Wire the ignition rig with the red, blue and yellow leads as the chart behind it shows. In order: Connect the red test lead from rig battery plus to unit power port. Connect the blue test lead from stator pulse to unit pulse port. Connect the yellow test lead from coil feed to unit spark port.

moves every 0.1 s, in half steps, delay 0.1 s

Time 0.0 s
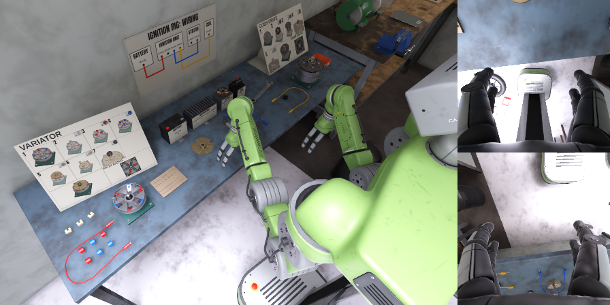C553 R606713435500600500419500441126t518426647i518574647m482574647r482426647e624678365 L516713415500600500581500559126t518574647i518426647m482426647r482574647e535666342

R501498497 L501498497
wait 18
R499494498 L499494498
R499480498e499482503 L499480498e498482501
R499462498e500466500 L499462498e498466501
R501448497e500452500 L500448496e498454501
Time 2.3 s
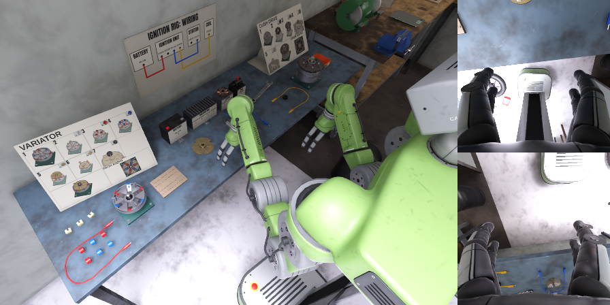C553 R606709435500600500419500441126t518426647i518574647m482574647r482426647e624674365 L515709415500600500581500559126t518574647i518426647m482426647r482574647e535663342

R500446496e500450500 L500446496e498450501
R500448496e501450502 L500448496e498450501
R499452498e499454503 L499454498e499452503
R499462498e501462502 L499464498e500460500
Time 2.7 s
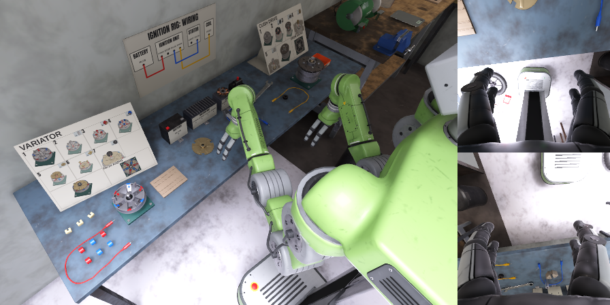C553 R606699435500600500419500441126t518426647i518574647m482574647r482426647e624664365 L516699415500600500581500559126t518574647i518426647m482426647r482574647e535653342

R499478498e500476500 L499478498e500472500
hold
R501498497 L501498497
hold
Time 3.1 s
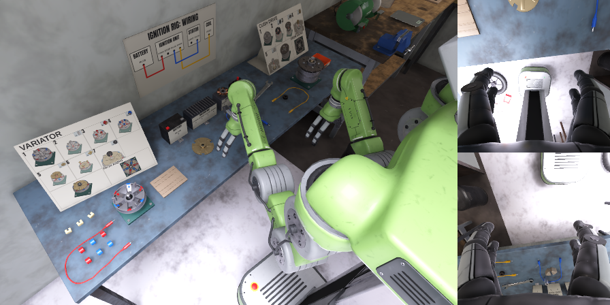C553 R606696435500600500419500441126t518426647i518574647m482574647r482426647e624661365 L515696415500600500581500559126t518574647i518426647m482426647r482574647e535649342

hold
R488498507500484500500t500501500i500499500m500499500r500501500 L495498498500498500500t500499500i500501500m500501500r500499500
R475498519500466500500t500507500i500494500m500494500r500506500 L490498497500494500500t500493500i500507500m500507500r500493500
R460498534500446500500t500512500i500488500m500488500r500512500 L483498496500490500500t500488500i500512500m500512500r500488500
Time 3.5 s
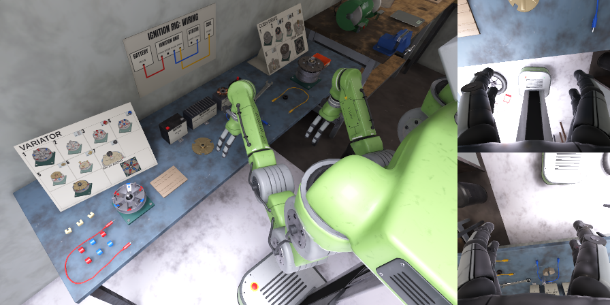C553 R603696437500600500427500432126t518428647i518572647m482572647r482428647e623661368 L515696415500600500579500561126t518572647i518428647m482428647r482572647e534649342

R450498542500434500500t500511500i500489500m500489500r500511500 L480500498500488500500t500489500i500511500m500511500r500489500
R442498548503426501500t500509499i500489499m500489499r500511499 L477500496500486500500t500491500i500511500m500511500r500489500
R440498548503422501500t500506500i500489500m500489500r500511500 L477498496502486499500t500494500i500511500m500511500r500489500
R440498544503422501500t500505500i500489500m500489500r500511500 L481496495502486499500t500495500i500511500m500511500r500489500
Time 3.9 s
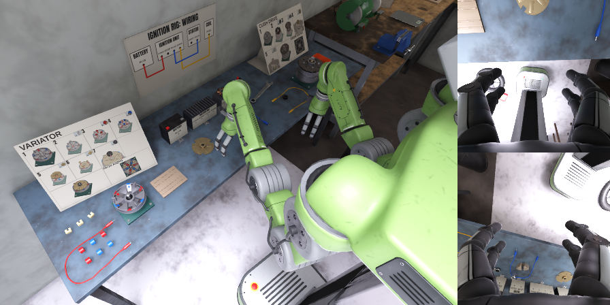C553 R592696447500600499469500405099t518442647i518557647m482557647r482443647e618658378 L510696415500600500573500568100t518559647i518443647m482443647r482557647e533650343

R440496539501422502500t500505500i500488500m500488500r500512500 L485498491500486500500t500495500i500511500m500511500r500489500
R438496534501422502500t500507500i500489497m500489497r500511497 L489498489501484502500t500493500i500511498m500511498r500489498
R437496532503422501500t500508500i500489493m500489493r500511493 L491498489501486502500t500492499i500511493m500511493r500489493
R438498527503422501500t500509500i500487487m500488487r500513487 L495498487500486500500t500492500i500512488m500512488r500488488
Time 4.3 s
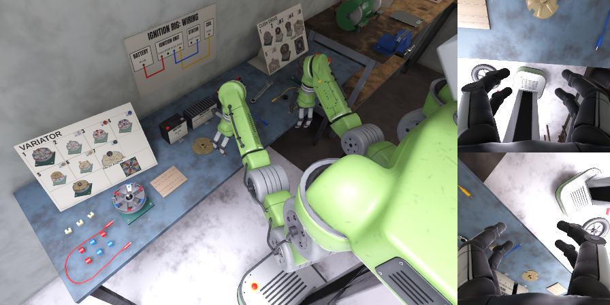C553 R580696455501600499523499403077t518449647i518542644m482542644r482458644e611653388 L507696414500600501566500575077t518551647i518457645m482457645r482543645e532650342

R438498523503422501500t500509497i500488486m500488486r500512486 L496500484499486498500t500492497i500512486m500512486r500488486
R440498516502422504500t500509493i500489490m500489490r500511490 L501500482500486500500t500491494i500511490m500511490r500489490
R440498507502422504500t500509490i500490496m500490496r500510496 L505498481500486500500t500491491i500511495m500511495r500489495
R442496500503422501500t500511487i500490499m500490499r500510499 L510498477500486500500t500490488i500510498m500510498r500490498
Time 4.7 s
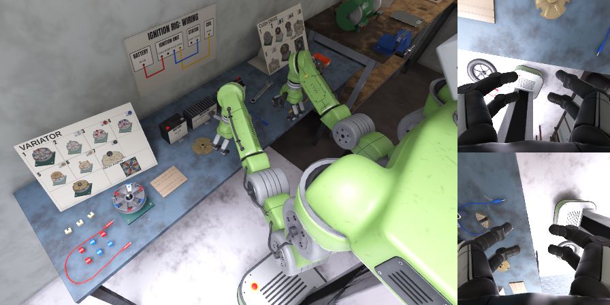C553 R567697459500600499571499430050t518461640i518528631m482528631r482472631e605650394 L507696411500600501558500581052t518539641i518472631m482472631r482528631e532651339

R444496495503422501500t500511490i500495500m500495500r500505500 L514498475500486500500t500489490i500506500m500506500r500494500
R445498486501422502500t500509494i500495500m500495500r500505500 L517498472500486500500t500491494i500505500m500505500r500495500
R448500478501422502500t500508498i500497500m500496500r500503500 L518500471498486501500t500492497i500504500m500504500r500496500
R451498470501424502500t500508500i500497500r500503500 L522500469498486501500t500493499
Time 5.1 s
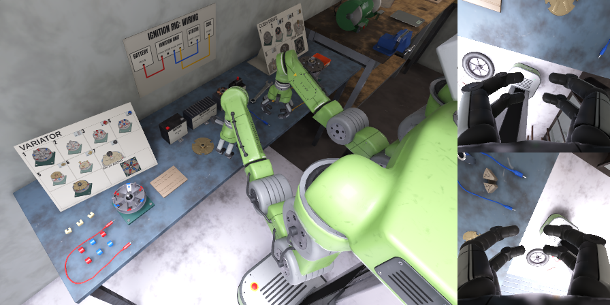C553 R555696457501600500598499479031t518474631i518521631m482521631r482479631e599646395 L510696406500600501549500587032t518527631i518479631m482479631r482521631e535653334

R454496462501424502500t500505500m500498500 L526498468500486500500t500494500
R458498455501422502500t500504500 L530498462499486498500t500495500
R460498449501422502500t500500499i500497499m500497499r500503499 L532500461499486498500t500498500
R464498443500424500500t500504497i500491496m500491496r500509496 L532500461500486500500t500498498i500506498m500506498r500494498
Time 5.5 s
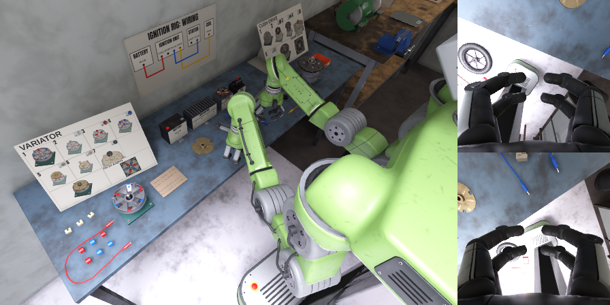C553 R546696448500600500594500533023t518480631i518519630m482519631r482481630e597645390 L516696399500600501540499592024t518521631i518481631m482481631r482519631e538655327

R466498438500424500500t500501499i500498499m500498499r500502499 L532500461500486500500t500498500i500501500m500501500r500499500
R470500432500422500500t500501501i500502501m500503501r500498501 L534500460498486501500i500499500m500499500r500501500
R474498426500424500500i500505502 L535500460497486499500
R480498424498426501500 L537500459499486498500
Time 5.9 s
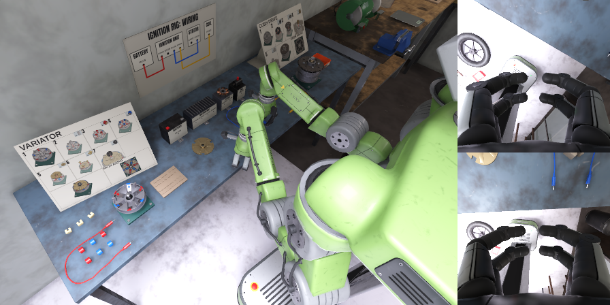C553 R539696435500600501563499578021t518481630i518517630m482518630r482483630e597643383 L523696391500600501531499595021t518519631i518482630m482482630r482518630e541657319

R483500427498430501500 L534500460500486500500
R487500441498442501500 L528498467498490501500
R492500458500460500500r500499500 L519500477497492499500
R495500478500480500500 L511500489
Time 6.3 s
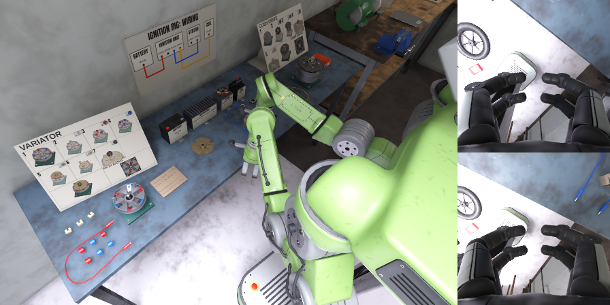C553 R537696423500600501528500596022t518481631i518519630m482519630r482482630e598643378 L528696385499600501524499597022t518519631i518481630m482481630r482519630e543658313

hold
hold
hold
hold
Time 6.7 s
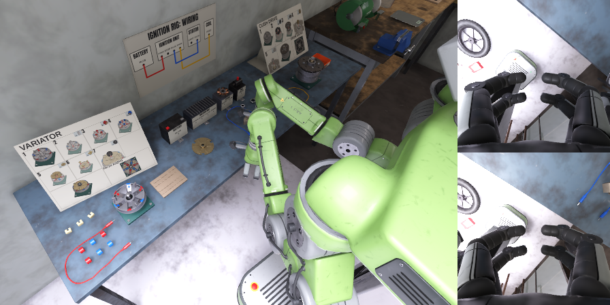C553 R536696422500600500523500597022t518481631i518519630m482519630r482481630e599643377 L529696384500600500522500597022t518519631i518481630m482481630r482519630e544658312

R503496497500500500500
L503498497
L505498496
hold
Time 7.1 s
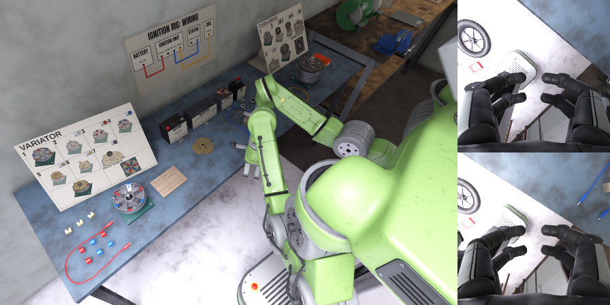C553 R536696422500600500523500597022t518481631i518519630m482519630r482481630e599643377 L529696384500600500522500597022t518519631i518481630m482481630r482519630e544658312

R502500499 L501500497
hold
hold
B501500502
B505499508
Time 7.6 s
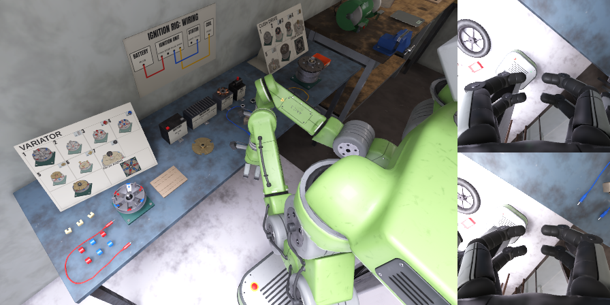C553 R536696422500600500523500597022t518481631i518519630m482519630r482481630e599643377 L529696384500600500522500597022t518519631i518481630m482481630r482519630e544658312

B511499518
B517499528
B522498537
B528498546
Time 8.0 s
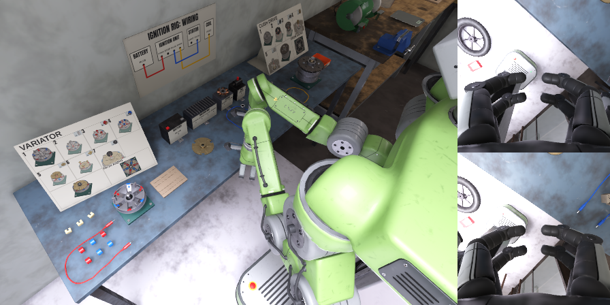C553 R528696422500600501517500598022t518481631i518519630m482519630r482481630e594643380 L523696384500600500517500599022t518519631i518481630m482481630r482519630e542658313

B533498554
B537498561
B541498568
B544498574
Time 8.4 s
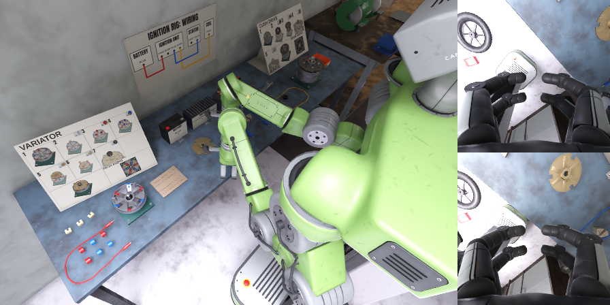C553 R499696421500600500499500600022t518481631i518519630m482519630r482481630e570643392 L501696382500600500498500600022t518519631i518481630m482481630r482519630e533658316

B547498579
B549498582
B551498585
B552498586
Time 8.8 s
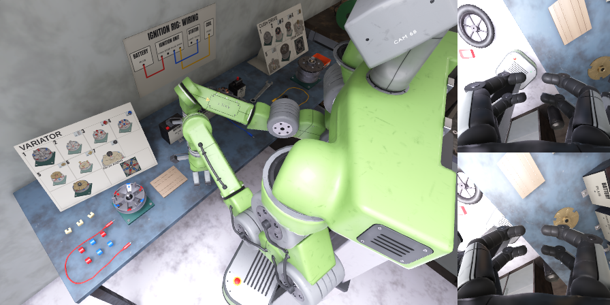C553 R465696411500600500476500597022t518481631i518519630m482519630r482481630e541643399 L476696374500600500475500597022t518519631i518481630m482481630r482519630e522658317

B552498587
B551499585
B550499583
B548498580
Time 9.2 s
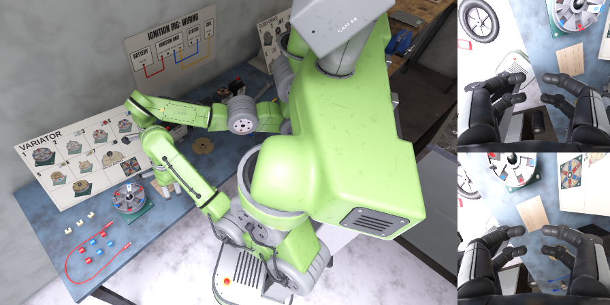C553 R432696392500600500453500588022t518481631i518519630m482519630r482481630e508643399 L451696359500600500452500588022t518519631i518481630m482481630r482519630e510658315

B545498576
B542498570
B538498563
B534498556
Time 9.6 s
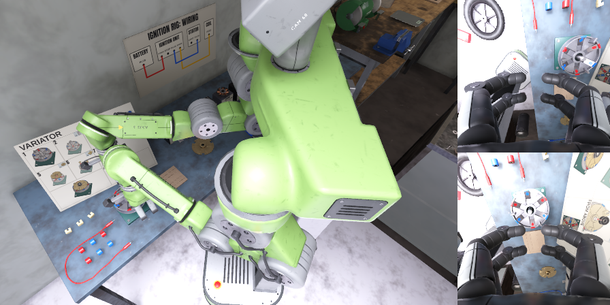C553 R408696371500600500436500577022t518481631i518519630m482519630r482481630e482643394 L434696343500600500436500576022t518519631i518481630m482481630r482519630e501658311

B529498549
B524498540
B518498531
B513499522
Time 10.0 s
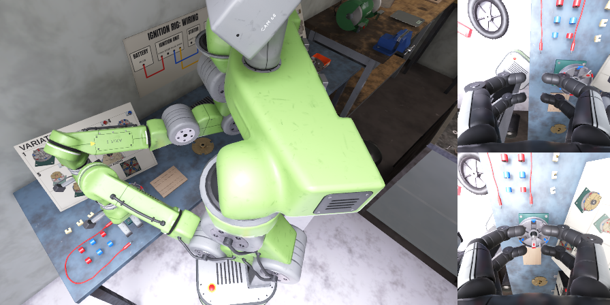C553 R398696357500600500428500569022t518481631i518519630m482519630r482481630e470643389 L427696332500600500427500569022t518519631i518481630m482481630r482519630e497658309

B507500512
hold
hold
hold
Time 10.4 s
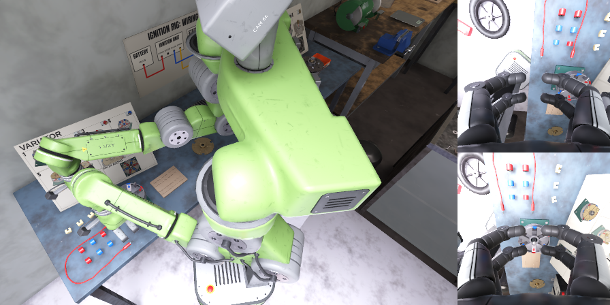C553 R395696353500600500426500567022t518481631i518519630m482519630r482481630e465643386 L425696329500600500425500566022t518519631i518481630m482481630r482519630e495658307

hold
hold
hold
hold
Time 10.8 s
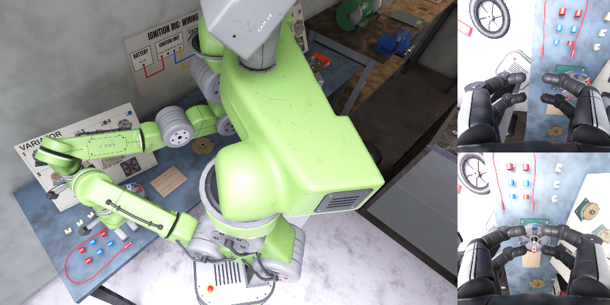C553 R395696353500600500426500567022t518481631i518519630m482519630r482481630e465643386 L425696329500600500425500567022t518519631i518481630m482481630r482519630e495658307

hold
hold
R486510497 L486510497
R467528494e467524488 L469528493e484506502
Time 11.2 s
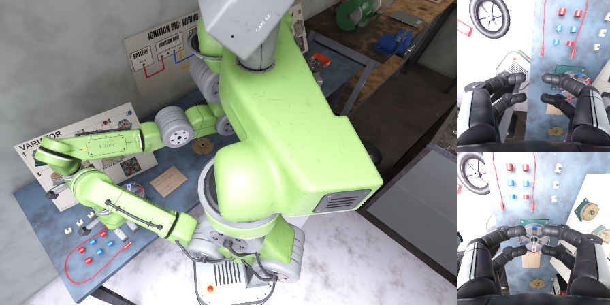C553 R395697353500600500426500567022t518481631i518519630m482519630r482481630e464644386 L424697329500600500425500566022t518519631i518481630m482481630r482519630e494658307

R458552491 L459554491
R468572489500498500500 L468572489
R509578494 L509578494
R549576499 L550578501
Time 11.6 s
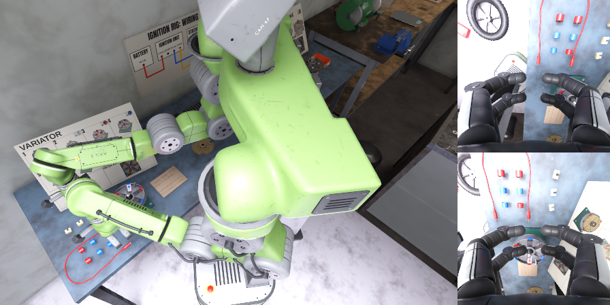C553 R389710351501600501425500566022t518481631i518519630m482519630r482481630e459651384 L419711327501600500425501566022t518519631i518481630m482481630r482519630e492664308

R557574503 L558582504
R538570504 L538584504499498503500
R514562503498500501500 L515574500
R498546501 L500554500
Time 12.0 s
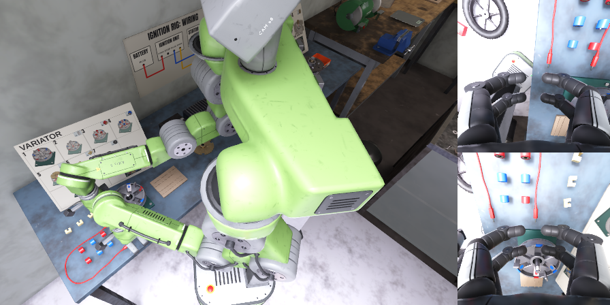C553 R397725352500600500425500566022t518481631i518519630m482519630r482481630e466659386 L427727328500600499425500566022t518519631i518481630m482481630r482519630e500672306

R494526500 L496530500
hold
R504498500
hold
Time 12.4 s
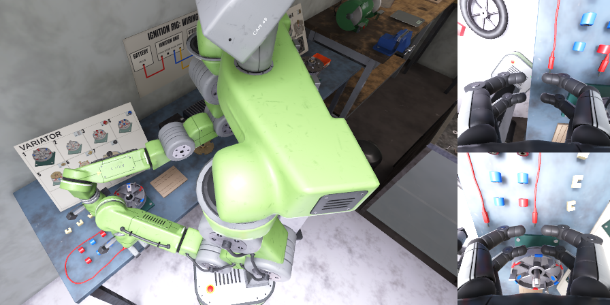C553 R396728352500600500425500566022t518481631i518519630m482519630r482481630e466660386 L426731327500600500425500566022t518519631i518481630m482481630r482519630e500674306

L504498500
hold
R500500500
hold
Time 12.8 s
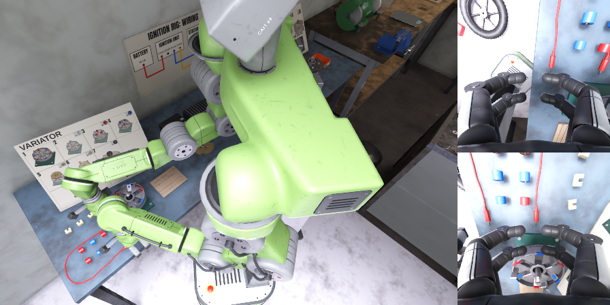C553 R397728352500600500425500566022t518481631i518519630m482519630r482481630e466660386 L427731327500600500425500566022t518519631i518481630m482481630r482519630e500674306

R503498501
hold
hold
hold
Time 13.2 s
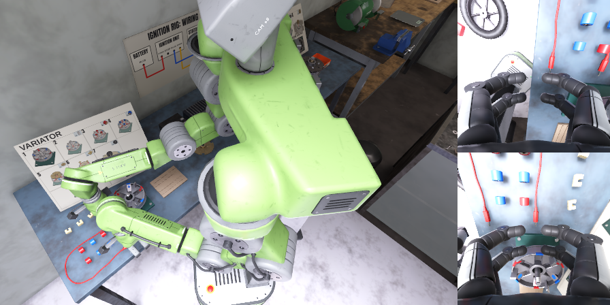C553 R397728352500600500425500566022t518481631i518519630m482519630r482481630e466660386 L426731327500600500425500566022t518519631i518481630m482481630r482519630e500674306

R501520502t500502499i500498499m500498499r500502499
R499542503500502500500t500505498i500494497m500493497r500507497
R498560505500504500500t500502499i500498499m500497499r500502499
R498566505500506500500t500504498i500494497m500493497r500507497
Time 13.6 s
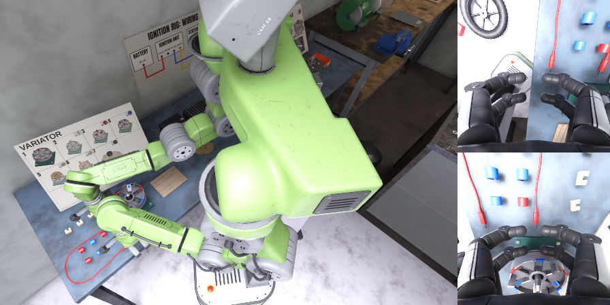C553 R396735352500600500426500567015t518484629i518515628m482515629r482485629e465662386 L426731327500600500425500566022t518519631i518481630m482481630r482519630e500674306

R499566503t500498501i500502502m500503502r500498502
R501558502m500503502
R503542501i500504503
R503526501t500499501r500498501
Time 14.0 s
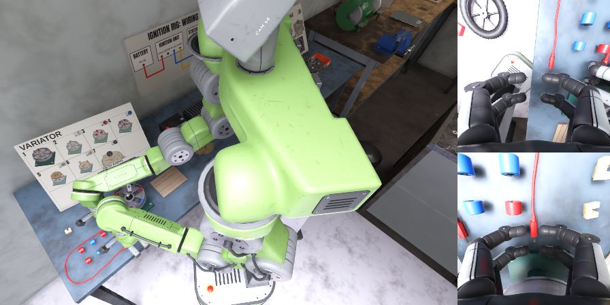C553 R396747353501600500427500569018t518483630i518516630m482517630r482484630e463666385 L426731327500600500425500566022t518519631i518481630m482481630r482519630e500674306

R503512501
hold
hold
Rr500499501
Rm500501501
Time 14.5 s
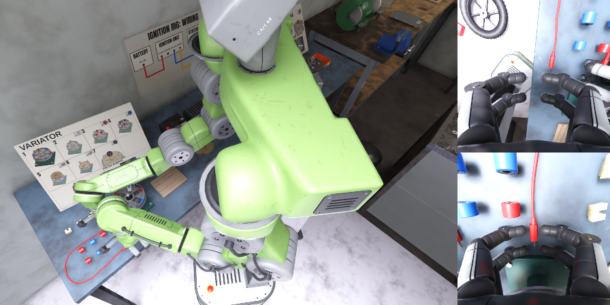C553 R396748353500600500427500568018t518482630i518517630m482517630r482483630e463667385 L426731327500600500425500566022t518519631i518481630m482481630r482519630e500674306

Ri500501501r500498501
Rt500500501
Ri500502501 L498498501
hold
Rr500498501
Rm500502501
hold
Rt500505501i500496501m500496501r500504501 Lt500499499i500502499m500502499r500498499
Rt500505500 Lt500496498i500506498m500506498r500494498
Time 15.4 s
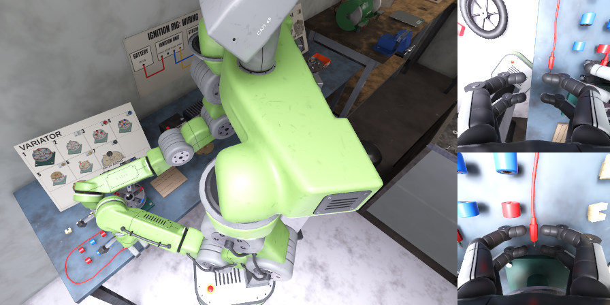C553 R396748353500600500427500568018t518483631i518517630m482517630r482483630e463667385 L426731327500600500425500566022t518519631i518481630m482481630r482519630e500674306

Ri500495500m500495500r500505500 Lt500499499i500502499m500502499r500498499
Rt500503500i500495500m500495500r500505500 Lt500496498i500506497m500506497r500494497
Rt500503500i500495500m500495500r500505500 Lt500501501i500498501m500498501r500502501
Rt500498500i500500501m500495500r500505500 Li500498502m500498502r500502502
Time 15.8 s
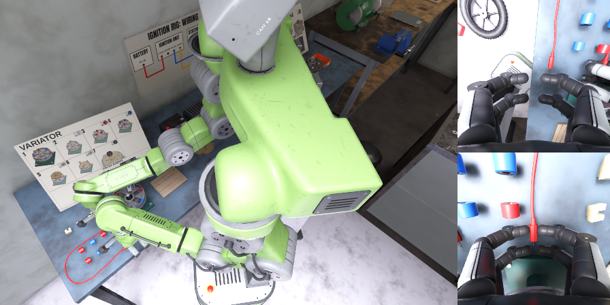C553 R395748353500600500427500568009t518488631i518513631m482512630r482488630e463667385 L426731327500600500425500566014t518515629i518486628m482486628r482514628e500674306

Ri500501500m500495500r500505500
Rm500495500r500505500
Rt500501500i500499500m500500499r500500499
Rt500509496i500487493m500490493r500510493
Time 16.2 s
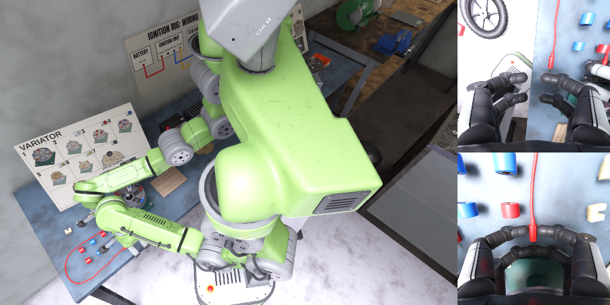C553 R395748353500600500427500568011t518486630i518513630m482507630r482493630e463667385 L426731327500600500425500566018t518517630i518483631m482483631r482517631e500674306

Rt500516490i500477484m500480484r500520484
Rt500519486i500472478m500474478r500526478
R499492503t500518487i500473479
R491472506t500519487i500473480m500475479
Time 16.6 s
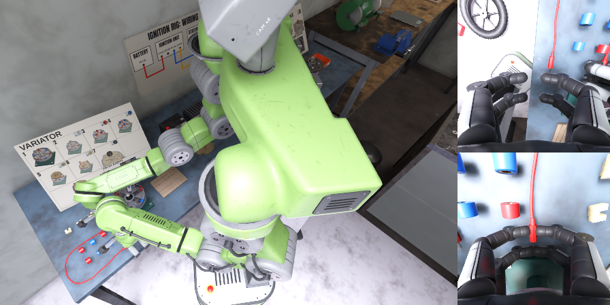C553 R396748353500600500427500568005t518489629i518510628m482505628r482495628e463667385 L426731327500600500425500566018t518517630i518483631m482483631r482517631e500674306

R481452506m500475479r500525479 L495508504500502500500
R470444506 L483522511
R460450503 L470538517500504500500
R455458501 L463548520501506502500
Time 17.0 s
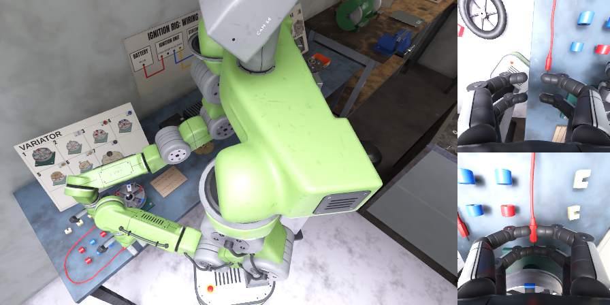C553 R390738354500600500427500568005t518490629i518510629m482505629r482495629e459663385 L423735329500600499426501567018t518517630i518483631m482483631r482517631e496675307

R461470501 L466554518
R476480499 L477556514501502502500
R491490499 L492548507501502502500
L501534502
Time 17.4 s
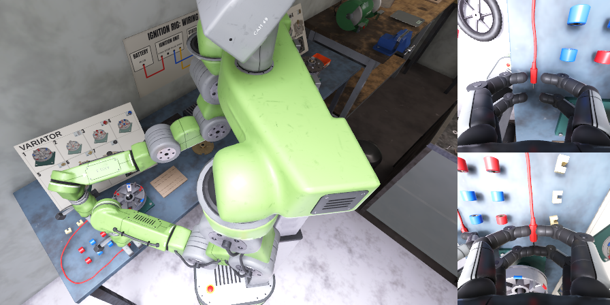C553 R383734354500600500427500568005t518490629i518510629m482505629r482495629e454660383 L417746332500600500428501569018t518517630i518483631m482483631r482517631e491677309

L504518500
L502506499
hold
hold
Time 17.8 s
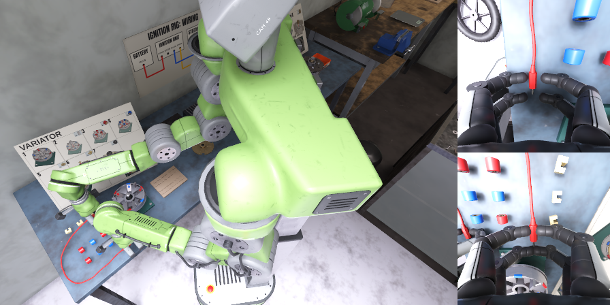C553 R384734354500600500427500568005t518490629i518510629m482505629r482495629e454660383 L417748332500600500428500569018t518517630i518483630m482483630r482517630e491678309

hold
Lm500499500r500501500
Lt500494500i500505500m500505500r500495500
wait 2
Lt500497500i500505500m500505500r500495500
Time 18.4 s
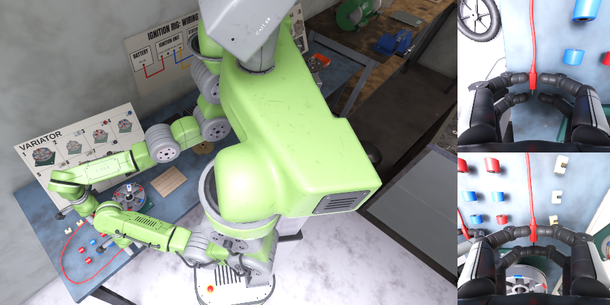C553 R384734354500600500427500568005t518490629i518510629m482505629r482495629e454660383 L417748332499600500428500569011t518513630i518486630m482486630r482514630e491678309

Lt500502500i500499500m500504500r500495500
Li500499500m500505500
Lm500505500r500495500
Lr500496500
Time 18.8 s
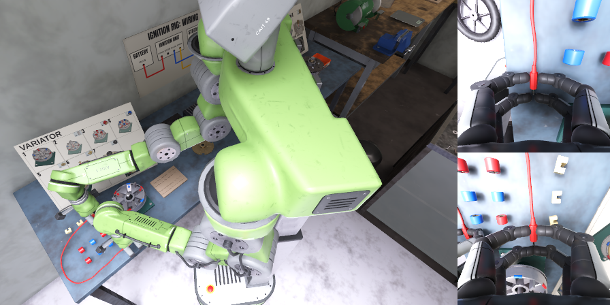C553 R384734354500600500427500568005t518490629i518510629m482505629r482495629e454660383 L417748332499600500428500569011t518513630i518486630m482491630r482508630e491678309

Lt500499500i500501500m500500501r500499500
Lt500491496i500512494m500511493r500489493
Lt500484490i500523485m500521484r500480484
Lt500480486i500528478m500526477r500475478
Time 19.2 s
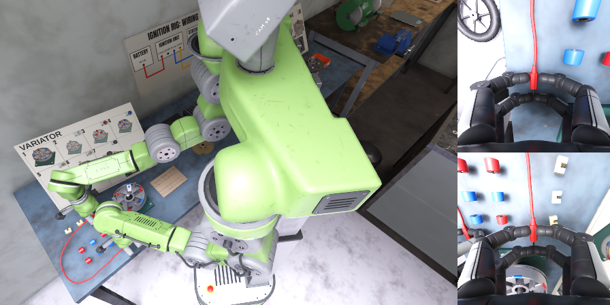C553 R384734354500600500427500568005t518490629i518510629m482505629r482495629e454660383 L417748332499600500428500569008t518512630i518488630m482494630r482505629e491678309

Lt500482487i500527479m500525478
Lt500481487i500527480m500526478r500474478
hold
hold
Li500528479m500526477
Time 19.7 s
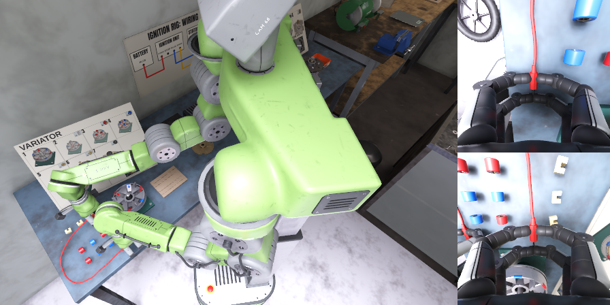C553 R384734354500600500427500568005t518490629i518510629m482505629r482495629e454660383 L417748332499600500428500569004t518509629i518489629m482495630r482504629e491678309

R499496498 L503488497
R496490495 L503466492500498500500
R491480489 L496440480
R485470478 L484424466500498500500
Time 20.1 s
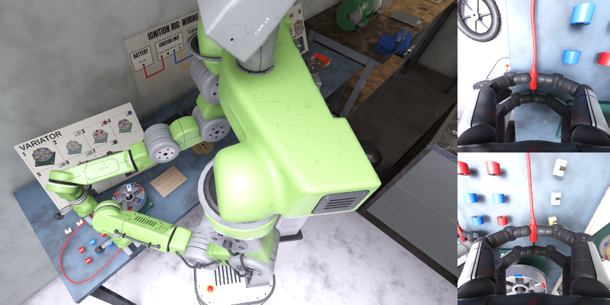C553 R382732353500600500427500568005t518490629i518510629m482505629r482495629e453659383 L417742330499600500427499568004t518509629i518489629m482495630r482504630e492677308

R477460470 L470422454
R470454465 L457426446
R466452460 L448430441
R465448456 L446432442
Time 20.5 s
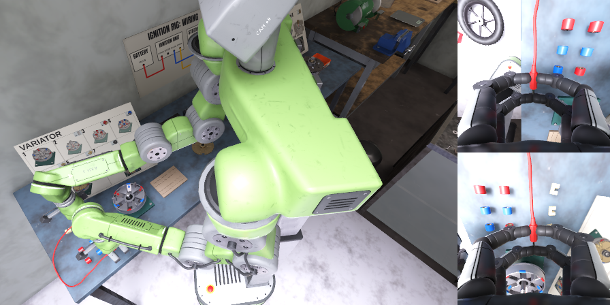C553 R377725347500600500427500568005t518490629i518510629m482505629r482495629e448655379 L410729321499600501427499568004t518509629i518489629m482495630r482504630e488673307

R466444453 L450432445
R469438450 L451426449
R470430454 L457420453
R473420459 L462414459
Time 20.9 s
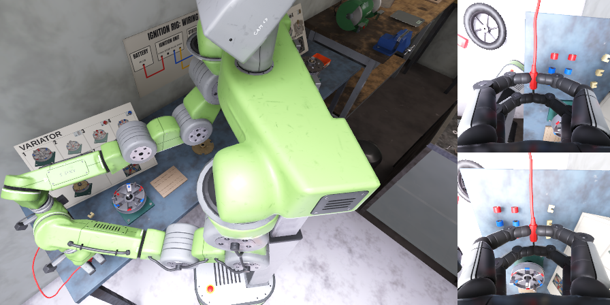C553 R369712335500600500427500568004t518490629i518510629m482504629r482495629e438643371 L398712309499600501427499568004t518509629i518489629m482495630r482504630e475663305

R479412470 L472408468e456456492
R487404484498502501500e481466486 L486402482
R497414499498518501500 L497414488498492501500
R509444511500544500500 L506442489499478498500
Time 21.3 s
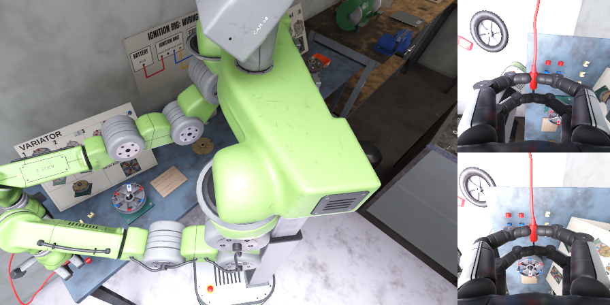C553 R365694331500600499430500572004t518490629i518510629m482505629r482495629e434635368 L394694303499600500425499567004t518509629i518489629m482495630r482504630e469653303

R516472519500566500500 L511468485499468498500
R517490521500574500500 L511486480500464500500e501488493
R520500522500576500500 L513496479500464500500
R520502522499576498500 L513498479499464498500
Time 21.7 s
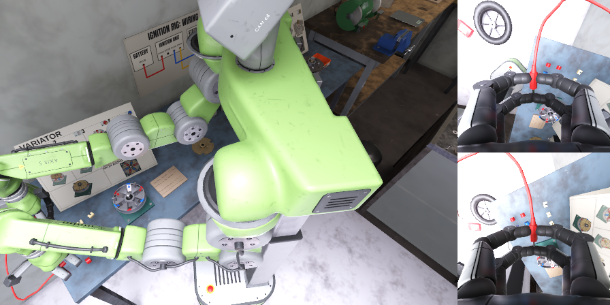C553 R369690335499600499473500596004t518490629i518510629m482505629r482495629e437638371 L396690300499600500412499547004t518509629i518489629m482495630r482504630e470650302

R522504523501576497500 L512498482499464498500e504500494
R524502521502576499500 L510496483498464501500e504498494
R530502520500576500500 L511498485498464501500e504500494
R532502519500576500500 L511498485500464500500e504500494
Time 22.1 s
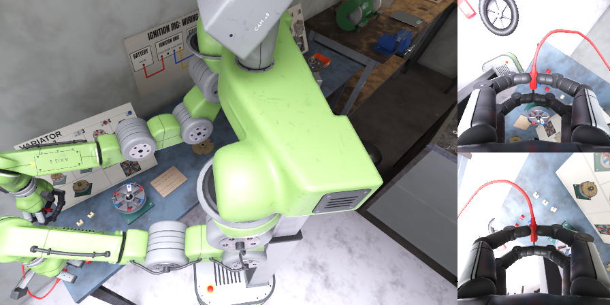C553 R373691339499600499527501596004t518490629i518510629m482505629r482495629e441644374 L398690296500600500403500523004t518509629i518489629m482495630r482504630e472651301

R532502521499578498500 L511496485500464500500e503502492
R534502519501578497500 L511496485500464500500
R535502518501576497500 L509498485500464500500
R536502515502576499500 L507498484500464500500
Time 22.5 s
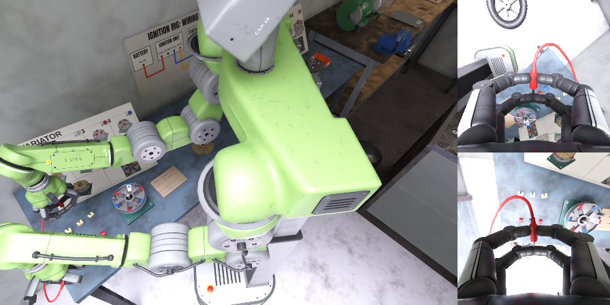C553 R380692343499600499574501567004t518490629i518510629m482505629r482495629e447650376 L400689292499600500400499497004t518509629i518489629m482495630r482504630e473651300

R539502512500576500500e528512510 L507498486500464500500e500498496
R541502509499576498500 L506496489500464500500e500496496
R541500509499576498500 L506496489500464500500
R542504509501576497500 L506500489500464500500
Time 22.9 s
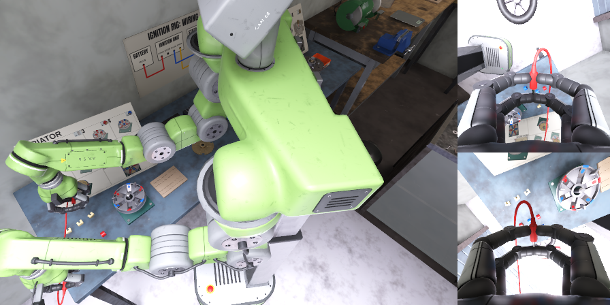C553 R387692345499600499598501519004t518490629i518510629m482505629r482495629e453654379 L401689289500600500404500471004t518509629i518489629m482495630r482504630e474651299

R542502507502576499500 L504496490498464501500e498498496
R543502504499576498500 L505498491500464500500e501496497
R544502502499576498500 L506498493500464500500
R543502500501576497500 L504498494500464500500
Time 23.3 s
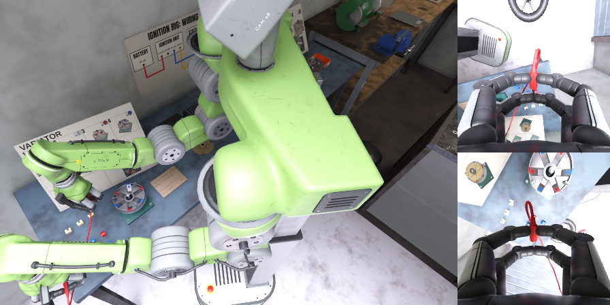C553 R396693346499600499594500465004t518490629i518510629m482505629r482495629e459659381 L401689287500600500415500447004t518509629i518489629m482495630r482504630e474651298

R543502495501578497500 L502496495500464500500
R542504496499578498500 L501496493500464500500e497496497
R541504494500576500500 L500498496500464500500
R540502492500576500500 L501498497500464500500
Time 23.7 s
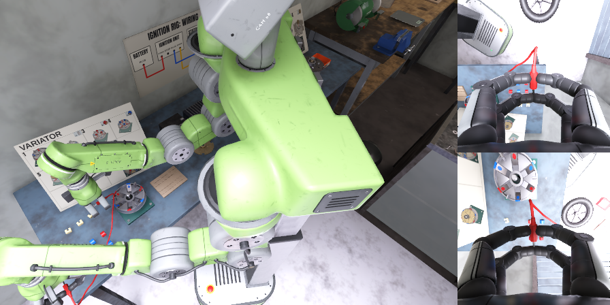C553 R404693344499600499562500421004t518490629i518510629m482505629r482495629e466660383 L401689286500600500431500427004t518509629i518489629m482495630r482504630e474651298

R541502490499576498500 L499498498500462500500
R539500489499576498500 L499496498500464500500
R536502488499576498500 L497496499500464500500
R536502488499576498500 L498498501500464500500
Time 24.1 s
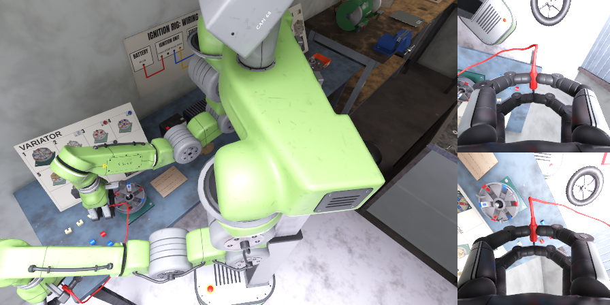C553 R412694342499600499512500401004t518490629i518510629m482505629r482495629e471660384 L401688285500600500453500412004t518509629i518489629m482495630r482504630e472652297

R530502490499568498500 L498498501498468501500
R524502490500554500500 L500498500498476501500
R515500494500536500500 L501496502500484500500
hold
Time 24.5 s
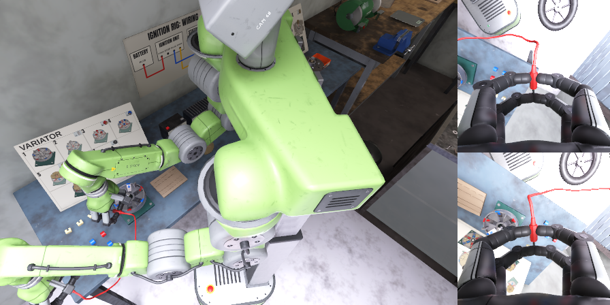C553 R417695340499600500473499404004t518490629i518510629m482505629r482495629e474661384 L400688285500600500470500405004t518509629i518489629m482495630r482504630e471653297

hold
hold
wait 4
B499499499
L503498503 B494494495
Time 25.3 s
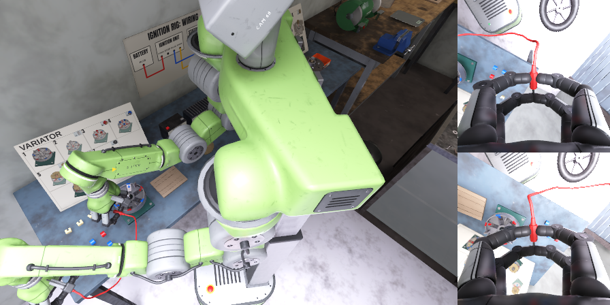C553 R417695340500600499471499404004t518490629i518510629m482505629r482495629e474660384 L400688285500600500471500404004t518509629i518489629m482495630r482504630e471653297

L503498503 B488487489
R507498506500500500500 B481480484
R509496511 B475474478
B469467473
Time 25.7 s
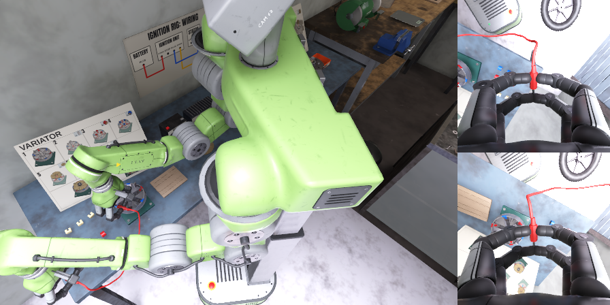C553 R420695349500600500468500405004t518490629i518510629m482505629r482495629e482660395 L402689295500600500467500405004t518509629i518489629m482495630r482504630e476653308

B464462469
B459458465
B455455462
B452451459
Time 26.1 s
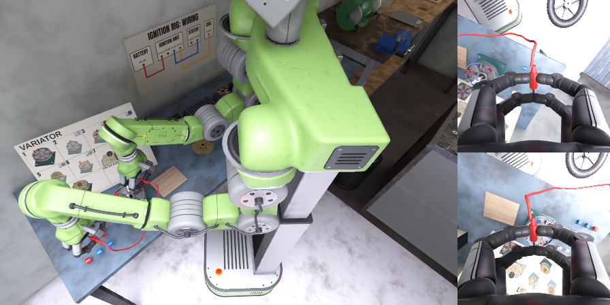C553 R434695377500600500459500409004t518490629i518510629m482505629r482495629e500660417 L411688325500600500459500409004t518509629i518489629m482495630r482504630e485653331

B451449457
B449448455
B448448455
B449448456
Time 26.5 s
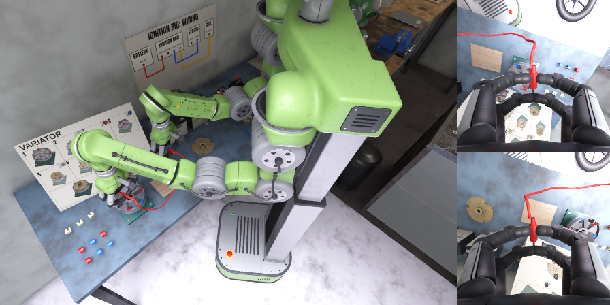C553 R456695411500600500448500414004t518490629i518510629m482505629r482495629e526660442 L426688362500600500448500415004t518509629i518489629m482495630r482504630e501653359

B450449458
B453452460
B456456462
B461460465
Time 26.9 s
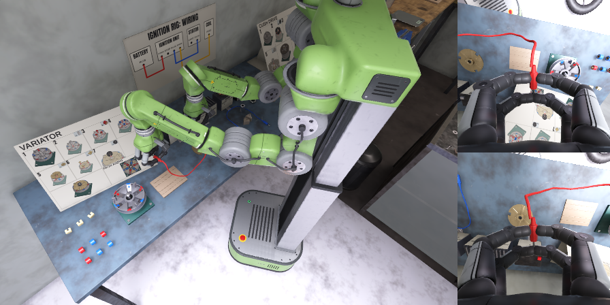C553 R478695438500600500440499420004t518490629i518510629m482505629r482495629e547660459 L444688393500600500439500421004t518509629i518489629m482495630r482504630e514653378

B465464470
B471469475
B477475479
B483482484
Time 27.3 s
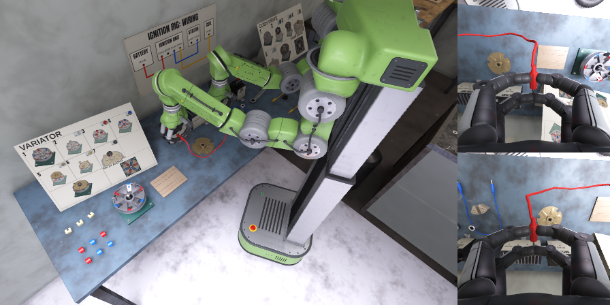C553 R499695458500600500433499426004t518490629i518510629m482505629r482495629e569660473 L460688416500600500432500426004t518509629i518489629m482495630r482504630e529653396

B489488491
hold
hold
hold
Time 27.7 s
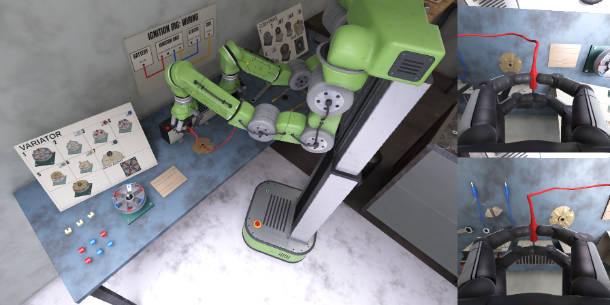C553 R507694465499600500431499428004t518490629i518510629m482505629r482495629e576660478 L467688424500600500430499429004t518509629i518489629m482495630r482504630e535653402

hold
hold
hold
hold
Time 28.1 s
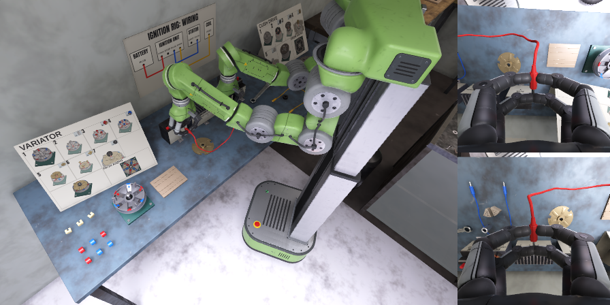C553 R505695464500600500431500428004t518490629i518510629m482505629r482495629e577660478 L465688423500600500430500429004t518509629i518489629m482495630r482504630e535653401

hold
hold
hold
hold
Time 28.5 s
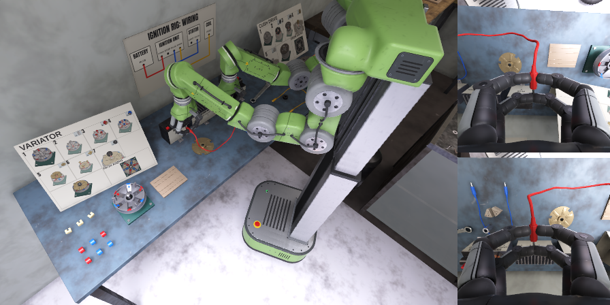C553 R506695464500600500431500428004t518490629i518510629m482505629r482495629e576660478 L466688424500600500430500429004t518509629i518489629m482495630r482504630e535653401

hold
hold
R506516500 L504520500
R504536498e504522500 L504548498e506528498
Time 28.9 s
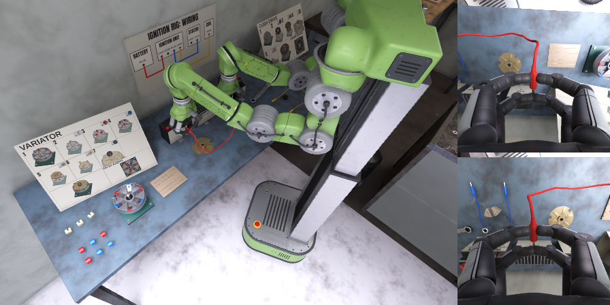C553 R506695464500600500431500428004t518490629i518510629m482505629r482495629e577661478 L466688424500600500430500429004t518509629i518489629m482495630r482504630e535654401

R503558497500502500500e503512501 L502576495e511540495
R500568494e509500501 L498590496e511548495
R498574496 L497596499500502500500
R494576502499502503500 L493596505
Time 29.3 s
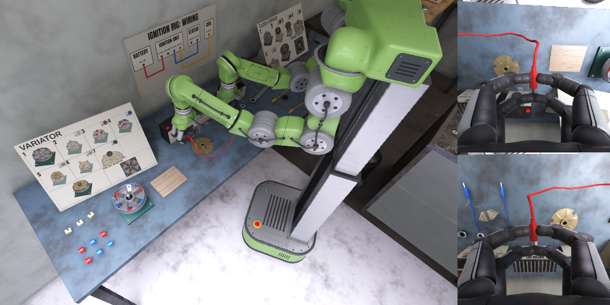C553 R505707463501600500430500429004t518490629i518510629m482504629r482495629e579664478 L465705423500600500430500429004t518509629i518489629m482495630r482504630e536663400

R483578518 L482590518
R472578531 L470586534
R461576542 L461578542
R459576547 L458578545
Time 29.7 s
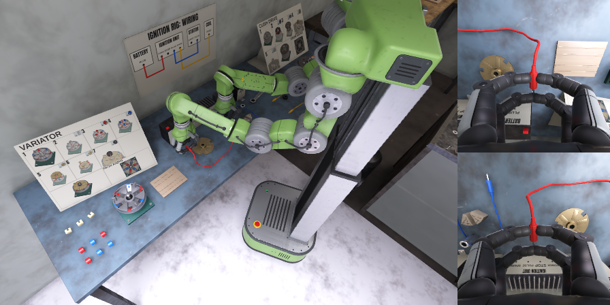C553 R502721466500600500429500429004t518490629i518510629m482505629r482495629e577669479 L462721426501600500429501429004t518510629i518489629m482495630r482504630e534669402

R459578547t500518486i500473481 L458578545
R463578541 L463576541
R470572534 L472568531
R480562525 L481560523
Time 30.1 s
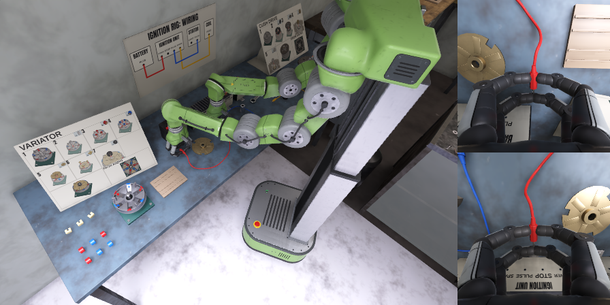C553 R493738475501600499429500429004t518490629i518510629m482505629r482495629e570673480 L453738435502600499429501429004t518510629i518489629m482495630r482504630e524669408

R491544515 L490542513
R497526508 L496524506
R501510502 L501510502
hold
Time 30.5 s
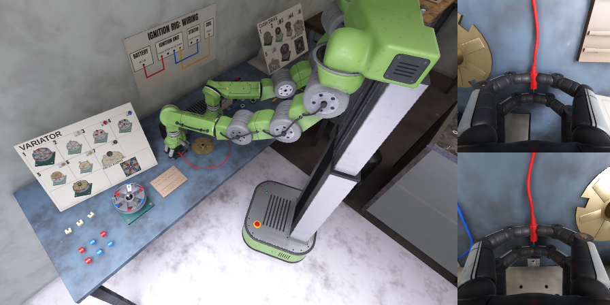C553 R490748479500600500429500429004t519490629i518510629m482505629r482495629e567675481 L450748438501600500429500429004t518509629i518489629m482495630r482504630e519668410

hold
R503500501 L500498500501500502500
hold
L502498499
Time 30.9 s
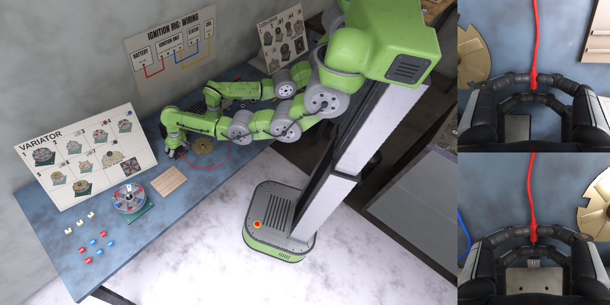C553 R490748478500600500429500429004t519490629i518510629m482505629r482495629e567675481 L450748438500600500429500429004t518509629i518489629m482495630r482504630e520668410

hold
Rt500510494i500484492m500486490r500514490 Lt500490493i500516491m500515489r500485489
Rt500499500i500499500m500499500r500501500 Lt500499500i500501500m500501500r500499500
Ri500500501m500501500r500499500 Lt500501500i500500501m500499500r500501500
Rt500499499i500501499m500502500r500498500 Lt500501500i500499500m500498500r500502500
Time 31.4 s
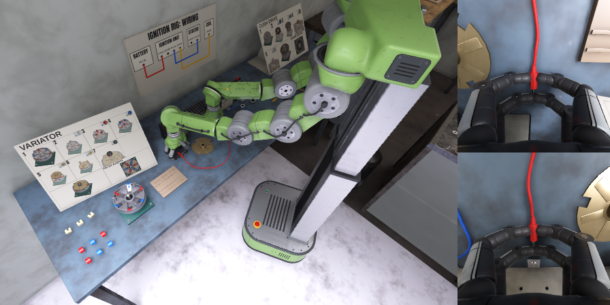C553 R490748478500600500429499429007t519488630i518511630m482505630r482495630e567675481 L450748438500600500429500429007t518511630i518488630m482495630r482504630e520668410

Rt500499499i500501499m500503500r500497500 Lt500502499i500499499m500497500r500503500
Rt500498499i500502499m500503500r500497500 Lt500502499i500498499m500497500r500504500
Rt500492500i500509500m500512500r500488500 Lt500509501i500492500m500488500r500513500
Rt500491501i500510501m500514501r500489501 Lt500510502i500490501r500512501
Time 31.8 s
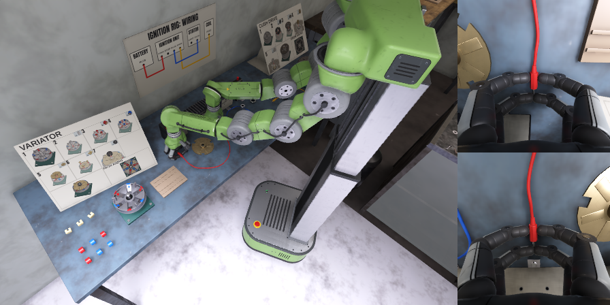C553 R490748479500600500429500429012t519486629i518513630m482507629r482492629e567675481 L450748438500600500429500429012t518514630i518486630m482492630r482507630e520668410

Rt500494501i500508501m500515501r500490501 Lt500507502i500493501m500488501
Rt500498501i500503501m500507501 Lt500504501i500499501m500495501
Rt500500501 Li500502500r500502500
Lt500502500
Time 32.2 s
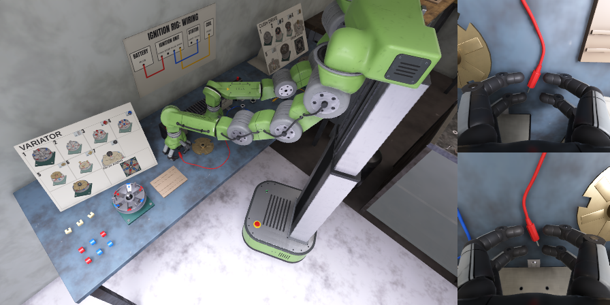C553 R490748479500600500429499429027t519479630i518521630m482521630r482482630e567675481 L450748438500600500429500429027t518521631i518478631m482481631r482518631e520668410

R502500499i500499500m500498500 Li500502500
R505498496t500502500i500498500 L505498496
R511496489t500504499i500496499m500497499r500503499 L511496489t500499500
R518496482t500507497i500492496m500492496r500509496 L520496481t500497499i500502499m500502499r500498499
R525496477t500509496i500487494m500488494r500513494 L525496477t500497500i500499500m500501500r500501500
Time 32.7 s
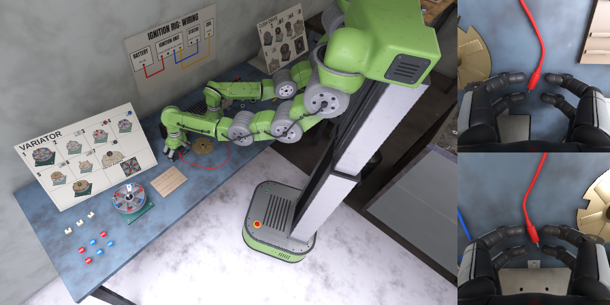C553 R491748477500600500429500429022t519481630i518519630m482519630r482482630e569675481 L451748437500600500429500429025t518522631i518481631m482481631r482519630e523670408

R527498476t500498501i500502501m500501501r500497501 L527498476i500499500r500501500
R522500480 L521500483m500499500
R511504491m500508504r500491504 L513504490t500499500
R506504498t500498501i500503502m500504502 L505504496
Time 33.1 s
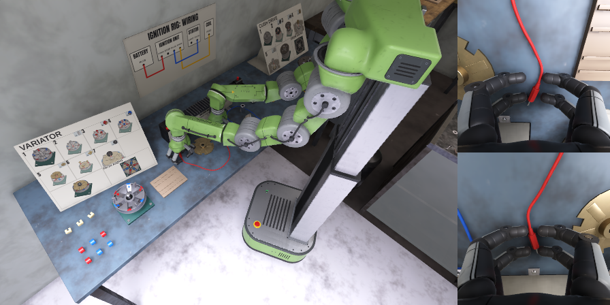C553 R496748473500600500429500429020t519482630i518517630m482517629r482483629e573677480 L455748433499600500429500429023t518520631i518481630m482481631r482519630e527673406

Rm500501501
hold
hold
Li500501501
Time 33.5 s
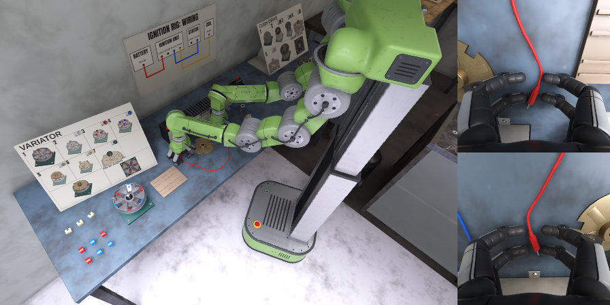C553 R496748473500600500429499429022t519481630i518519630m482519630r482481630e573677480 L455748432500600500429500429022t518519630i518481630m482481630r482519630e527673406

R504500498500494500500i500501500 L502500499500504500500
R510500494500486500500 L502498499500512500500t500500501
R515500490500478500500 L504500498500518500500
R515502490500478500500 L504502498500518500500
R512502493500482500500t500500501m500501500 L504502498500514500500
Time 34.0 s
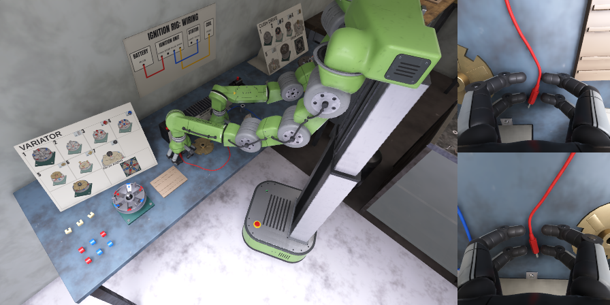C553 R497748471500600500438499422022t519481630i518519630m482519630r482481630e575677480 L455748432500600500423500436021t518518631i518482631m482481630r482519630e527673406

R507502497 Lt500501500
hold
Li500499500
hold
Rt500504500i500495500m500495500r500505500 L500502500500502500500t500496500i500505500m500505500r500495500
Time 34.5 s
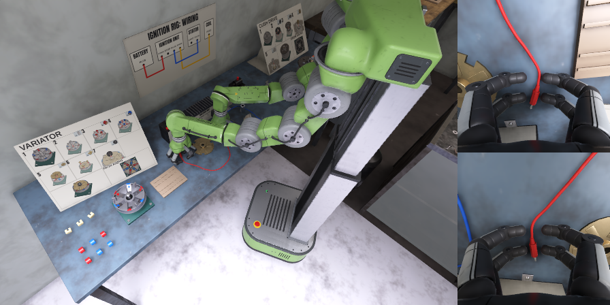C553 R498748471500600500442499418022t519482630i518519630m482519630r482481630e575677480 L456748432500600500421500439021t518519630i518482630m482481630r482519630e527673406

R504502498500498500500 L499500498500504500500
Rt500504500 L499500498500508500500t500496500
R506502498500496500500t500503500i500495500m500495500r500505500 L501500497500508500500t500497500i500505500m500505500r500496500
Ri500495500m500496500 L502500499500506500500i500504501r500496501
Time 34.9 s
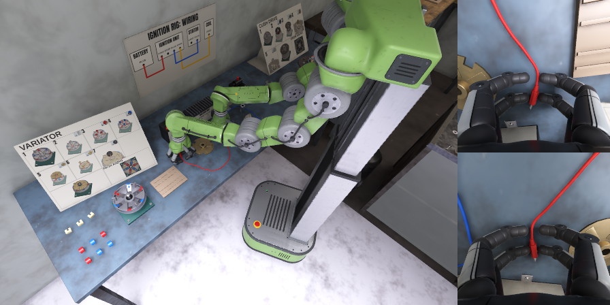C553 R499748470500600500444500417012t519486630i518514630m482514630r482486630e575677479 L455748432500600500418500443011t518514630i518487630m482486630r482514630e527673406

R504502500t500502500m500496500r500504500 Lt500497501i500504501m500504501r500496501
Rt500503500i500495500m500501500r500499500 Lt500497500i500505500m500499500r500501500
Rt500504500i500495500 L502502499t500496500i500505500m500499500r500501500
Lt500496500i500505500
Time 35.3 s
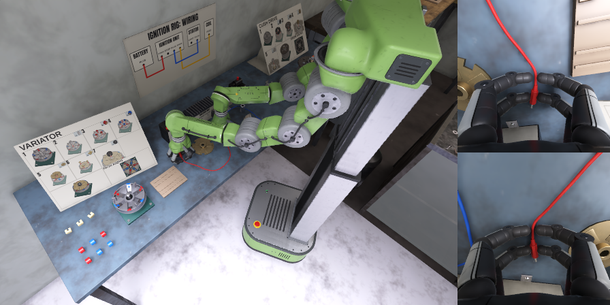C553 R499748470500600500444500417003t519489630i518508630m482513630r482487630e576677479 L455748432500600500417500444002t518511630i518492630m482487630r482513630e527672406

Rt500504500i500496500 Lt500496500i500505500
Ri500495500 Lt500496500i500505500
Rt500504500 Lt500496500i500506500
Rt500504500i500495500 Lt500497497i500506496m500506497r500494497
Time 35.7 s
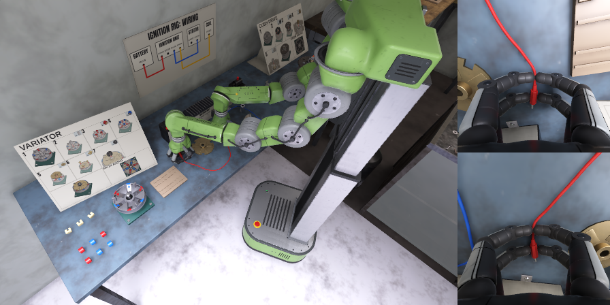C553 R499748470500600499444499417000t519491631i518507631m482514630r482486630e575677479 L455748432500600500417500444000t518509632i518494632m482486631r482514631e526672406

Rt500504497i500493496m500494497r500506497 Lt500489492i500518487m500518490r500482490
Rt500511492i500482487m500482490r500518490 Lt500482485i500527476m500527481r500473481
Rt500518485i500473476m500473481r500526481 Lt500480484i500529474m500528478r500473478
R501492502t500520484i500471474m500473479r500527479 L503490503i500528475m500527479r500473479
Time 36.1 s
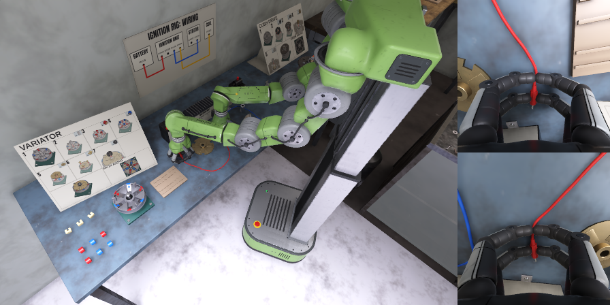C553 R499748470500600499444500417000t519493630i518506630m482510629r482489629e575677479 L455748432500600500417500444000t518508630i518496630m482490629r482511629e526672406

R499472503i500472476m500474480r500527480 L505472507
R491452506500504500500 L509456518501498502500
R486440508500508500500i500472476 L517452530501492502500
R479438511500516500500m500474480 L526460543500484500500
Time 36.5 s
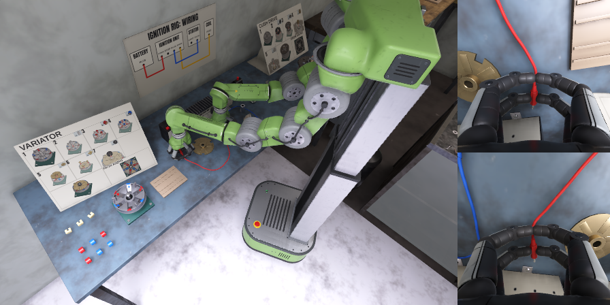C553 R497740471500600499442499418000t518494630i518505630m482510629r482489629e575675480 L457741435499600500419500442000t518508630i518496630m482490629r482511629e529672406

R473444513500522500500 L528474553499478498500
R472456511500522500500 L528486553499478498500
R478468509502518499500 L522492543500482500500
R487478505502512499500 L515494526500488500500
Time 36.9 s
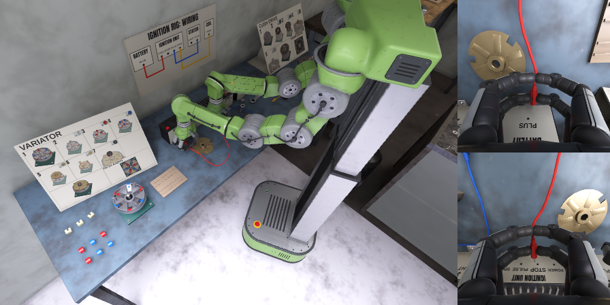C553 R492732473500600499432499427000t518494630i518505630m482510629r482489629e570672480 L461738444500600500427500432000t518508630i518496630m482490629r482511629e530672409

R497488503
hold
hold
L503498501
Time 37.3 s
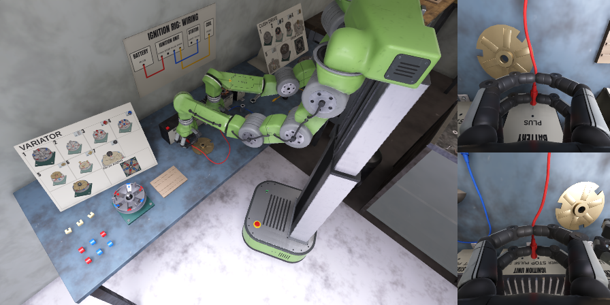C553 R491730474500600500429500429000t518494630i518505630m482510629r482489629e568671480 L462737447500600500430500429000t518508630i518496630m482490629r482511629e531672411

hold
L498502505
L490508513500498500500
L482510520500496500500
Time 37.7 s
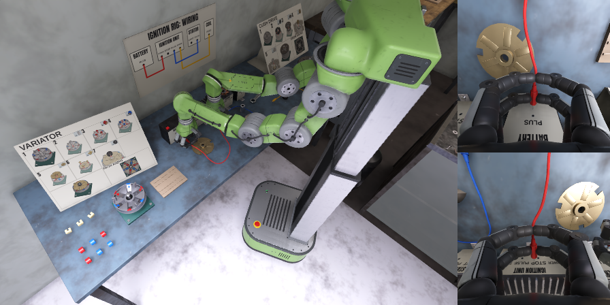C553 R491730474500600500429500429000t518494630i518505630m482510629r482489629e568671480 L461738448500600500430500429000t518508630i518496630m482490629r482511629e529671412

L481508523501494502500
L484504519501496502500
Rr500527480 L490502513
L493498509
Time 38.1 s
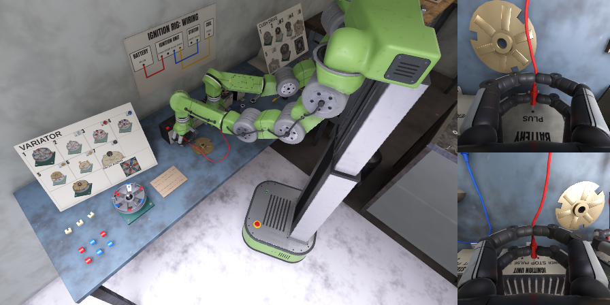C553 R491730474500600500429500429000t518494630i518505630m482510629r482489629e568671480 L457740452500600500432500427000t518508630i518495630m482490629r482511629e525669415

L495498509
L493496509
L491496510
L491496510t500480484
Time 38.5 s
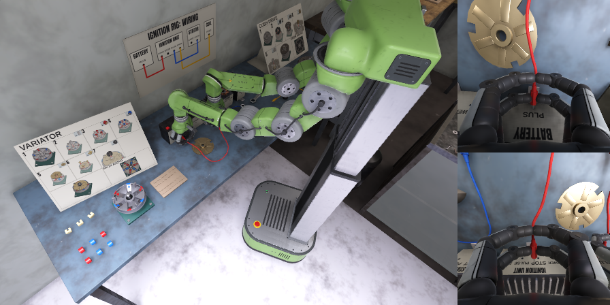C553 R491730474500600500429500429000t518494630i518505630m482510629r482489629e568671480 L456740454500600500432500427000t518508630i518495630m482490629r482511629e523667416

hold
hold
hold
hold
L494494507
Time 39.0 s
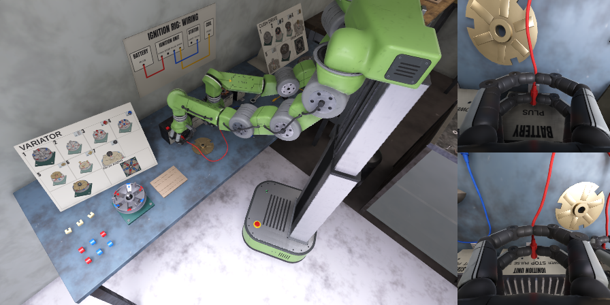C553 R491730474500600500429500429000t518494630i518505630m482510629r482489629e568671480 L455740454500600500432500427000t518507630i518495630m482490629r482511629e522667417

L490494513
L485494517
L484494519
L485492517
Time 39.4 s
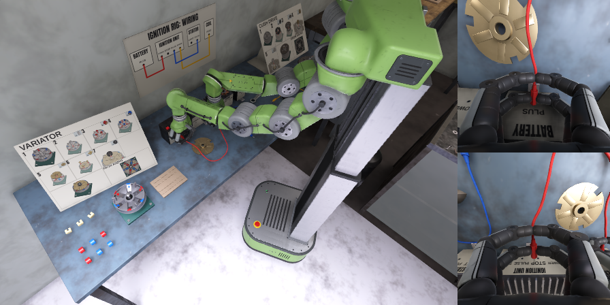C553 R491729473500600500430500429000t518494630i518505630m482510629r482489629e568671480 L454740455500600500432500427000t518507630i518495630m482490629r482511629e520665418

L490494513
hold
hold
L500496504
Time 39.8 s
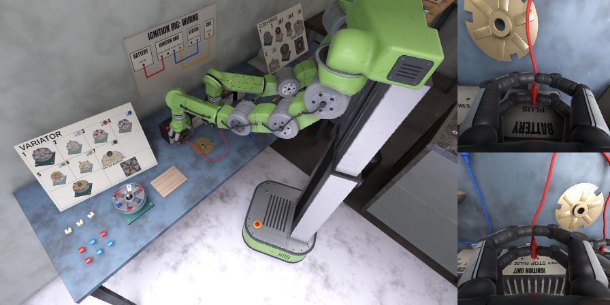C553 R491729473500600500429500429000t518494630i518505630m482510629r482489629e568671480 L454740456500600500432500427000t518507630i518495630m482490629r482511629e519664419

L506498498
L507500497
hold
Rm500473480
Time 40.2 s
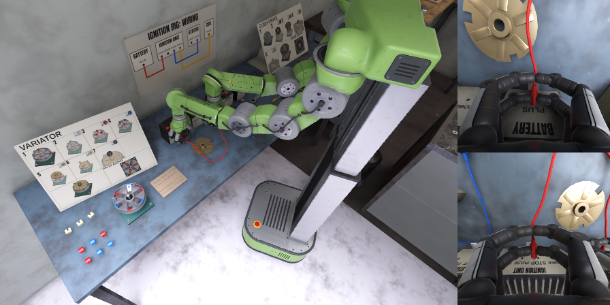C553 R491730474500600500429500429000t518494630i518505630m482510629r482489629e568671480 L454740455500600500432500427000t518507630i518495630m482490629r482511629e521666417

hold
hold
Ri500472476r500528479
Lt500481485m500526480r500473480
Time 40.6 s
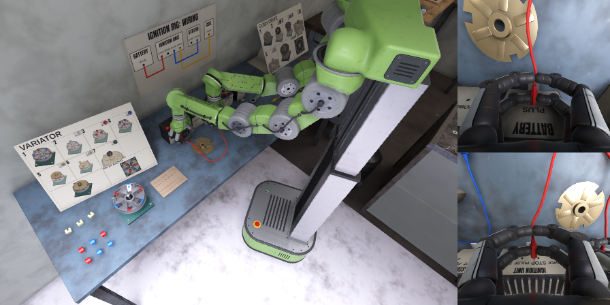C553 R491730474500600500429500429000t518493630i518505630m482510629r482489629e568671480 L454740455500600500432500427000t518507630i518495630m482490629r482511629e521666418

L504498500t500487490i500520484m500519487r500480487
Rm500473479 L503500503t500500497i500502496m500504497r500495497
Lt500510500i500487500m500492501r500507501
L503500501t500512501i500484501m500490502r500508502
Lt500512502i500484501m500490502r500509502
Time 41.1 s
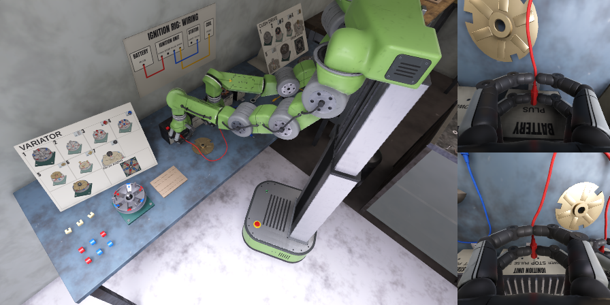C553 R491730474500600500429500429000t518493630i518505630m482510629r482489629e568671480 L454740455500600500432500427012t518515630i518487630m482485629r482515630e521666418

Lt500505501i500493501m500495502
Lt500501500i500499500m500499500r500502500
Lt500498500r500499500
hold
L504494498
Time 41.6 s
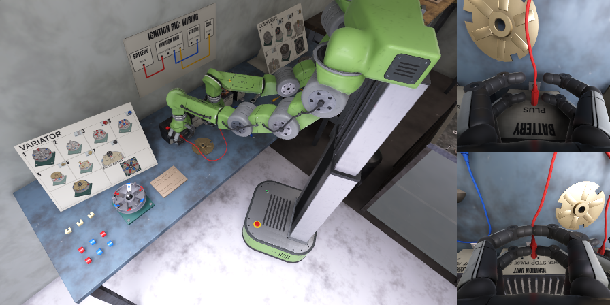C553 R491730474500600500429500429000t518493630i518505630m482510629r482489629e568671480 L454740456500600500432500427023t519520631i518481631m482481630r482520631e521666418

L503482490
R499502498 L502468480
R490508491 L501452465
R481516484 L498440453500502500500
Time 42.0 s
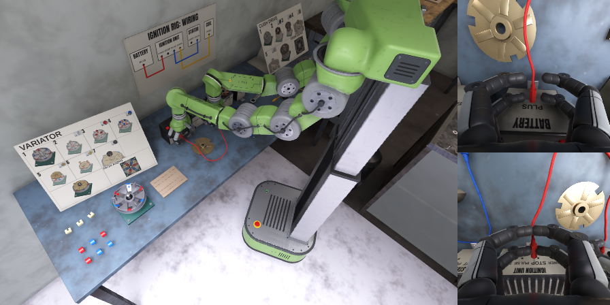C553 R491730474500600500429500429000t518493630i518505630m482510629r482489629e568671480 L454737454500600500432500427022t519519631i518481630m482481630r482519631e522666416

R466526475 L493438447499504498500
R457534470498500501500 L491444445499504498500
R461532473 L491456456499504498500
R471524482 L493470468
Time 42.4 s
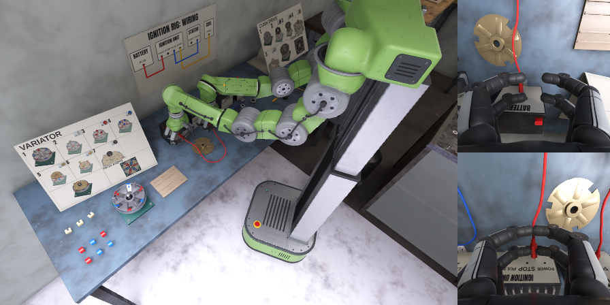C553 R483736469501600500429500429000t518493630i518505630m482510629r482489629e559670477 L453724442499600501430500428022t519519631i518481630m482481630r482519631e524665410

R485512491 L498482484497502499500
R497502497
hold
hold
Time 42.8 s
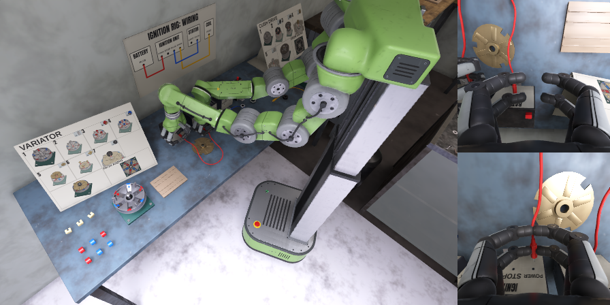C553 R480739467500600500429500429000t518493630i518505630m482510629r482489629e557669477 L452721439500600500429500429022t519519631i518481630m482481630r482519631e523665410

hold
hold
R497502508
R491504515
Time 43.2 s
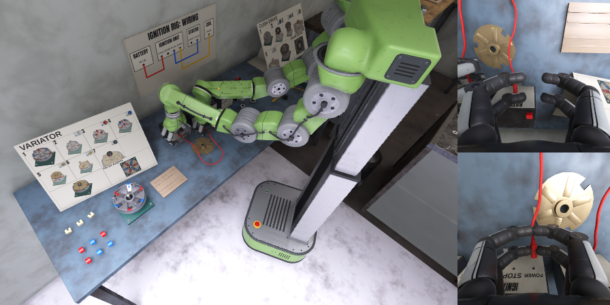C553 R480739467500600499429500429000t518494630i518505630m482510629r482489629e556669477 L452721440500600500429500429022t519519631i518481630m482481630r482519631e523665410

R488504518500502500500
R490504517
R491500515
R494500511
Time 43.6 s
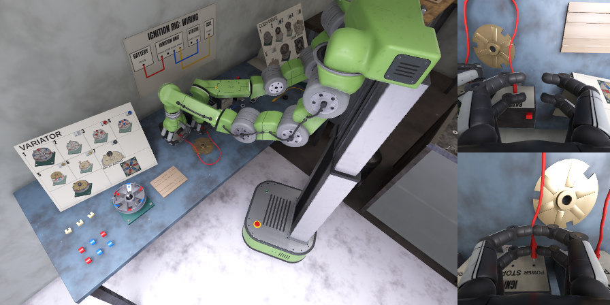C553 R477740470500600499429500430000t518494630i518505630m482510629r482489629e554668478 L452721440500600500429500429022t519519631i518481630m482481630r482519631e523665410

R495498509
R495498509
R494498511501500502500
R492498512t500519484
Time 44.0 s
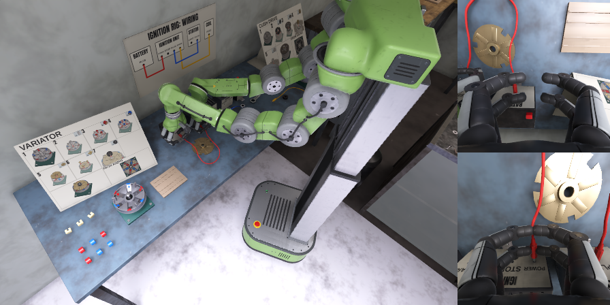C553 R476740472500600499429500430000t518494630i518505630m482510629r482489629e552667479 L452721439500600500429500429022t519519631i518481630m482481630r482519631e523665410

R493498509
hold
R498498505
hold
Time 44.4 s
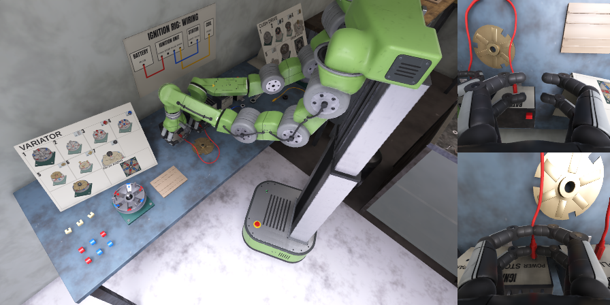C553 R475740473500600500429500430000t518494630i518505630m482510629r482489629e551667479 L452721439500600500429500429022t519519631i518481630m482481630r482519631e523664410

R498496505
R493496509
R487496516
R484496519
R482496520
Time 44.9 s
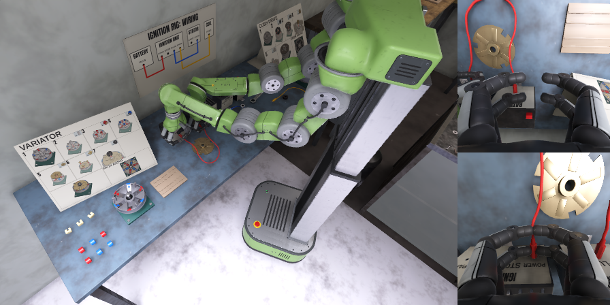C553 R474740474500600500429500430000t518494630i518505630m482510629r482489629e550666479 L452721439500600500429500429022t519519631i518481630m482481630r482519631e523664410

R487496516
R487496516
hold
hold
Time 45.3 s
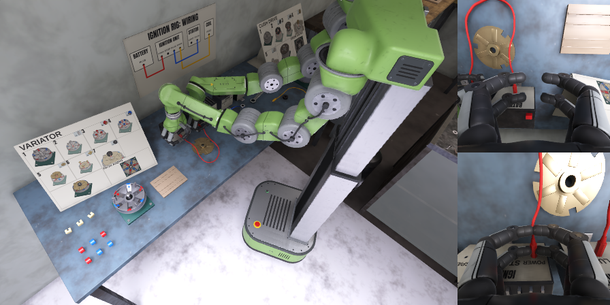C553 R473740474500600500429500430000t518494630i518505630m482510629r482489629e549665479 L452721439500600500429500429022t519519631i518481630m482481630r482519631e523664410

R497496503
R504498494
R506498493
hold
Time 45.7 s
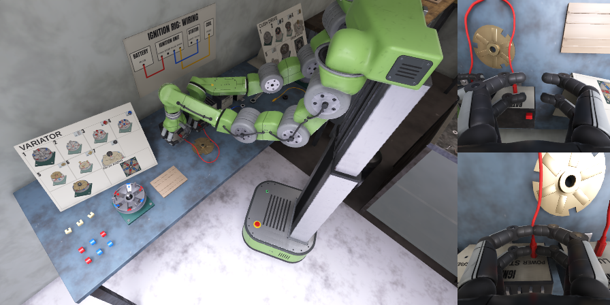C553 R473740474499600500429500430000t518494630i518505630m482510629r482489629e551666479 L452721440500600500429500429022t519519631i518481630m482481630r482519631e523664410

hold
R505498496
Rt500519485
R503498497t500512490i500480484m500481486r500521486
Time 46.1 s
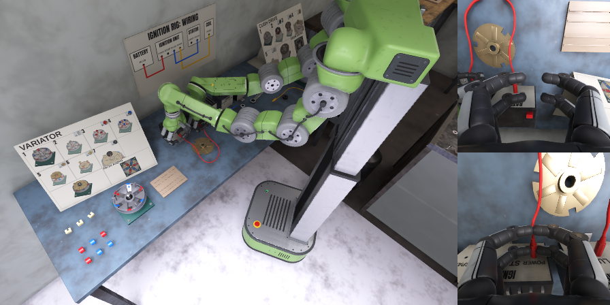C553 R474740474499600500429499430000t518494630i518505630m482510629r482489629e551666479 L452721440500600500429500429022t519519631i518481630m482481630r482519631e523665410

R502498499t500499497i500498495m500496496r500506496
Rt500489501i500512500m500508501r500494501
Rt500487501i500514500m500510501r500492501
Rt500487502i500515501m500511502r500491501
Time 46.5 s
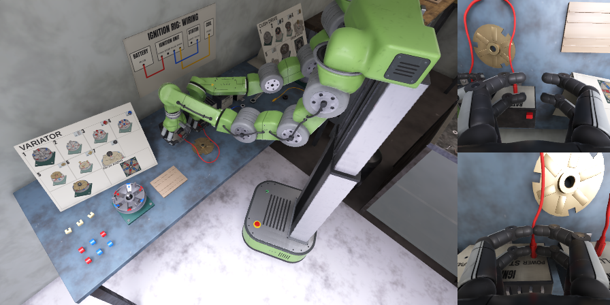C553 R474740474499600500429499430006t518488630i518510629m482512629r482487629e551666479 L452721440500600500429500429022t519519631i518481630m482481630r482519631e523665410

Rt500495500i500507501m500506501r500494501
Rt501500500i500502501m500501501r500498501
Rt500502500r500501500
R503498501i500499500m500499500
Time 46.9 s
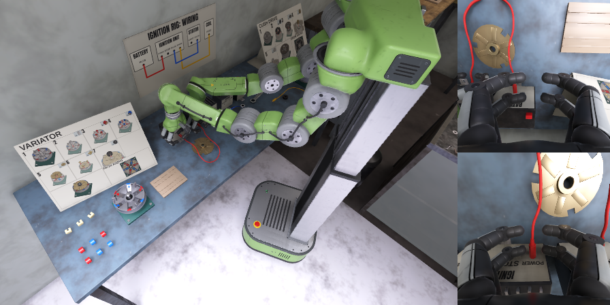C553 R473740473500600500429500430024t519480631i518520631m482520631r482480631e550666479 L452721439500600500429500429022t519519631i518481630m482481630r482519631e523665410

R504496498
R511482491 L502494499
R521464483 L504492498
R530442473 L510488492
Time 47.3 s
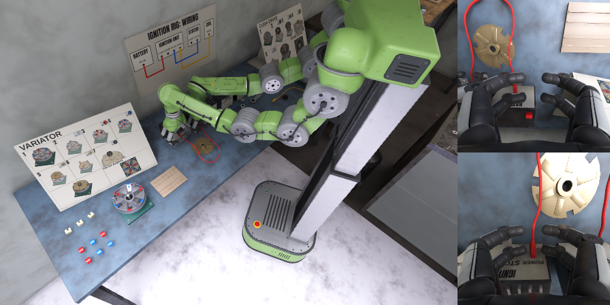C553 R475736472499600500429499430023t518481631i518519630m482519631r482481631e553667478 L452721439500600500429500429022t519519631i518481630m482481630r482519631e523664410

R539430463 L518484486
R544424459 L524482479
R542428461 L528484473
R535442469501498497500 L524488475500500500500
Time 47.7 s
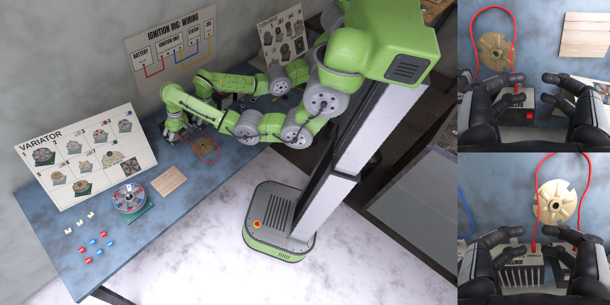C553 R483722464499600500429499430023t518481631i518519630m482519631r482481631e560667476 L456718436500600500429500429022t519519631i518481630m482481630r482519631e527666407

R523458478e508478493 L519490484e508504493
R513478488 L510494492
R505492496 L504498498
hold
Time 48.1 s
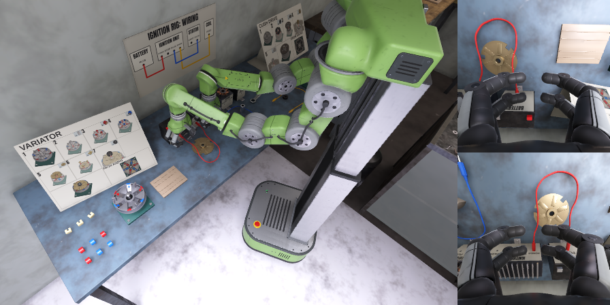C553 R486716461500600500429500429023t518481631i518519630m482519630r482481631e562664475 L458717433500600500429500429022t519519631i518481630m482481630r482519631e529667406

hold
B499500499
B495501490
B488502474
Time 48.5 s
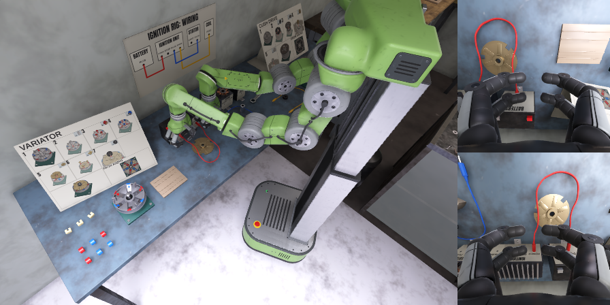C553 R487717462500600500429500430023t518481631i518519630m482519631r482481631e563664475 L458717434500600500429500430022t519519631i518481630m482481630r482519631e530667406

B480504456
B473506443
B469507434
B468507432
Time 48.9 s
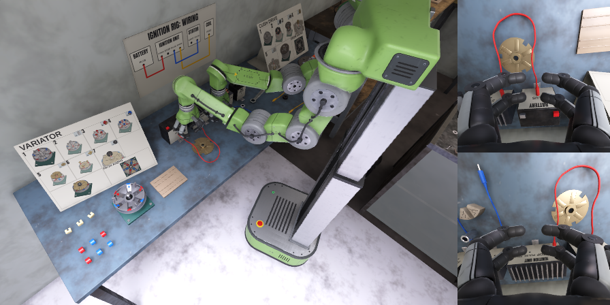C553 R499717472500600500421500439023t518481631i518519630m482519631r482481631e574664475 L467717448500600500420500439022t519519631i518481630m482481630r482519631e534667410

B470507436
B475506447
B483504463
B492502482
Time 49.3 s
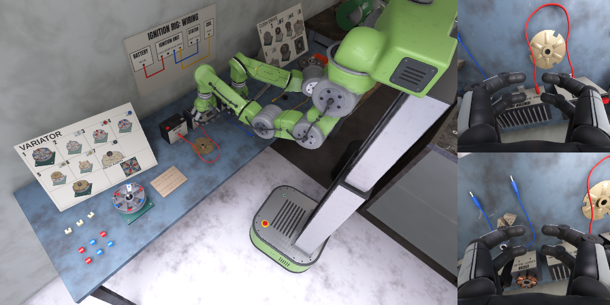C553 R519716483500600500411500454023t518481631i518519630m482519631r482481631e594664473 L484716465500600500411499455022t519519631i518481630m482481630r482519631e542667417

hold
hold
hold
hold
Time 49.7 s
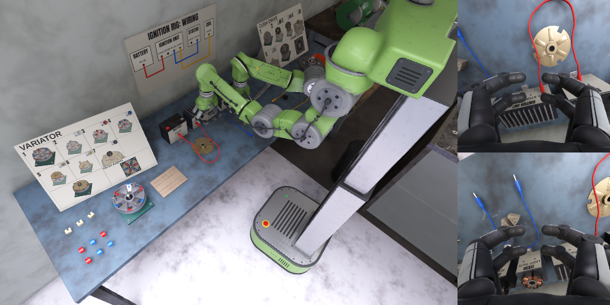C553 R519717484500600500411500455023t518481631i518519630m482519631r482481631e595664473 L483717466500600500411500455022t519519631i518481630m482481630r482519631e543667418

hold
hold
hold
hold
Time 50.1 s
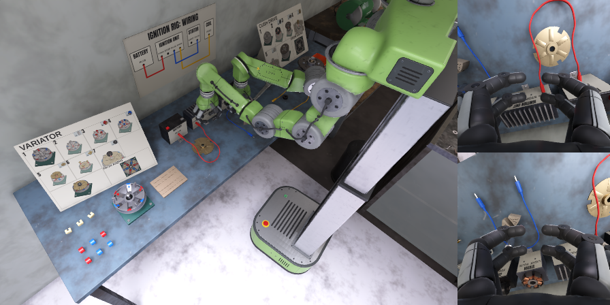C553 R520716483500600500411500455023t518481631i518519630m482519631r482481631e595664473 L484716466500600500411500455022t519519631i518481630m482481630r482519631e543667417

hold
hold
R510498504500486500500t500495500i500505500m500505500r500495500 L509498494500512500500
R516498508500468500500t500492500i500508500m500508500r500492500 L515498490500526500500
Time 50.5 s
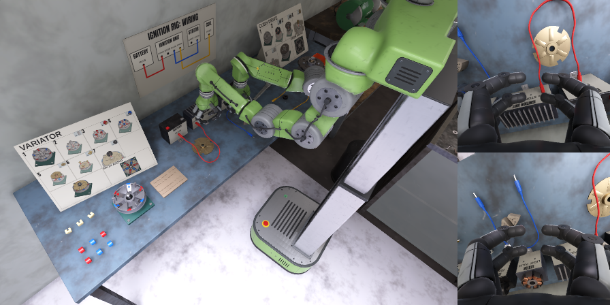C553 R519717484500600500411500454023t518481631i518519630m482519631r482481630e595664473 L484717466500600500410500456022t519519631i518481630m482481630r482519631e543667417

R523500514500450500500i500507500 L521498487500540500500
R527500519500438500500 L524498486500550500500
R529500525500432500500 L526502483500558500500
R528502527500428500500 L527502482500560500500
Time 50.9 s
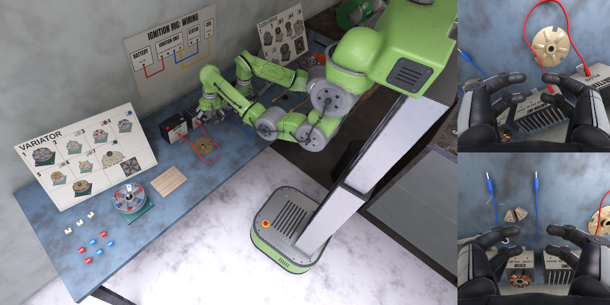C553 R524717488500600500439500421038t518473631i518527631m482527631r482473631e600664474 L488717463500600500400500490022t519519631i518481630m482481630r482519631e547667414

R526502526500428500500 L528500484500560500500
R526502526500428500500 L529500486500560500500
R523500525500426500500 L530500488500560500500
R521500526500426500500 L530502490500560500500
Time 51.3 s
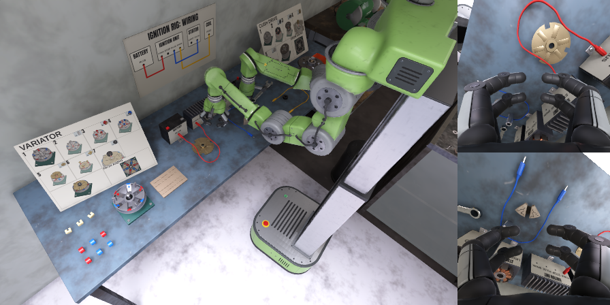C553 R529717493500600500486500401038t518473631i518527631m482527631r482473631e604663475 L494717460500600500406500533022t519519631i518481630m482481630r482519631e552668410

R517500526500428500500 L532502489498560501500
R515500526500428500500 L533502491498560501500
R512502525502426499500e505484507 L534500493499560498500e512500493
R512502523500426500500 L536500494499558498500
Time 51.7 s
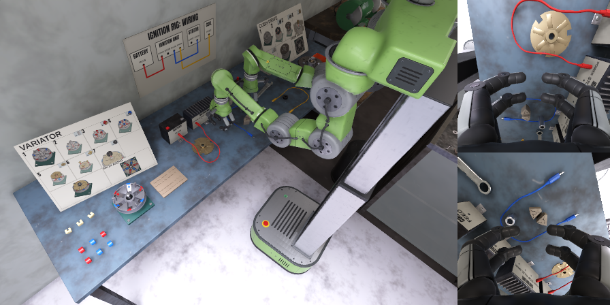C553 R532717498500600499531499405038t518473631i518527631m482527631r482473631e605662476 L499718459499600500425500566022t519519631i518481630m482481630r482519631e556668408

R508500520501428502500 L539502495500558500500
R508500520501428502500 L539502495500560500500
R506498519501428502500 L540500497500560500500
R505500517500428500500 L542500498500560500500
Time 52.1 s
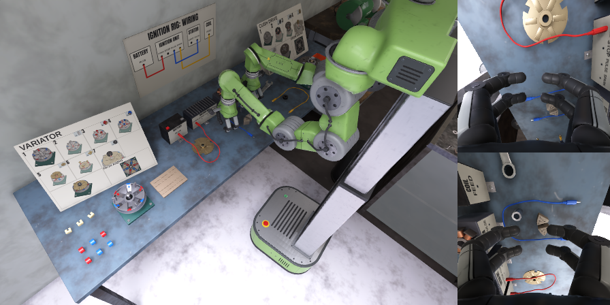C553 R533718503500600499579500438038t518473631i518527631m482527631r482473631e606659478 L508718458500600500463500593022t519519631i518481630m482481630r482519631e562668404

R502500516502426499500 L543500500500560500500
R501502513502426499500 L543500500499560498500
R500502511500426500500 L546502501499560498500
R499500509501428502500 L548502500500560500500
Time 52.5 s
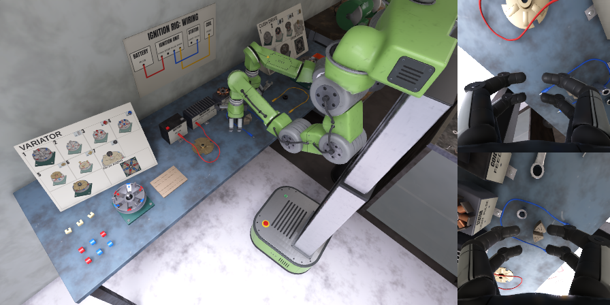C553 R533718506501600500599499486038t518473631i518527631m482527631r482473631e605656479 L517718458500600500506500600022t519519631i518481630m482481630r482519631e567667400

R499500507501428502500 L550500501500560500500
R499500503500426500500 L553500502499560498500
R499500503500426500500 L553502502499560498500
R498502501500430500500 L551508503500558500500
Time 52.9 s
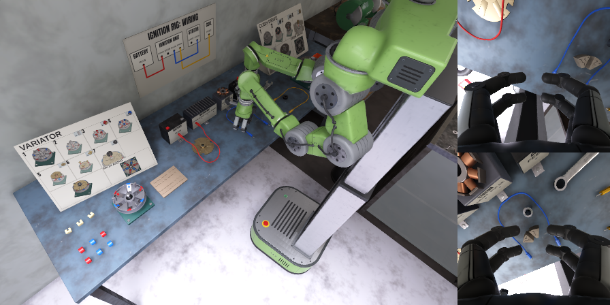C553 R532719507500600500593500538038t518473631i518527631m482527631r482473631e604655480 L527719458500600499547501588022t519519631i518481630m482481630r482519631e572666397

R499516498500436500500 L546530503502552499500
R499526498501446502500 L539550501501542497500
R501530497501468502500e498500501 L526556500499526498500
R502524499501488502500 L511548500
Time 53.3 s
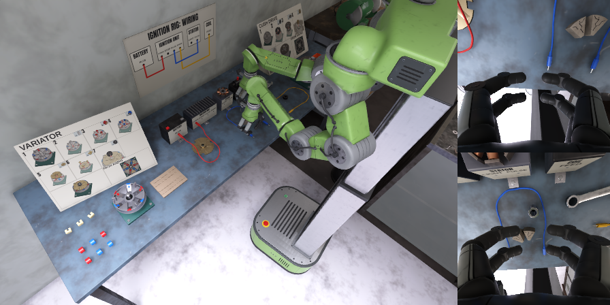C553 R532723507500600500573500569038t518473631i518527631m482527631r482473631e604654480 L535727459500600499571500570022t519519631i518481630m482481630r482519631e574668393

R502514499500498500500 L502528499
hold
L502498499503500501500
hold
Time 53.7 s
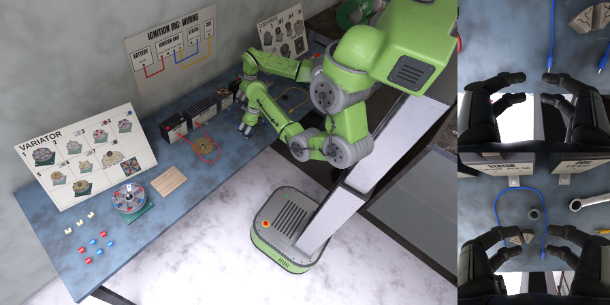C553 R532725507500600500572500570038t518473631i518527631m482527631r482473631e604654480 L535731459500600500572500569022t519519631i518481630m482481630r482519631e574669393

hold
R493510509
R480522521
R473530530
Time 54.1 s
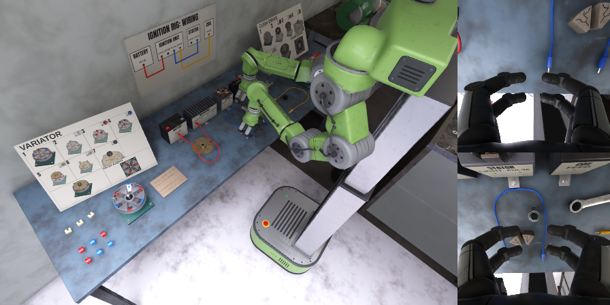C553 R530727509501600500572500570038t518473631i518527631m482527631r482473631e601655481 L535731459500600500572500569022t519519631i518481630m482481630r482519631e575669393

R472534533499500503500
R479540528
R484544519
R493538509
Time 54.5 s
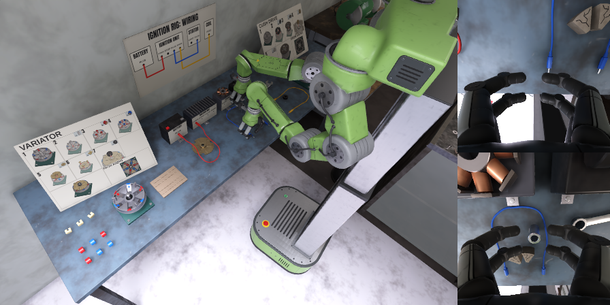C553 R525736515500600499572501570038t518473631i518527631m482527631r482473631e594656486 L535731459500600500572500569022t519519631i518481630m482481630r482519631e575669393

R499530503
R502522499
R504518498
R502510499
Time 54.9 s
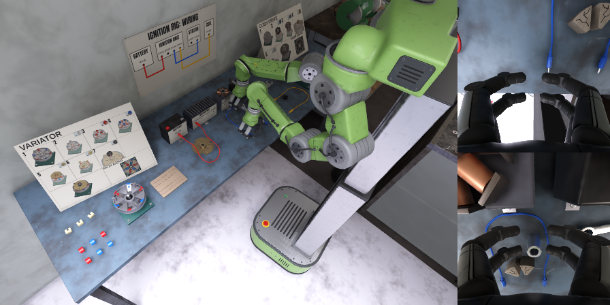C553 R525741516500600499572501569038t518473631i518527631m482527631r482473631e593658486 L535731459500600500572500569022t519519631i518481630m482481630r482519631e575669393

hold
hold
hold
R502500499t500504500i500497500m500497500r500503500
Rt500506500i500495500m500495500r500505500
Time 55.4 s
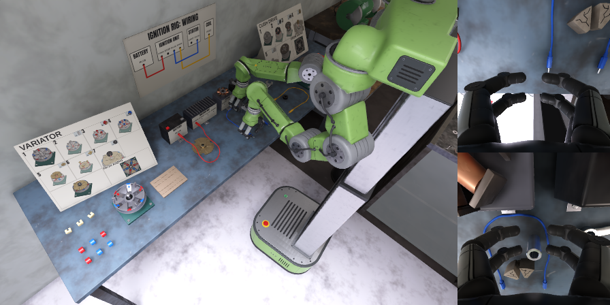C553 R525742516499600499572501570037t518474631i518527631m482527631r482473631e593658486 L535731459500600500572500569022t519519631i518481630m482481630r482519631e575669393

R502500499
R502500499i500495500m500495500r500505500
Ri500495500m500495500r500505500
Rt500501500
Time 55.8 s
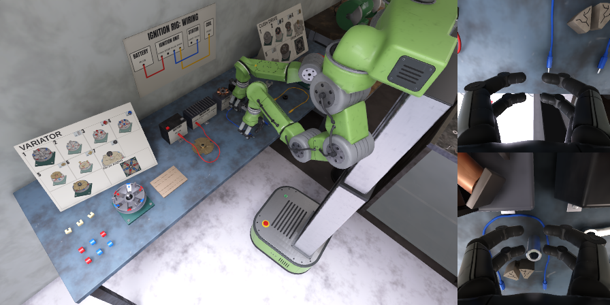C553 R525742516499600499572501570026t518479631i518521631m482521631r482479631e593658486 L535731459500600500572500569022t519519631i518481630m482481630r482519631e575669393

Rt500502500
Rt500500499i500497499m500497499r500503499
Rt500505497i500490495m500489495r500511495
Rt500510494i500483490m500482490r500518490
R501496497i500485491m500482490r500518490
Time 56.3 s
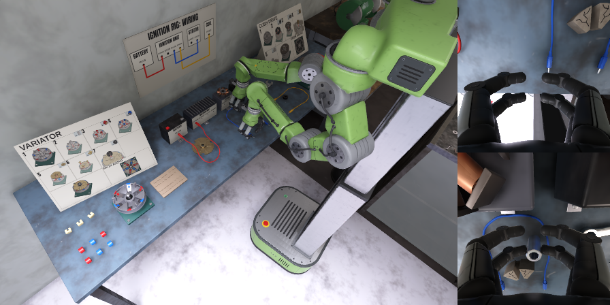C553 R525742516499600499572501570019t518481630i518516629m482518630r482482630e593658486 L535731459500600500572500569022t519519631i518481630m482481630r482519631e575669393

R503492497t500498503i500508505m500501501r500499501
R509490494
R515492490i500513507m500502501r500498501
R522496485i500506502
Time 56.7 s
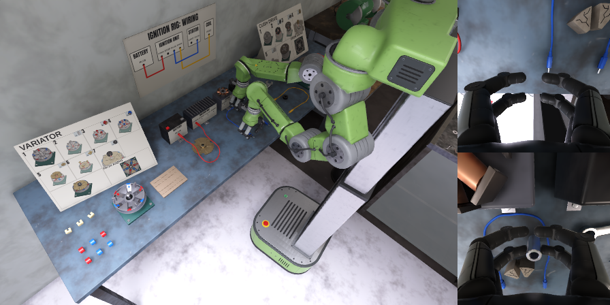C553 R525741515499600499572501570015t518484630i518515630m482519631r482481631e595658485 L535731459500600500572500569022t519519631i518481630m482481630r482519631e575669393

R527498481
R525500481m500499499
R520504485r500501499
R511504491
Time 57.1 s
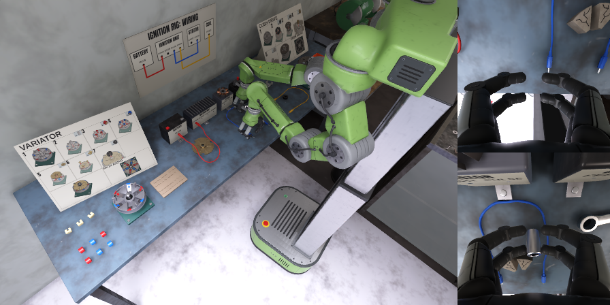C553 R529741512499600500572501570020t518482631i518518631m482519631r482481631e599660483 L535731459500600500572500569022t519519631i518481630m482481630r482519631e575669393

R507506495m500499500
Rr500501500
R502502499r500502500
hold
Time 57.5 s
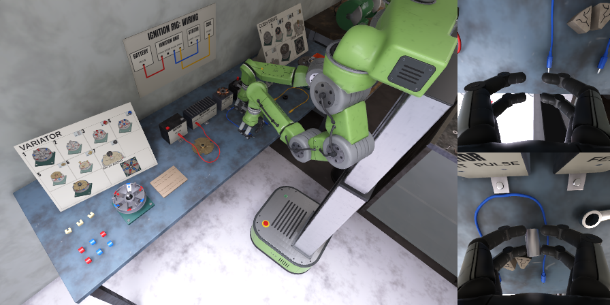C553 R531742511499600499572501570020t518482631i518518631m482519631r482481631e601661482 L535731459500600500572500569022t519519631i518481630m482481630r482519631e575669393

Rm500498500
hold
hold
R500498500m500498499
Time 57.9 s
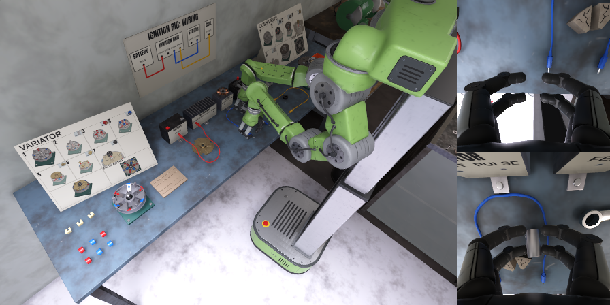C553 R531742511499600499572501570020t518482631i518518631m482519631r482481631e600661482 L535731459500600500572500569022t519519631i518481630m482481630r482519631e575669393

R498496501
R497496503
R497496503r500502499
R497496503m500498499
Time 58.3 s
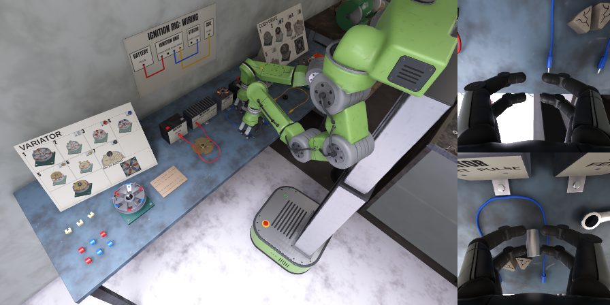C553 R530742511499600499572501570020t518482631i518518631m482518631r482481631e600660483 L535731459500600500572500569022t519519631i518481630m482481630r482519631e575669393

R495496504
R495496504
R495496504
hold
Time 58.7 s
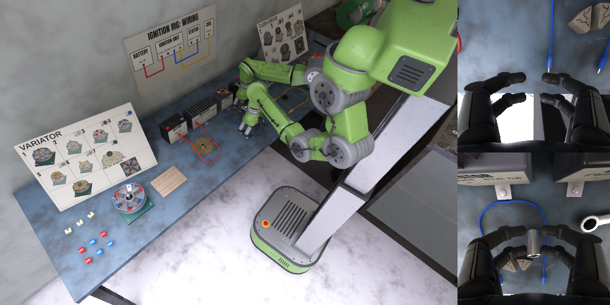C553 R529741512500600499572501570020t518482631i518518631m482518631r482482631e598660484 L535731459500600500572500569022t519519631i518481630m482481630r482519631e575669393

hold
Rr500503499
hold
Rm500498499
R500498500
R497498503
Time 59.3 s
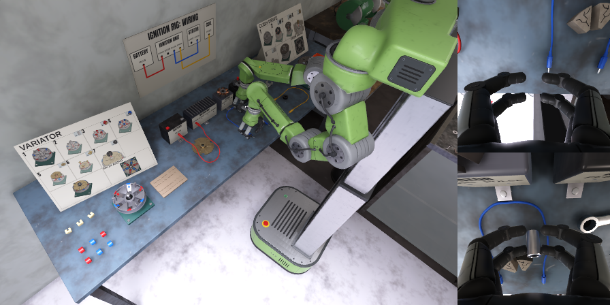C553 R529741512499600499572501570020t518482631i518518631m482518631r482482631e598660484 L535731459500600500572500569022t519519631i518481630m482481630r482519631e575669393

R493496505
R493496505r500503498
R493498505
R494500507
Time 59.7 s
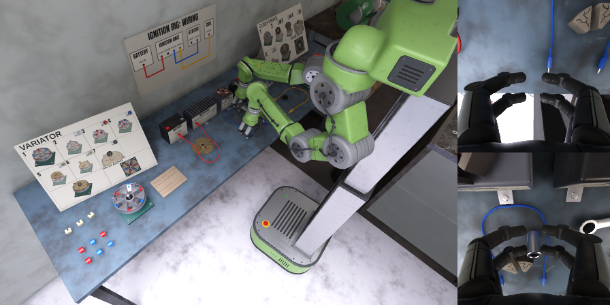C553 R527741514500600499572501570020t518482631i518518631m482518631r482482631e596659485 L535731459500600500572500569022t519519631i518481630m482481630r482519631e575669393

R493500505r500502499
R495500504
R495500504
R497500503
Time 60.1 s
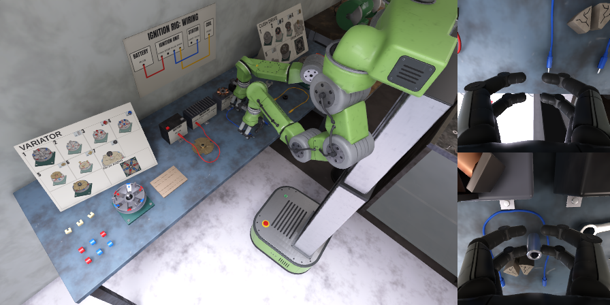C553 R526741515500600499572501569020t518482631i518518631m482518631r482482630e594658486 L535731459500600500572500569022t519519631i518481630m482481630r482519631e575669393

R498500501
R500500500
R500502500
R502502499
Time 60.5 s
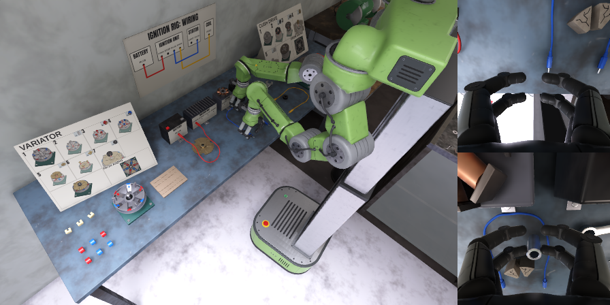C553 R525742515500600499572501570020t518482631i518518631m482518631r482482630e593658486 L535731459500600500572500569022t519519631i518481630m482481630r482519631e575669393

R502502499
R502504499r500502500
hold
hold
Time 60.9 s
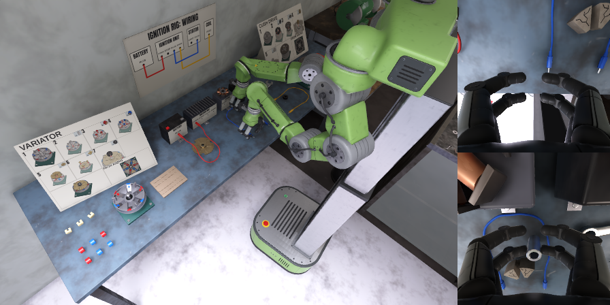C553 R525742515500600499572501570020t518482631i518518631m482518630r482482630e593658486 L535731459500600500572500569022t519519631i518481630m482481630r482519631e575669393

hold
Rt500505500i500495500m500499500r500501500
Rm500500501r500501500
Ri500495500r500501500
Rt500502497i500495496m500492496r500508496
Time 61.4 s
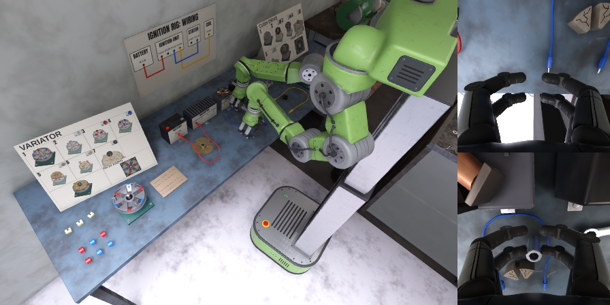C553 R525742515499600499572501570013t518486631i518515631m482518631r482482631e593659486 L535731459500600500572500569022t519519631i518481630m482481630r482519631e575669393

Rt500508493i500486490m500481489r500518489
Rt500514489i500478483m500473481r500527481
Rt500513491i500480485m500472480r500528480
Rt500508496i500487492m500474483r500526483
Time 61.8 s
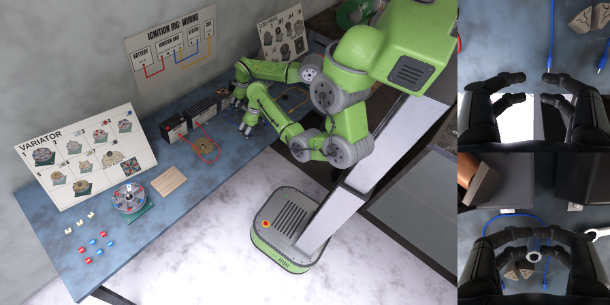C553 R525743515500600499572501570000t518493625i518505624m482517630r482483629e593659486 L535731459500600500572500569022t519519631i518481630m482481630r482519631e575669393

Rt500504499i500492496m500479488r500521488
Rt500499501i500498499m500484492r500515492
Rt500496502i500503501m500490495r500510496
Rt500492504i500509504m500497499r500503499
Rt500493503i500510504m500498499r500502499
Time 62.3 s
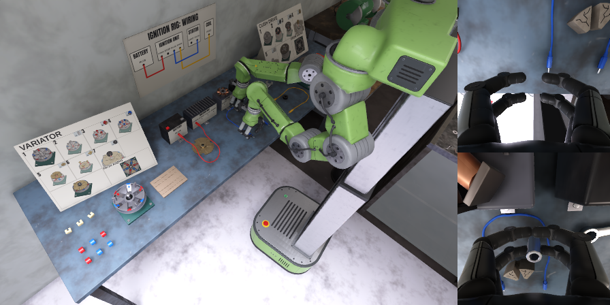C553 R525743515499600499572501570002t518489628i518507626m482517630r482483630e593659486 L535731459500600500572500569022t519519631i518481630m482481630r482519631e575669393

Rt500499500i500502501m500492496r500508496
Rt500507496i500491494m500484491r500516491
Rt500512493i500484489m500479487r500521487
Rt500514491i500480485m500472480r500528481
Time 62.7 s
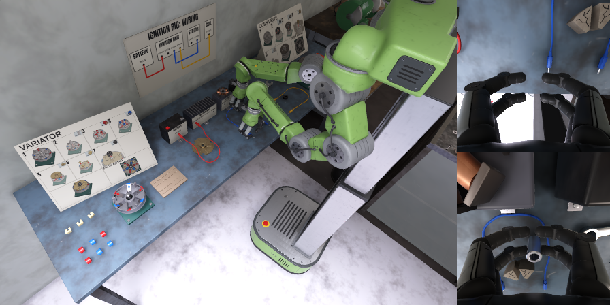C553 R525743515499600499572501570001t518490627i518507625m482517630r482483630e593659486 L535731459500600500572500569022t519519631i518481630m482481630r482519631e575669393

Rt500510494i500485490m500471480r500528480
Rt500506497i500489493m500475484r500524484
Rt501502500i500494497m500480489r500519489
Rt501498501i500499499m500486493r500514493
Rt500494503i500505503m500492497r500508497
Rt500491504i500511504m500498499r500502499
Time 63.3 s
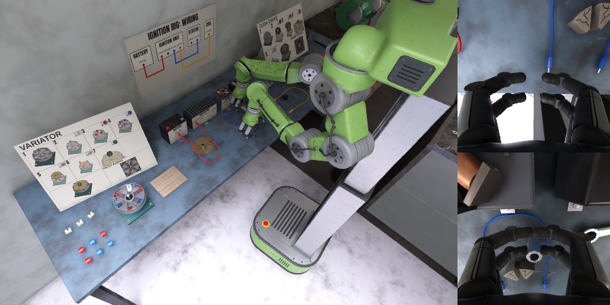C553 R525743515499600499572501570000t519491626i518505625m482517630r482483630e593659486 L535731459500600500572500569022t519519631i518481630m482481630r482519631e575669393

Rt500497502i500505503m500493497r500507497
Rt500507496i500491494m500481489r500519489
Rt500517489i500478484m500471480r500528480
Ri500479484m500471479r500529479
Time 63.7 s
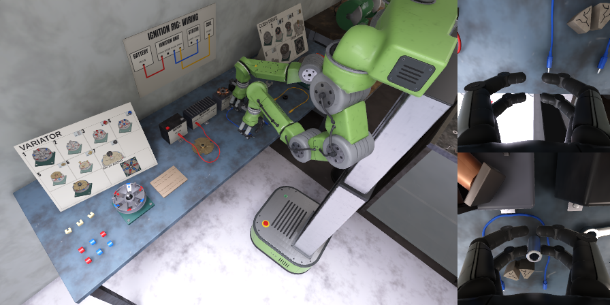C553 R525743515499600499572501570000t518491627i518506625m482517630r482483630e593659486 L535731459500600500572500569022t519519631i518481630m482481630r482519631e575669393

Rt500508495i500487491m500473481r500527481
Rt500504499i500491495m500477486r500522487
Rt500500501i500497498m500483490r500517490
Rt500496502i500502501m500488494r500511495
Rt500492503i500508503m500495498r500505498
Rt500492503i500511504m500498499r500502499
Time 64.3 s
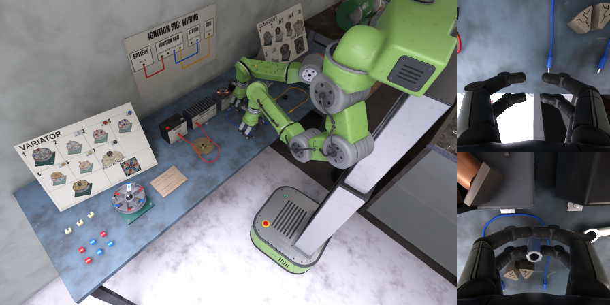C553 R525743515499600499572501570001t518489627i518507626m482517630r482483630e593659486 L535731459500600500572500569022t519519631i518481630m482481630r482519631e575669393

Rt500501499i500499499m500487493r500513493
Rt500512493i500484489m500476484r500524484
Rt500517489i500477483m500470479r500529479
Rt500512493i500483488m500471479
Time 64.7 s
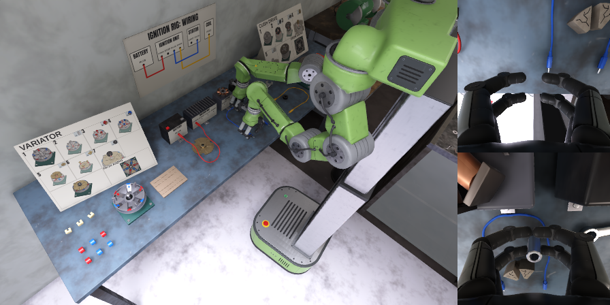C553 R525743515499600499572501570000t518493624i518505624m482517630r482483630e593659486 L535731459500600500572500569022t519519631i518481630m482481630r482519631e575669393

Rt500506498i500489494m500475484r500525484
Rt500502500i500494497m500480489r500520489
Rt500498502i500499500m500486493r500514493
Rt500494503i500505502m500492496r500508496
Rt500491504i500511504m500498499r500502499
Rt500496501i500506502m500493497r500507497
Rt500507495i500491494m500481489r500519489
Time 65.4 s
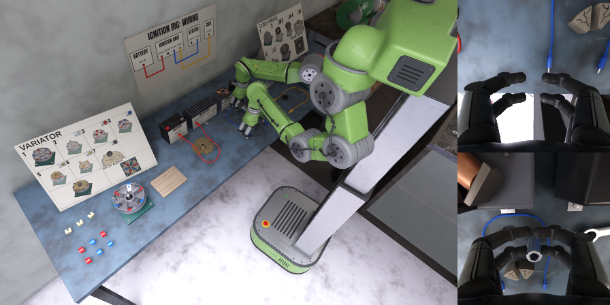C553 R525743515499600499572501570009t519486629i518511627m482518630r482483630e593659486 L535731459500600500572500569022t519519631i518481630m482481630r482519631e575669393

Rt500516489i500478484m500471480r500528480
Rt500515491i500479485m500471479r500529479
Rt500508496i500487492m500473481r500527481
Rt500504499i500492495m500478486r500522486
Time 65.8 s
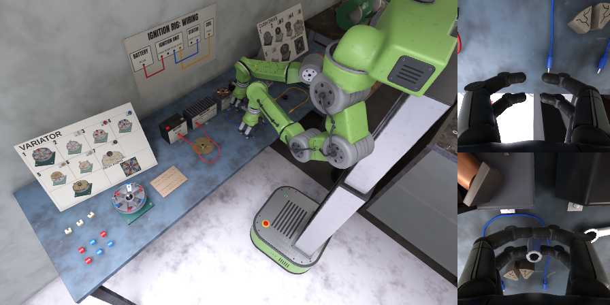C553 R525743515499600499572501570000t519493625i518505625m482517630r482483630e593659486 L535731459500600500572500569022t519519631i518481630m482481630r482519631e575669393

Rt500500501i500497499m500483491r500517491
Rt500496502i500503501m500489495r500511495
Rt500492504i500509504m500495498r500505498
Rt500492504i500511505m500498499r500502499
Rt500501499i500498499m500487493r500513493
Rt500512492i500483488m500476484r500524484
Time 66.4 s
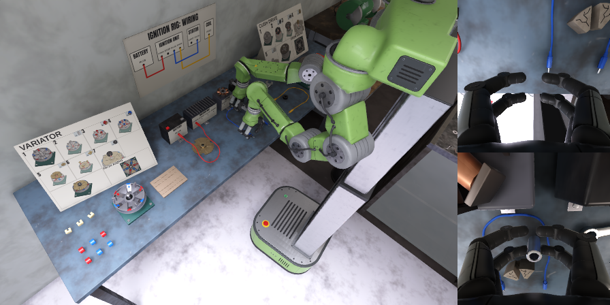C553 R525742515499600499572501570011t519485629i518512628m482518630r482483630e593659486 L535731459500600500572500569022t519519631i518481630m482481630r482519631e575669393

Rt500517488i500476481m500471478r500529478
Rt500512492i500483487m500471479r500529479
Rt500506498i500490494m500475484r500525484
Rt499503500i500495498m500480489r500520489
Rt499499502i500500501m500485493r500514493
Rt500495503i500505502m500492496r500508496
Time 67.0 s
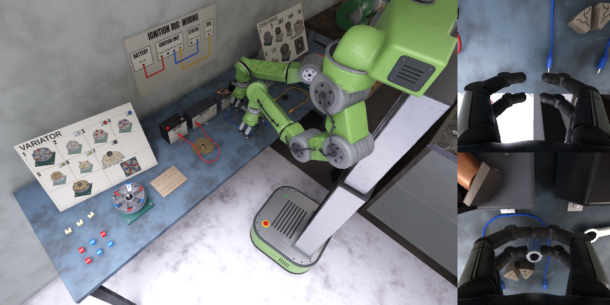C553 R525743515499600499572501570000t518493625i518505625m482517630r482483630e593659486 L535731459500600500572500569022t519519631i518481630m482481630r482519631e575669393

Rt500491504i500511504m500498499r500502499
Rt500496502i500505502m500493497r500507497
Rt500507496i500491494m500481489r500519489
Rt500516489i500478484m500471480r500528480
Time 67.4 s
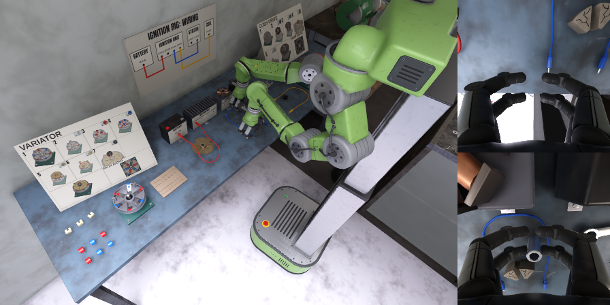C553 R525742515499600499572501570010t518486629i518512628m482518630r482483630e593659486 L535731459500600500572500569022t519519631i518481630m482481630r482519631e575669393

Rt500515490i500479485m500471479r500529479
Rt500508495i500487492m500473481r500527482
Rt500504499i500492495m500477486r500522486
Rt500500501i500497499m500483491r500517491
Rt500496502i500503501m500489495r500511495
Rt500492504i500509504m500495498r500505498
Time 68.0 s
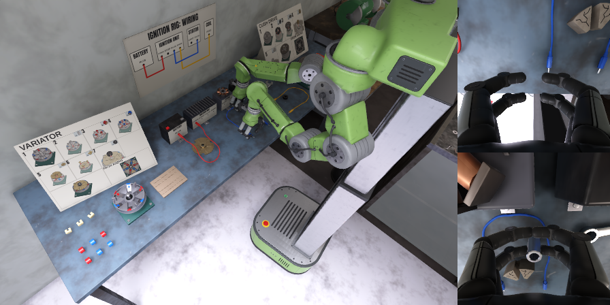C553 R525743515499600499572501570000t518491626i518505625m482517630r482483630e593659486 L535731459500600500572500569022t519519631i518481630m482481630r482519631e575669393

Rt500492503i500511504m500498499r500502499
Rt501500500i500501500m500489495r500511495
Rt500511493i500485490m500478486r500522486
R502496499t500518488i500476482m500470478r500529478
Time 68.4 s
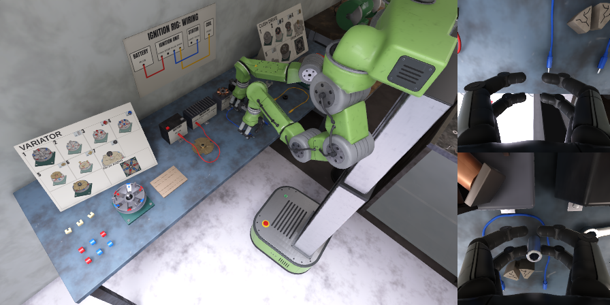C553 R525743515499600499572501570003t519489627i518508626m482517630r482483630e593659486 L535731459500600500572500569022t519519631i518481630m482481630r482519631e575669393

R504492498t500513492i500481487m500471479r500529479
R506488498t500508497i500487492m500472481r500527481
R507488495t500504499i500491495m500477486r500523486
R511492491t500500501i500497498m500482490r500518490
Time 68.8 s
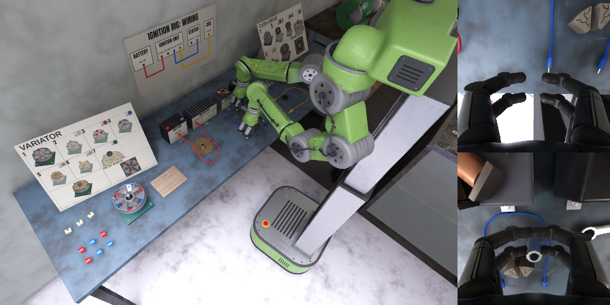C553 R525741515499600499572501570000t518493625i518505625m482517630r482483630e594658486 L535731459500600500572500569022t519519631i518481630m482481630r482519631e575669393

R516494487t500496502i500502500m500488494r500512494
R522496485t500492504i500508504m500494498r500506498
R524498484t500492503i500511504m500498499r500502499
R520502485t500500499i500500499m500488494r500512494
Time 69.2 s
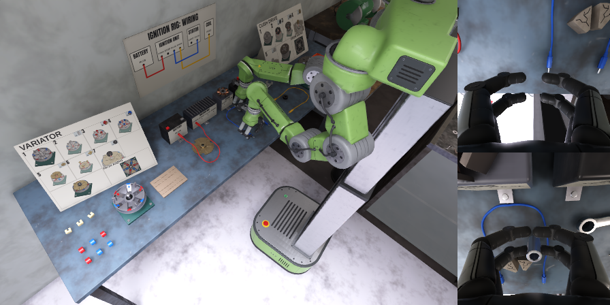C553 R528740513499600500572501570005t518488628i518509627m482517631r482483630e598659484 L535731459500600500572500569022t519519631i518481630m482481630r482519631e575669393

R514504488t500511493i500485490m500477485r500523485
R508504493t500517489i500477483m500470478r500529478
R505506496t500513492i500482488r500529479
R502506499t500506497i500489493m500475483r500525483
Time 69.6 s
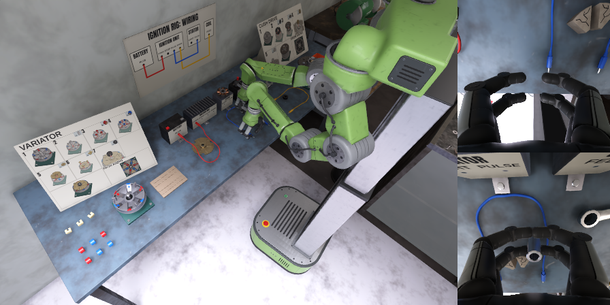C553 R531742511499600499572501569000t518493624i518505624m482517630r482483630e601661482 L535731459500600500572500569022t519519631i518481630m482481630r482519631e575669393

R502506499t500502500i500494497m500480488r500520488
Rt500498501i500499499m500485492r500515492
Rt500495503i500505502m500491496r500509496
Rt500491504i500511505m500498499r500502499
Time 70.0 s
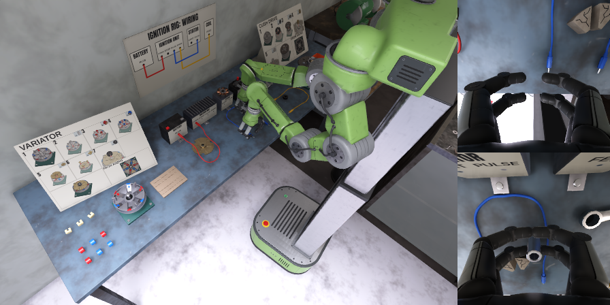C553 R531742511499600499572501570000t518490626i518505625m482517630r482483630e601661482 L535731459500600500572500569022t519519631i518481630m482481630r482519631e575669393

Rt500495502i500507503m500494497r500506497
Rt500506497i500492495m500482490r500518490
Rt500516490i500479484m500472481r500528481
Rt500516490i500479484m500471479r500529479
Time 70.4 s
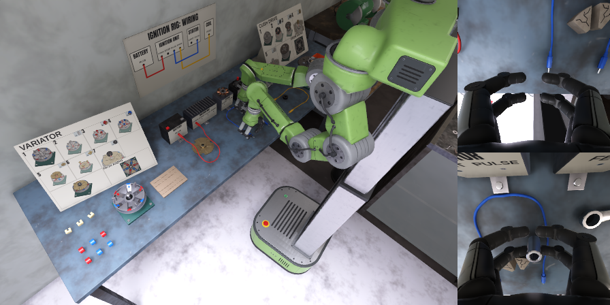C553 R531743511500600499572501570000t518492625i518505623m482517630r482483630e601661482 L535731459500600500572500569022t519519631i518481630m482481630r482519631e575669393

Rt500510494i500486490
Rt500506498i500488493m500474483r500526483
Rt500503499i500493496m500479487r500521487
Rt500501500i500495497m500481489r500519489
Rt500494502i500504501m500489494r500510494
Rt500485505i500517505m500502500r500498500
Rt500481505i500523506m500509501r500491501
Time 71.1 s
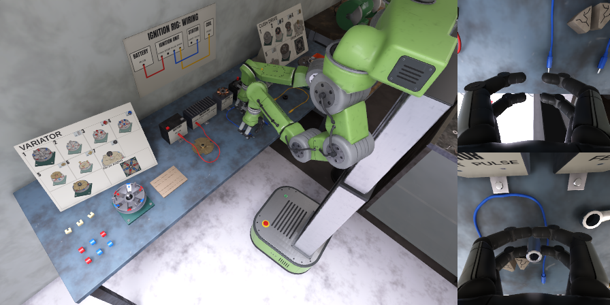C553 R531743511500600499572501570006t518487627i518509626m482517630r482483629e601661482 L535731459500600500572500569022t519519631i518481630m482481630r482519631e575669393

Rm500510501r500490501
Ri500510502m500509501r500491501
Rm500503500r500496500
Rt501500500r500499500
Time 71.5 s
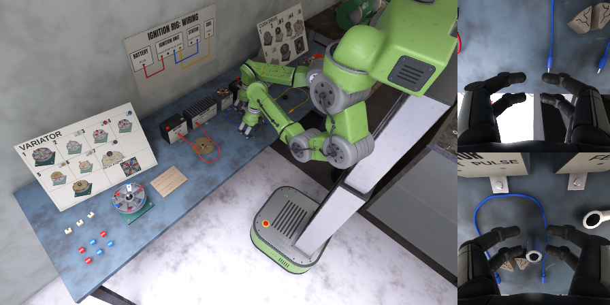C553 R531743511499600499572501570038t518472631i518527631m482527631r482473630e601661482 L535731459500600500572500569022t519519631i518481630m482481630r482519631e575669393

Rr500501500
Rt500502500i500499500
Rt500501500
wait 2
R502474499
R504450498
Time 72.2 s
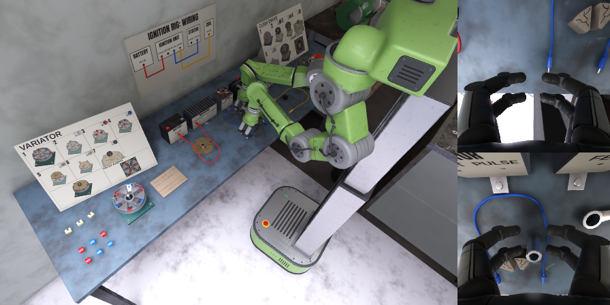C553 R531742511500600499572501570036t519474631i518526631m482527630r482474630e601661482 L535731459500600500572500569022t519519631i518481630m482481630r482519631e575669393

R514434488
R534440473
R554464457
R569494446501498497500
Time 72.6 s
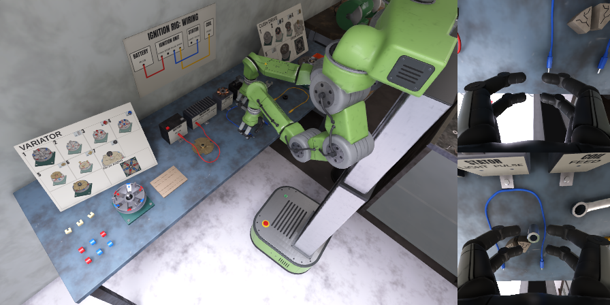C553 R535730508499600500572501569036t519474631i518526631m482526630r482474630e609659478 L535731459500600500572500569022t519519631i518481630m482481630r482519631e575669393

R577510440
R577512440
R577512440e580522468
R574512442e579522470
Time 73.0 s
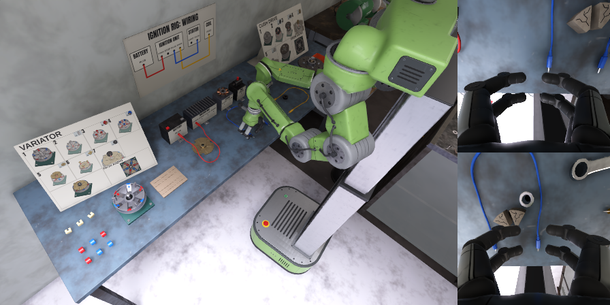C553 R550732496499600501571500570036t519474631i518526631m482526630r482474630e626662471 L535731459500600500572500569022t519519631i518481630m482481630r482519631e574670393

R562510451
R548506463499498498500
R528506478e521502494 Le500480500
hold
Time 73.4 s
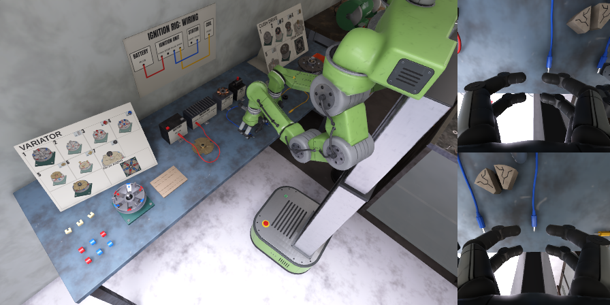C553 R561733488499600501571500570036t519474631i518526631m482526630r482474630e635663468 L535731459500600500572500569022t519519631i518481630m482481630r482519631e574670393

hold
hold
R491508510t500502500i500497500m500497500r500503500
R482520520t500505500i500495500m500495500r500505500
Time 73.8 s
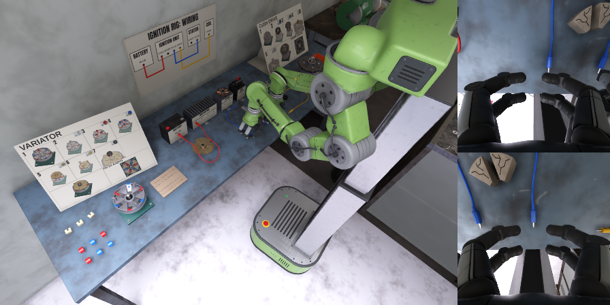C553 R562734487500600500571500571036t519474631i518526631m482526630r482474630e635664468 L535731459500600500572500569022t519519631i518481630m482481630r482519631e574668393

R475536528i500495500
R471544529i500495500m500495500r500505500
R479548522t500502500i500497500
R487544512t500502500
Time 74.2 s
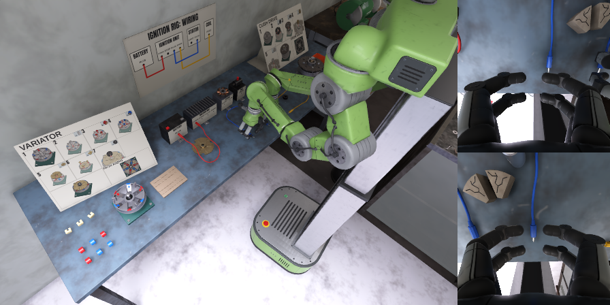C553 R556742492501600500571500571026t519479631i518520630m482521630r482479630e628667470 L535731459500600500572500569022t519519631i518481630m482481630r482519631e574668393

R497536503t500500499i500496499m500497499r500503499
R502522499t500506496i500489495m500489495r500511495
R504510498t500501499i500498499m500498499r500502499
Rt500500501i500503501m500502501r500497501
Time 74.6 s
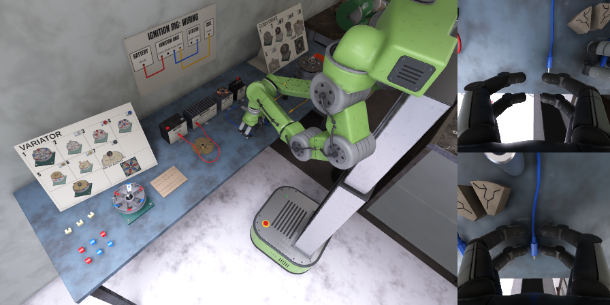C553 R555748493500600500571500571015t519482629i518513628m482514628r482486628e627669470 L535731459500600500572500569022t519519631i518481630m482481630r482519631e575668393

Rr500494503
Ri500504502
Ri500502501
Rt500499501m500501501
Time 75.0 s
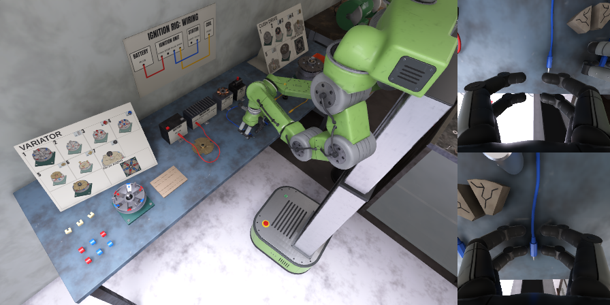C553 R555748493500600500571500571021t519481630i518518630m482518630r482482630e627669470 L535731459500600500572500569022t519519631i518481630m482481630r482519631e574668393

L499500498
Ri500502501r500498501
Rt500499501
hold
R502502499
Rt500499501r500499501
R500502500t500505501i500496501m500495501r500504501
R499502503t500505500i500495500m500495500
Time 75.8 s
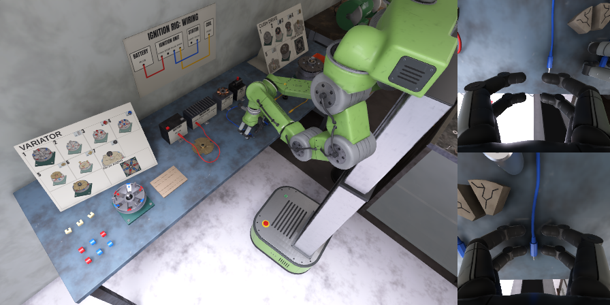C553 R555748493500600500571500571021t519482631i518519631m482518631r482481631e627669470 L535731459500600500572500569022t519519631i518481630m482481630r482519631e574668393

R497502503m500495500r500505500
Rt500503500i500495500m500495500r500505500
Rt500503500i500495500m500495500r500505500
Ri500495500m500495500r500505500
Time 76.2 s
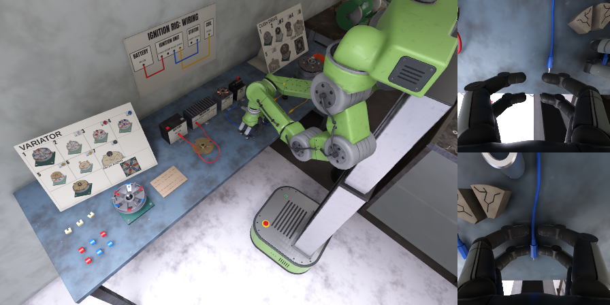C553 R554748494500600500571500571009t519487631i518513631m482512631r482487631e626669471 L534731459500600500572500569022t519519631i518481630m482481630r482519631e574668393

Rt500503500i500495500m500501500r500499500
Rt500504500i500495500m500501500r500499500
Rt500504500i500495500
Rt500504500i500495500
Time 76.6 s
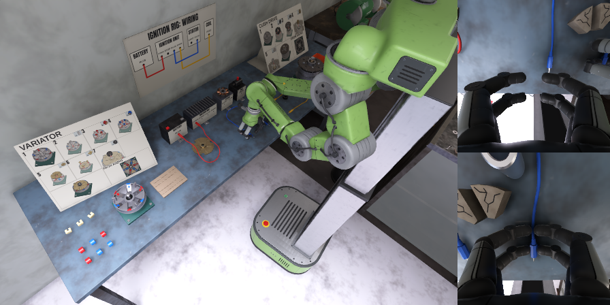C553 R554748494500600500571500571000t519491631i518507631m482513631r482486631e626669471 L535731459500600500572500569022t519519631i518481630m482481630r482519631e574668393

Rt500504500i500495500
Rt500504500i500494500
Rt500503497i500494496m500494497r500506497
Rt500511491i500482487m500482489r500518489
Rt500518485i500473476m500473480r500527480
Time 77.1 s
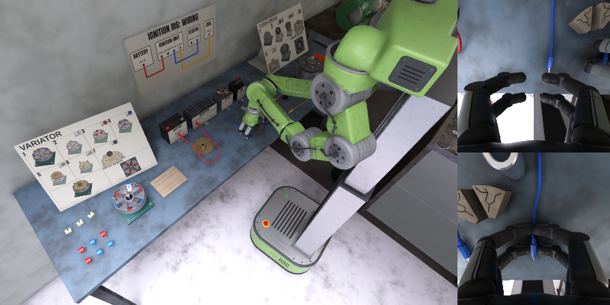C553 R555748494500600500571500571000t519492631i518506631m482511630r482488630e626669471 L535731459500600500572500569022t519519631i518481630m482481630r482519631e574668393

R502502499498500501500t500521484i500471474m500472478r500528478
R506492504t500520484
R511474511
R511456521 L502508510
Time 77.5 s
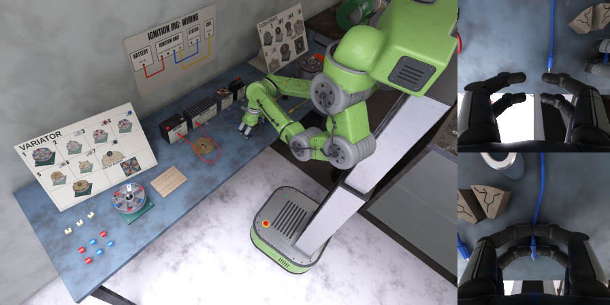C553 R555747495499600500571501571000t519493631i518506630m482510629r482489629e627668471 L534731459500600500572500569022t519519631i518481630m482481630r482519631e574668393

R509446533 L499522529
R508450540 L497534546
R502460542 L496542558500498500500
R499474535 L496550554
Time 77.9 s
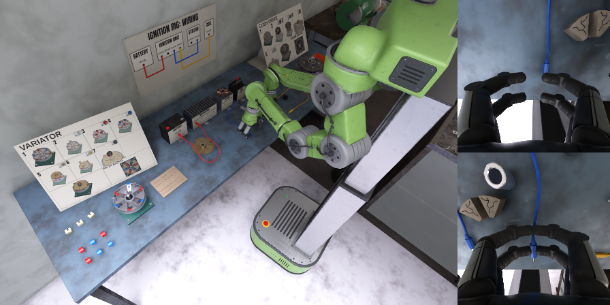C553 R557737502499600500571501571000t519493631i518506630m482510629r482489629e627665472 L534736466500600499572500569022t519519631i518481630m482481630r482519631e571670400

R499482524 L498556538
R500490511 L500550517
R503494501 L502536504
L502520499
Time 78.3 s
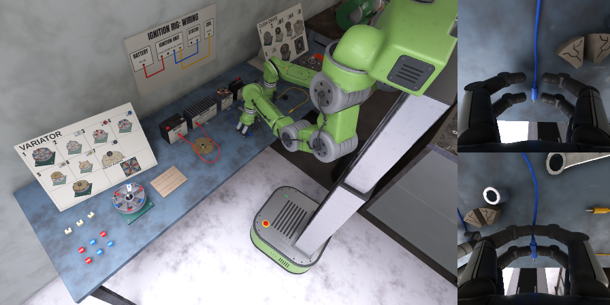C553 R556734506499600499571501571000t519493631i518506630m482510629r482489629e626664473 L533747473500600499571501570022t519519631i518481630m482481630r482519631e568673406

hold
hold
Lt500501500
hold
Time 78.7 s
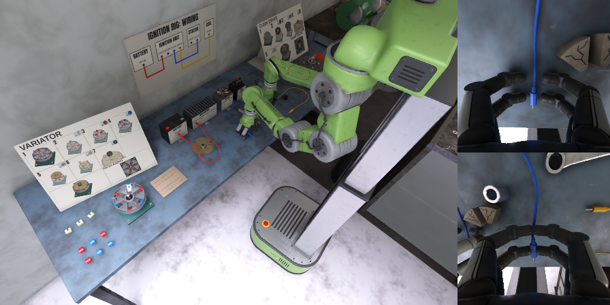C553 R556734506499600500571501571000t519493631i518506630m482510629r482489629e626664473 L533748473500600500571500570021t519518630i518481630m482481630r482519630e568673406

hold
Lt500501501
Lt500498501i500502501m500502501r500498501
Lt500496500i500504500m500504500r500495500
Lt500496500i500505500m500505500
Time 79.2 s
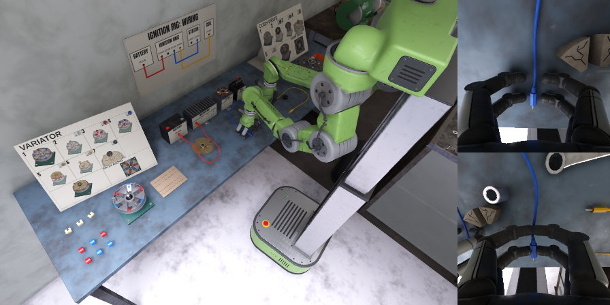C553 R556734506499600500571501571000t519493631i518506630m482510629r482489629e626664473 L533748473500600500571500570019t519517630i518482631m482482631r482517631e568673406

Lt500496500i500505500m500505500r500495500
Li500505500m500505500r500496500
Lt500497501i500504501m500504501r500496501
Lt500497500i500504500m500502500r500495500
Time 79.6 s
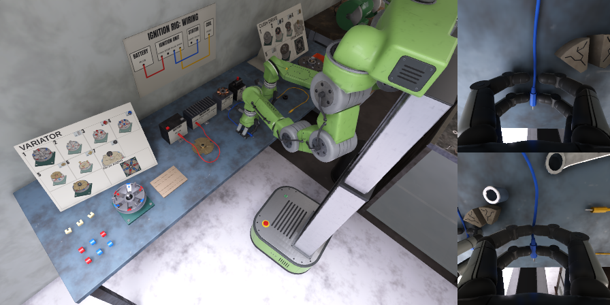C553 R556734506499600500571501571000t519493631i518506630m482510629r482489629e626664473 L533748473500600500571500570009t519513630i518488630m482487630r482513630e568673406

Lt500497500i500505500m500499500r500501500
Lt500496500i500505500
Lt500496500i500505500
Lt500496500i500505500
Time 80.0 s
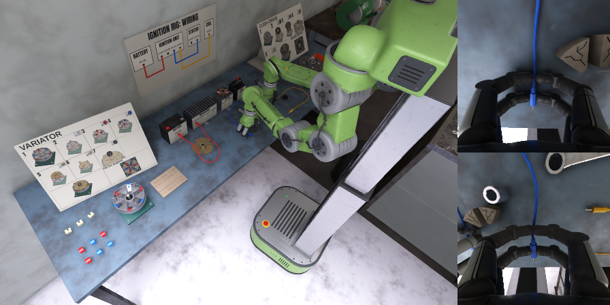C553 R556734506499600500571501571000t519493631i518506630m482510629r482489629e626664473 L533748473500600500571500570001t519509630i518492630m482486630r482513630e568673406

Lt500496500i500505500
Lt500496500i500505500
Lt500497497i500507496m500506497r500494497
Lt500489491i500518486m500518489r500482489
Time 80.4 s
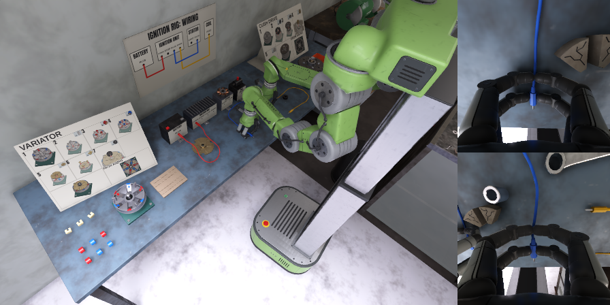C553 R556734506499600500571501571000t519493631i518506630m482510629r482489629e626664473 L533748473500600500571500570000t519508631i518493632m482487630r482513630e568673405

Lt500482485i500527477m500527481r500473481
Lt500480484i500528475m500527479r500473479
Lt500481485i500527476m500527480r500474480
Li500527477
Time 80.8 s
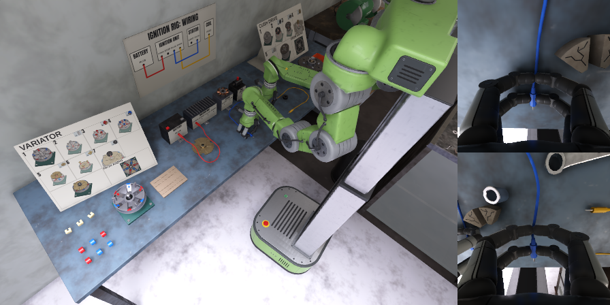C553 R556734506499600500571501571000t519493631i518506630m482510629r482489629e626664473 L533749473500600500571500570000t519507629i518495629m482489628r482510628e568673405

hold
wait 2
R497494503 L496478500
R492486507 L488450503
R483474516 L473424518i500528476
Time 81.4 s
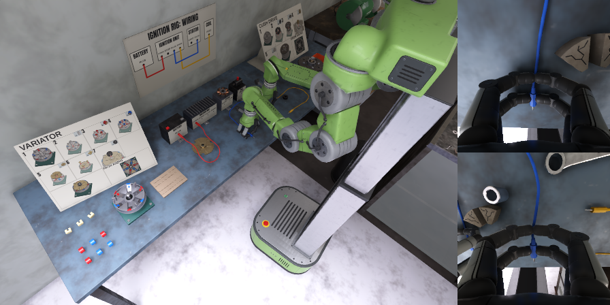C553 R556733507499600500571501571000t519493631i518506630m482510629r482489629e625664473 L533746473500600500571500570000t519507630i518495630m482489629r482510629e568672406

R475462523 L460416529r500473480
R467450531 L447414545
R464446534 L443418551i500528475
R460440536e455464527 L442420554t500481485e473476539
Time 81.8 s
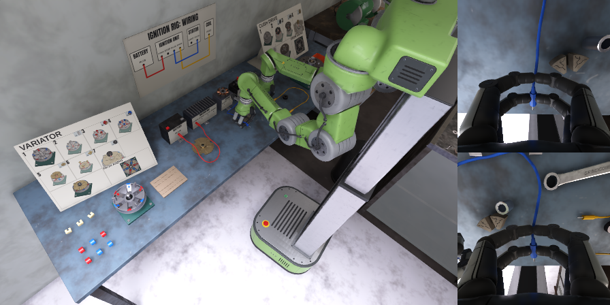C553 R550725512499600500571501571000t519493631i518506630m482510629r482489629e618660477 L524729480500600500571500570000t519507630i518495630m482489629r482510629e561665415

R459430536 L445416550
R462420533 L451412544
R466412529e455468527 L459402536
R476404521502502499500 L472396522
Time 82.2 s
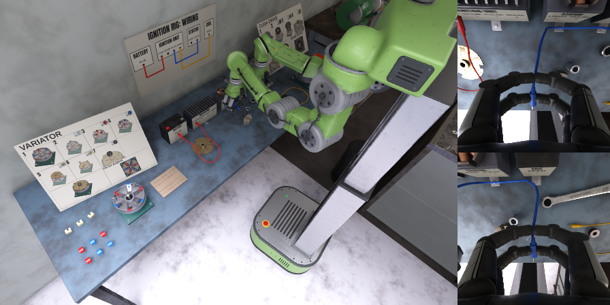C553 R542711519499600499571501571000t519493631i518506630m482510629r482489629e609652483 L512712490500600500571500570000t519507630i518495630m482489629r482510629e553656426

R489402509502506499500 L483396507501496502500
R499416498500526500500e484476509 L489416489501474502500
R504442490500550500500 L491442478500448500500
R505472487499568498500 L491474471499432498500
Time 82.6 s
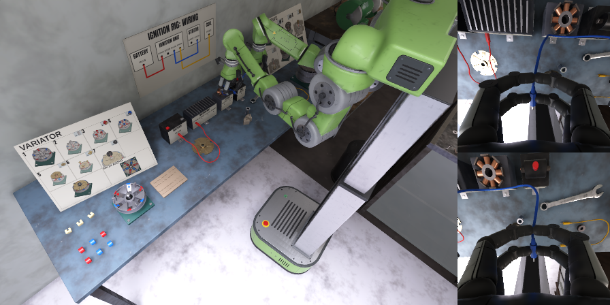C553 R539693521499600500579501561000t519493631i518506630m482510629r482489629e606647484 L509693491499600500562500578000t519507630i518495630m482489629r482510629e551648428

R505492485499576498500 L488490470500424500500e495494487
R505502485499578498500 L490504470498422501500e502498484
R506504483500578500500e497508499 L494504470498422501500e500508485
R507502480500576500500 L498504468500424500500
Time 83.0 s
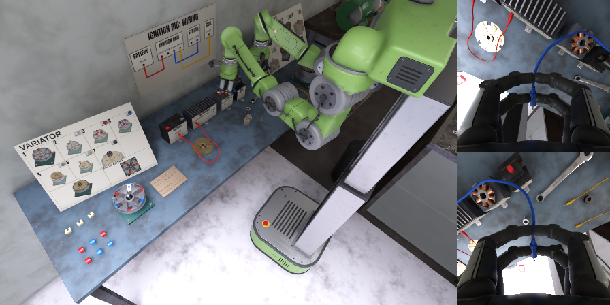C553 R540691519500600500599500513000t519493631i518506630m482510629r482489629e606649483 L506692485499600500514500599000t519507630i518495630m482489629r482510629e551649424

R508502477500576500500 L499498470500422500500
R508500477500578500500 L501500470500422500500e504506483
R507502475499578498500 L501502470500422500500e505500481
R507502474499578498500e497506497 L503504471500422500500r500473479e506504483
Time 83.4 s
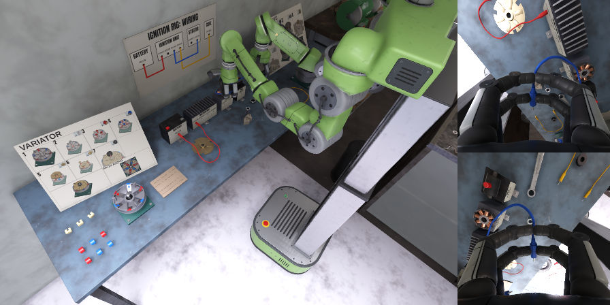C553 R541692514500600500591500458000t519493631i518506630m482510629r482489629e608653481 L506692479499600500459499591000t519507630i518496630m482489629r482510629e552651420

R504502472500576500500e507506491 L504502472499422498500e505502485
R504502472500576500500e509502490 L505500474500422500500e507500484
R503502471500578500500e507506491 L505502474500422500500i500527476e508498484
R501502470498578501500e503504490 L508502477500422500500e507506486
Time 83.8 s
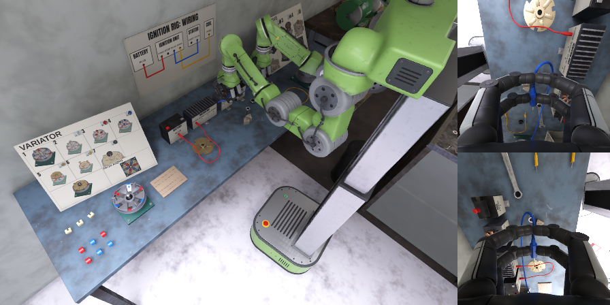C553 R542692509500600500556500417000t519493631i518506630m482510629r482489629e610654479 L506692474499600500417499556000t519507630i518496630m482489629r482510629e554652416

R499502470498578501500e501506491 L510502477499422498500e506506489
R497502471500576500500e498500496 L509500479500422500500e506508489
R496500469500576500500e499504492 L508502482498422501500t500480484m500528479e504502494
R496502469500578500500e497506493 L508502484500422500500e503498497
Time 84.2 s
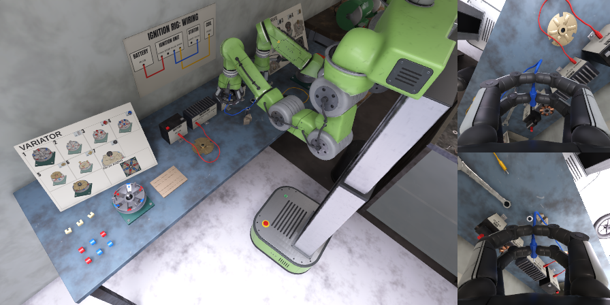C553 R541693503500600500504500400000t519493631i518506630m482510629r482489629e610655477 L508693470499600500400499503000t519507631i518497629m482489629r482510629e556653413

R493502468500578500500 L509502485500424500500
R491500471500576500500e497498493 L509502485500424500500i500527476
R491502471498572501500e493496494 L508502488500428500500e501506497
R493500477498560501500e496496495 L505502491500440500500
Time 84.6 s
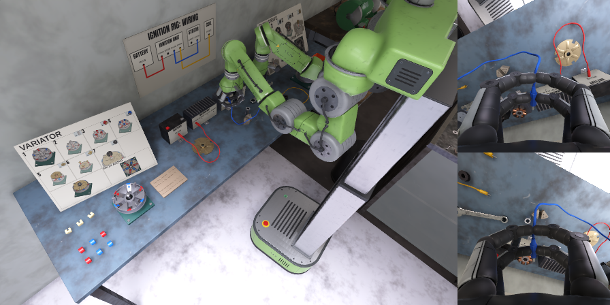C553 R540693498500600500457500410000t519493631i518506630m482510629r482489629e610656476 L509694467500600500410500456000t519507631i518497629m482489629r482510629e557655412

R495502483498544501500e497498497 L503502492500456500500
R497498493500524500500e497496499 L503500497500476500500
Re497500499 L504498498
R502498499500502500500
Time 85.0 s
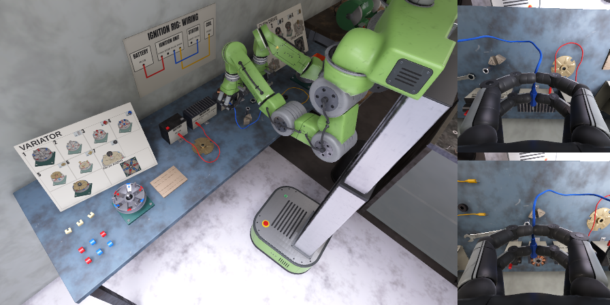C553 R538693494500600500430500429000t519493631i518506630m482510629r482489629e609655475 L509694466500600500430500429000t519507631i518497629m482489629r482510629e558656411

hold
hold
hold
hold
R500520494e498498501 L500520494e502506495
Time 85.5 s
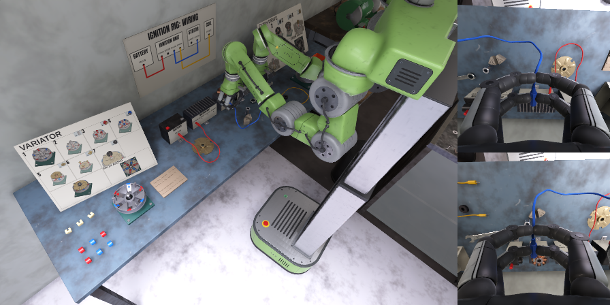C553 R538693494500600500429500429000t519493631i518506630m482510629r482489629e609655475 L510694466500600500429500429000t519507631i518497629m482489629r482510629e558656411

R496546491e501498497 L498544490e504516490
R490572491e505498496 L492572490e503534490
R483586500 L485586500
R472592516 L477592514
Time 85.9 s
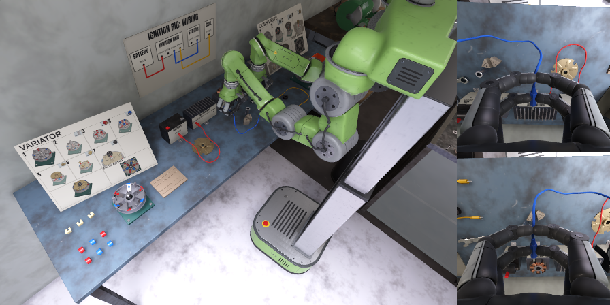C553 R536707493501600500429500429000t519493631i518506630m482510629r482489629e609656474 L508707465500600499429500429000t519507631i518497629m482489629r482510629e558662410

R466588533 L471590529
R462584546 L466586540
R462580550 L465580547503498501500
R465572551 L469572545
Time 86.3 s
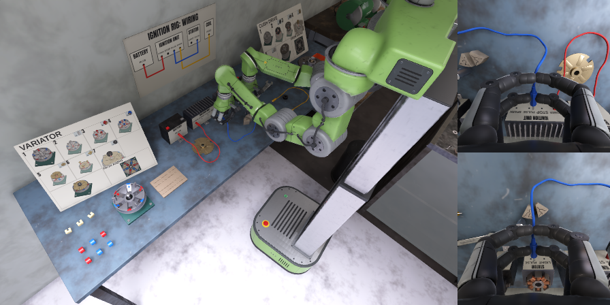C553 R528724501501600499429500429000t519493631i518506630m482510629r482489629e601662478 L501725472501600499429500429000t519507631i518497629m482489629r482510629e552668416

R469562547 L474562543
R478546537 L481546534
R485530526 L486530523
R493514514 L494514511
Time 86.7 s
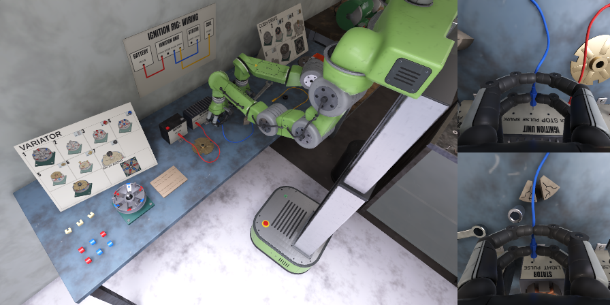C553 R522735509501600499429500429000t519493631i518506630m482510629r482489629e594663483 L496736479501600499430500429000t519507631i518497629m482489629r482510629e547669422

R500504504
hold
hold
hold
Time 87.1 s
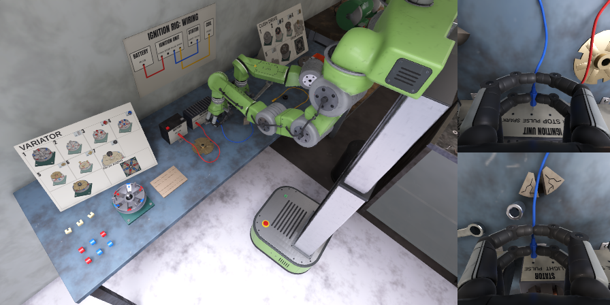C553 R522736510500600500429500429000t519493631i518506630m482510629r482489629e594663483 L496737480500600500430500429000t519507631i518497629m482489629r482510629e547669422

hold
R498508505
R496518510
R493518514
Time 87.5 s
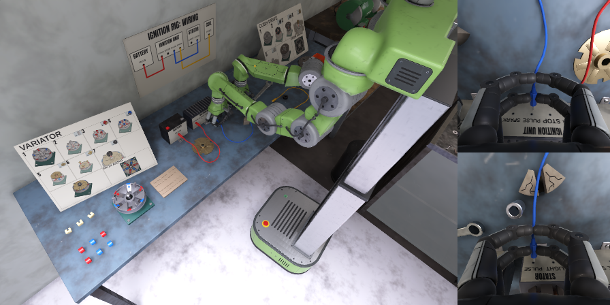C553 R521738511500600500429500429000t519493631i518506630m482510629r482489629e593663484 L496737480500600500430500429000t519507631i518497629m482489629r482510629e547669422

R492512512 L502498499
R494506511
R495502509502500499500
R492496507
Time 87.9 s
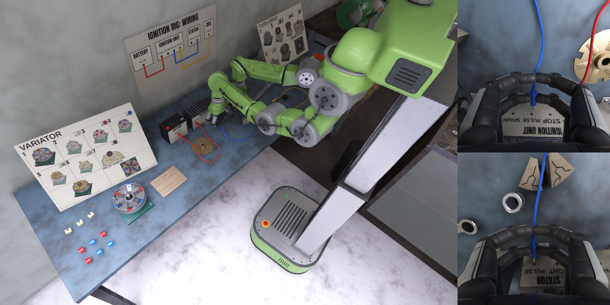C553 R519740514500600500429500429000t519493631i518506630m482510629r482489629e590662486 L495737480500600500430500429000t519507631i518497629m482489629r482510629e547669422

R494498507
R493498509
R491498510
R486496514501500502500
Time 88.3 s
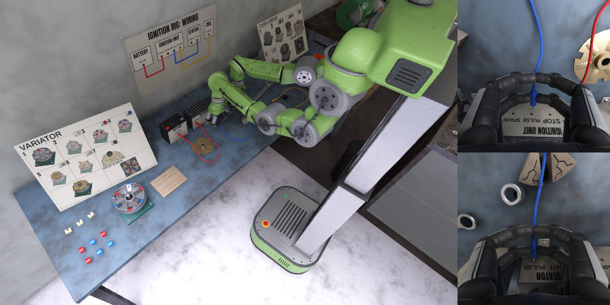C553 R518740515501600500429501429000t519493631i518506630m482510629r482489629e588661487 L496736480500600500430500429000t519507631i518497629m482489629r482510629e547669422

R485496517
R483494518
R482494520
hold
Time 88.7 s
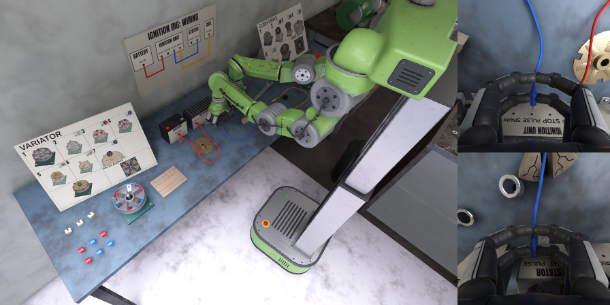C553 R516740517500600500429500429000t519493631i518506630m482510629r482489629e585660489 L496736480500600500430500429000t519507631i518497629m482489629r482510629e547669422

hold
R497496503
R504498494r500528479
R505498491
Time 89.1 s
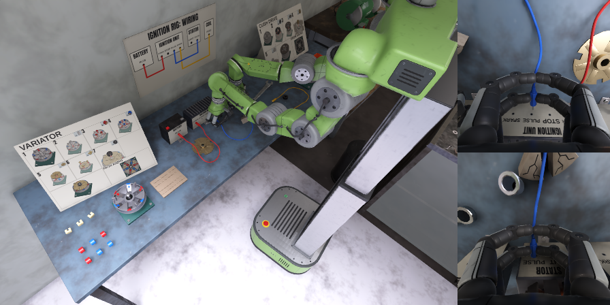C553 R516740516500600501429500429000t519493631i518506630m482510629r482489629e586660488 L495737480500600500430500429000t519507631i518497629m482489629r482510629e547669423

hold
hold
hold
hold
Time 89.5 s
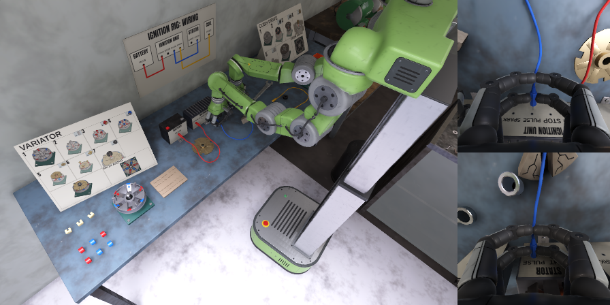C553 R516740516500600501429500429000t519493631i518506630m482510629r482489629e587661487 L495737480500600500430500429000t519507631i518497629m482489629r482510629e547669422

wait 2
R502498495t500517486i500474478m500476481r500526481
R501498497t500507493i500488489m500488491r500514491
Rt499493498i500506498m500503499r500498499
Rt499489500i500513500m500509501r500492501
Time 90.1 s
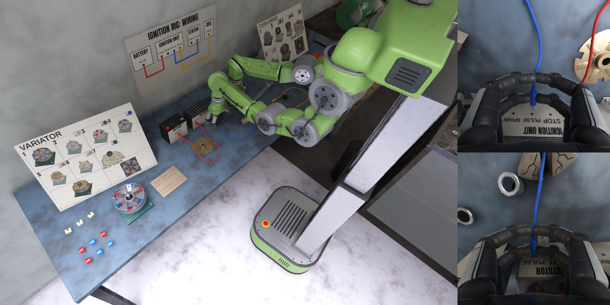C553 R516740516500600500429500429000t519492630i518506630m482510629r482489629e587661487 L496737480500600500430500429000t519507631i518497629m482489629r482510629e547669422

R499500498t499488501i500515501m500511501r500491501
Rt500492502i500511502m500509502r500492502
Rt500498501i500504501m500504501r500497501
R504498498m500500501
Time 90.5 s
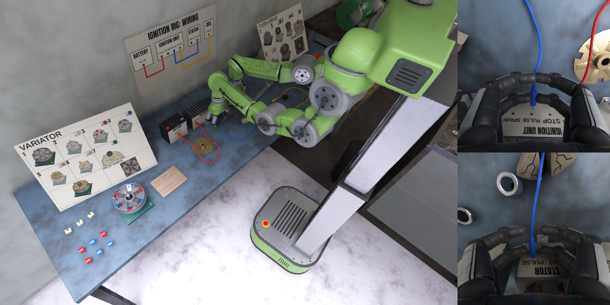C553 R516740516500600500429500429024t518480631i518520630m482520630r482480630e586660488 L495737480500600500430500429000t519507631i518497629m482489629r482510629e547669422

Ri500499500r500501500
R504494498m500499500
R510478492r500501500
R516456485 L500500500
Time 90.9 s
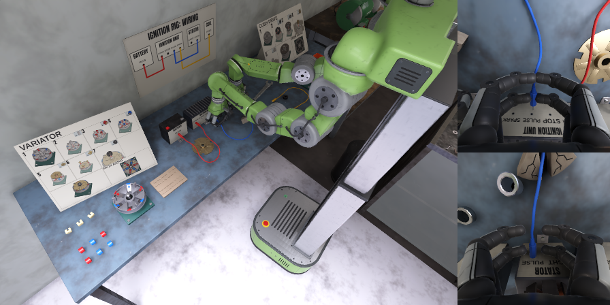C553 R516740516500600500429500429023t518481631i518519631m482519631r482480631e587661487 L496737480500600500430500429000t519507631i518497629m482489629r482510629e547669422

R523434478 L499504503
R531424475 L500506504
R530432477 L500508506
R521450483 L499506507498502501500
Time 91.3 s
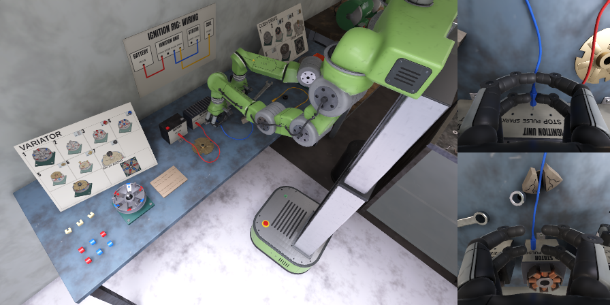C553 R521726512499600501429500429022t518481631i518519631m482519631r482481631e595660483 L495738481500600500430500429000t519507631i518497629m482489629r482510629e546669423

R511472491
R505490496
hold
hold
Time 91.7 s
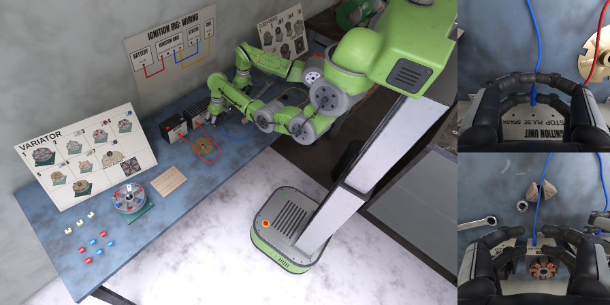C553 R523721510500600500429500429022t518481631i518519631m482519631r482481631e596659483 L495739482500600499429500429000t519507631i518497629m482489629r482510629e546668424

hold
hold
hold
hold
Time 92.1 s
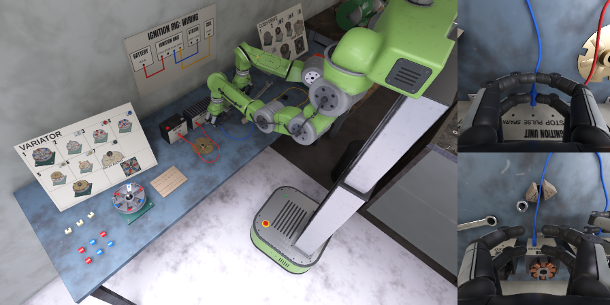C553 R523721510500600500429500429022t518481631i518519631m482519631r482481631e596659483 L495739482500600499429500429000t519507631i518497629m482489629r482510629e546668424

L502498499
hold
hold
hold
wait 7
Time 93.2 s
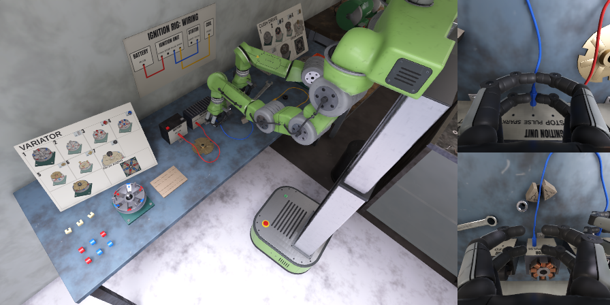C553 R523721510500600500429500429022t518481631i518519631m482519631r482481631e596659483 L495739482500600499429500429000t519507631i518497629m482489629r482510629e546668424

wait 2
L497502503
L492504507
L489504511503500501500
L487502512
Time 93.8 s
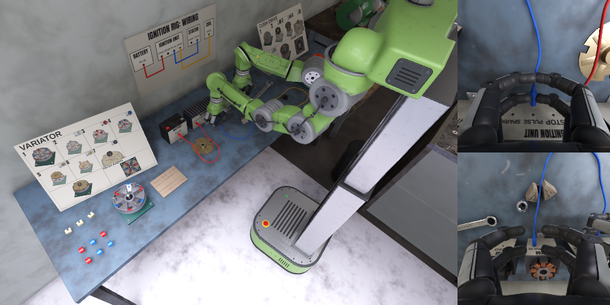C553 R523721510500600500429500429022t518481631i518519631m482519631r482481631e596659483 L493739483500600500429500429000t519507631i518497629m482489629r482510629e544667426

L491500510
L492498507
L494500507
L492498507
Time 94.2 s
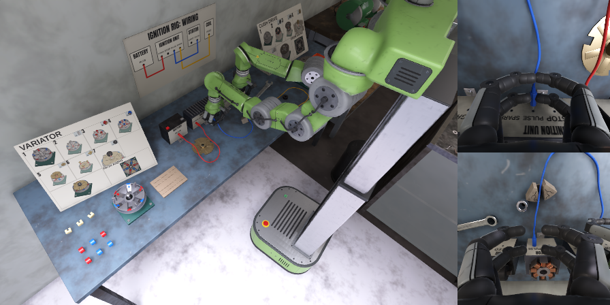C553 R523721510500600500429500429022t518481631i518519631m482519631r482481631e596659483 L491740485500600500429500429000t519507631i518497629m482489629r482510629e542666428

L492498507
L491496510
L488496513
L484494515
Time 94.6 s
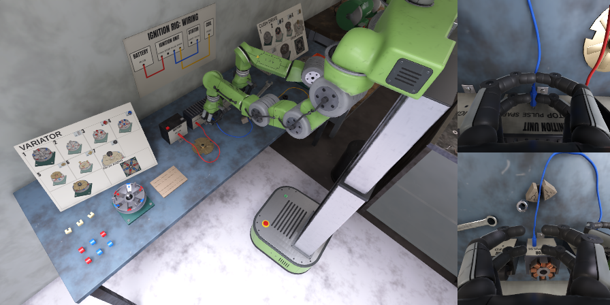C553 R523721510500600500429500429022t518481631i518519631m482519631r482481631e596659483 L489740487500600500429500429000t519507631i518497629m482489629r482510629e540664430

L484494515r500472478
L483494518
L483494516
hold
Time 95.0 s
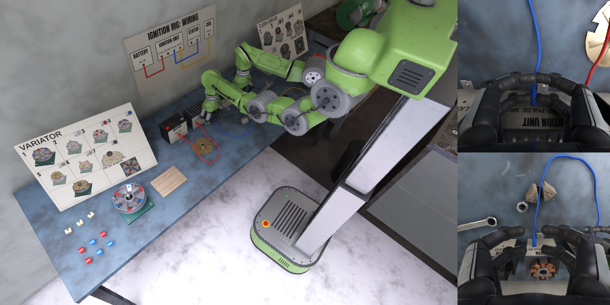C553 R523721510500600501429500429022t518481631i518519631m482519631r482481631e595659483 L488740488501600500429500429000t519507631i518497629m482490629r482510629e538662432

L489494511
hold
L491494510
L499496503
L507498495
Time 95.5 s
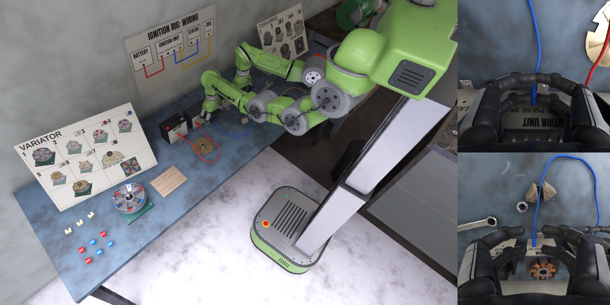C553 R523721510500600500429500429022t518481631i518519631m482519631r482481631e595659483 L488740488500600500429500429000t519507631i518497629m482490629r482510629e539663432

L509498494
hold
hold
hold
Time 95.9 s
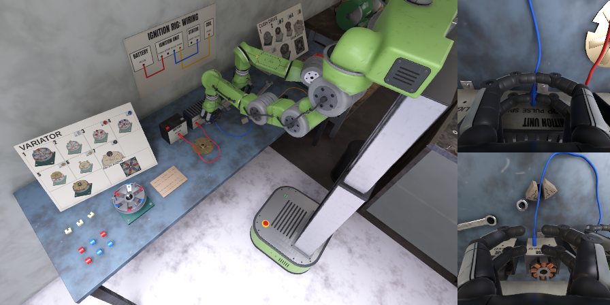C553 R522721510500600500429500429022t518481631i518519631m482519631r482481631e596659483 L488740488500600500429500429000t519507631i518497629m482490629r482510629e540664430

L504498498t500482485i500524479m500525481r500475481
L503498501t500493493i500510491m500513491r500487491
Lt500506498i500492499m500498499r500503499
Lt500512501i500484501m500491501r500509501
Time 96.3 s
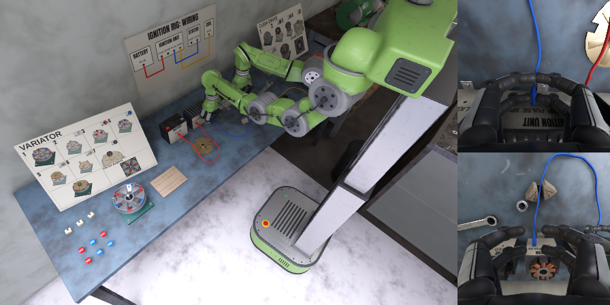C553 R523721510500600500429500429022t518481631i518519631m482519631r482481631e596659483 L488740488500600500429500429000t519508631i518497629m482490629r482511630e540664431

Lt500513501i500482503m500490502r500509502
Lt500508501i500483503m500491502r500508502
Lt500502500i500486503m500497501r500503501
L506498500i500487503
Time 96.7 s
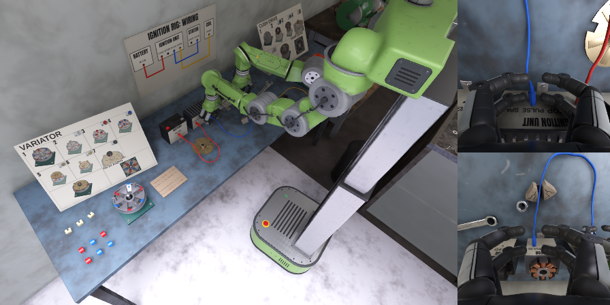C553 R523721510500600500429500429022t518481631i518519631m482519631r482481631e596659483 L488740488500600500429500429019t519520631i518485628m482480631r482520631e539664431

Li500488503m500501500r500499500
L508496499
R504494500 L516482491i500489504
R506492498 L526464483i500489504
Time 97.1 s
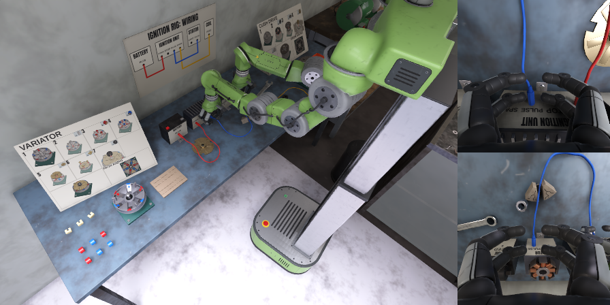C553 R523721510500600500429500429022t518481631i518519631m482519631r482481631e596659483 L488739487500600500429500429022t519519631i518481629m482480631r482519631e540664430

R510486494 L538444472
R520482485 L542428461i500499501
R525482477e518494491 L545422458i500507499e518504480
R527484472 L542426459i500509498
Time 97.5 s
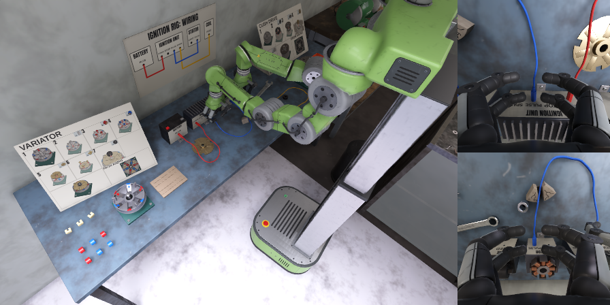C553 R525719508500600500429500429022t518481631i518519631m482519631r482481631e599659481 L495728482499600501429500429030t519519631i518473633m482480631r482519631e548667422

R523488478 L532442467
R517492484 L523460476497498499500
R510496492 L511478489
L505492496
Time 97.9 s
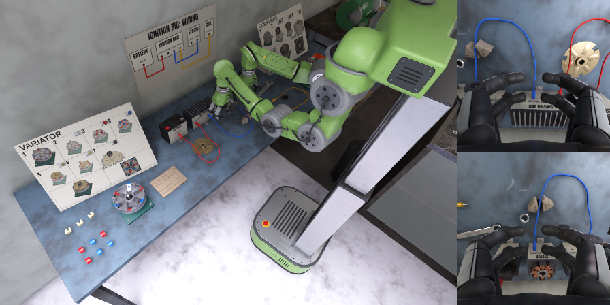C553 R529716504500600501429500429022t518481631i518519631m482519631r482481631e603659479 L501717476499600501430500429023t519519631i518481631m482480631r482519631e552666418

hold
hold
hold
B500494502
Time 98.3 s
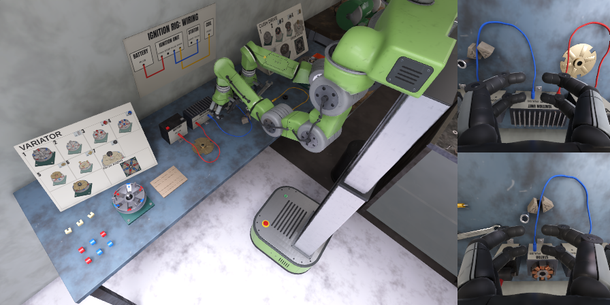C553 R529716504500600500429500429022t518481631i518519631m482519631r482481631e602659479 L501717476500600500430500429022t519519631i518481631m482480631r482519631e551666418

B499485506
B499473511
R507498506498500501500 B499462516
R509498507 B499452519
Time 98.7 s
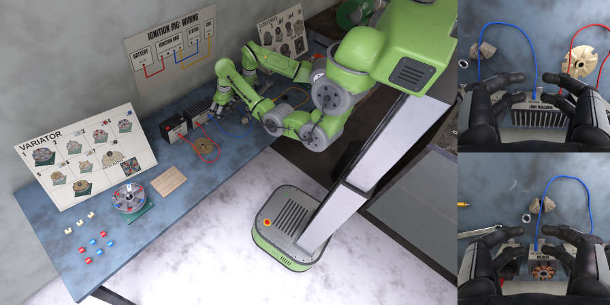C553 R531716507500600501431501428022t518481631i518519631m482519631r482481631e607659486 L503717478500600500431500427022t519519631i518481631m482480631r482519631e558666424

B498445522
L503498503500500500500 B498440524
B499437526
B499436527
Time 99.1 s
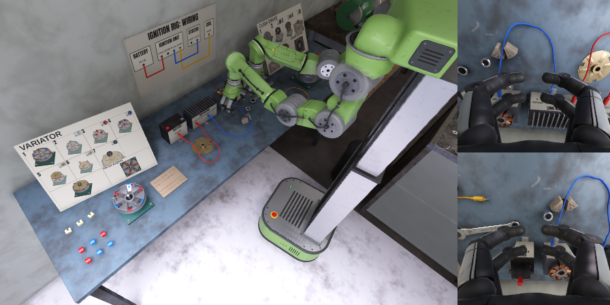C553 R541716520500600500436500423022t518481631i518519631m482519631r482481631e617659503 L515716489500600500436500423022t519519631i518481631m482480631r482519631e572666438

B499438526
B499441524
B499447522
L501498497 B498453519
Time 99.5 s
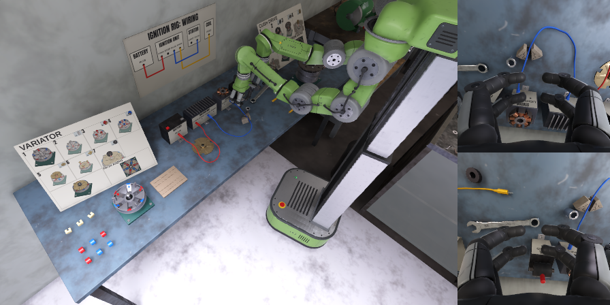C553 R549716533500600500441500419022t518481631i518519631m482519631r482481631e626659522 L526717501500600500442500419022t519519631i518481631m482480631r482519631e586666453

B498463515
B499473511
B500485507
hold
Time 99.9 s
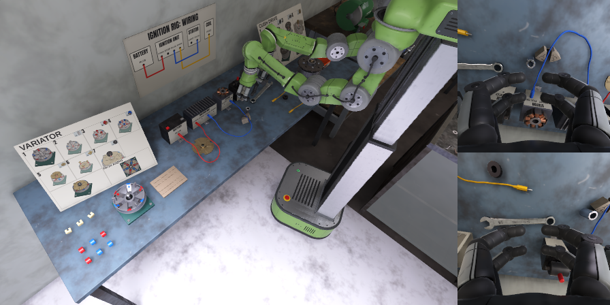C553 R554716541500600500445499417022t518481631i518519631m482519631r482481631e630659531 L532716508500600500445499416022t519519631i518481631m482480631r482519631e592666461

hold
hold
hold
hold
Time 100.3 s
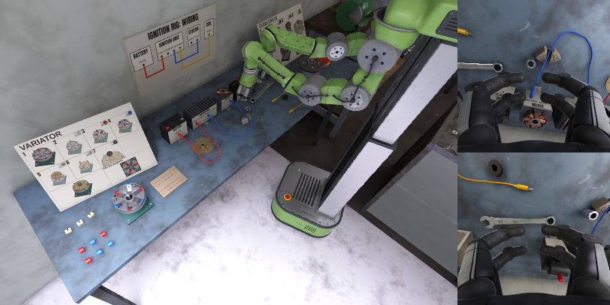C553 R553716540500600500445500416022t518481631i518519631m482519631r482481631e630659531 L531717507500600500445500416022t519519631i518481631m482480631r482519631e592666461

hold
hold
hold
hold
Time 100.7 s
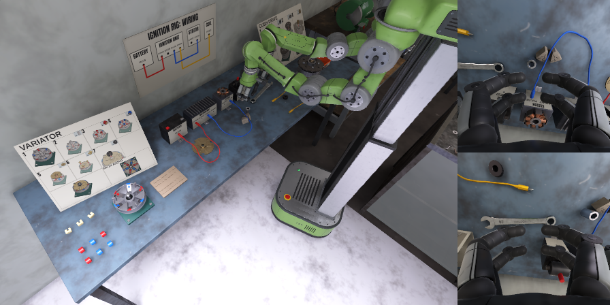C553 R554716541500600500445500417022t518481631i518519631m482519631r482481631e630659531 L532716508500600500445500416022t519519631i518481631m482480631r482519631e592666461

hold
R508502499500488500500 L522502491500488500500
R518504501500474500500 L545504484500476500500
R527508502500460500500 L572510475500462500500
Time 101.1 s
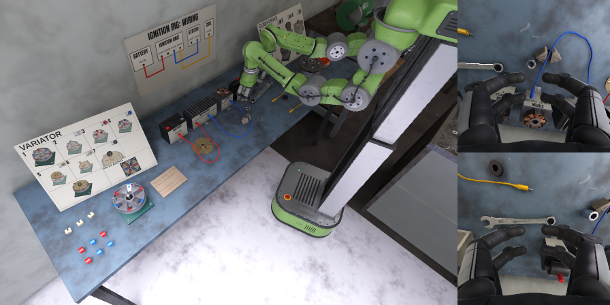C553 R554717541500600500450500414022t518481631i518519631m482519631r482481631e632659531 L534717506500600500450500413022t519519631i518481631m482480631r482519631e596668459

R530510501500450500500 L586510472500452500500
R532514498500444500500 L597514469500446500500
R530514494500442500500 L600514470500444500500
R527514491500440500500 L602516474499442498500
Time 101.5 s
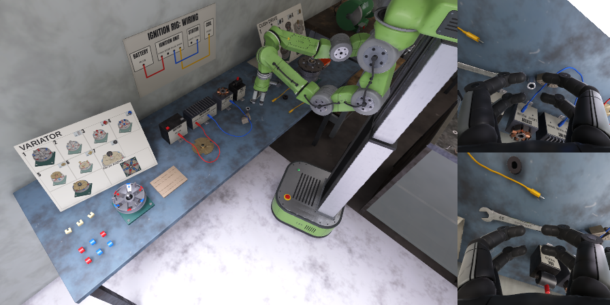C553 R560719541500600500483500401022t518481631i518519631m482519631r482481631e637660530 L551719501499600500482500402022t519519631i518481631m482480631r482519631e610674449

R523516488500440500500 L601516478499442498500
R522516485500438500500 L603518482499442498500
R522516480500438500500 L604518486499442498500
R523514476500438500500 L604516490499440498500
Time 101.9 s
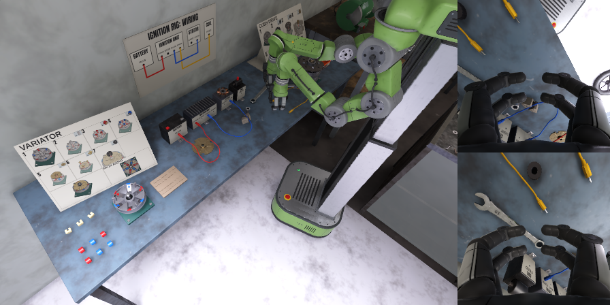C553 R565723538500600500527500404022t518481631i518519631m482519631r482481631e642661529 L572723497499600500523500403022t519519631i518481631m482480631r482519631e623679438

R523516471500440500500e520494492 L601516493499440498500
R520526470500444500500 L593524495501446497500
R517536472500452500500 L579530498501454497500
R510542483500470500500 L549532499501470497500
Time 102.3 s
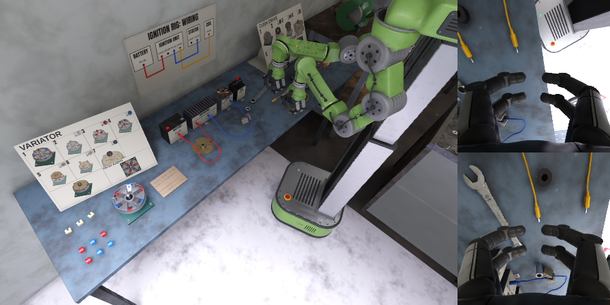C553 R568726533500600500560500420022t518481631i518519631m482519631r482481631e645660528 L590726496499600500556500417022t519519631i518481631m482480631r482519631e627681431

R506540493498486501500 L522528502
R502526499 L505518502
hold
L502500499500500500500
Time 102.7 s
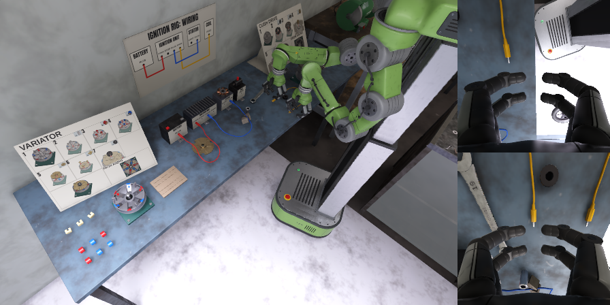C553 R569734531500600500571499430022t518481631i518519631m482519631r482481631e646663527 L596732496500600500566500425022t519519631i518481631m482481631r482519631e628683427

hold
R504500500
R513508510502504499500
R524520521502506499500
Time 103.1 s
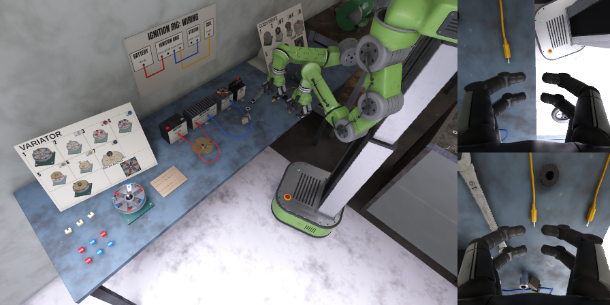C553 R570734531500600500571500430022t518481631i518519631m482519631r482481631e647663528 L596731496500600500566500425022t519519631i518481631m482481631r482519631e628683427

R535532529501508502500
R539542532501510502500
R529546525
R519546514500504500500
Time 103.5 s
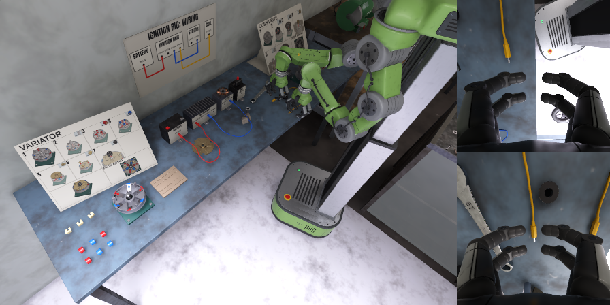C553 R576741537500600500567500425022t518481631i518519631m482519631r482481631e652666528 L596732496500600500566500425022t519519631i518481631m482481631r482519631e628683427

R507536506
R503524501
R500510500
R502502499
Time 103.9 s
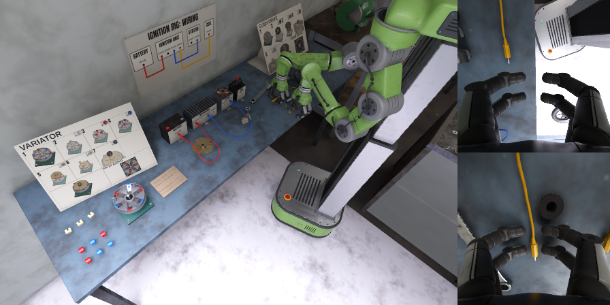C553 R577748539500600500566500425022t518481631i518519630m482519630r482481630e652668528 L596732496500600500566500425022t519519631i518481631m482481631r482519631e628683427

hold
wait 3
Rt501499500 L500500500
hold
L500500500
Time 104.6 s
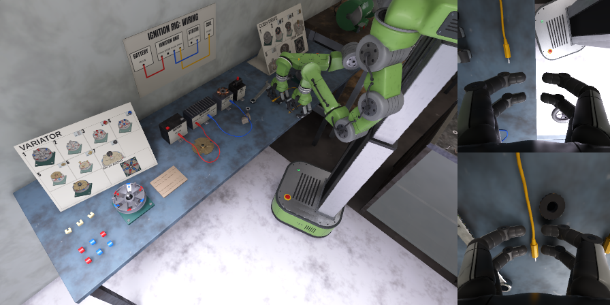C553 R577748539500600500566500425022t519481630i518519630m482519630r482481630e652668528 L596732496500600500566500425022t519519631i518481631m482481631r482519631e628683427

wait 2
Rt500503500i500498500m500498500r500503500
Rt499505500i500495500m500495500r500505500
hold
Rt500504500i500495500m500495500r500505500
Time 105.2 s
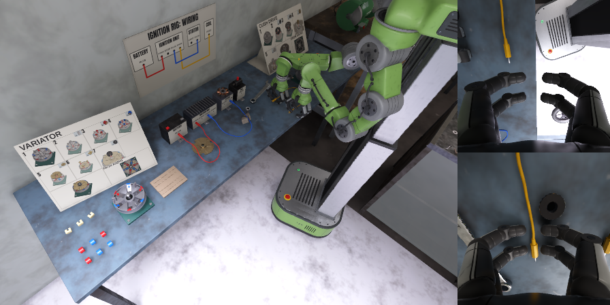C553 R577748539500600500566500425016t519484630i518516630m482516630r482484630e652668528 L596732496500600500566500425022t519519631i518481631m482481631r482519631e628683427

Ri500495500m500495500r500505500
Rt500503500
Rt500503500i500496500m500500501r500500501
Rt500503500i500495500m500501500r500499500
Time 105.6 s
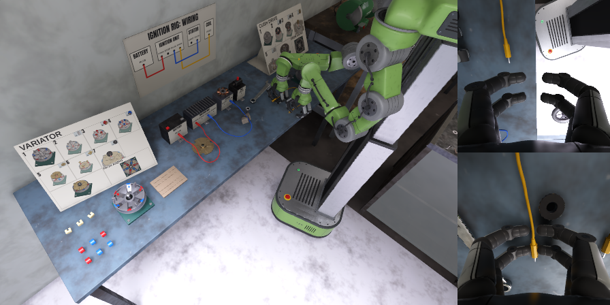C553 R577748539500600500566500425008t519488630i518511630m482513630r482488631e652668528 L596732496500600500566500425022t519519631i518481631m482481631r482519631e628683427

Rt500504500
Rt500504500i500495500
Rt500504500i500495500
Rt500504500
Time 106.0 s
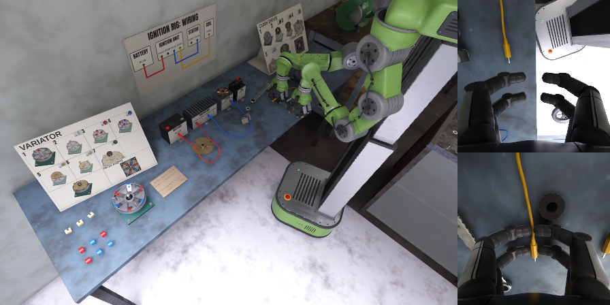C553 R577748539500600500566500425000t519491631i518507631m482513630r482487630e652668528 L596732496500600500566500425022t519519631i518481631m482481631r482519631e628683427

Rt500504500i500497500
Rt500507495i500488492m500489494r500511494
Rt500514488i500478482m500478485r500522485
Rt500520483i500470473m500471478r500529478
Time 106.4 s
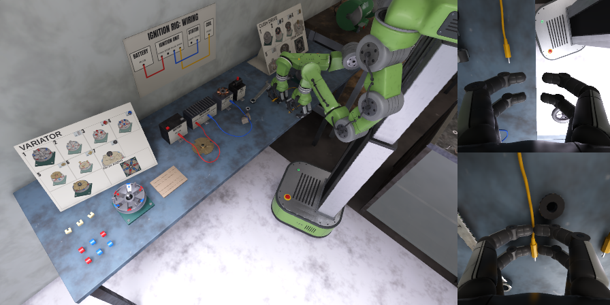C553 R577748539500600500566500425000t519492631i518507631m482511629r482489629e652668528 L596732496500600500566500425022t519519631i518481631m482481631r482519631e628683427

R501500502
R496484510i500471476m500474480
R490468523r500527480 L503500501
R485452538 L503506512
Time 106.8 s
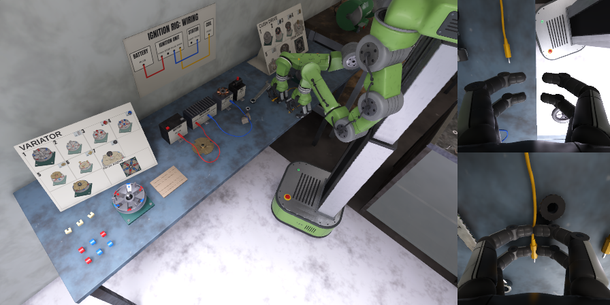C553 R577746540500600500566500425000t519493630i518506630m482510628r482489629e651667529 L596732496500600500566500425022t519519631i518481631m482481631r482519631e628683427

R484450545i500471475 L505512528
R483458544 L507522549500498500500
R486472536 L509530565
R487480531 L510534573
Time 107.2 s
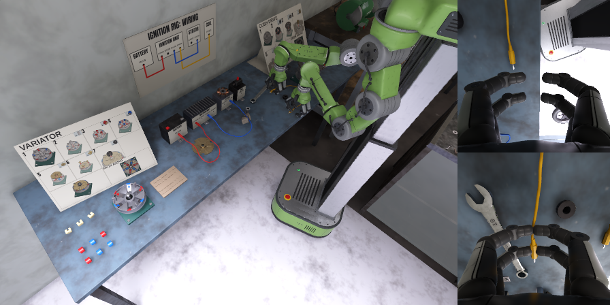C553 R573738549500600500566500425000t519493630i518506630m482510628r482489629e647664531 L597735503500600500567500426022t519519631i518481631m482481631r482519631e624685434

R491482530 L510536572
R494486522 L508542553
R496490512 L507548532
L505540511
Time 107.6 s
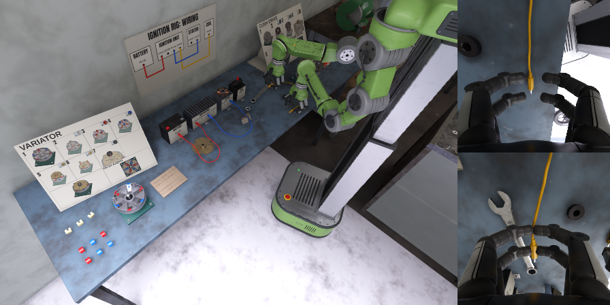C553 R571735554500600500566500425000t519493630i518506630m482510628r482489629e645663533 L598744516500600499567499426022t519519631i518481631m482481631r482519631e621687444

L503528501
hold
L501504497
R502500499
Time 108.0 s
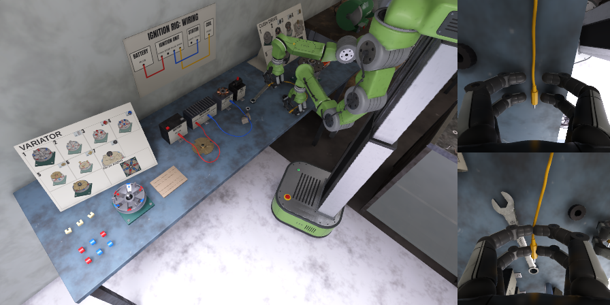C553 R571734554500600500566500425000t519493630i518506630m482510628r482489629e645663533 L598748517500600500567500426022t519519631i518481630m482481630r482519630e621687444

hold
hold
hold
Lt499500500r500501500
hold
hold
Lm500500501
hold
Li500499501
Lt500501501r500500501
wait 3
Lt501501501
hold
Li500499501
hold
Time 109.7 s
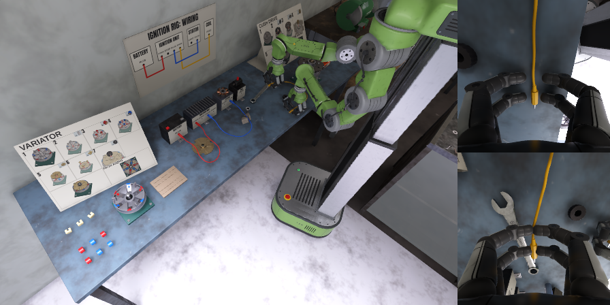C553 R571734554500600500566500425000t519493630i518506630m482510628r482489629e645663533 L598748517500600500567500426022t518519631i518481631m482481631r482519631e621687444

hold
Lm500499501
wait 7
Lt499501501
hold
hold
hold
Lr500501501
hold
Li500498501
hold
hold
hold
hold
Lt501501501
Lt501501500m500498500
hold
hold
hold
Lm500500501
Lt500500501
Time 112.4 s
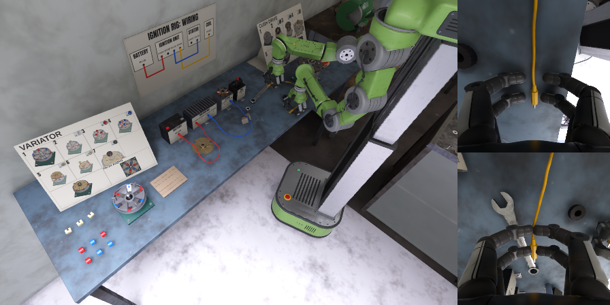C553 R571734554500600500566500425000t519493630i518506630m482510628r482489629e645663533 L598748517500600500567500426022t519519631i518480631m482480631r482519631e621687444

Li500499501
Lt500499500
Li500499500m500501500
hold
hold
Lt499500500
hold
hold
Li500500501m500501500
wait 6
Lt501500500i500501500
hold
hold
hold
hold
Lm500499500
hold
hold
Lt499501500
hold
hold
hold
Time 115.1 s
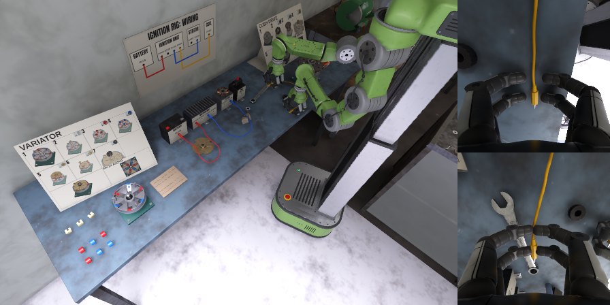C553 R571734554500600500566500425000t519493630i518506630m482510628r482489629e645663533 L598748517500600500567500426022t518519630i518481630m482481630r482519631e621687444

hold
Lt501500500
Li500500501
hold
hold
hold
hold
hold
Li500499500
hold
hold
Li500499501r500501501
Lm500501500
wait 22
Lt500497500i500502501m500502500r500498501
Lt500495500i500505500m500505500r500495500
Rm500473480
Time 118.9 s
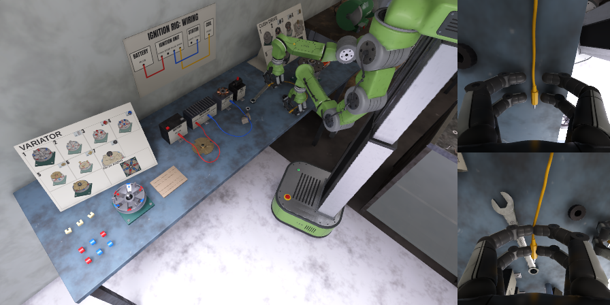C553 R571734554500600500566500425000t519493630i518506630m482510628r482489629e645663533 L598748517500600500567500426018t519517630i518482631m482483630r482518631e621687444

Lt500496500i500505500m500505500r500495500
Li500505500m500504500r500495500
Lt500498500m500504500
Rr500528479 Lt500497500i500505500m500502500r500500501
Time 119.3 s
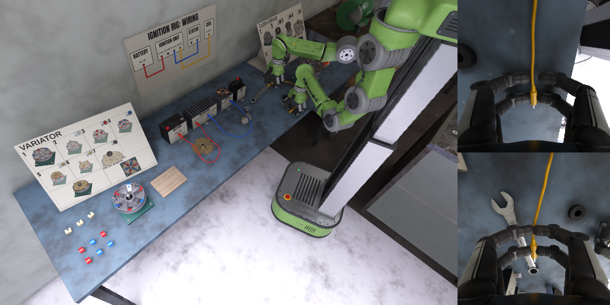C553 R571734554500600500566500425000t519493630i518506630m482510629r482489629e645663533 L598748517500600500567500426009t519513630i518488630m482487630r482513630e621687444

Lt500497500i500504500m500499500r500501500
Lt500496500i500505500
Lt500496500i500505500
hold
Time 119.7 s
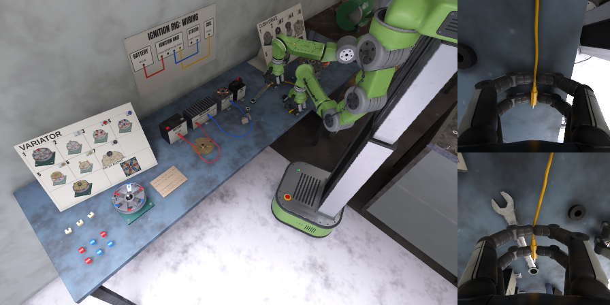C553 R571734554500600500566500425000t519493630i518506630m482510629r482489629e645663533 L598748517500600500567500426001t519509630i518492630m482487630r482513630e621687444

Lt500496500i500505500
hold
Lt500498500i500501500
Lt500493495i500512492m500511494r500489494
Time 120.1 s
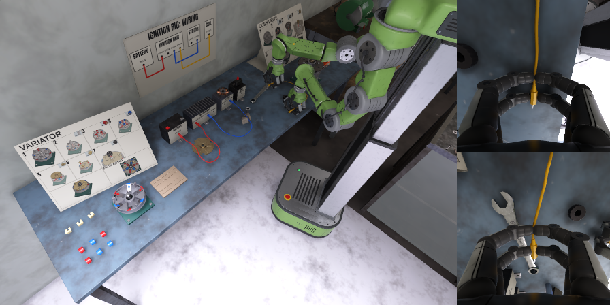C553 R571734554500600500566500425000t519494630i518506630m482510629r482489629e645663533 L598748517500600500567500426000t519508631i518493631m482487630r482514630e621687443

Lt500486489i500522483m500522486r500478486
R502498499 L501500497t500481484i500529474m500528478r500472478
R503490501 L504480500i500528476m500527480r500474480
R504478505 L509454505t499481485
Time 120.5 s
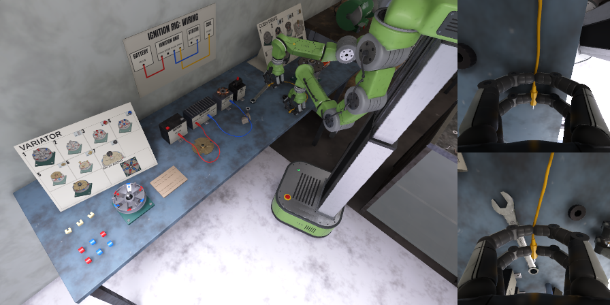C553 R571734555500600500566500425000t519494630i518506630m482510629r482489629e645663533 L598747517500600500567500426000t519507630i518494630m482490628r482511628e621687444

R508458514500502500500 L513426512500502500500
R510442524500504500500e502492504 L518406517500504500500e495476524
R507426538500508500500 L515398520498506501500r500473480
R500416548500510500500 L509396522498508501500
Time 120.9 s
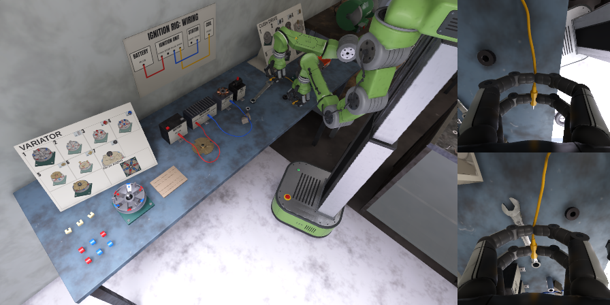C553 R572725558500600500564500424000t519494630i518506630m482510629r482489629e646662533 L601732520500600501566500425000t518506630i518495629m482490628r482511628e621685446

R489412552502510499500 L499400524500512500500
R474412554501512497500 L489404526499514498500
R462410546499516498500 L475412523497516499500
R455410538500520500500 L463416520498518501500
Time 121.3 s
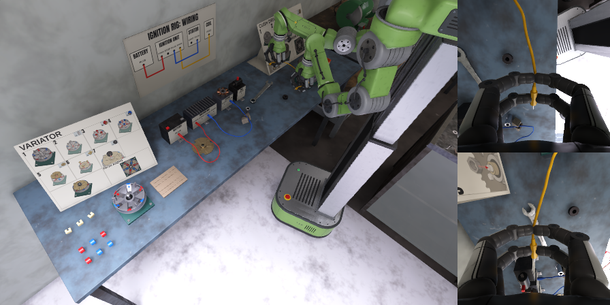C553 R568705570500600500556500417000t519494630i518506630m482510629r482489629e638652539 L599710526500600500558500418000t518506630i518495629m482490628r482511628e618674456

R451416524502524499500 L448424506500524500500i500527477
R451426511502528499500 L435436494500528500500
R458454493500532500500 L421460470500532500500
R469482476500532500500 L413482451500534500500
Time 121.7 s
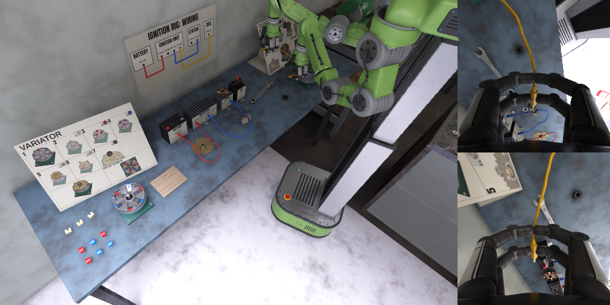C553 R558691574500600500539500408000t519494630i518506630m482510629r482489629e627644543 L586697525501600500541500409000t518506630i518495629m482490628r482511628e614663459

R477500464501534502500 L409494440501534502500
R480502461501534502500 L408498438499534503500i500527477
R484506455500536500500 L407500436499536503500
R485504452500536500500 L407500436498538501500
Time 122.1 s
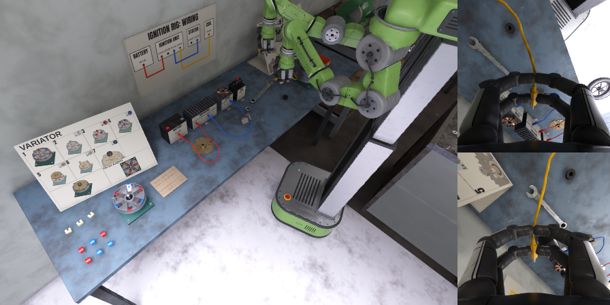C553 R553691566500600501515500401000t519494630i518506630m482510629r482489629e624646541 L566697512500600500517500401000t518506630i518496629m482490628r482511628e610660455

R488506444501538502500 L408500438498538501500
R490506437499538503500 L408498438499540503500
R495506429498540501500 L408498434501542502500
R499506418500542500500 L409498431501544502500
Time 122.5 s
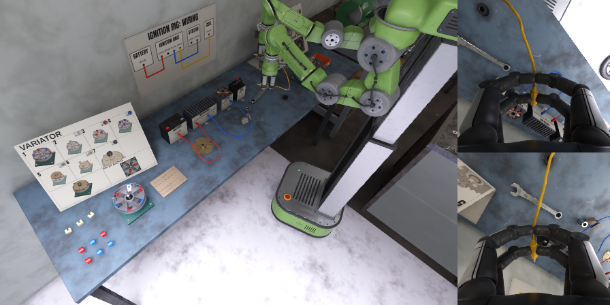C553 R551693554499600500488500401000t519494630i518506630m482510629r482489629e624650536 L547697500501600500489500401000t518506630i518496629m482490628r482511628e604657453

R505508405500546500500 L412498428499546503500
R509508395498548501500 L416498426499548503500
R512508387498548501500 L424498430499548503500
R514506386500546500500 L432498433499546503500
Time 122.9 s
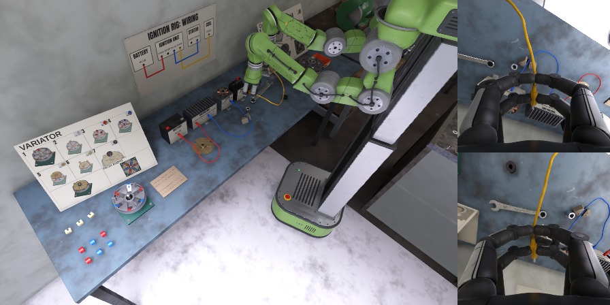C553 R552695533499600501456500410000t519494630i518506630m482510629r482489629e626655528 L530697485501600500457501410000t518507630i518495629m482490628r482511628e596653451

R516508390499542498500 L443498439499542503500
R514506397497538499500 L452498446501540502500
R514504417498530501500 L464498459501532502500
R511502442498522501500 L476498473499522503500
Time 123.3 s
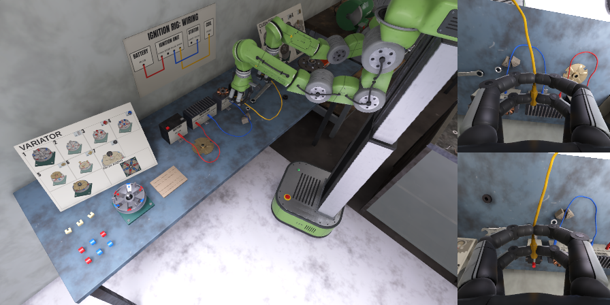C553 R554696512500600501433501426000t519494630i518506630m482510629r482489629e627658521 L519697473501600501433501425000t518506630i518496629m482490628r482511628e590651449

R507502469 L490498487
R503500492498504501500 L500498496498504501500t501481485
R503498501 L503498501
Li500528476
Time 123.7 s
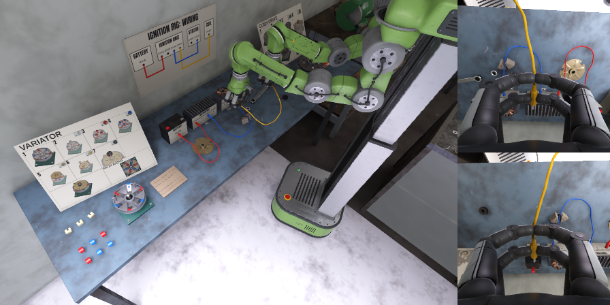C553 R555696508499600500429500429000t519494630i518506630m482510629r482489629e627659520 L517697471500600500430500429000t518507630i518495630m482490628r482511629e589650449

Lm500527480
R503498501
L504498500
R503498503 L505498502
hold
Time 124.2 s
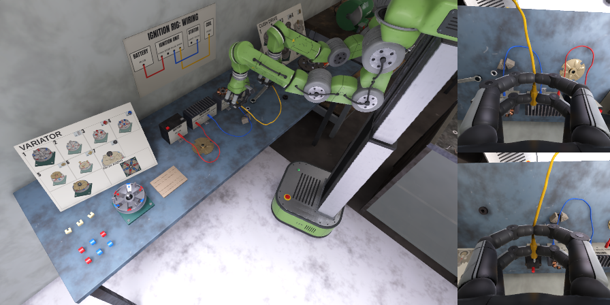C553 R555696508499600500429500429000t519494630i518506630m482510629r482489629e627659520 L517697471500600500430500429000t518507630i518495630m482490629r482511629e589650449

hold
hold
R499518507 L498516505499500503500
R492538512e495510504 L492538512497500503500
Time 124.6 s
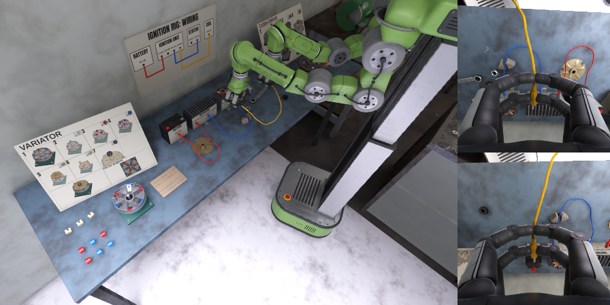C553 R555697508499600500429500429000t519494630i518506630m482510629r482489629e627660520 L517697472500600500430500429000t518507630i518495630m482490629r482511629e589651449

R486562519499500498500e492522507 L486562519494500507500e494514507
R481576523 L479576524491500510500
R478588526 L479584528491500510500
R475586528 L475586529492500512500
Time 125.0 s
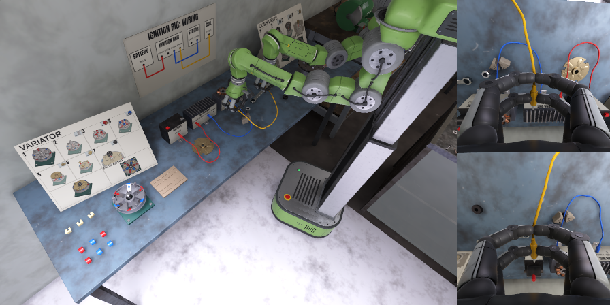C553 R551710512501600500429501429000t519494630i518506630m482510629r482489629e625665521 L513711475496600494430493429000t518507630i518495630m482490629r482511629e588656452

R473584530 L473586530492500512500
R472580533 L472582533492500512500
R470570534 L470572534494500511500r500472479
R470558534 L472562533495500509500
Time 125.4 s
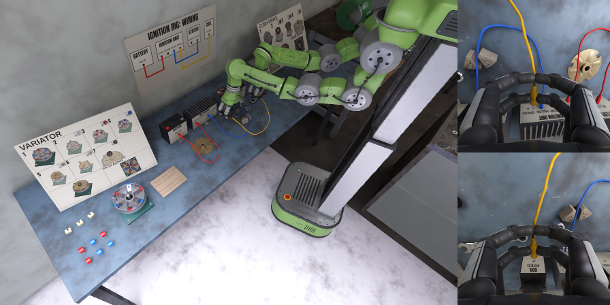C553 R546726517501600500429501429000t519494630i518506630m482510629r482489629e622669523 L508726481490599489431485429000t518507631i518495630m482490629r482511629e584660456

R476542527 L476546527497500508500
R487530521 L484530519498502505500t500480484m500527479
R496514510 L494514511
Re496498502 Le497510503
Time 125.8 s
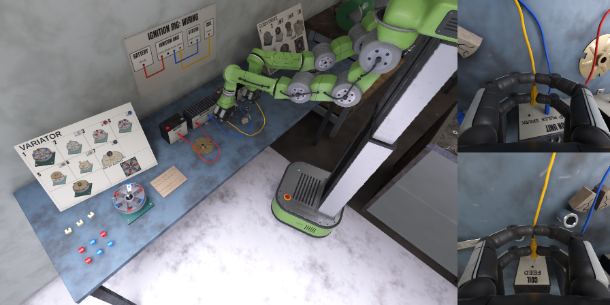C553 R540736523501600500429501429000t519494630i518506630m482510629r482489629e617669525 L502737486487598485431480430000t518506631i518495630m482490629r482511629e578662461

hold
L504498498501500502500
hold
hold
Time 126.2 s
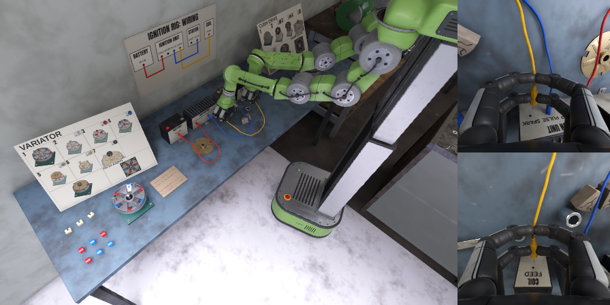C553 R540736523500600500429500429000t519494630i518506630m482510629r482489629e617668525 L502737486486598486431480430000t518506631i518495630m482490629r482511629e579663461

hold
hold
hold
hold
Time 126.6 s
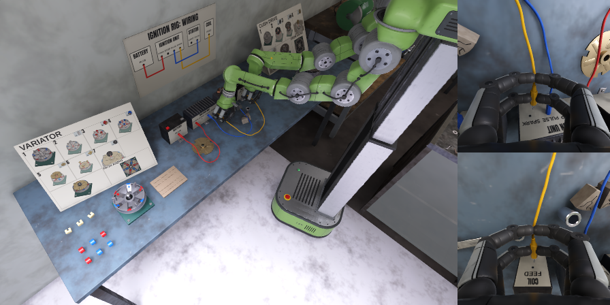C553 R540736523500600500429500429000t519494630i518506630m482510629r482489629e617668525 L502738487486598486431480430000t518506631i518495630m482490629r482511629e579663461

hold
L497504510498498501500
L490510519498496501500
L486510525500494500500
L486506523
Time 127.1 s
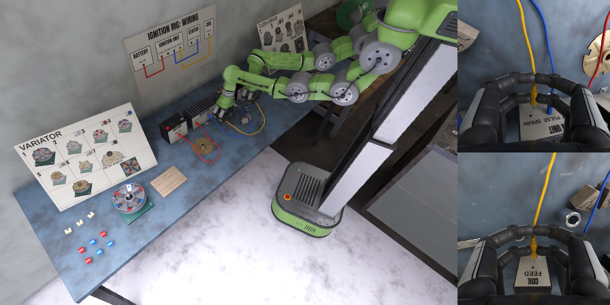C553 R540736523500600500429500429000t519494630i518506630m482510629r482489629e617668525 L500739489486598485433479429000t518506631i518495630m482490629r482511629e576662463

L490500517501498502500
L494498511
L495496509
L495496509500500500500
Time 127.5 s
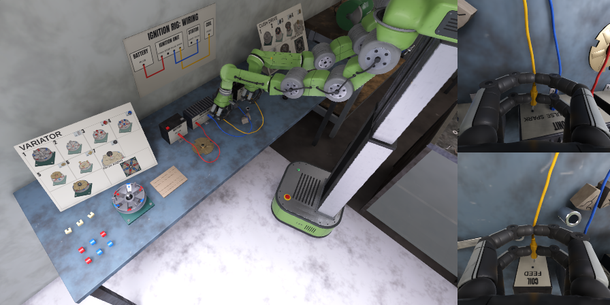C553 R540736523500600500429500429000t519494630i518506630m482510629r482489629e617668525 L498740492486598484434479428000t518506631i518495630m482490629r482511629e573660465

L493498509
L491496510
L488494513
L486494514
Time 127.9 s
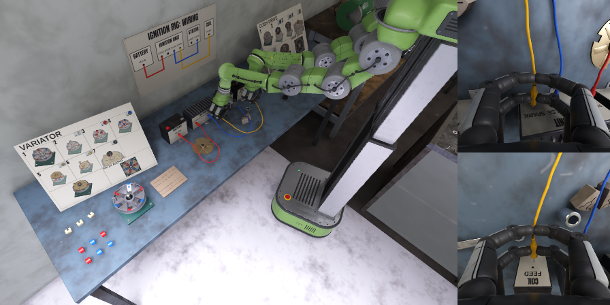C553 R540736523500600500429500429000t519494630i518506630m482510629r482489629e617668525 L496740494486598484434479428000t518506631i518495630m482490629r482510629e570657468

L484494515
L483492518
R499500503
hold
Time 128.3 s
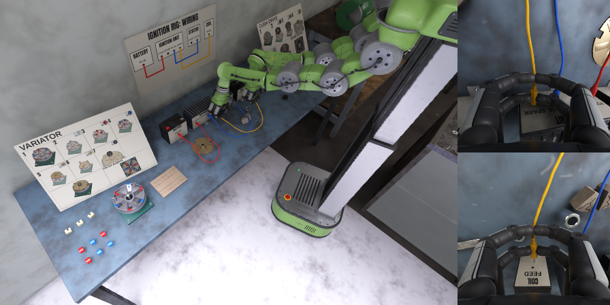C553 R540736522500600500429500429000t519494630i518506630m482510629r482489629e617668525 L495740495486598484434479428000t518506631i518495630m482490629r482510629e567655470

L491494510i500529475
hold
hold
L496496506
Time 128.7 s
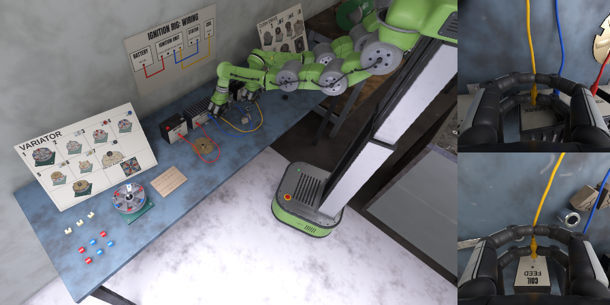C553 R540736523500600500429500429000t519494630i518506630m482510629r482489629e617668525 L494740495486598484434479428000t518506631i518495630m482490629r482510629e567655470

L506498498
L509498494
hold
hold
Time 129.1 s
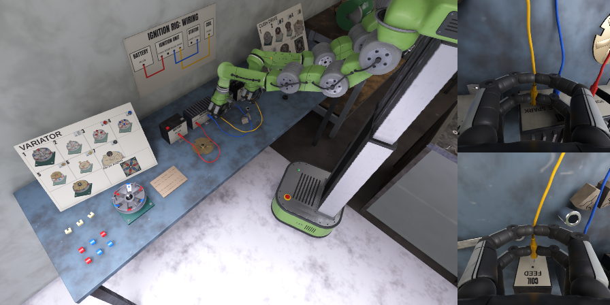C553 R539737524500600500429500429000t519494630i518506630m482510629r482489629e617668525 L495740495486598485434479428000t518506631i518495630m482490629r482510629e569657468

hold
hold
hold
hold
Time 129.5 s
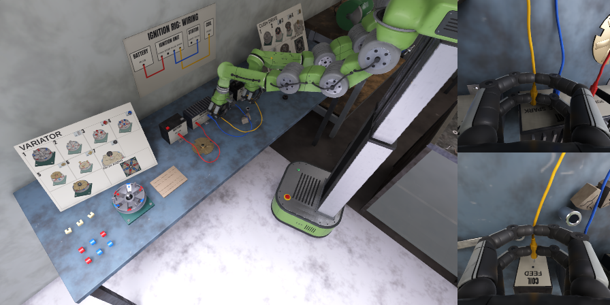C553 R540736523500600500429500429000t519494630i518506630m482510629r482489629e617668525 L495740495486598484434479428000t518506631i518495630m482490629r482510629e569657468

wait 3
L506500498t501482485i500527477m500526480r500474480
L504500500t501491491i500515487m500516489r500484489
Lt500505499i500496497m500500498r500500498
Lt500512500i500486500m500491501r500508501
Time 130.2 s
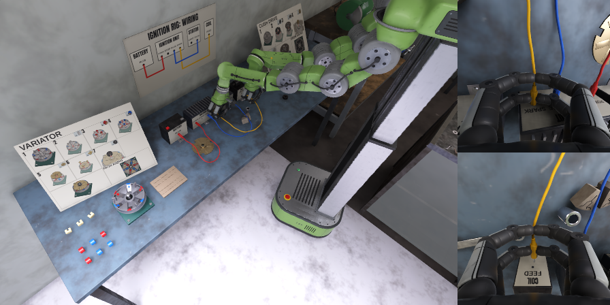C553 R540736523500600500429500429000t519494630i518506630m482510629r482489629e617668525 L495740495486598484434479428000t518508631i518495630m482490629r482511629e569657469

Lt500512500i500485500m500490501r500509501
Li500487502m500490502r500509502
L502496499t500503500i500495501m500496501r500504501
Lm500500501
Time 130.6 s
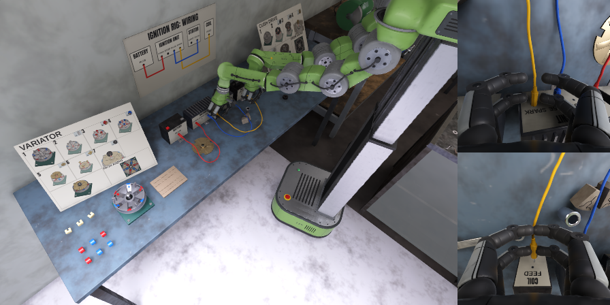C553 R540736523500600500429500429000t519494630i518506630m482510629r482489629e617668525 L495740495486598484434479428023t518520630i518480630m482480630r482520630e569657468

Lt500499500r500499500
L504494498i500501500m500501500
L510476494
R503500501 L516454487
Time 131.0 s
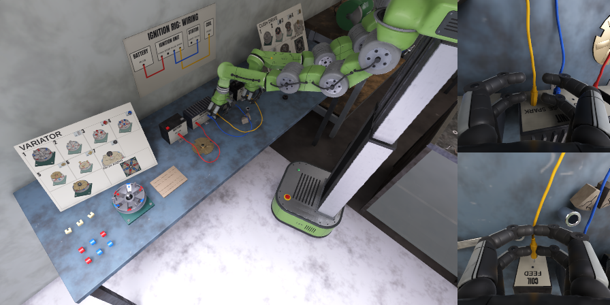C553 R540736523500600500429500429000t519494630i518506630m482510629r482489629e617668525 L495740495486598484434479428023t518519630i518481630m482481631r482520630e570657468

R502504506 L525434477500502500500
R499506509 L529422471500504500500
R500506511 L527430472
R500506511 L520448479497504499500
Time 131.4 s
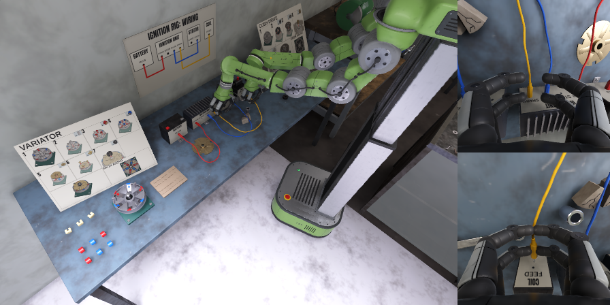C553 R539737524500600500429500429000t519494630i518506630m482510629r482489629e616668526 L500726491485598486432479429022t518519630i518481630m482481631r482519630e578659462

Ri500471474 L511472489
hold
L502498499
hold
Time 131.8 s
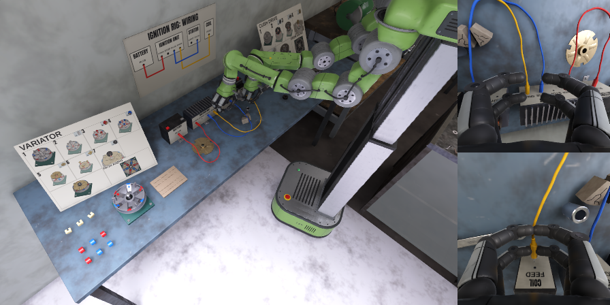C553 R539738526500600500429500429000t519494630i518506630m482510629r482489629e616668526 L501721488485598485431479431022t518519630i518481630m482481631r482519630e579658462

hold
R504498498
hold
R504500498 L504498500
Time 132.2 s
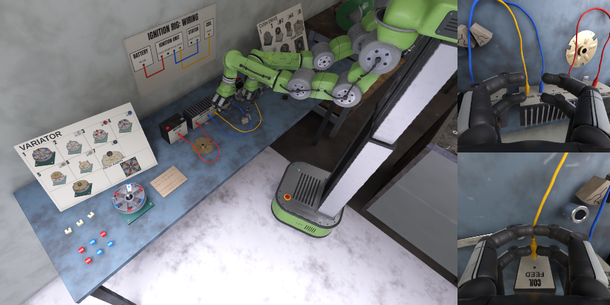C553 R539738525500600500429500429000t519494630i518506630m482510629r482489629e616668526 L501721488485598485431479431022t518519630i518481630m482481631r482519630e579658462

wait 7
L502498499
hold
hold
hold
hold
R498500505
R491504510
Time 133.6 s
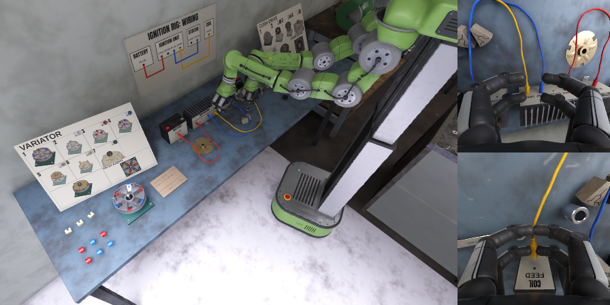C553 R539739525500600500429500429000t519494630i518506631m482510629r482489629e616668526 L501721488485598484431479431022t518519630i518481630m482481631r482519630e579658462

R488504513
R488502513500502500500
R490498513
R494498511
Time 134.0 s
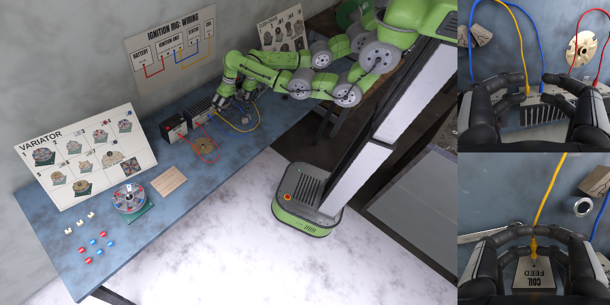C553 R537740527501600500429500429000t519494630i518506631m482510629r482489629e613667527 L501721488485598484431479431022t518519630i518481630m482481631r482519630e579658462

R495498509
R495498509
R493496509
R492498512
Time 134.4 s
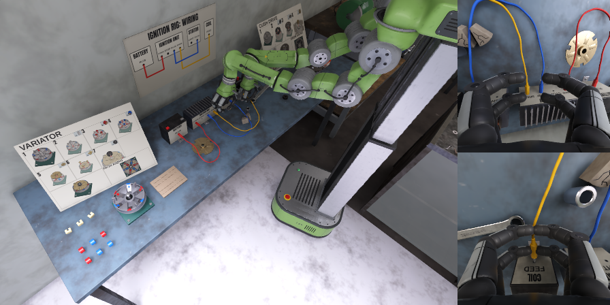C553 R535740529501600500429500430000t519494630i518506631m482510629r482489629e611665528 L501721488485598484431479431022t518519630i518481630m482481631r482519630e579658461

R488496513m500473479
R487494516t499519485
R485496517501500502500
R484494519
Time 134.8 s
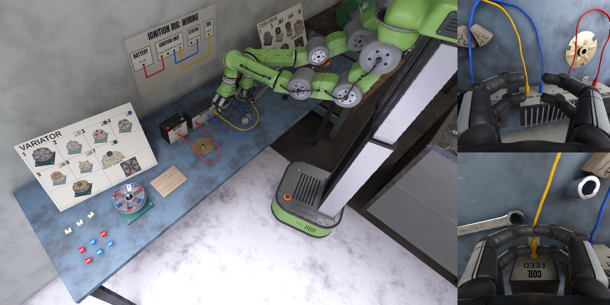C553 R533740531501600500429501430000t519494630i518506631m482510629r482489629e608663529 L501721488485598485431479431022t518519630i518481630m482481631r482519630e579658461

R485494517
Ri500470473
hold
hold
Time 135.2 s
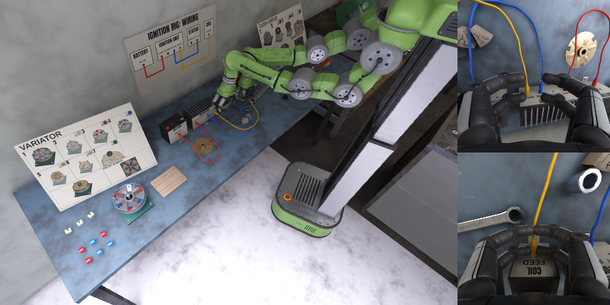C553 R532740532501600500429500430000t519494630i518506631m482510629r482489629e607662529 L502721488485598485431479430022t518519630i518481630m482481631r482519630e579658462

R499496503
R506496493
R507496491
Rm500473478r500529478
hold
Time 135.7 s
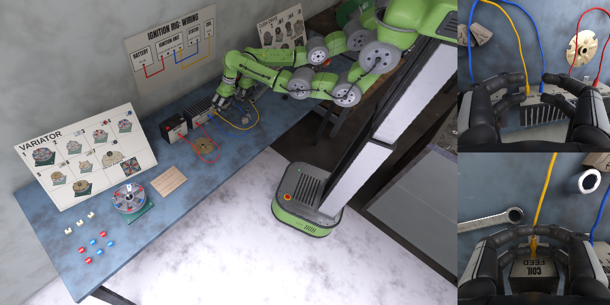C553 R532740532500600500428500430000t519494630i518506631m482510629r482489629e609664529 L501721489485598484431479431022t518519630i518481630m482481631r482519630e579658462

hold
R505498496i500470474m500473479
R503498497t499512490i500478482m500480486r500521485
Rt499498497i500497494m500496496r500506496
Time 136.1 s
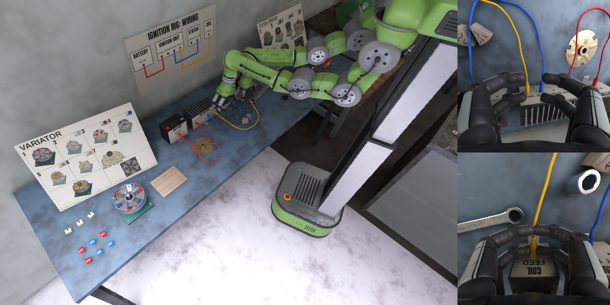C553 R532740532500600500428500430000t519494630i518506631m482510629r482489630e609663529 L501721488485598484431479431022t518519630i518481630m482481631r482519630e579658461

R503498497t500488501i500511499m500508501r500494501
Rt500487501i500514499m500510501r500492501
Rt500488502i500515501m500511502r500491501
Rt500495500i500507501m500506501
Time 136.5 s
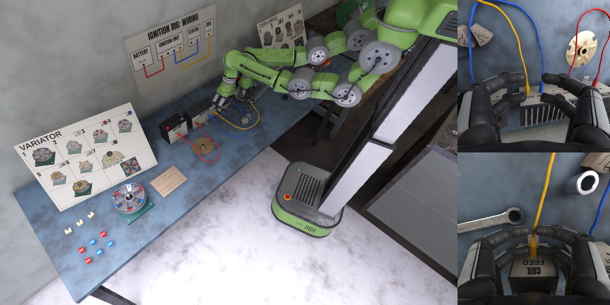C553 R532740531500600500429500430017t519483631i518516630m482516630r482483630e609663528 L501721488485598484431479431022t518519630i518481630m482481631r482519630e579658461

R503498501t500499500i500502501m500501500r500498500
Rt500501500i500499500m500499500r500501500
R504494500i500499500 L504496500
R513482490 L504492500
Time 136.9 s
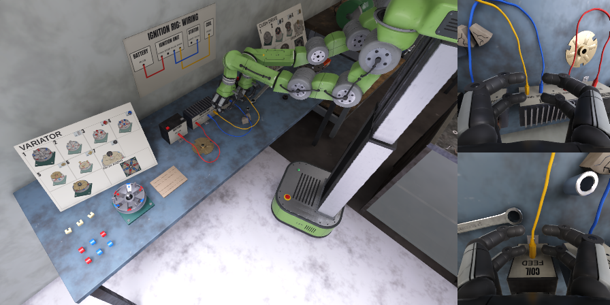C553 R532740531500600500429500430023t518480631i518520631m482519631r482480631e609663528 L501721488485598484431479431022t518519630i518481630m482481631r482519630e579658461

R522468480 L504486498
R535450469 L510478492504500498500
R541436464 L516474485507500495500
R546428460 L527470476509500490500
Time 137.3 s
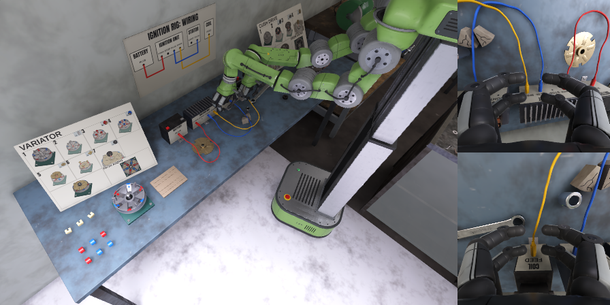C553 R538730526499600500429500430023t518481631i518519630m482519631r482481631e616667526 L503718487487598487431481430022t518519630i518481630m482481631r482519630e580658460

R545424458499498498500e516498491 L535472469512500487500e511486474
R544426460 L538472465516500485500
R539430463 L534474467516500485500
R534446471 L528480473510500487500
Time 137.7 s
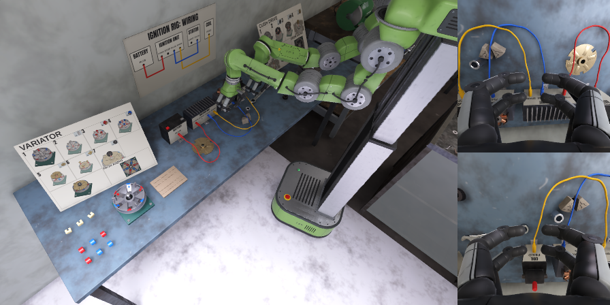C553 R547715518499600500429499429023t518481631i518519630m482519631r482481631e623667523 L510712481496600497430495429022t518519630i518481630m482481631r482519630e584656454

R524460479499498498500 L521486483507500491500
R513480490 L513492490
R506492498
hold
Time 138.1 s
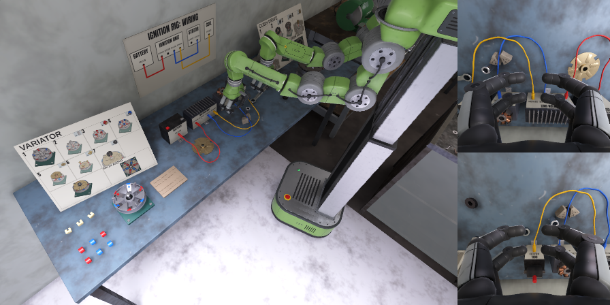C553 R549710515500600500430500429023t518481631i518519630m482519631r482481631e625666522 L513710478500600500430500429022t518519630i518481630m482481631r482519630e585655452

hold
hold
hold
hold
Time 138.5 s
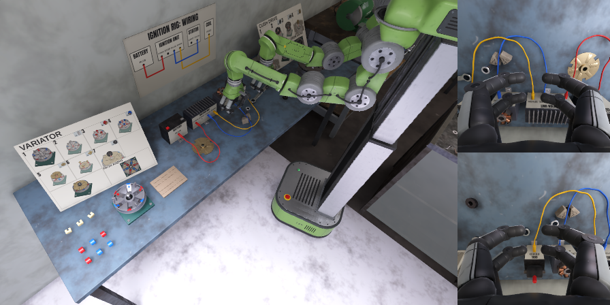C553 R549710515500600500430500429023t518481631i518519630m482519631r482481631e624665522 L512710478500600500430500429022t518519630i518481630m482481631r482519630e585655452

hold
hold
hold
hold
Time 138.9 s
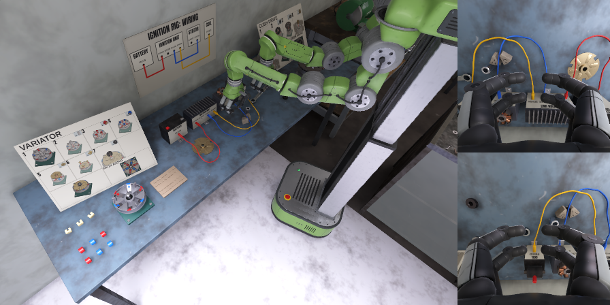C553 R549710515500600500430500429023t518481631i518519630m482519631r482481631e624665522 L512710478500600500430500429022t518519630i518481630m482481631r482519630e585655452

hold
hold
hold
hold
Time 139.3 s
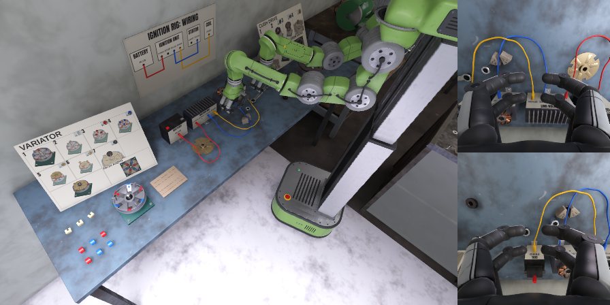C553 R549710515500600500430500429023t518481631i518519630m482519631r482481631e624665522 L512710478500600500430500429022t518519630i518481630m482481631r482519630e585655452

done
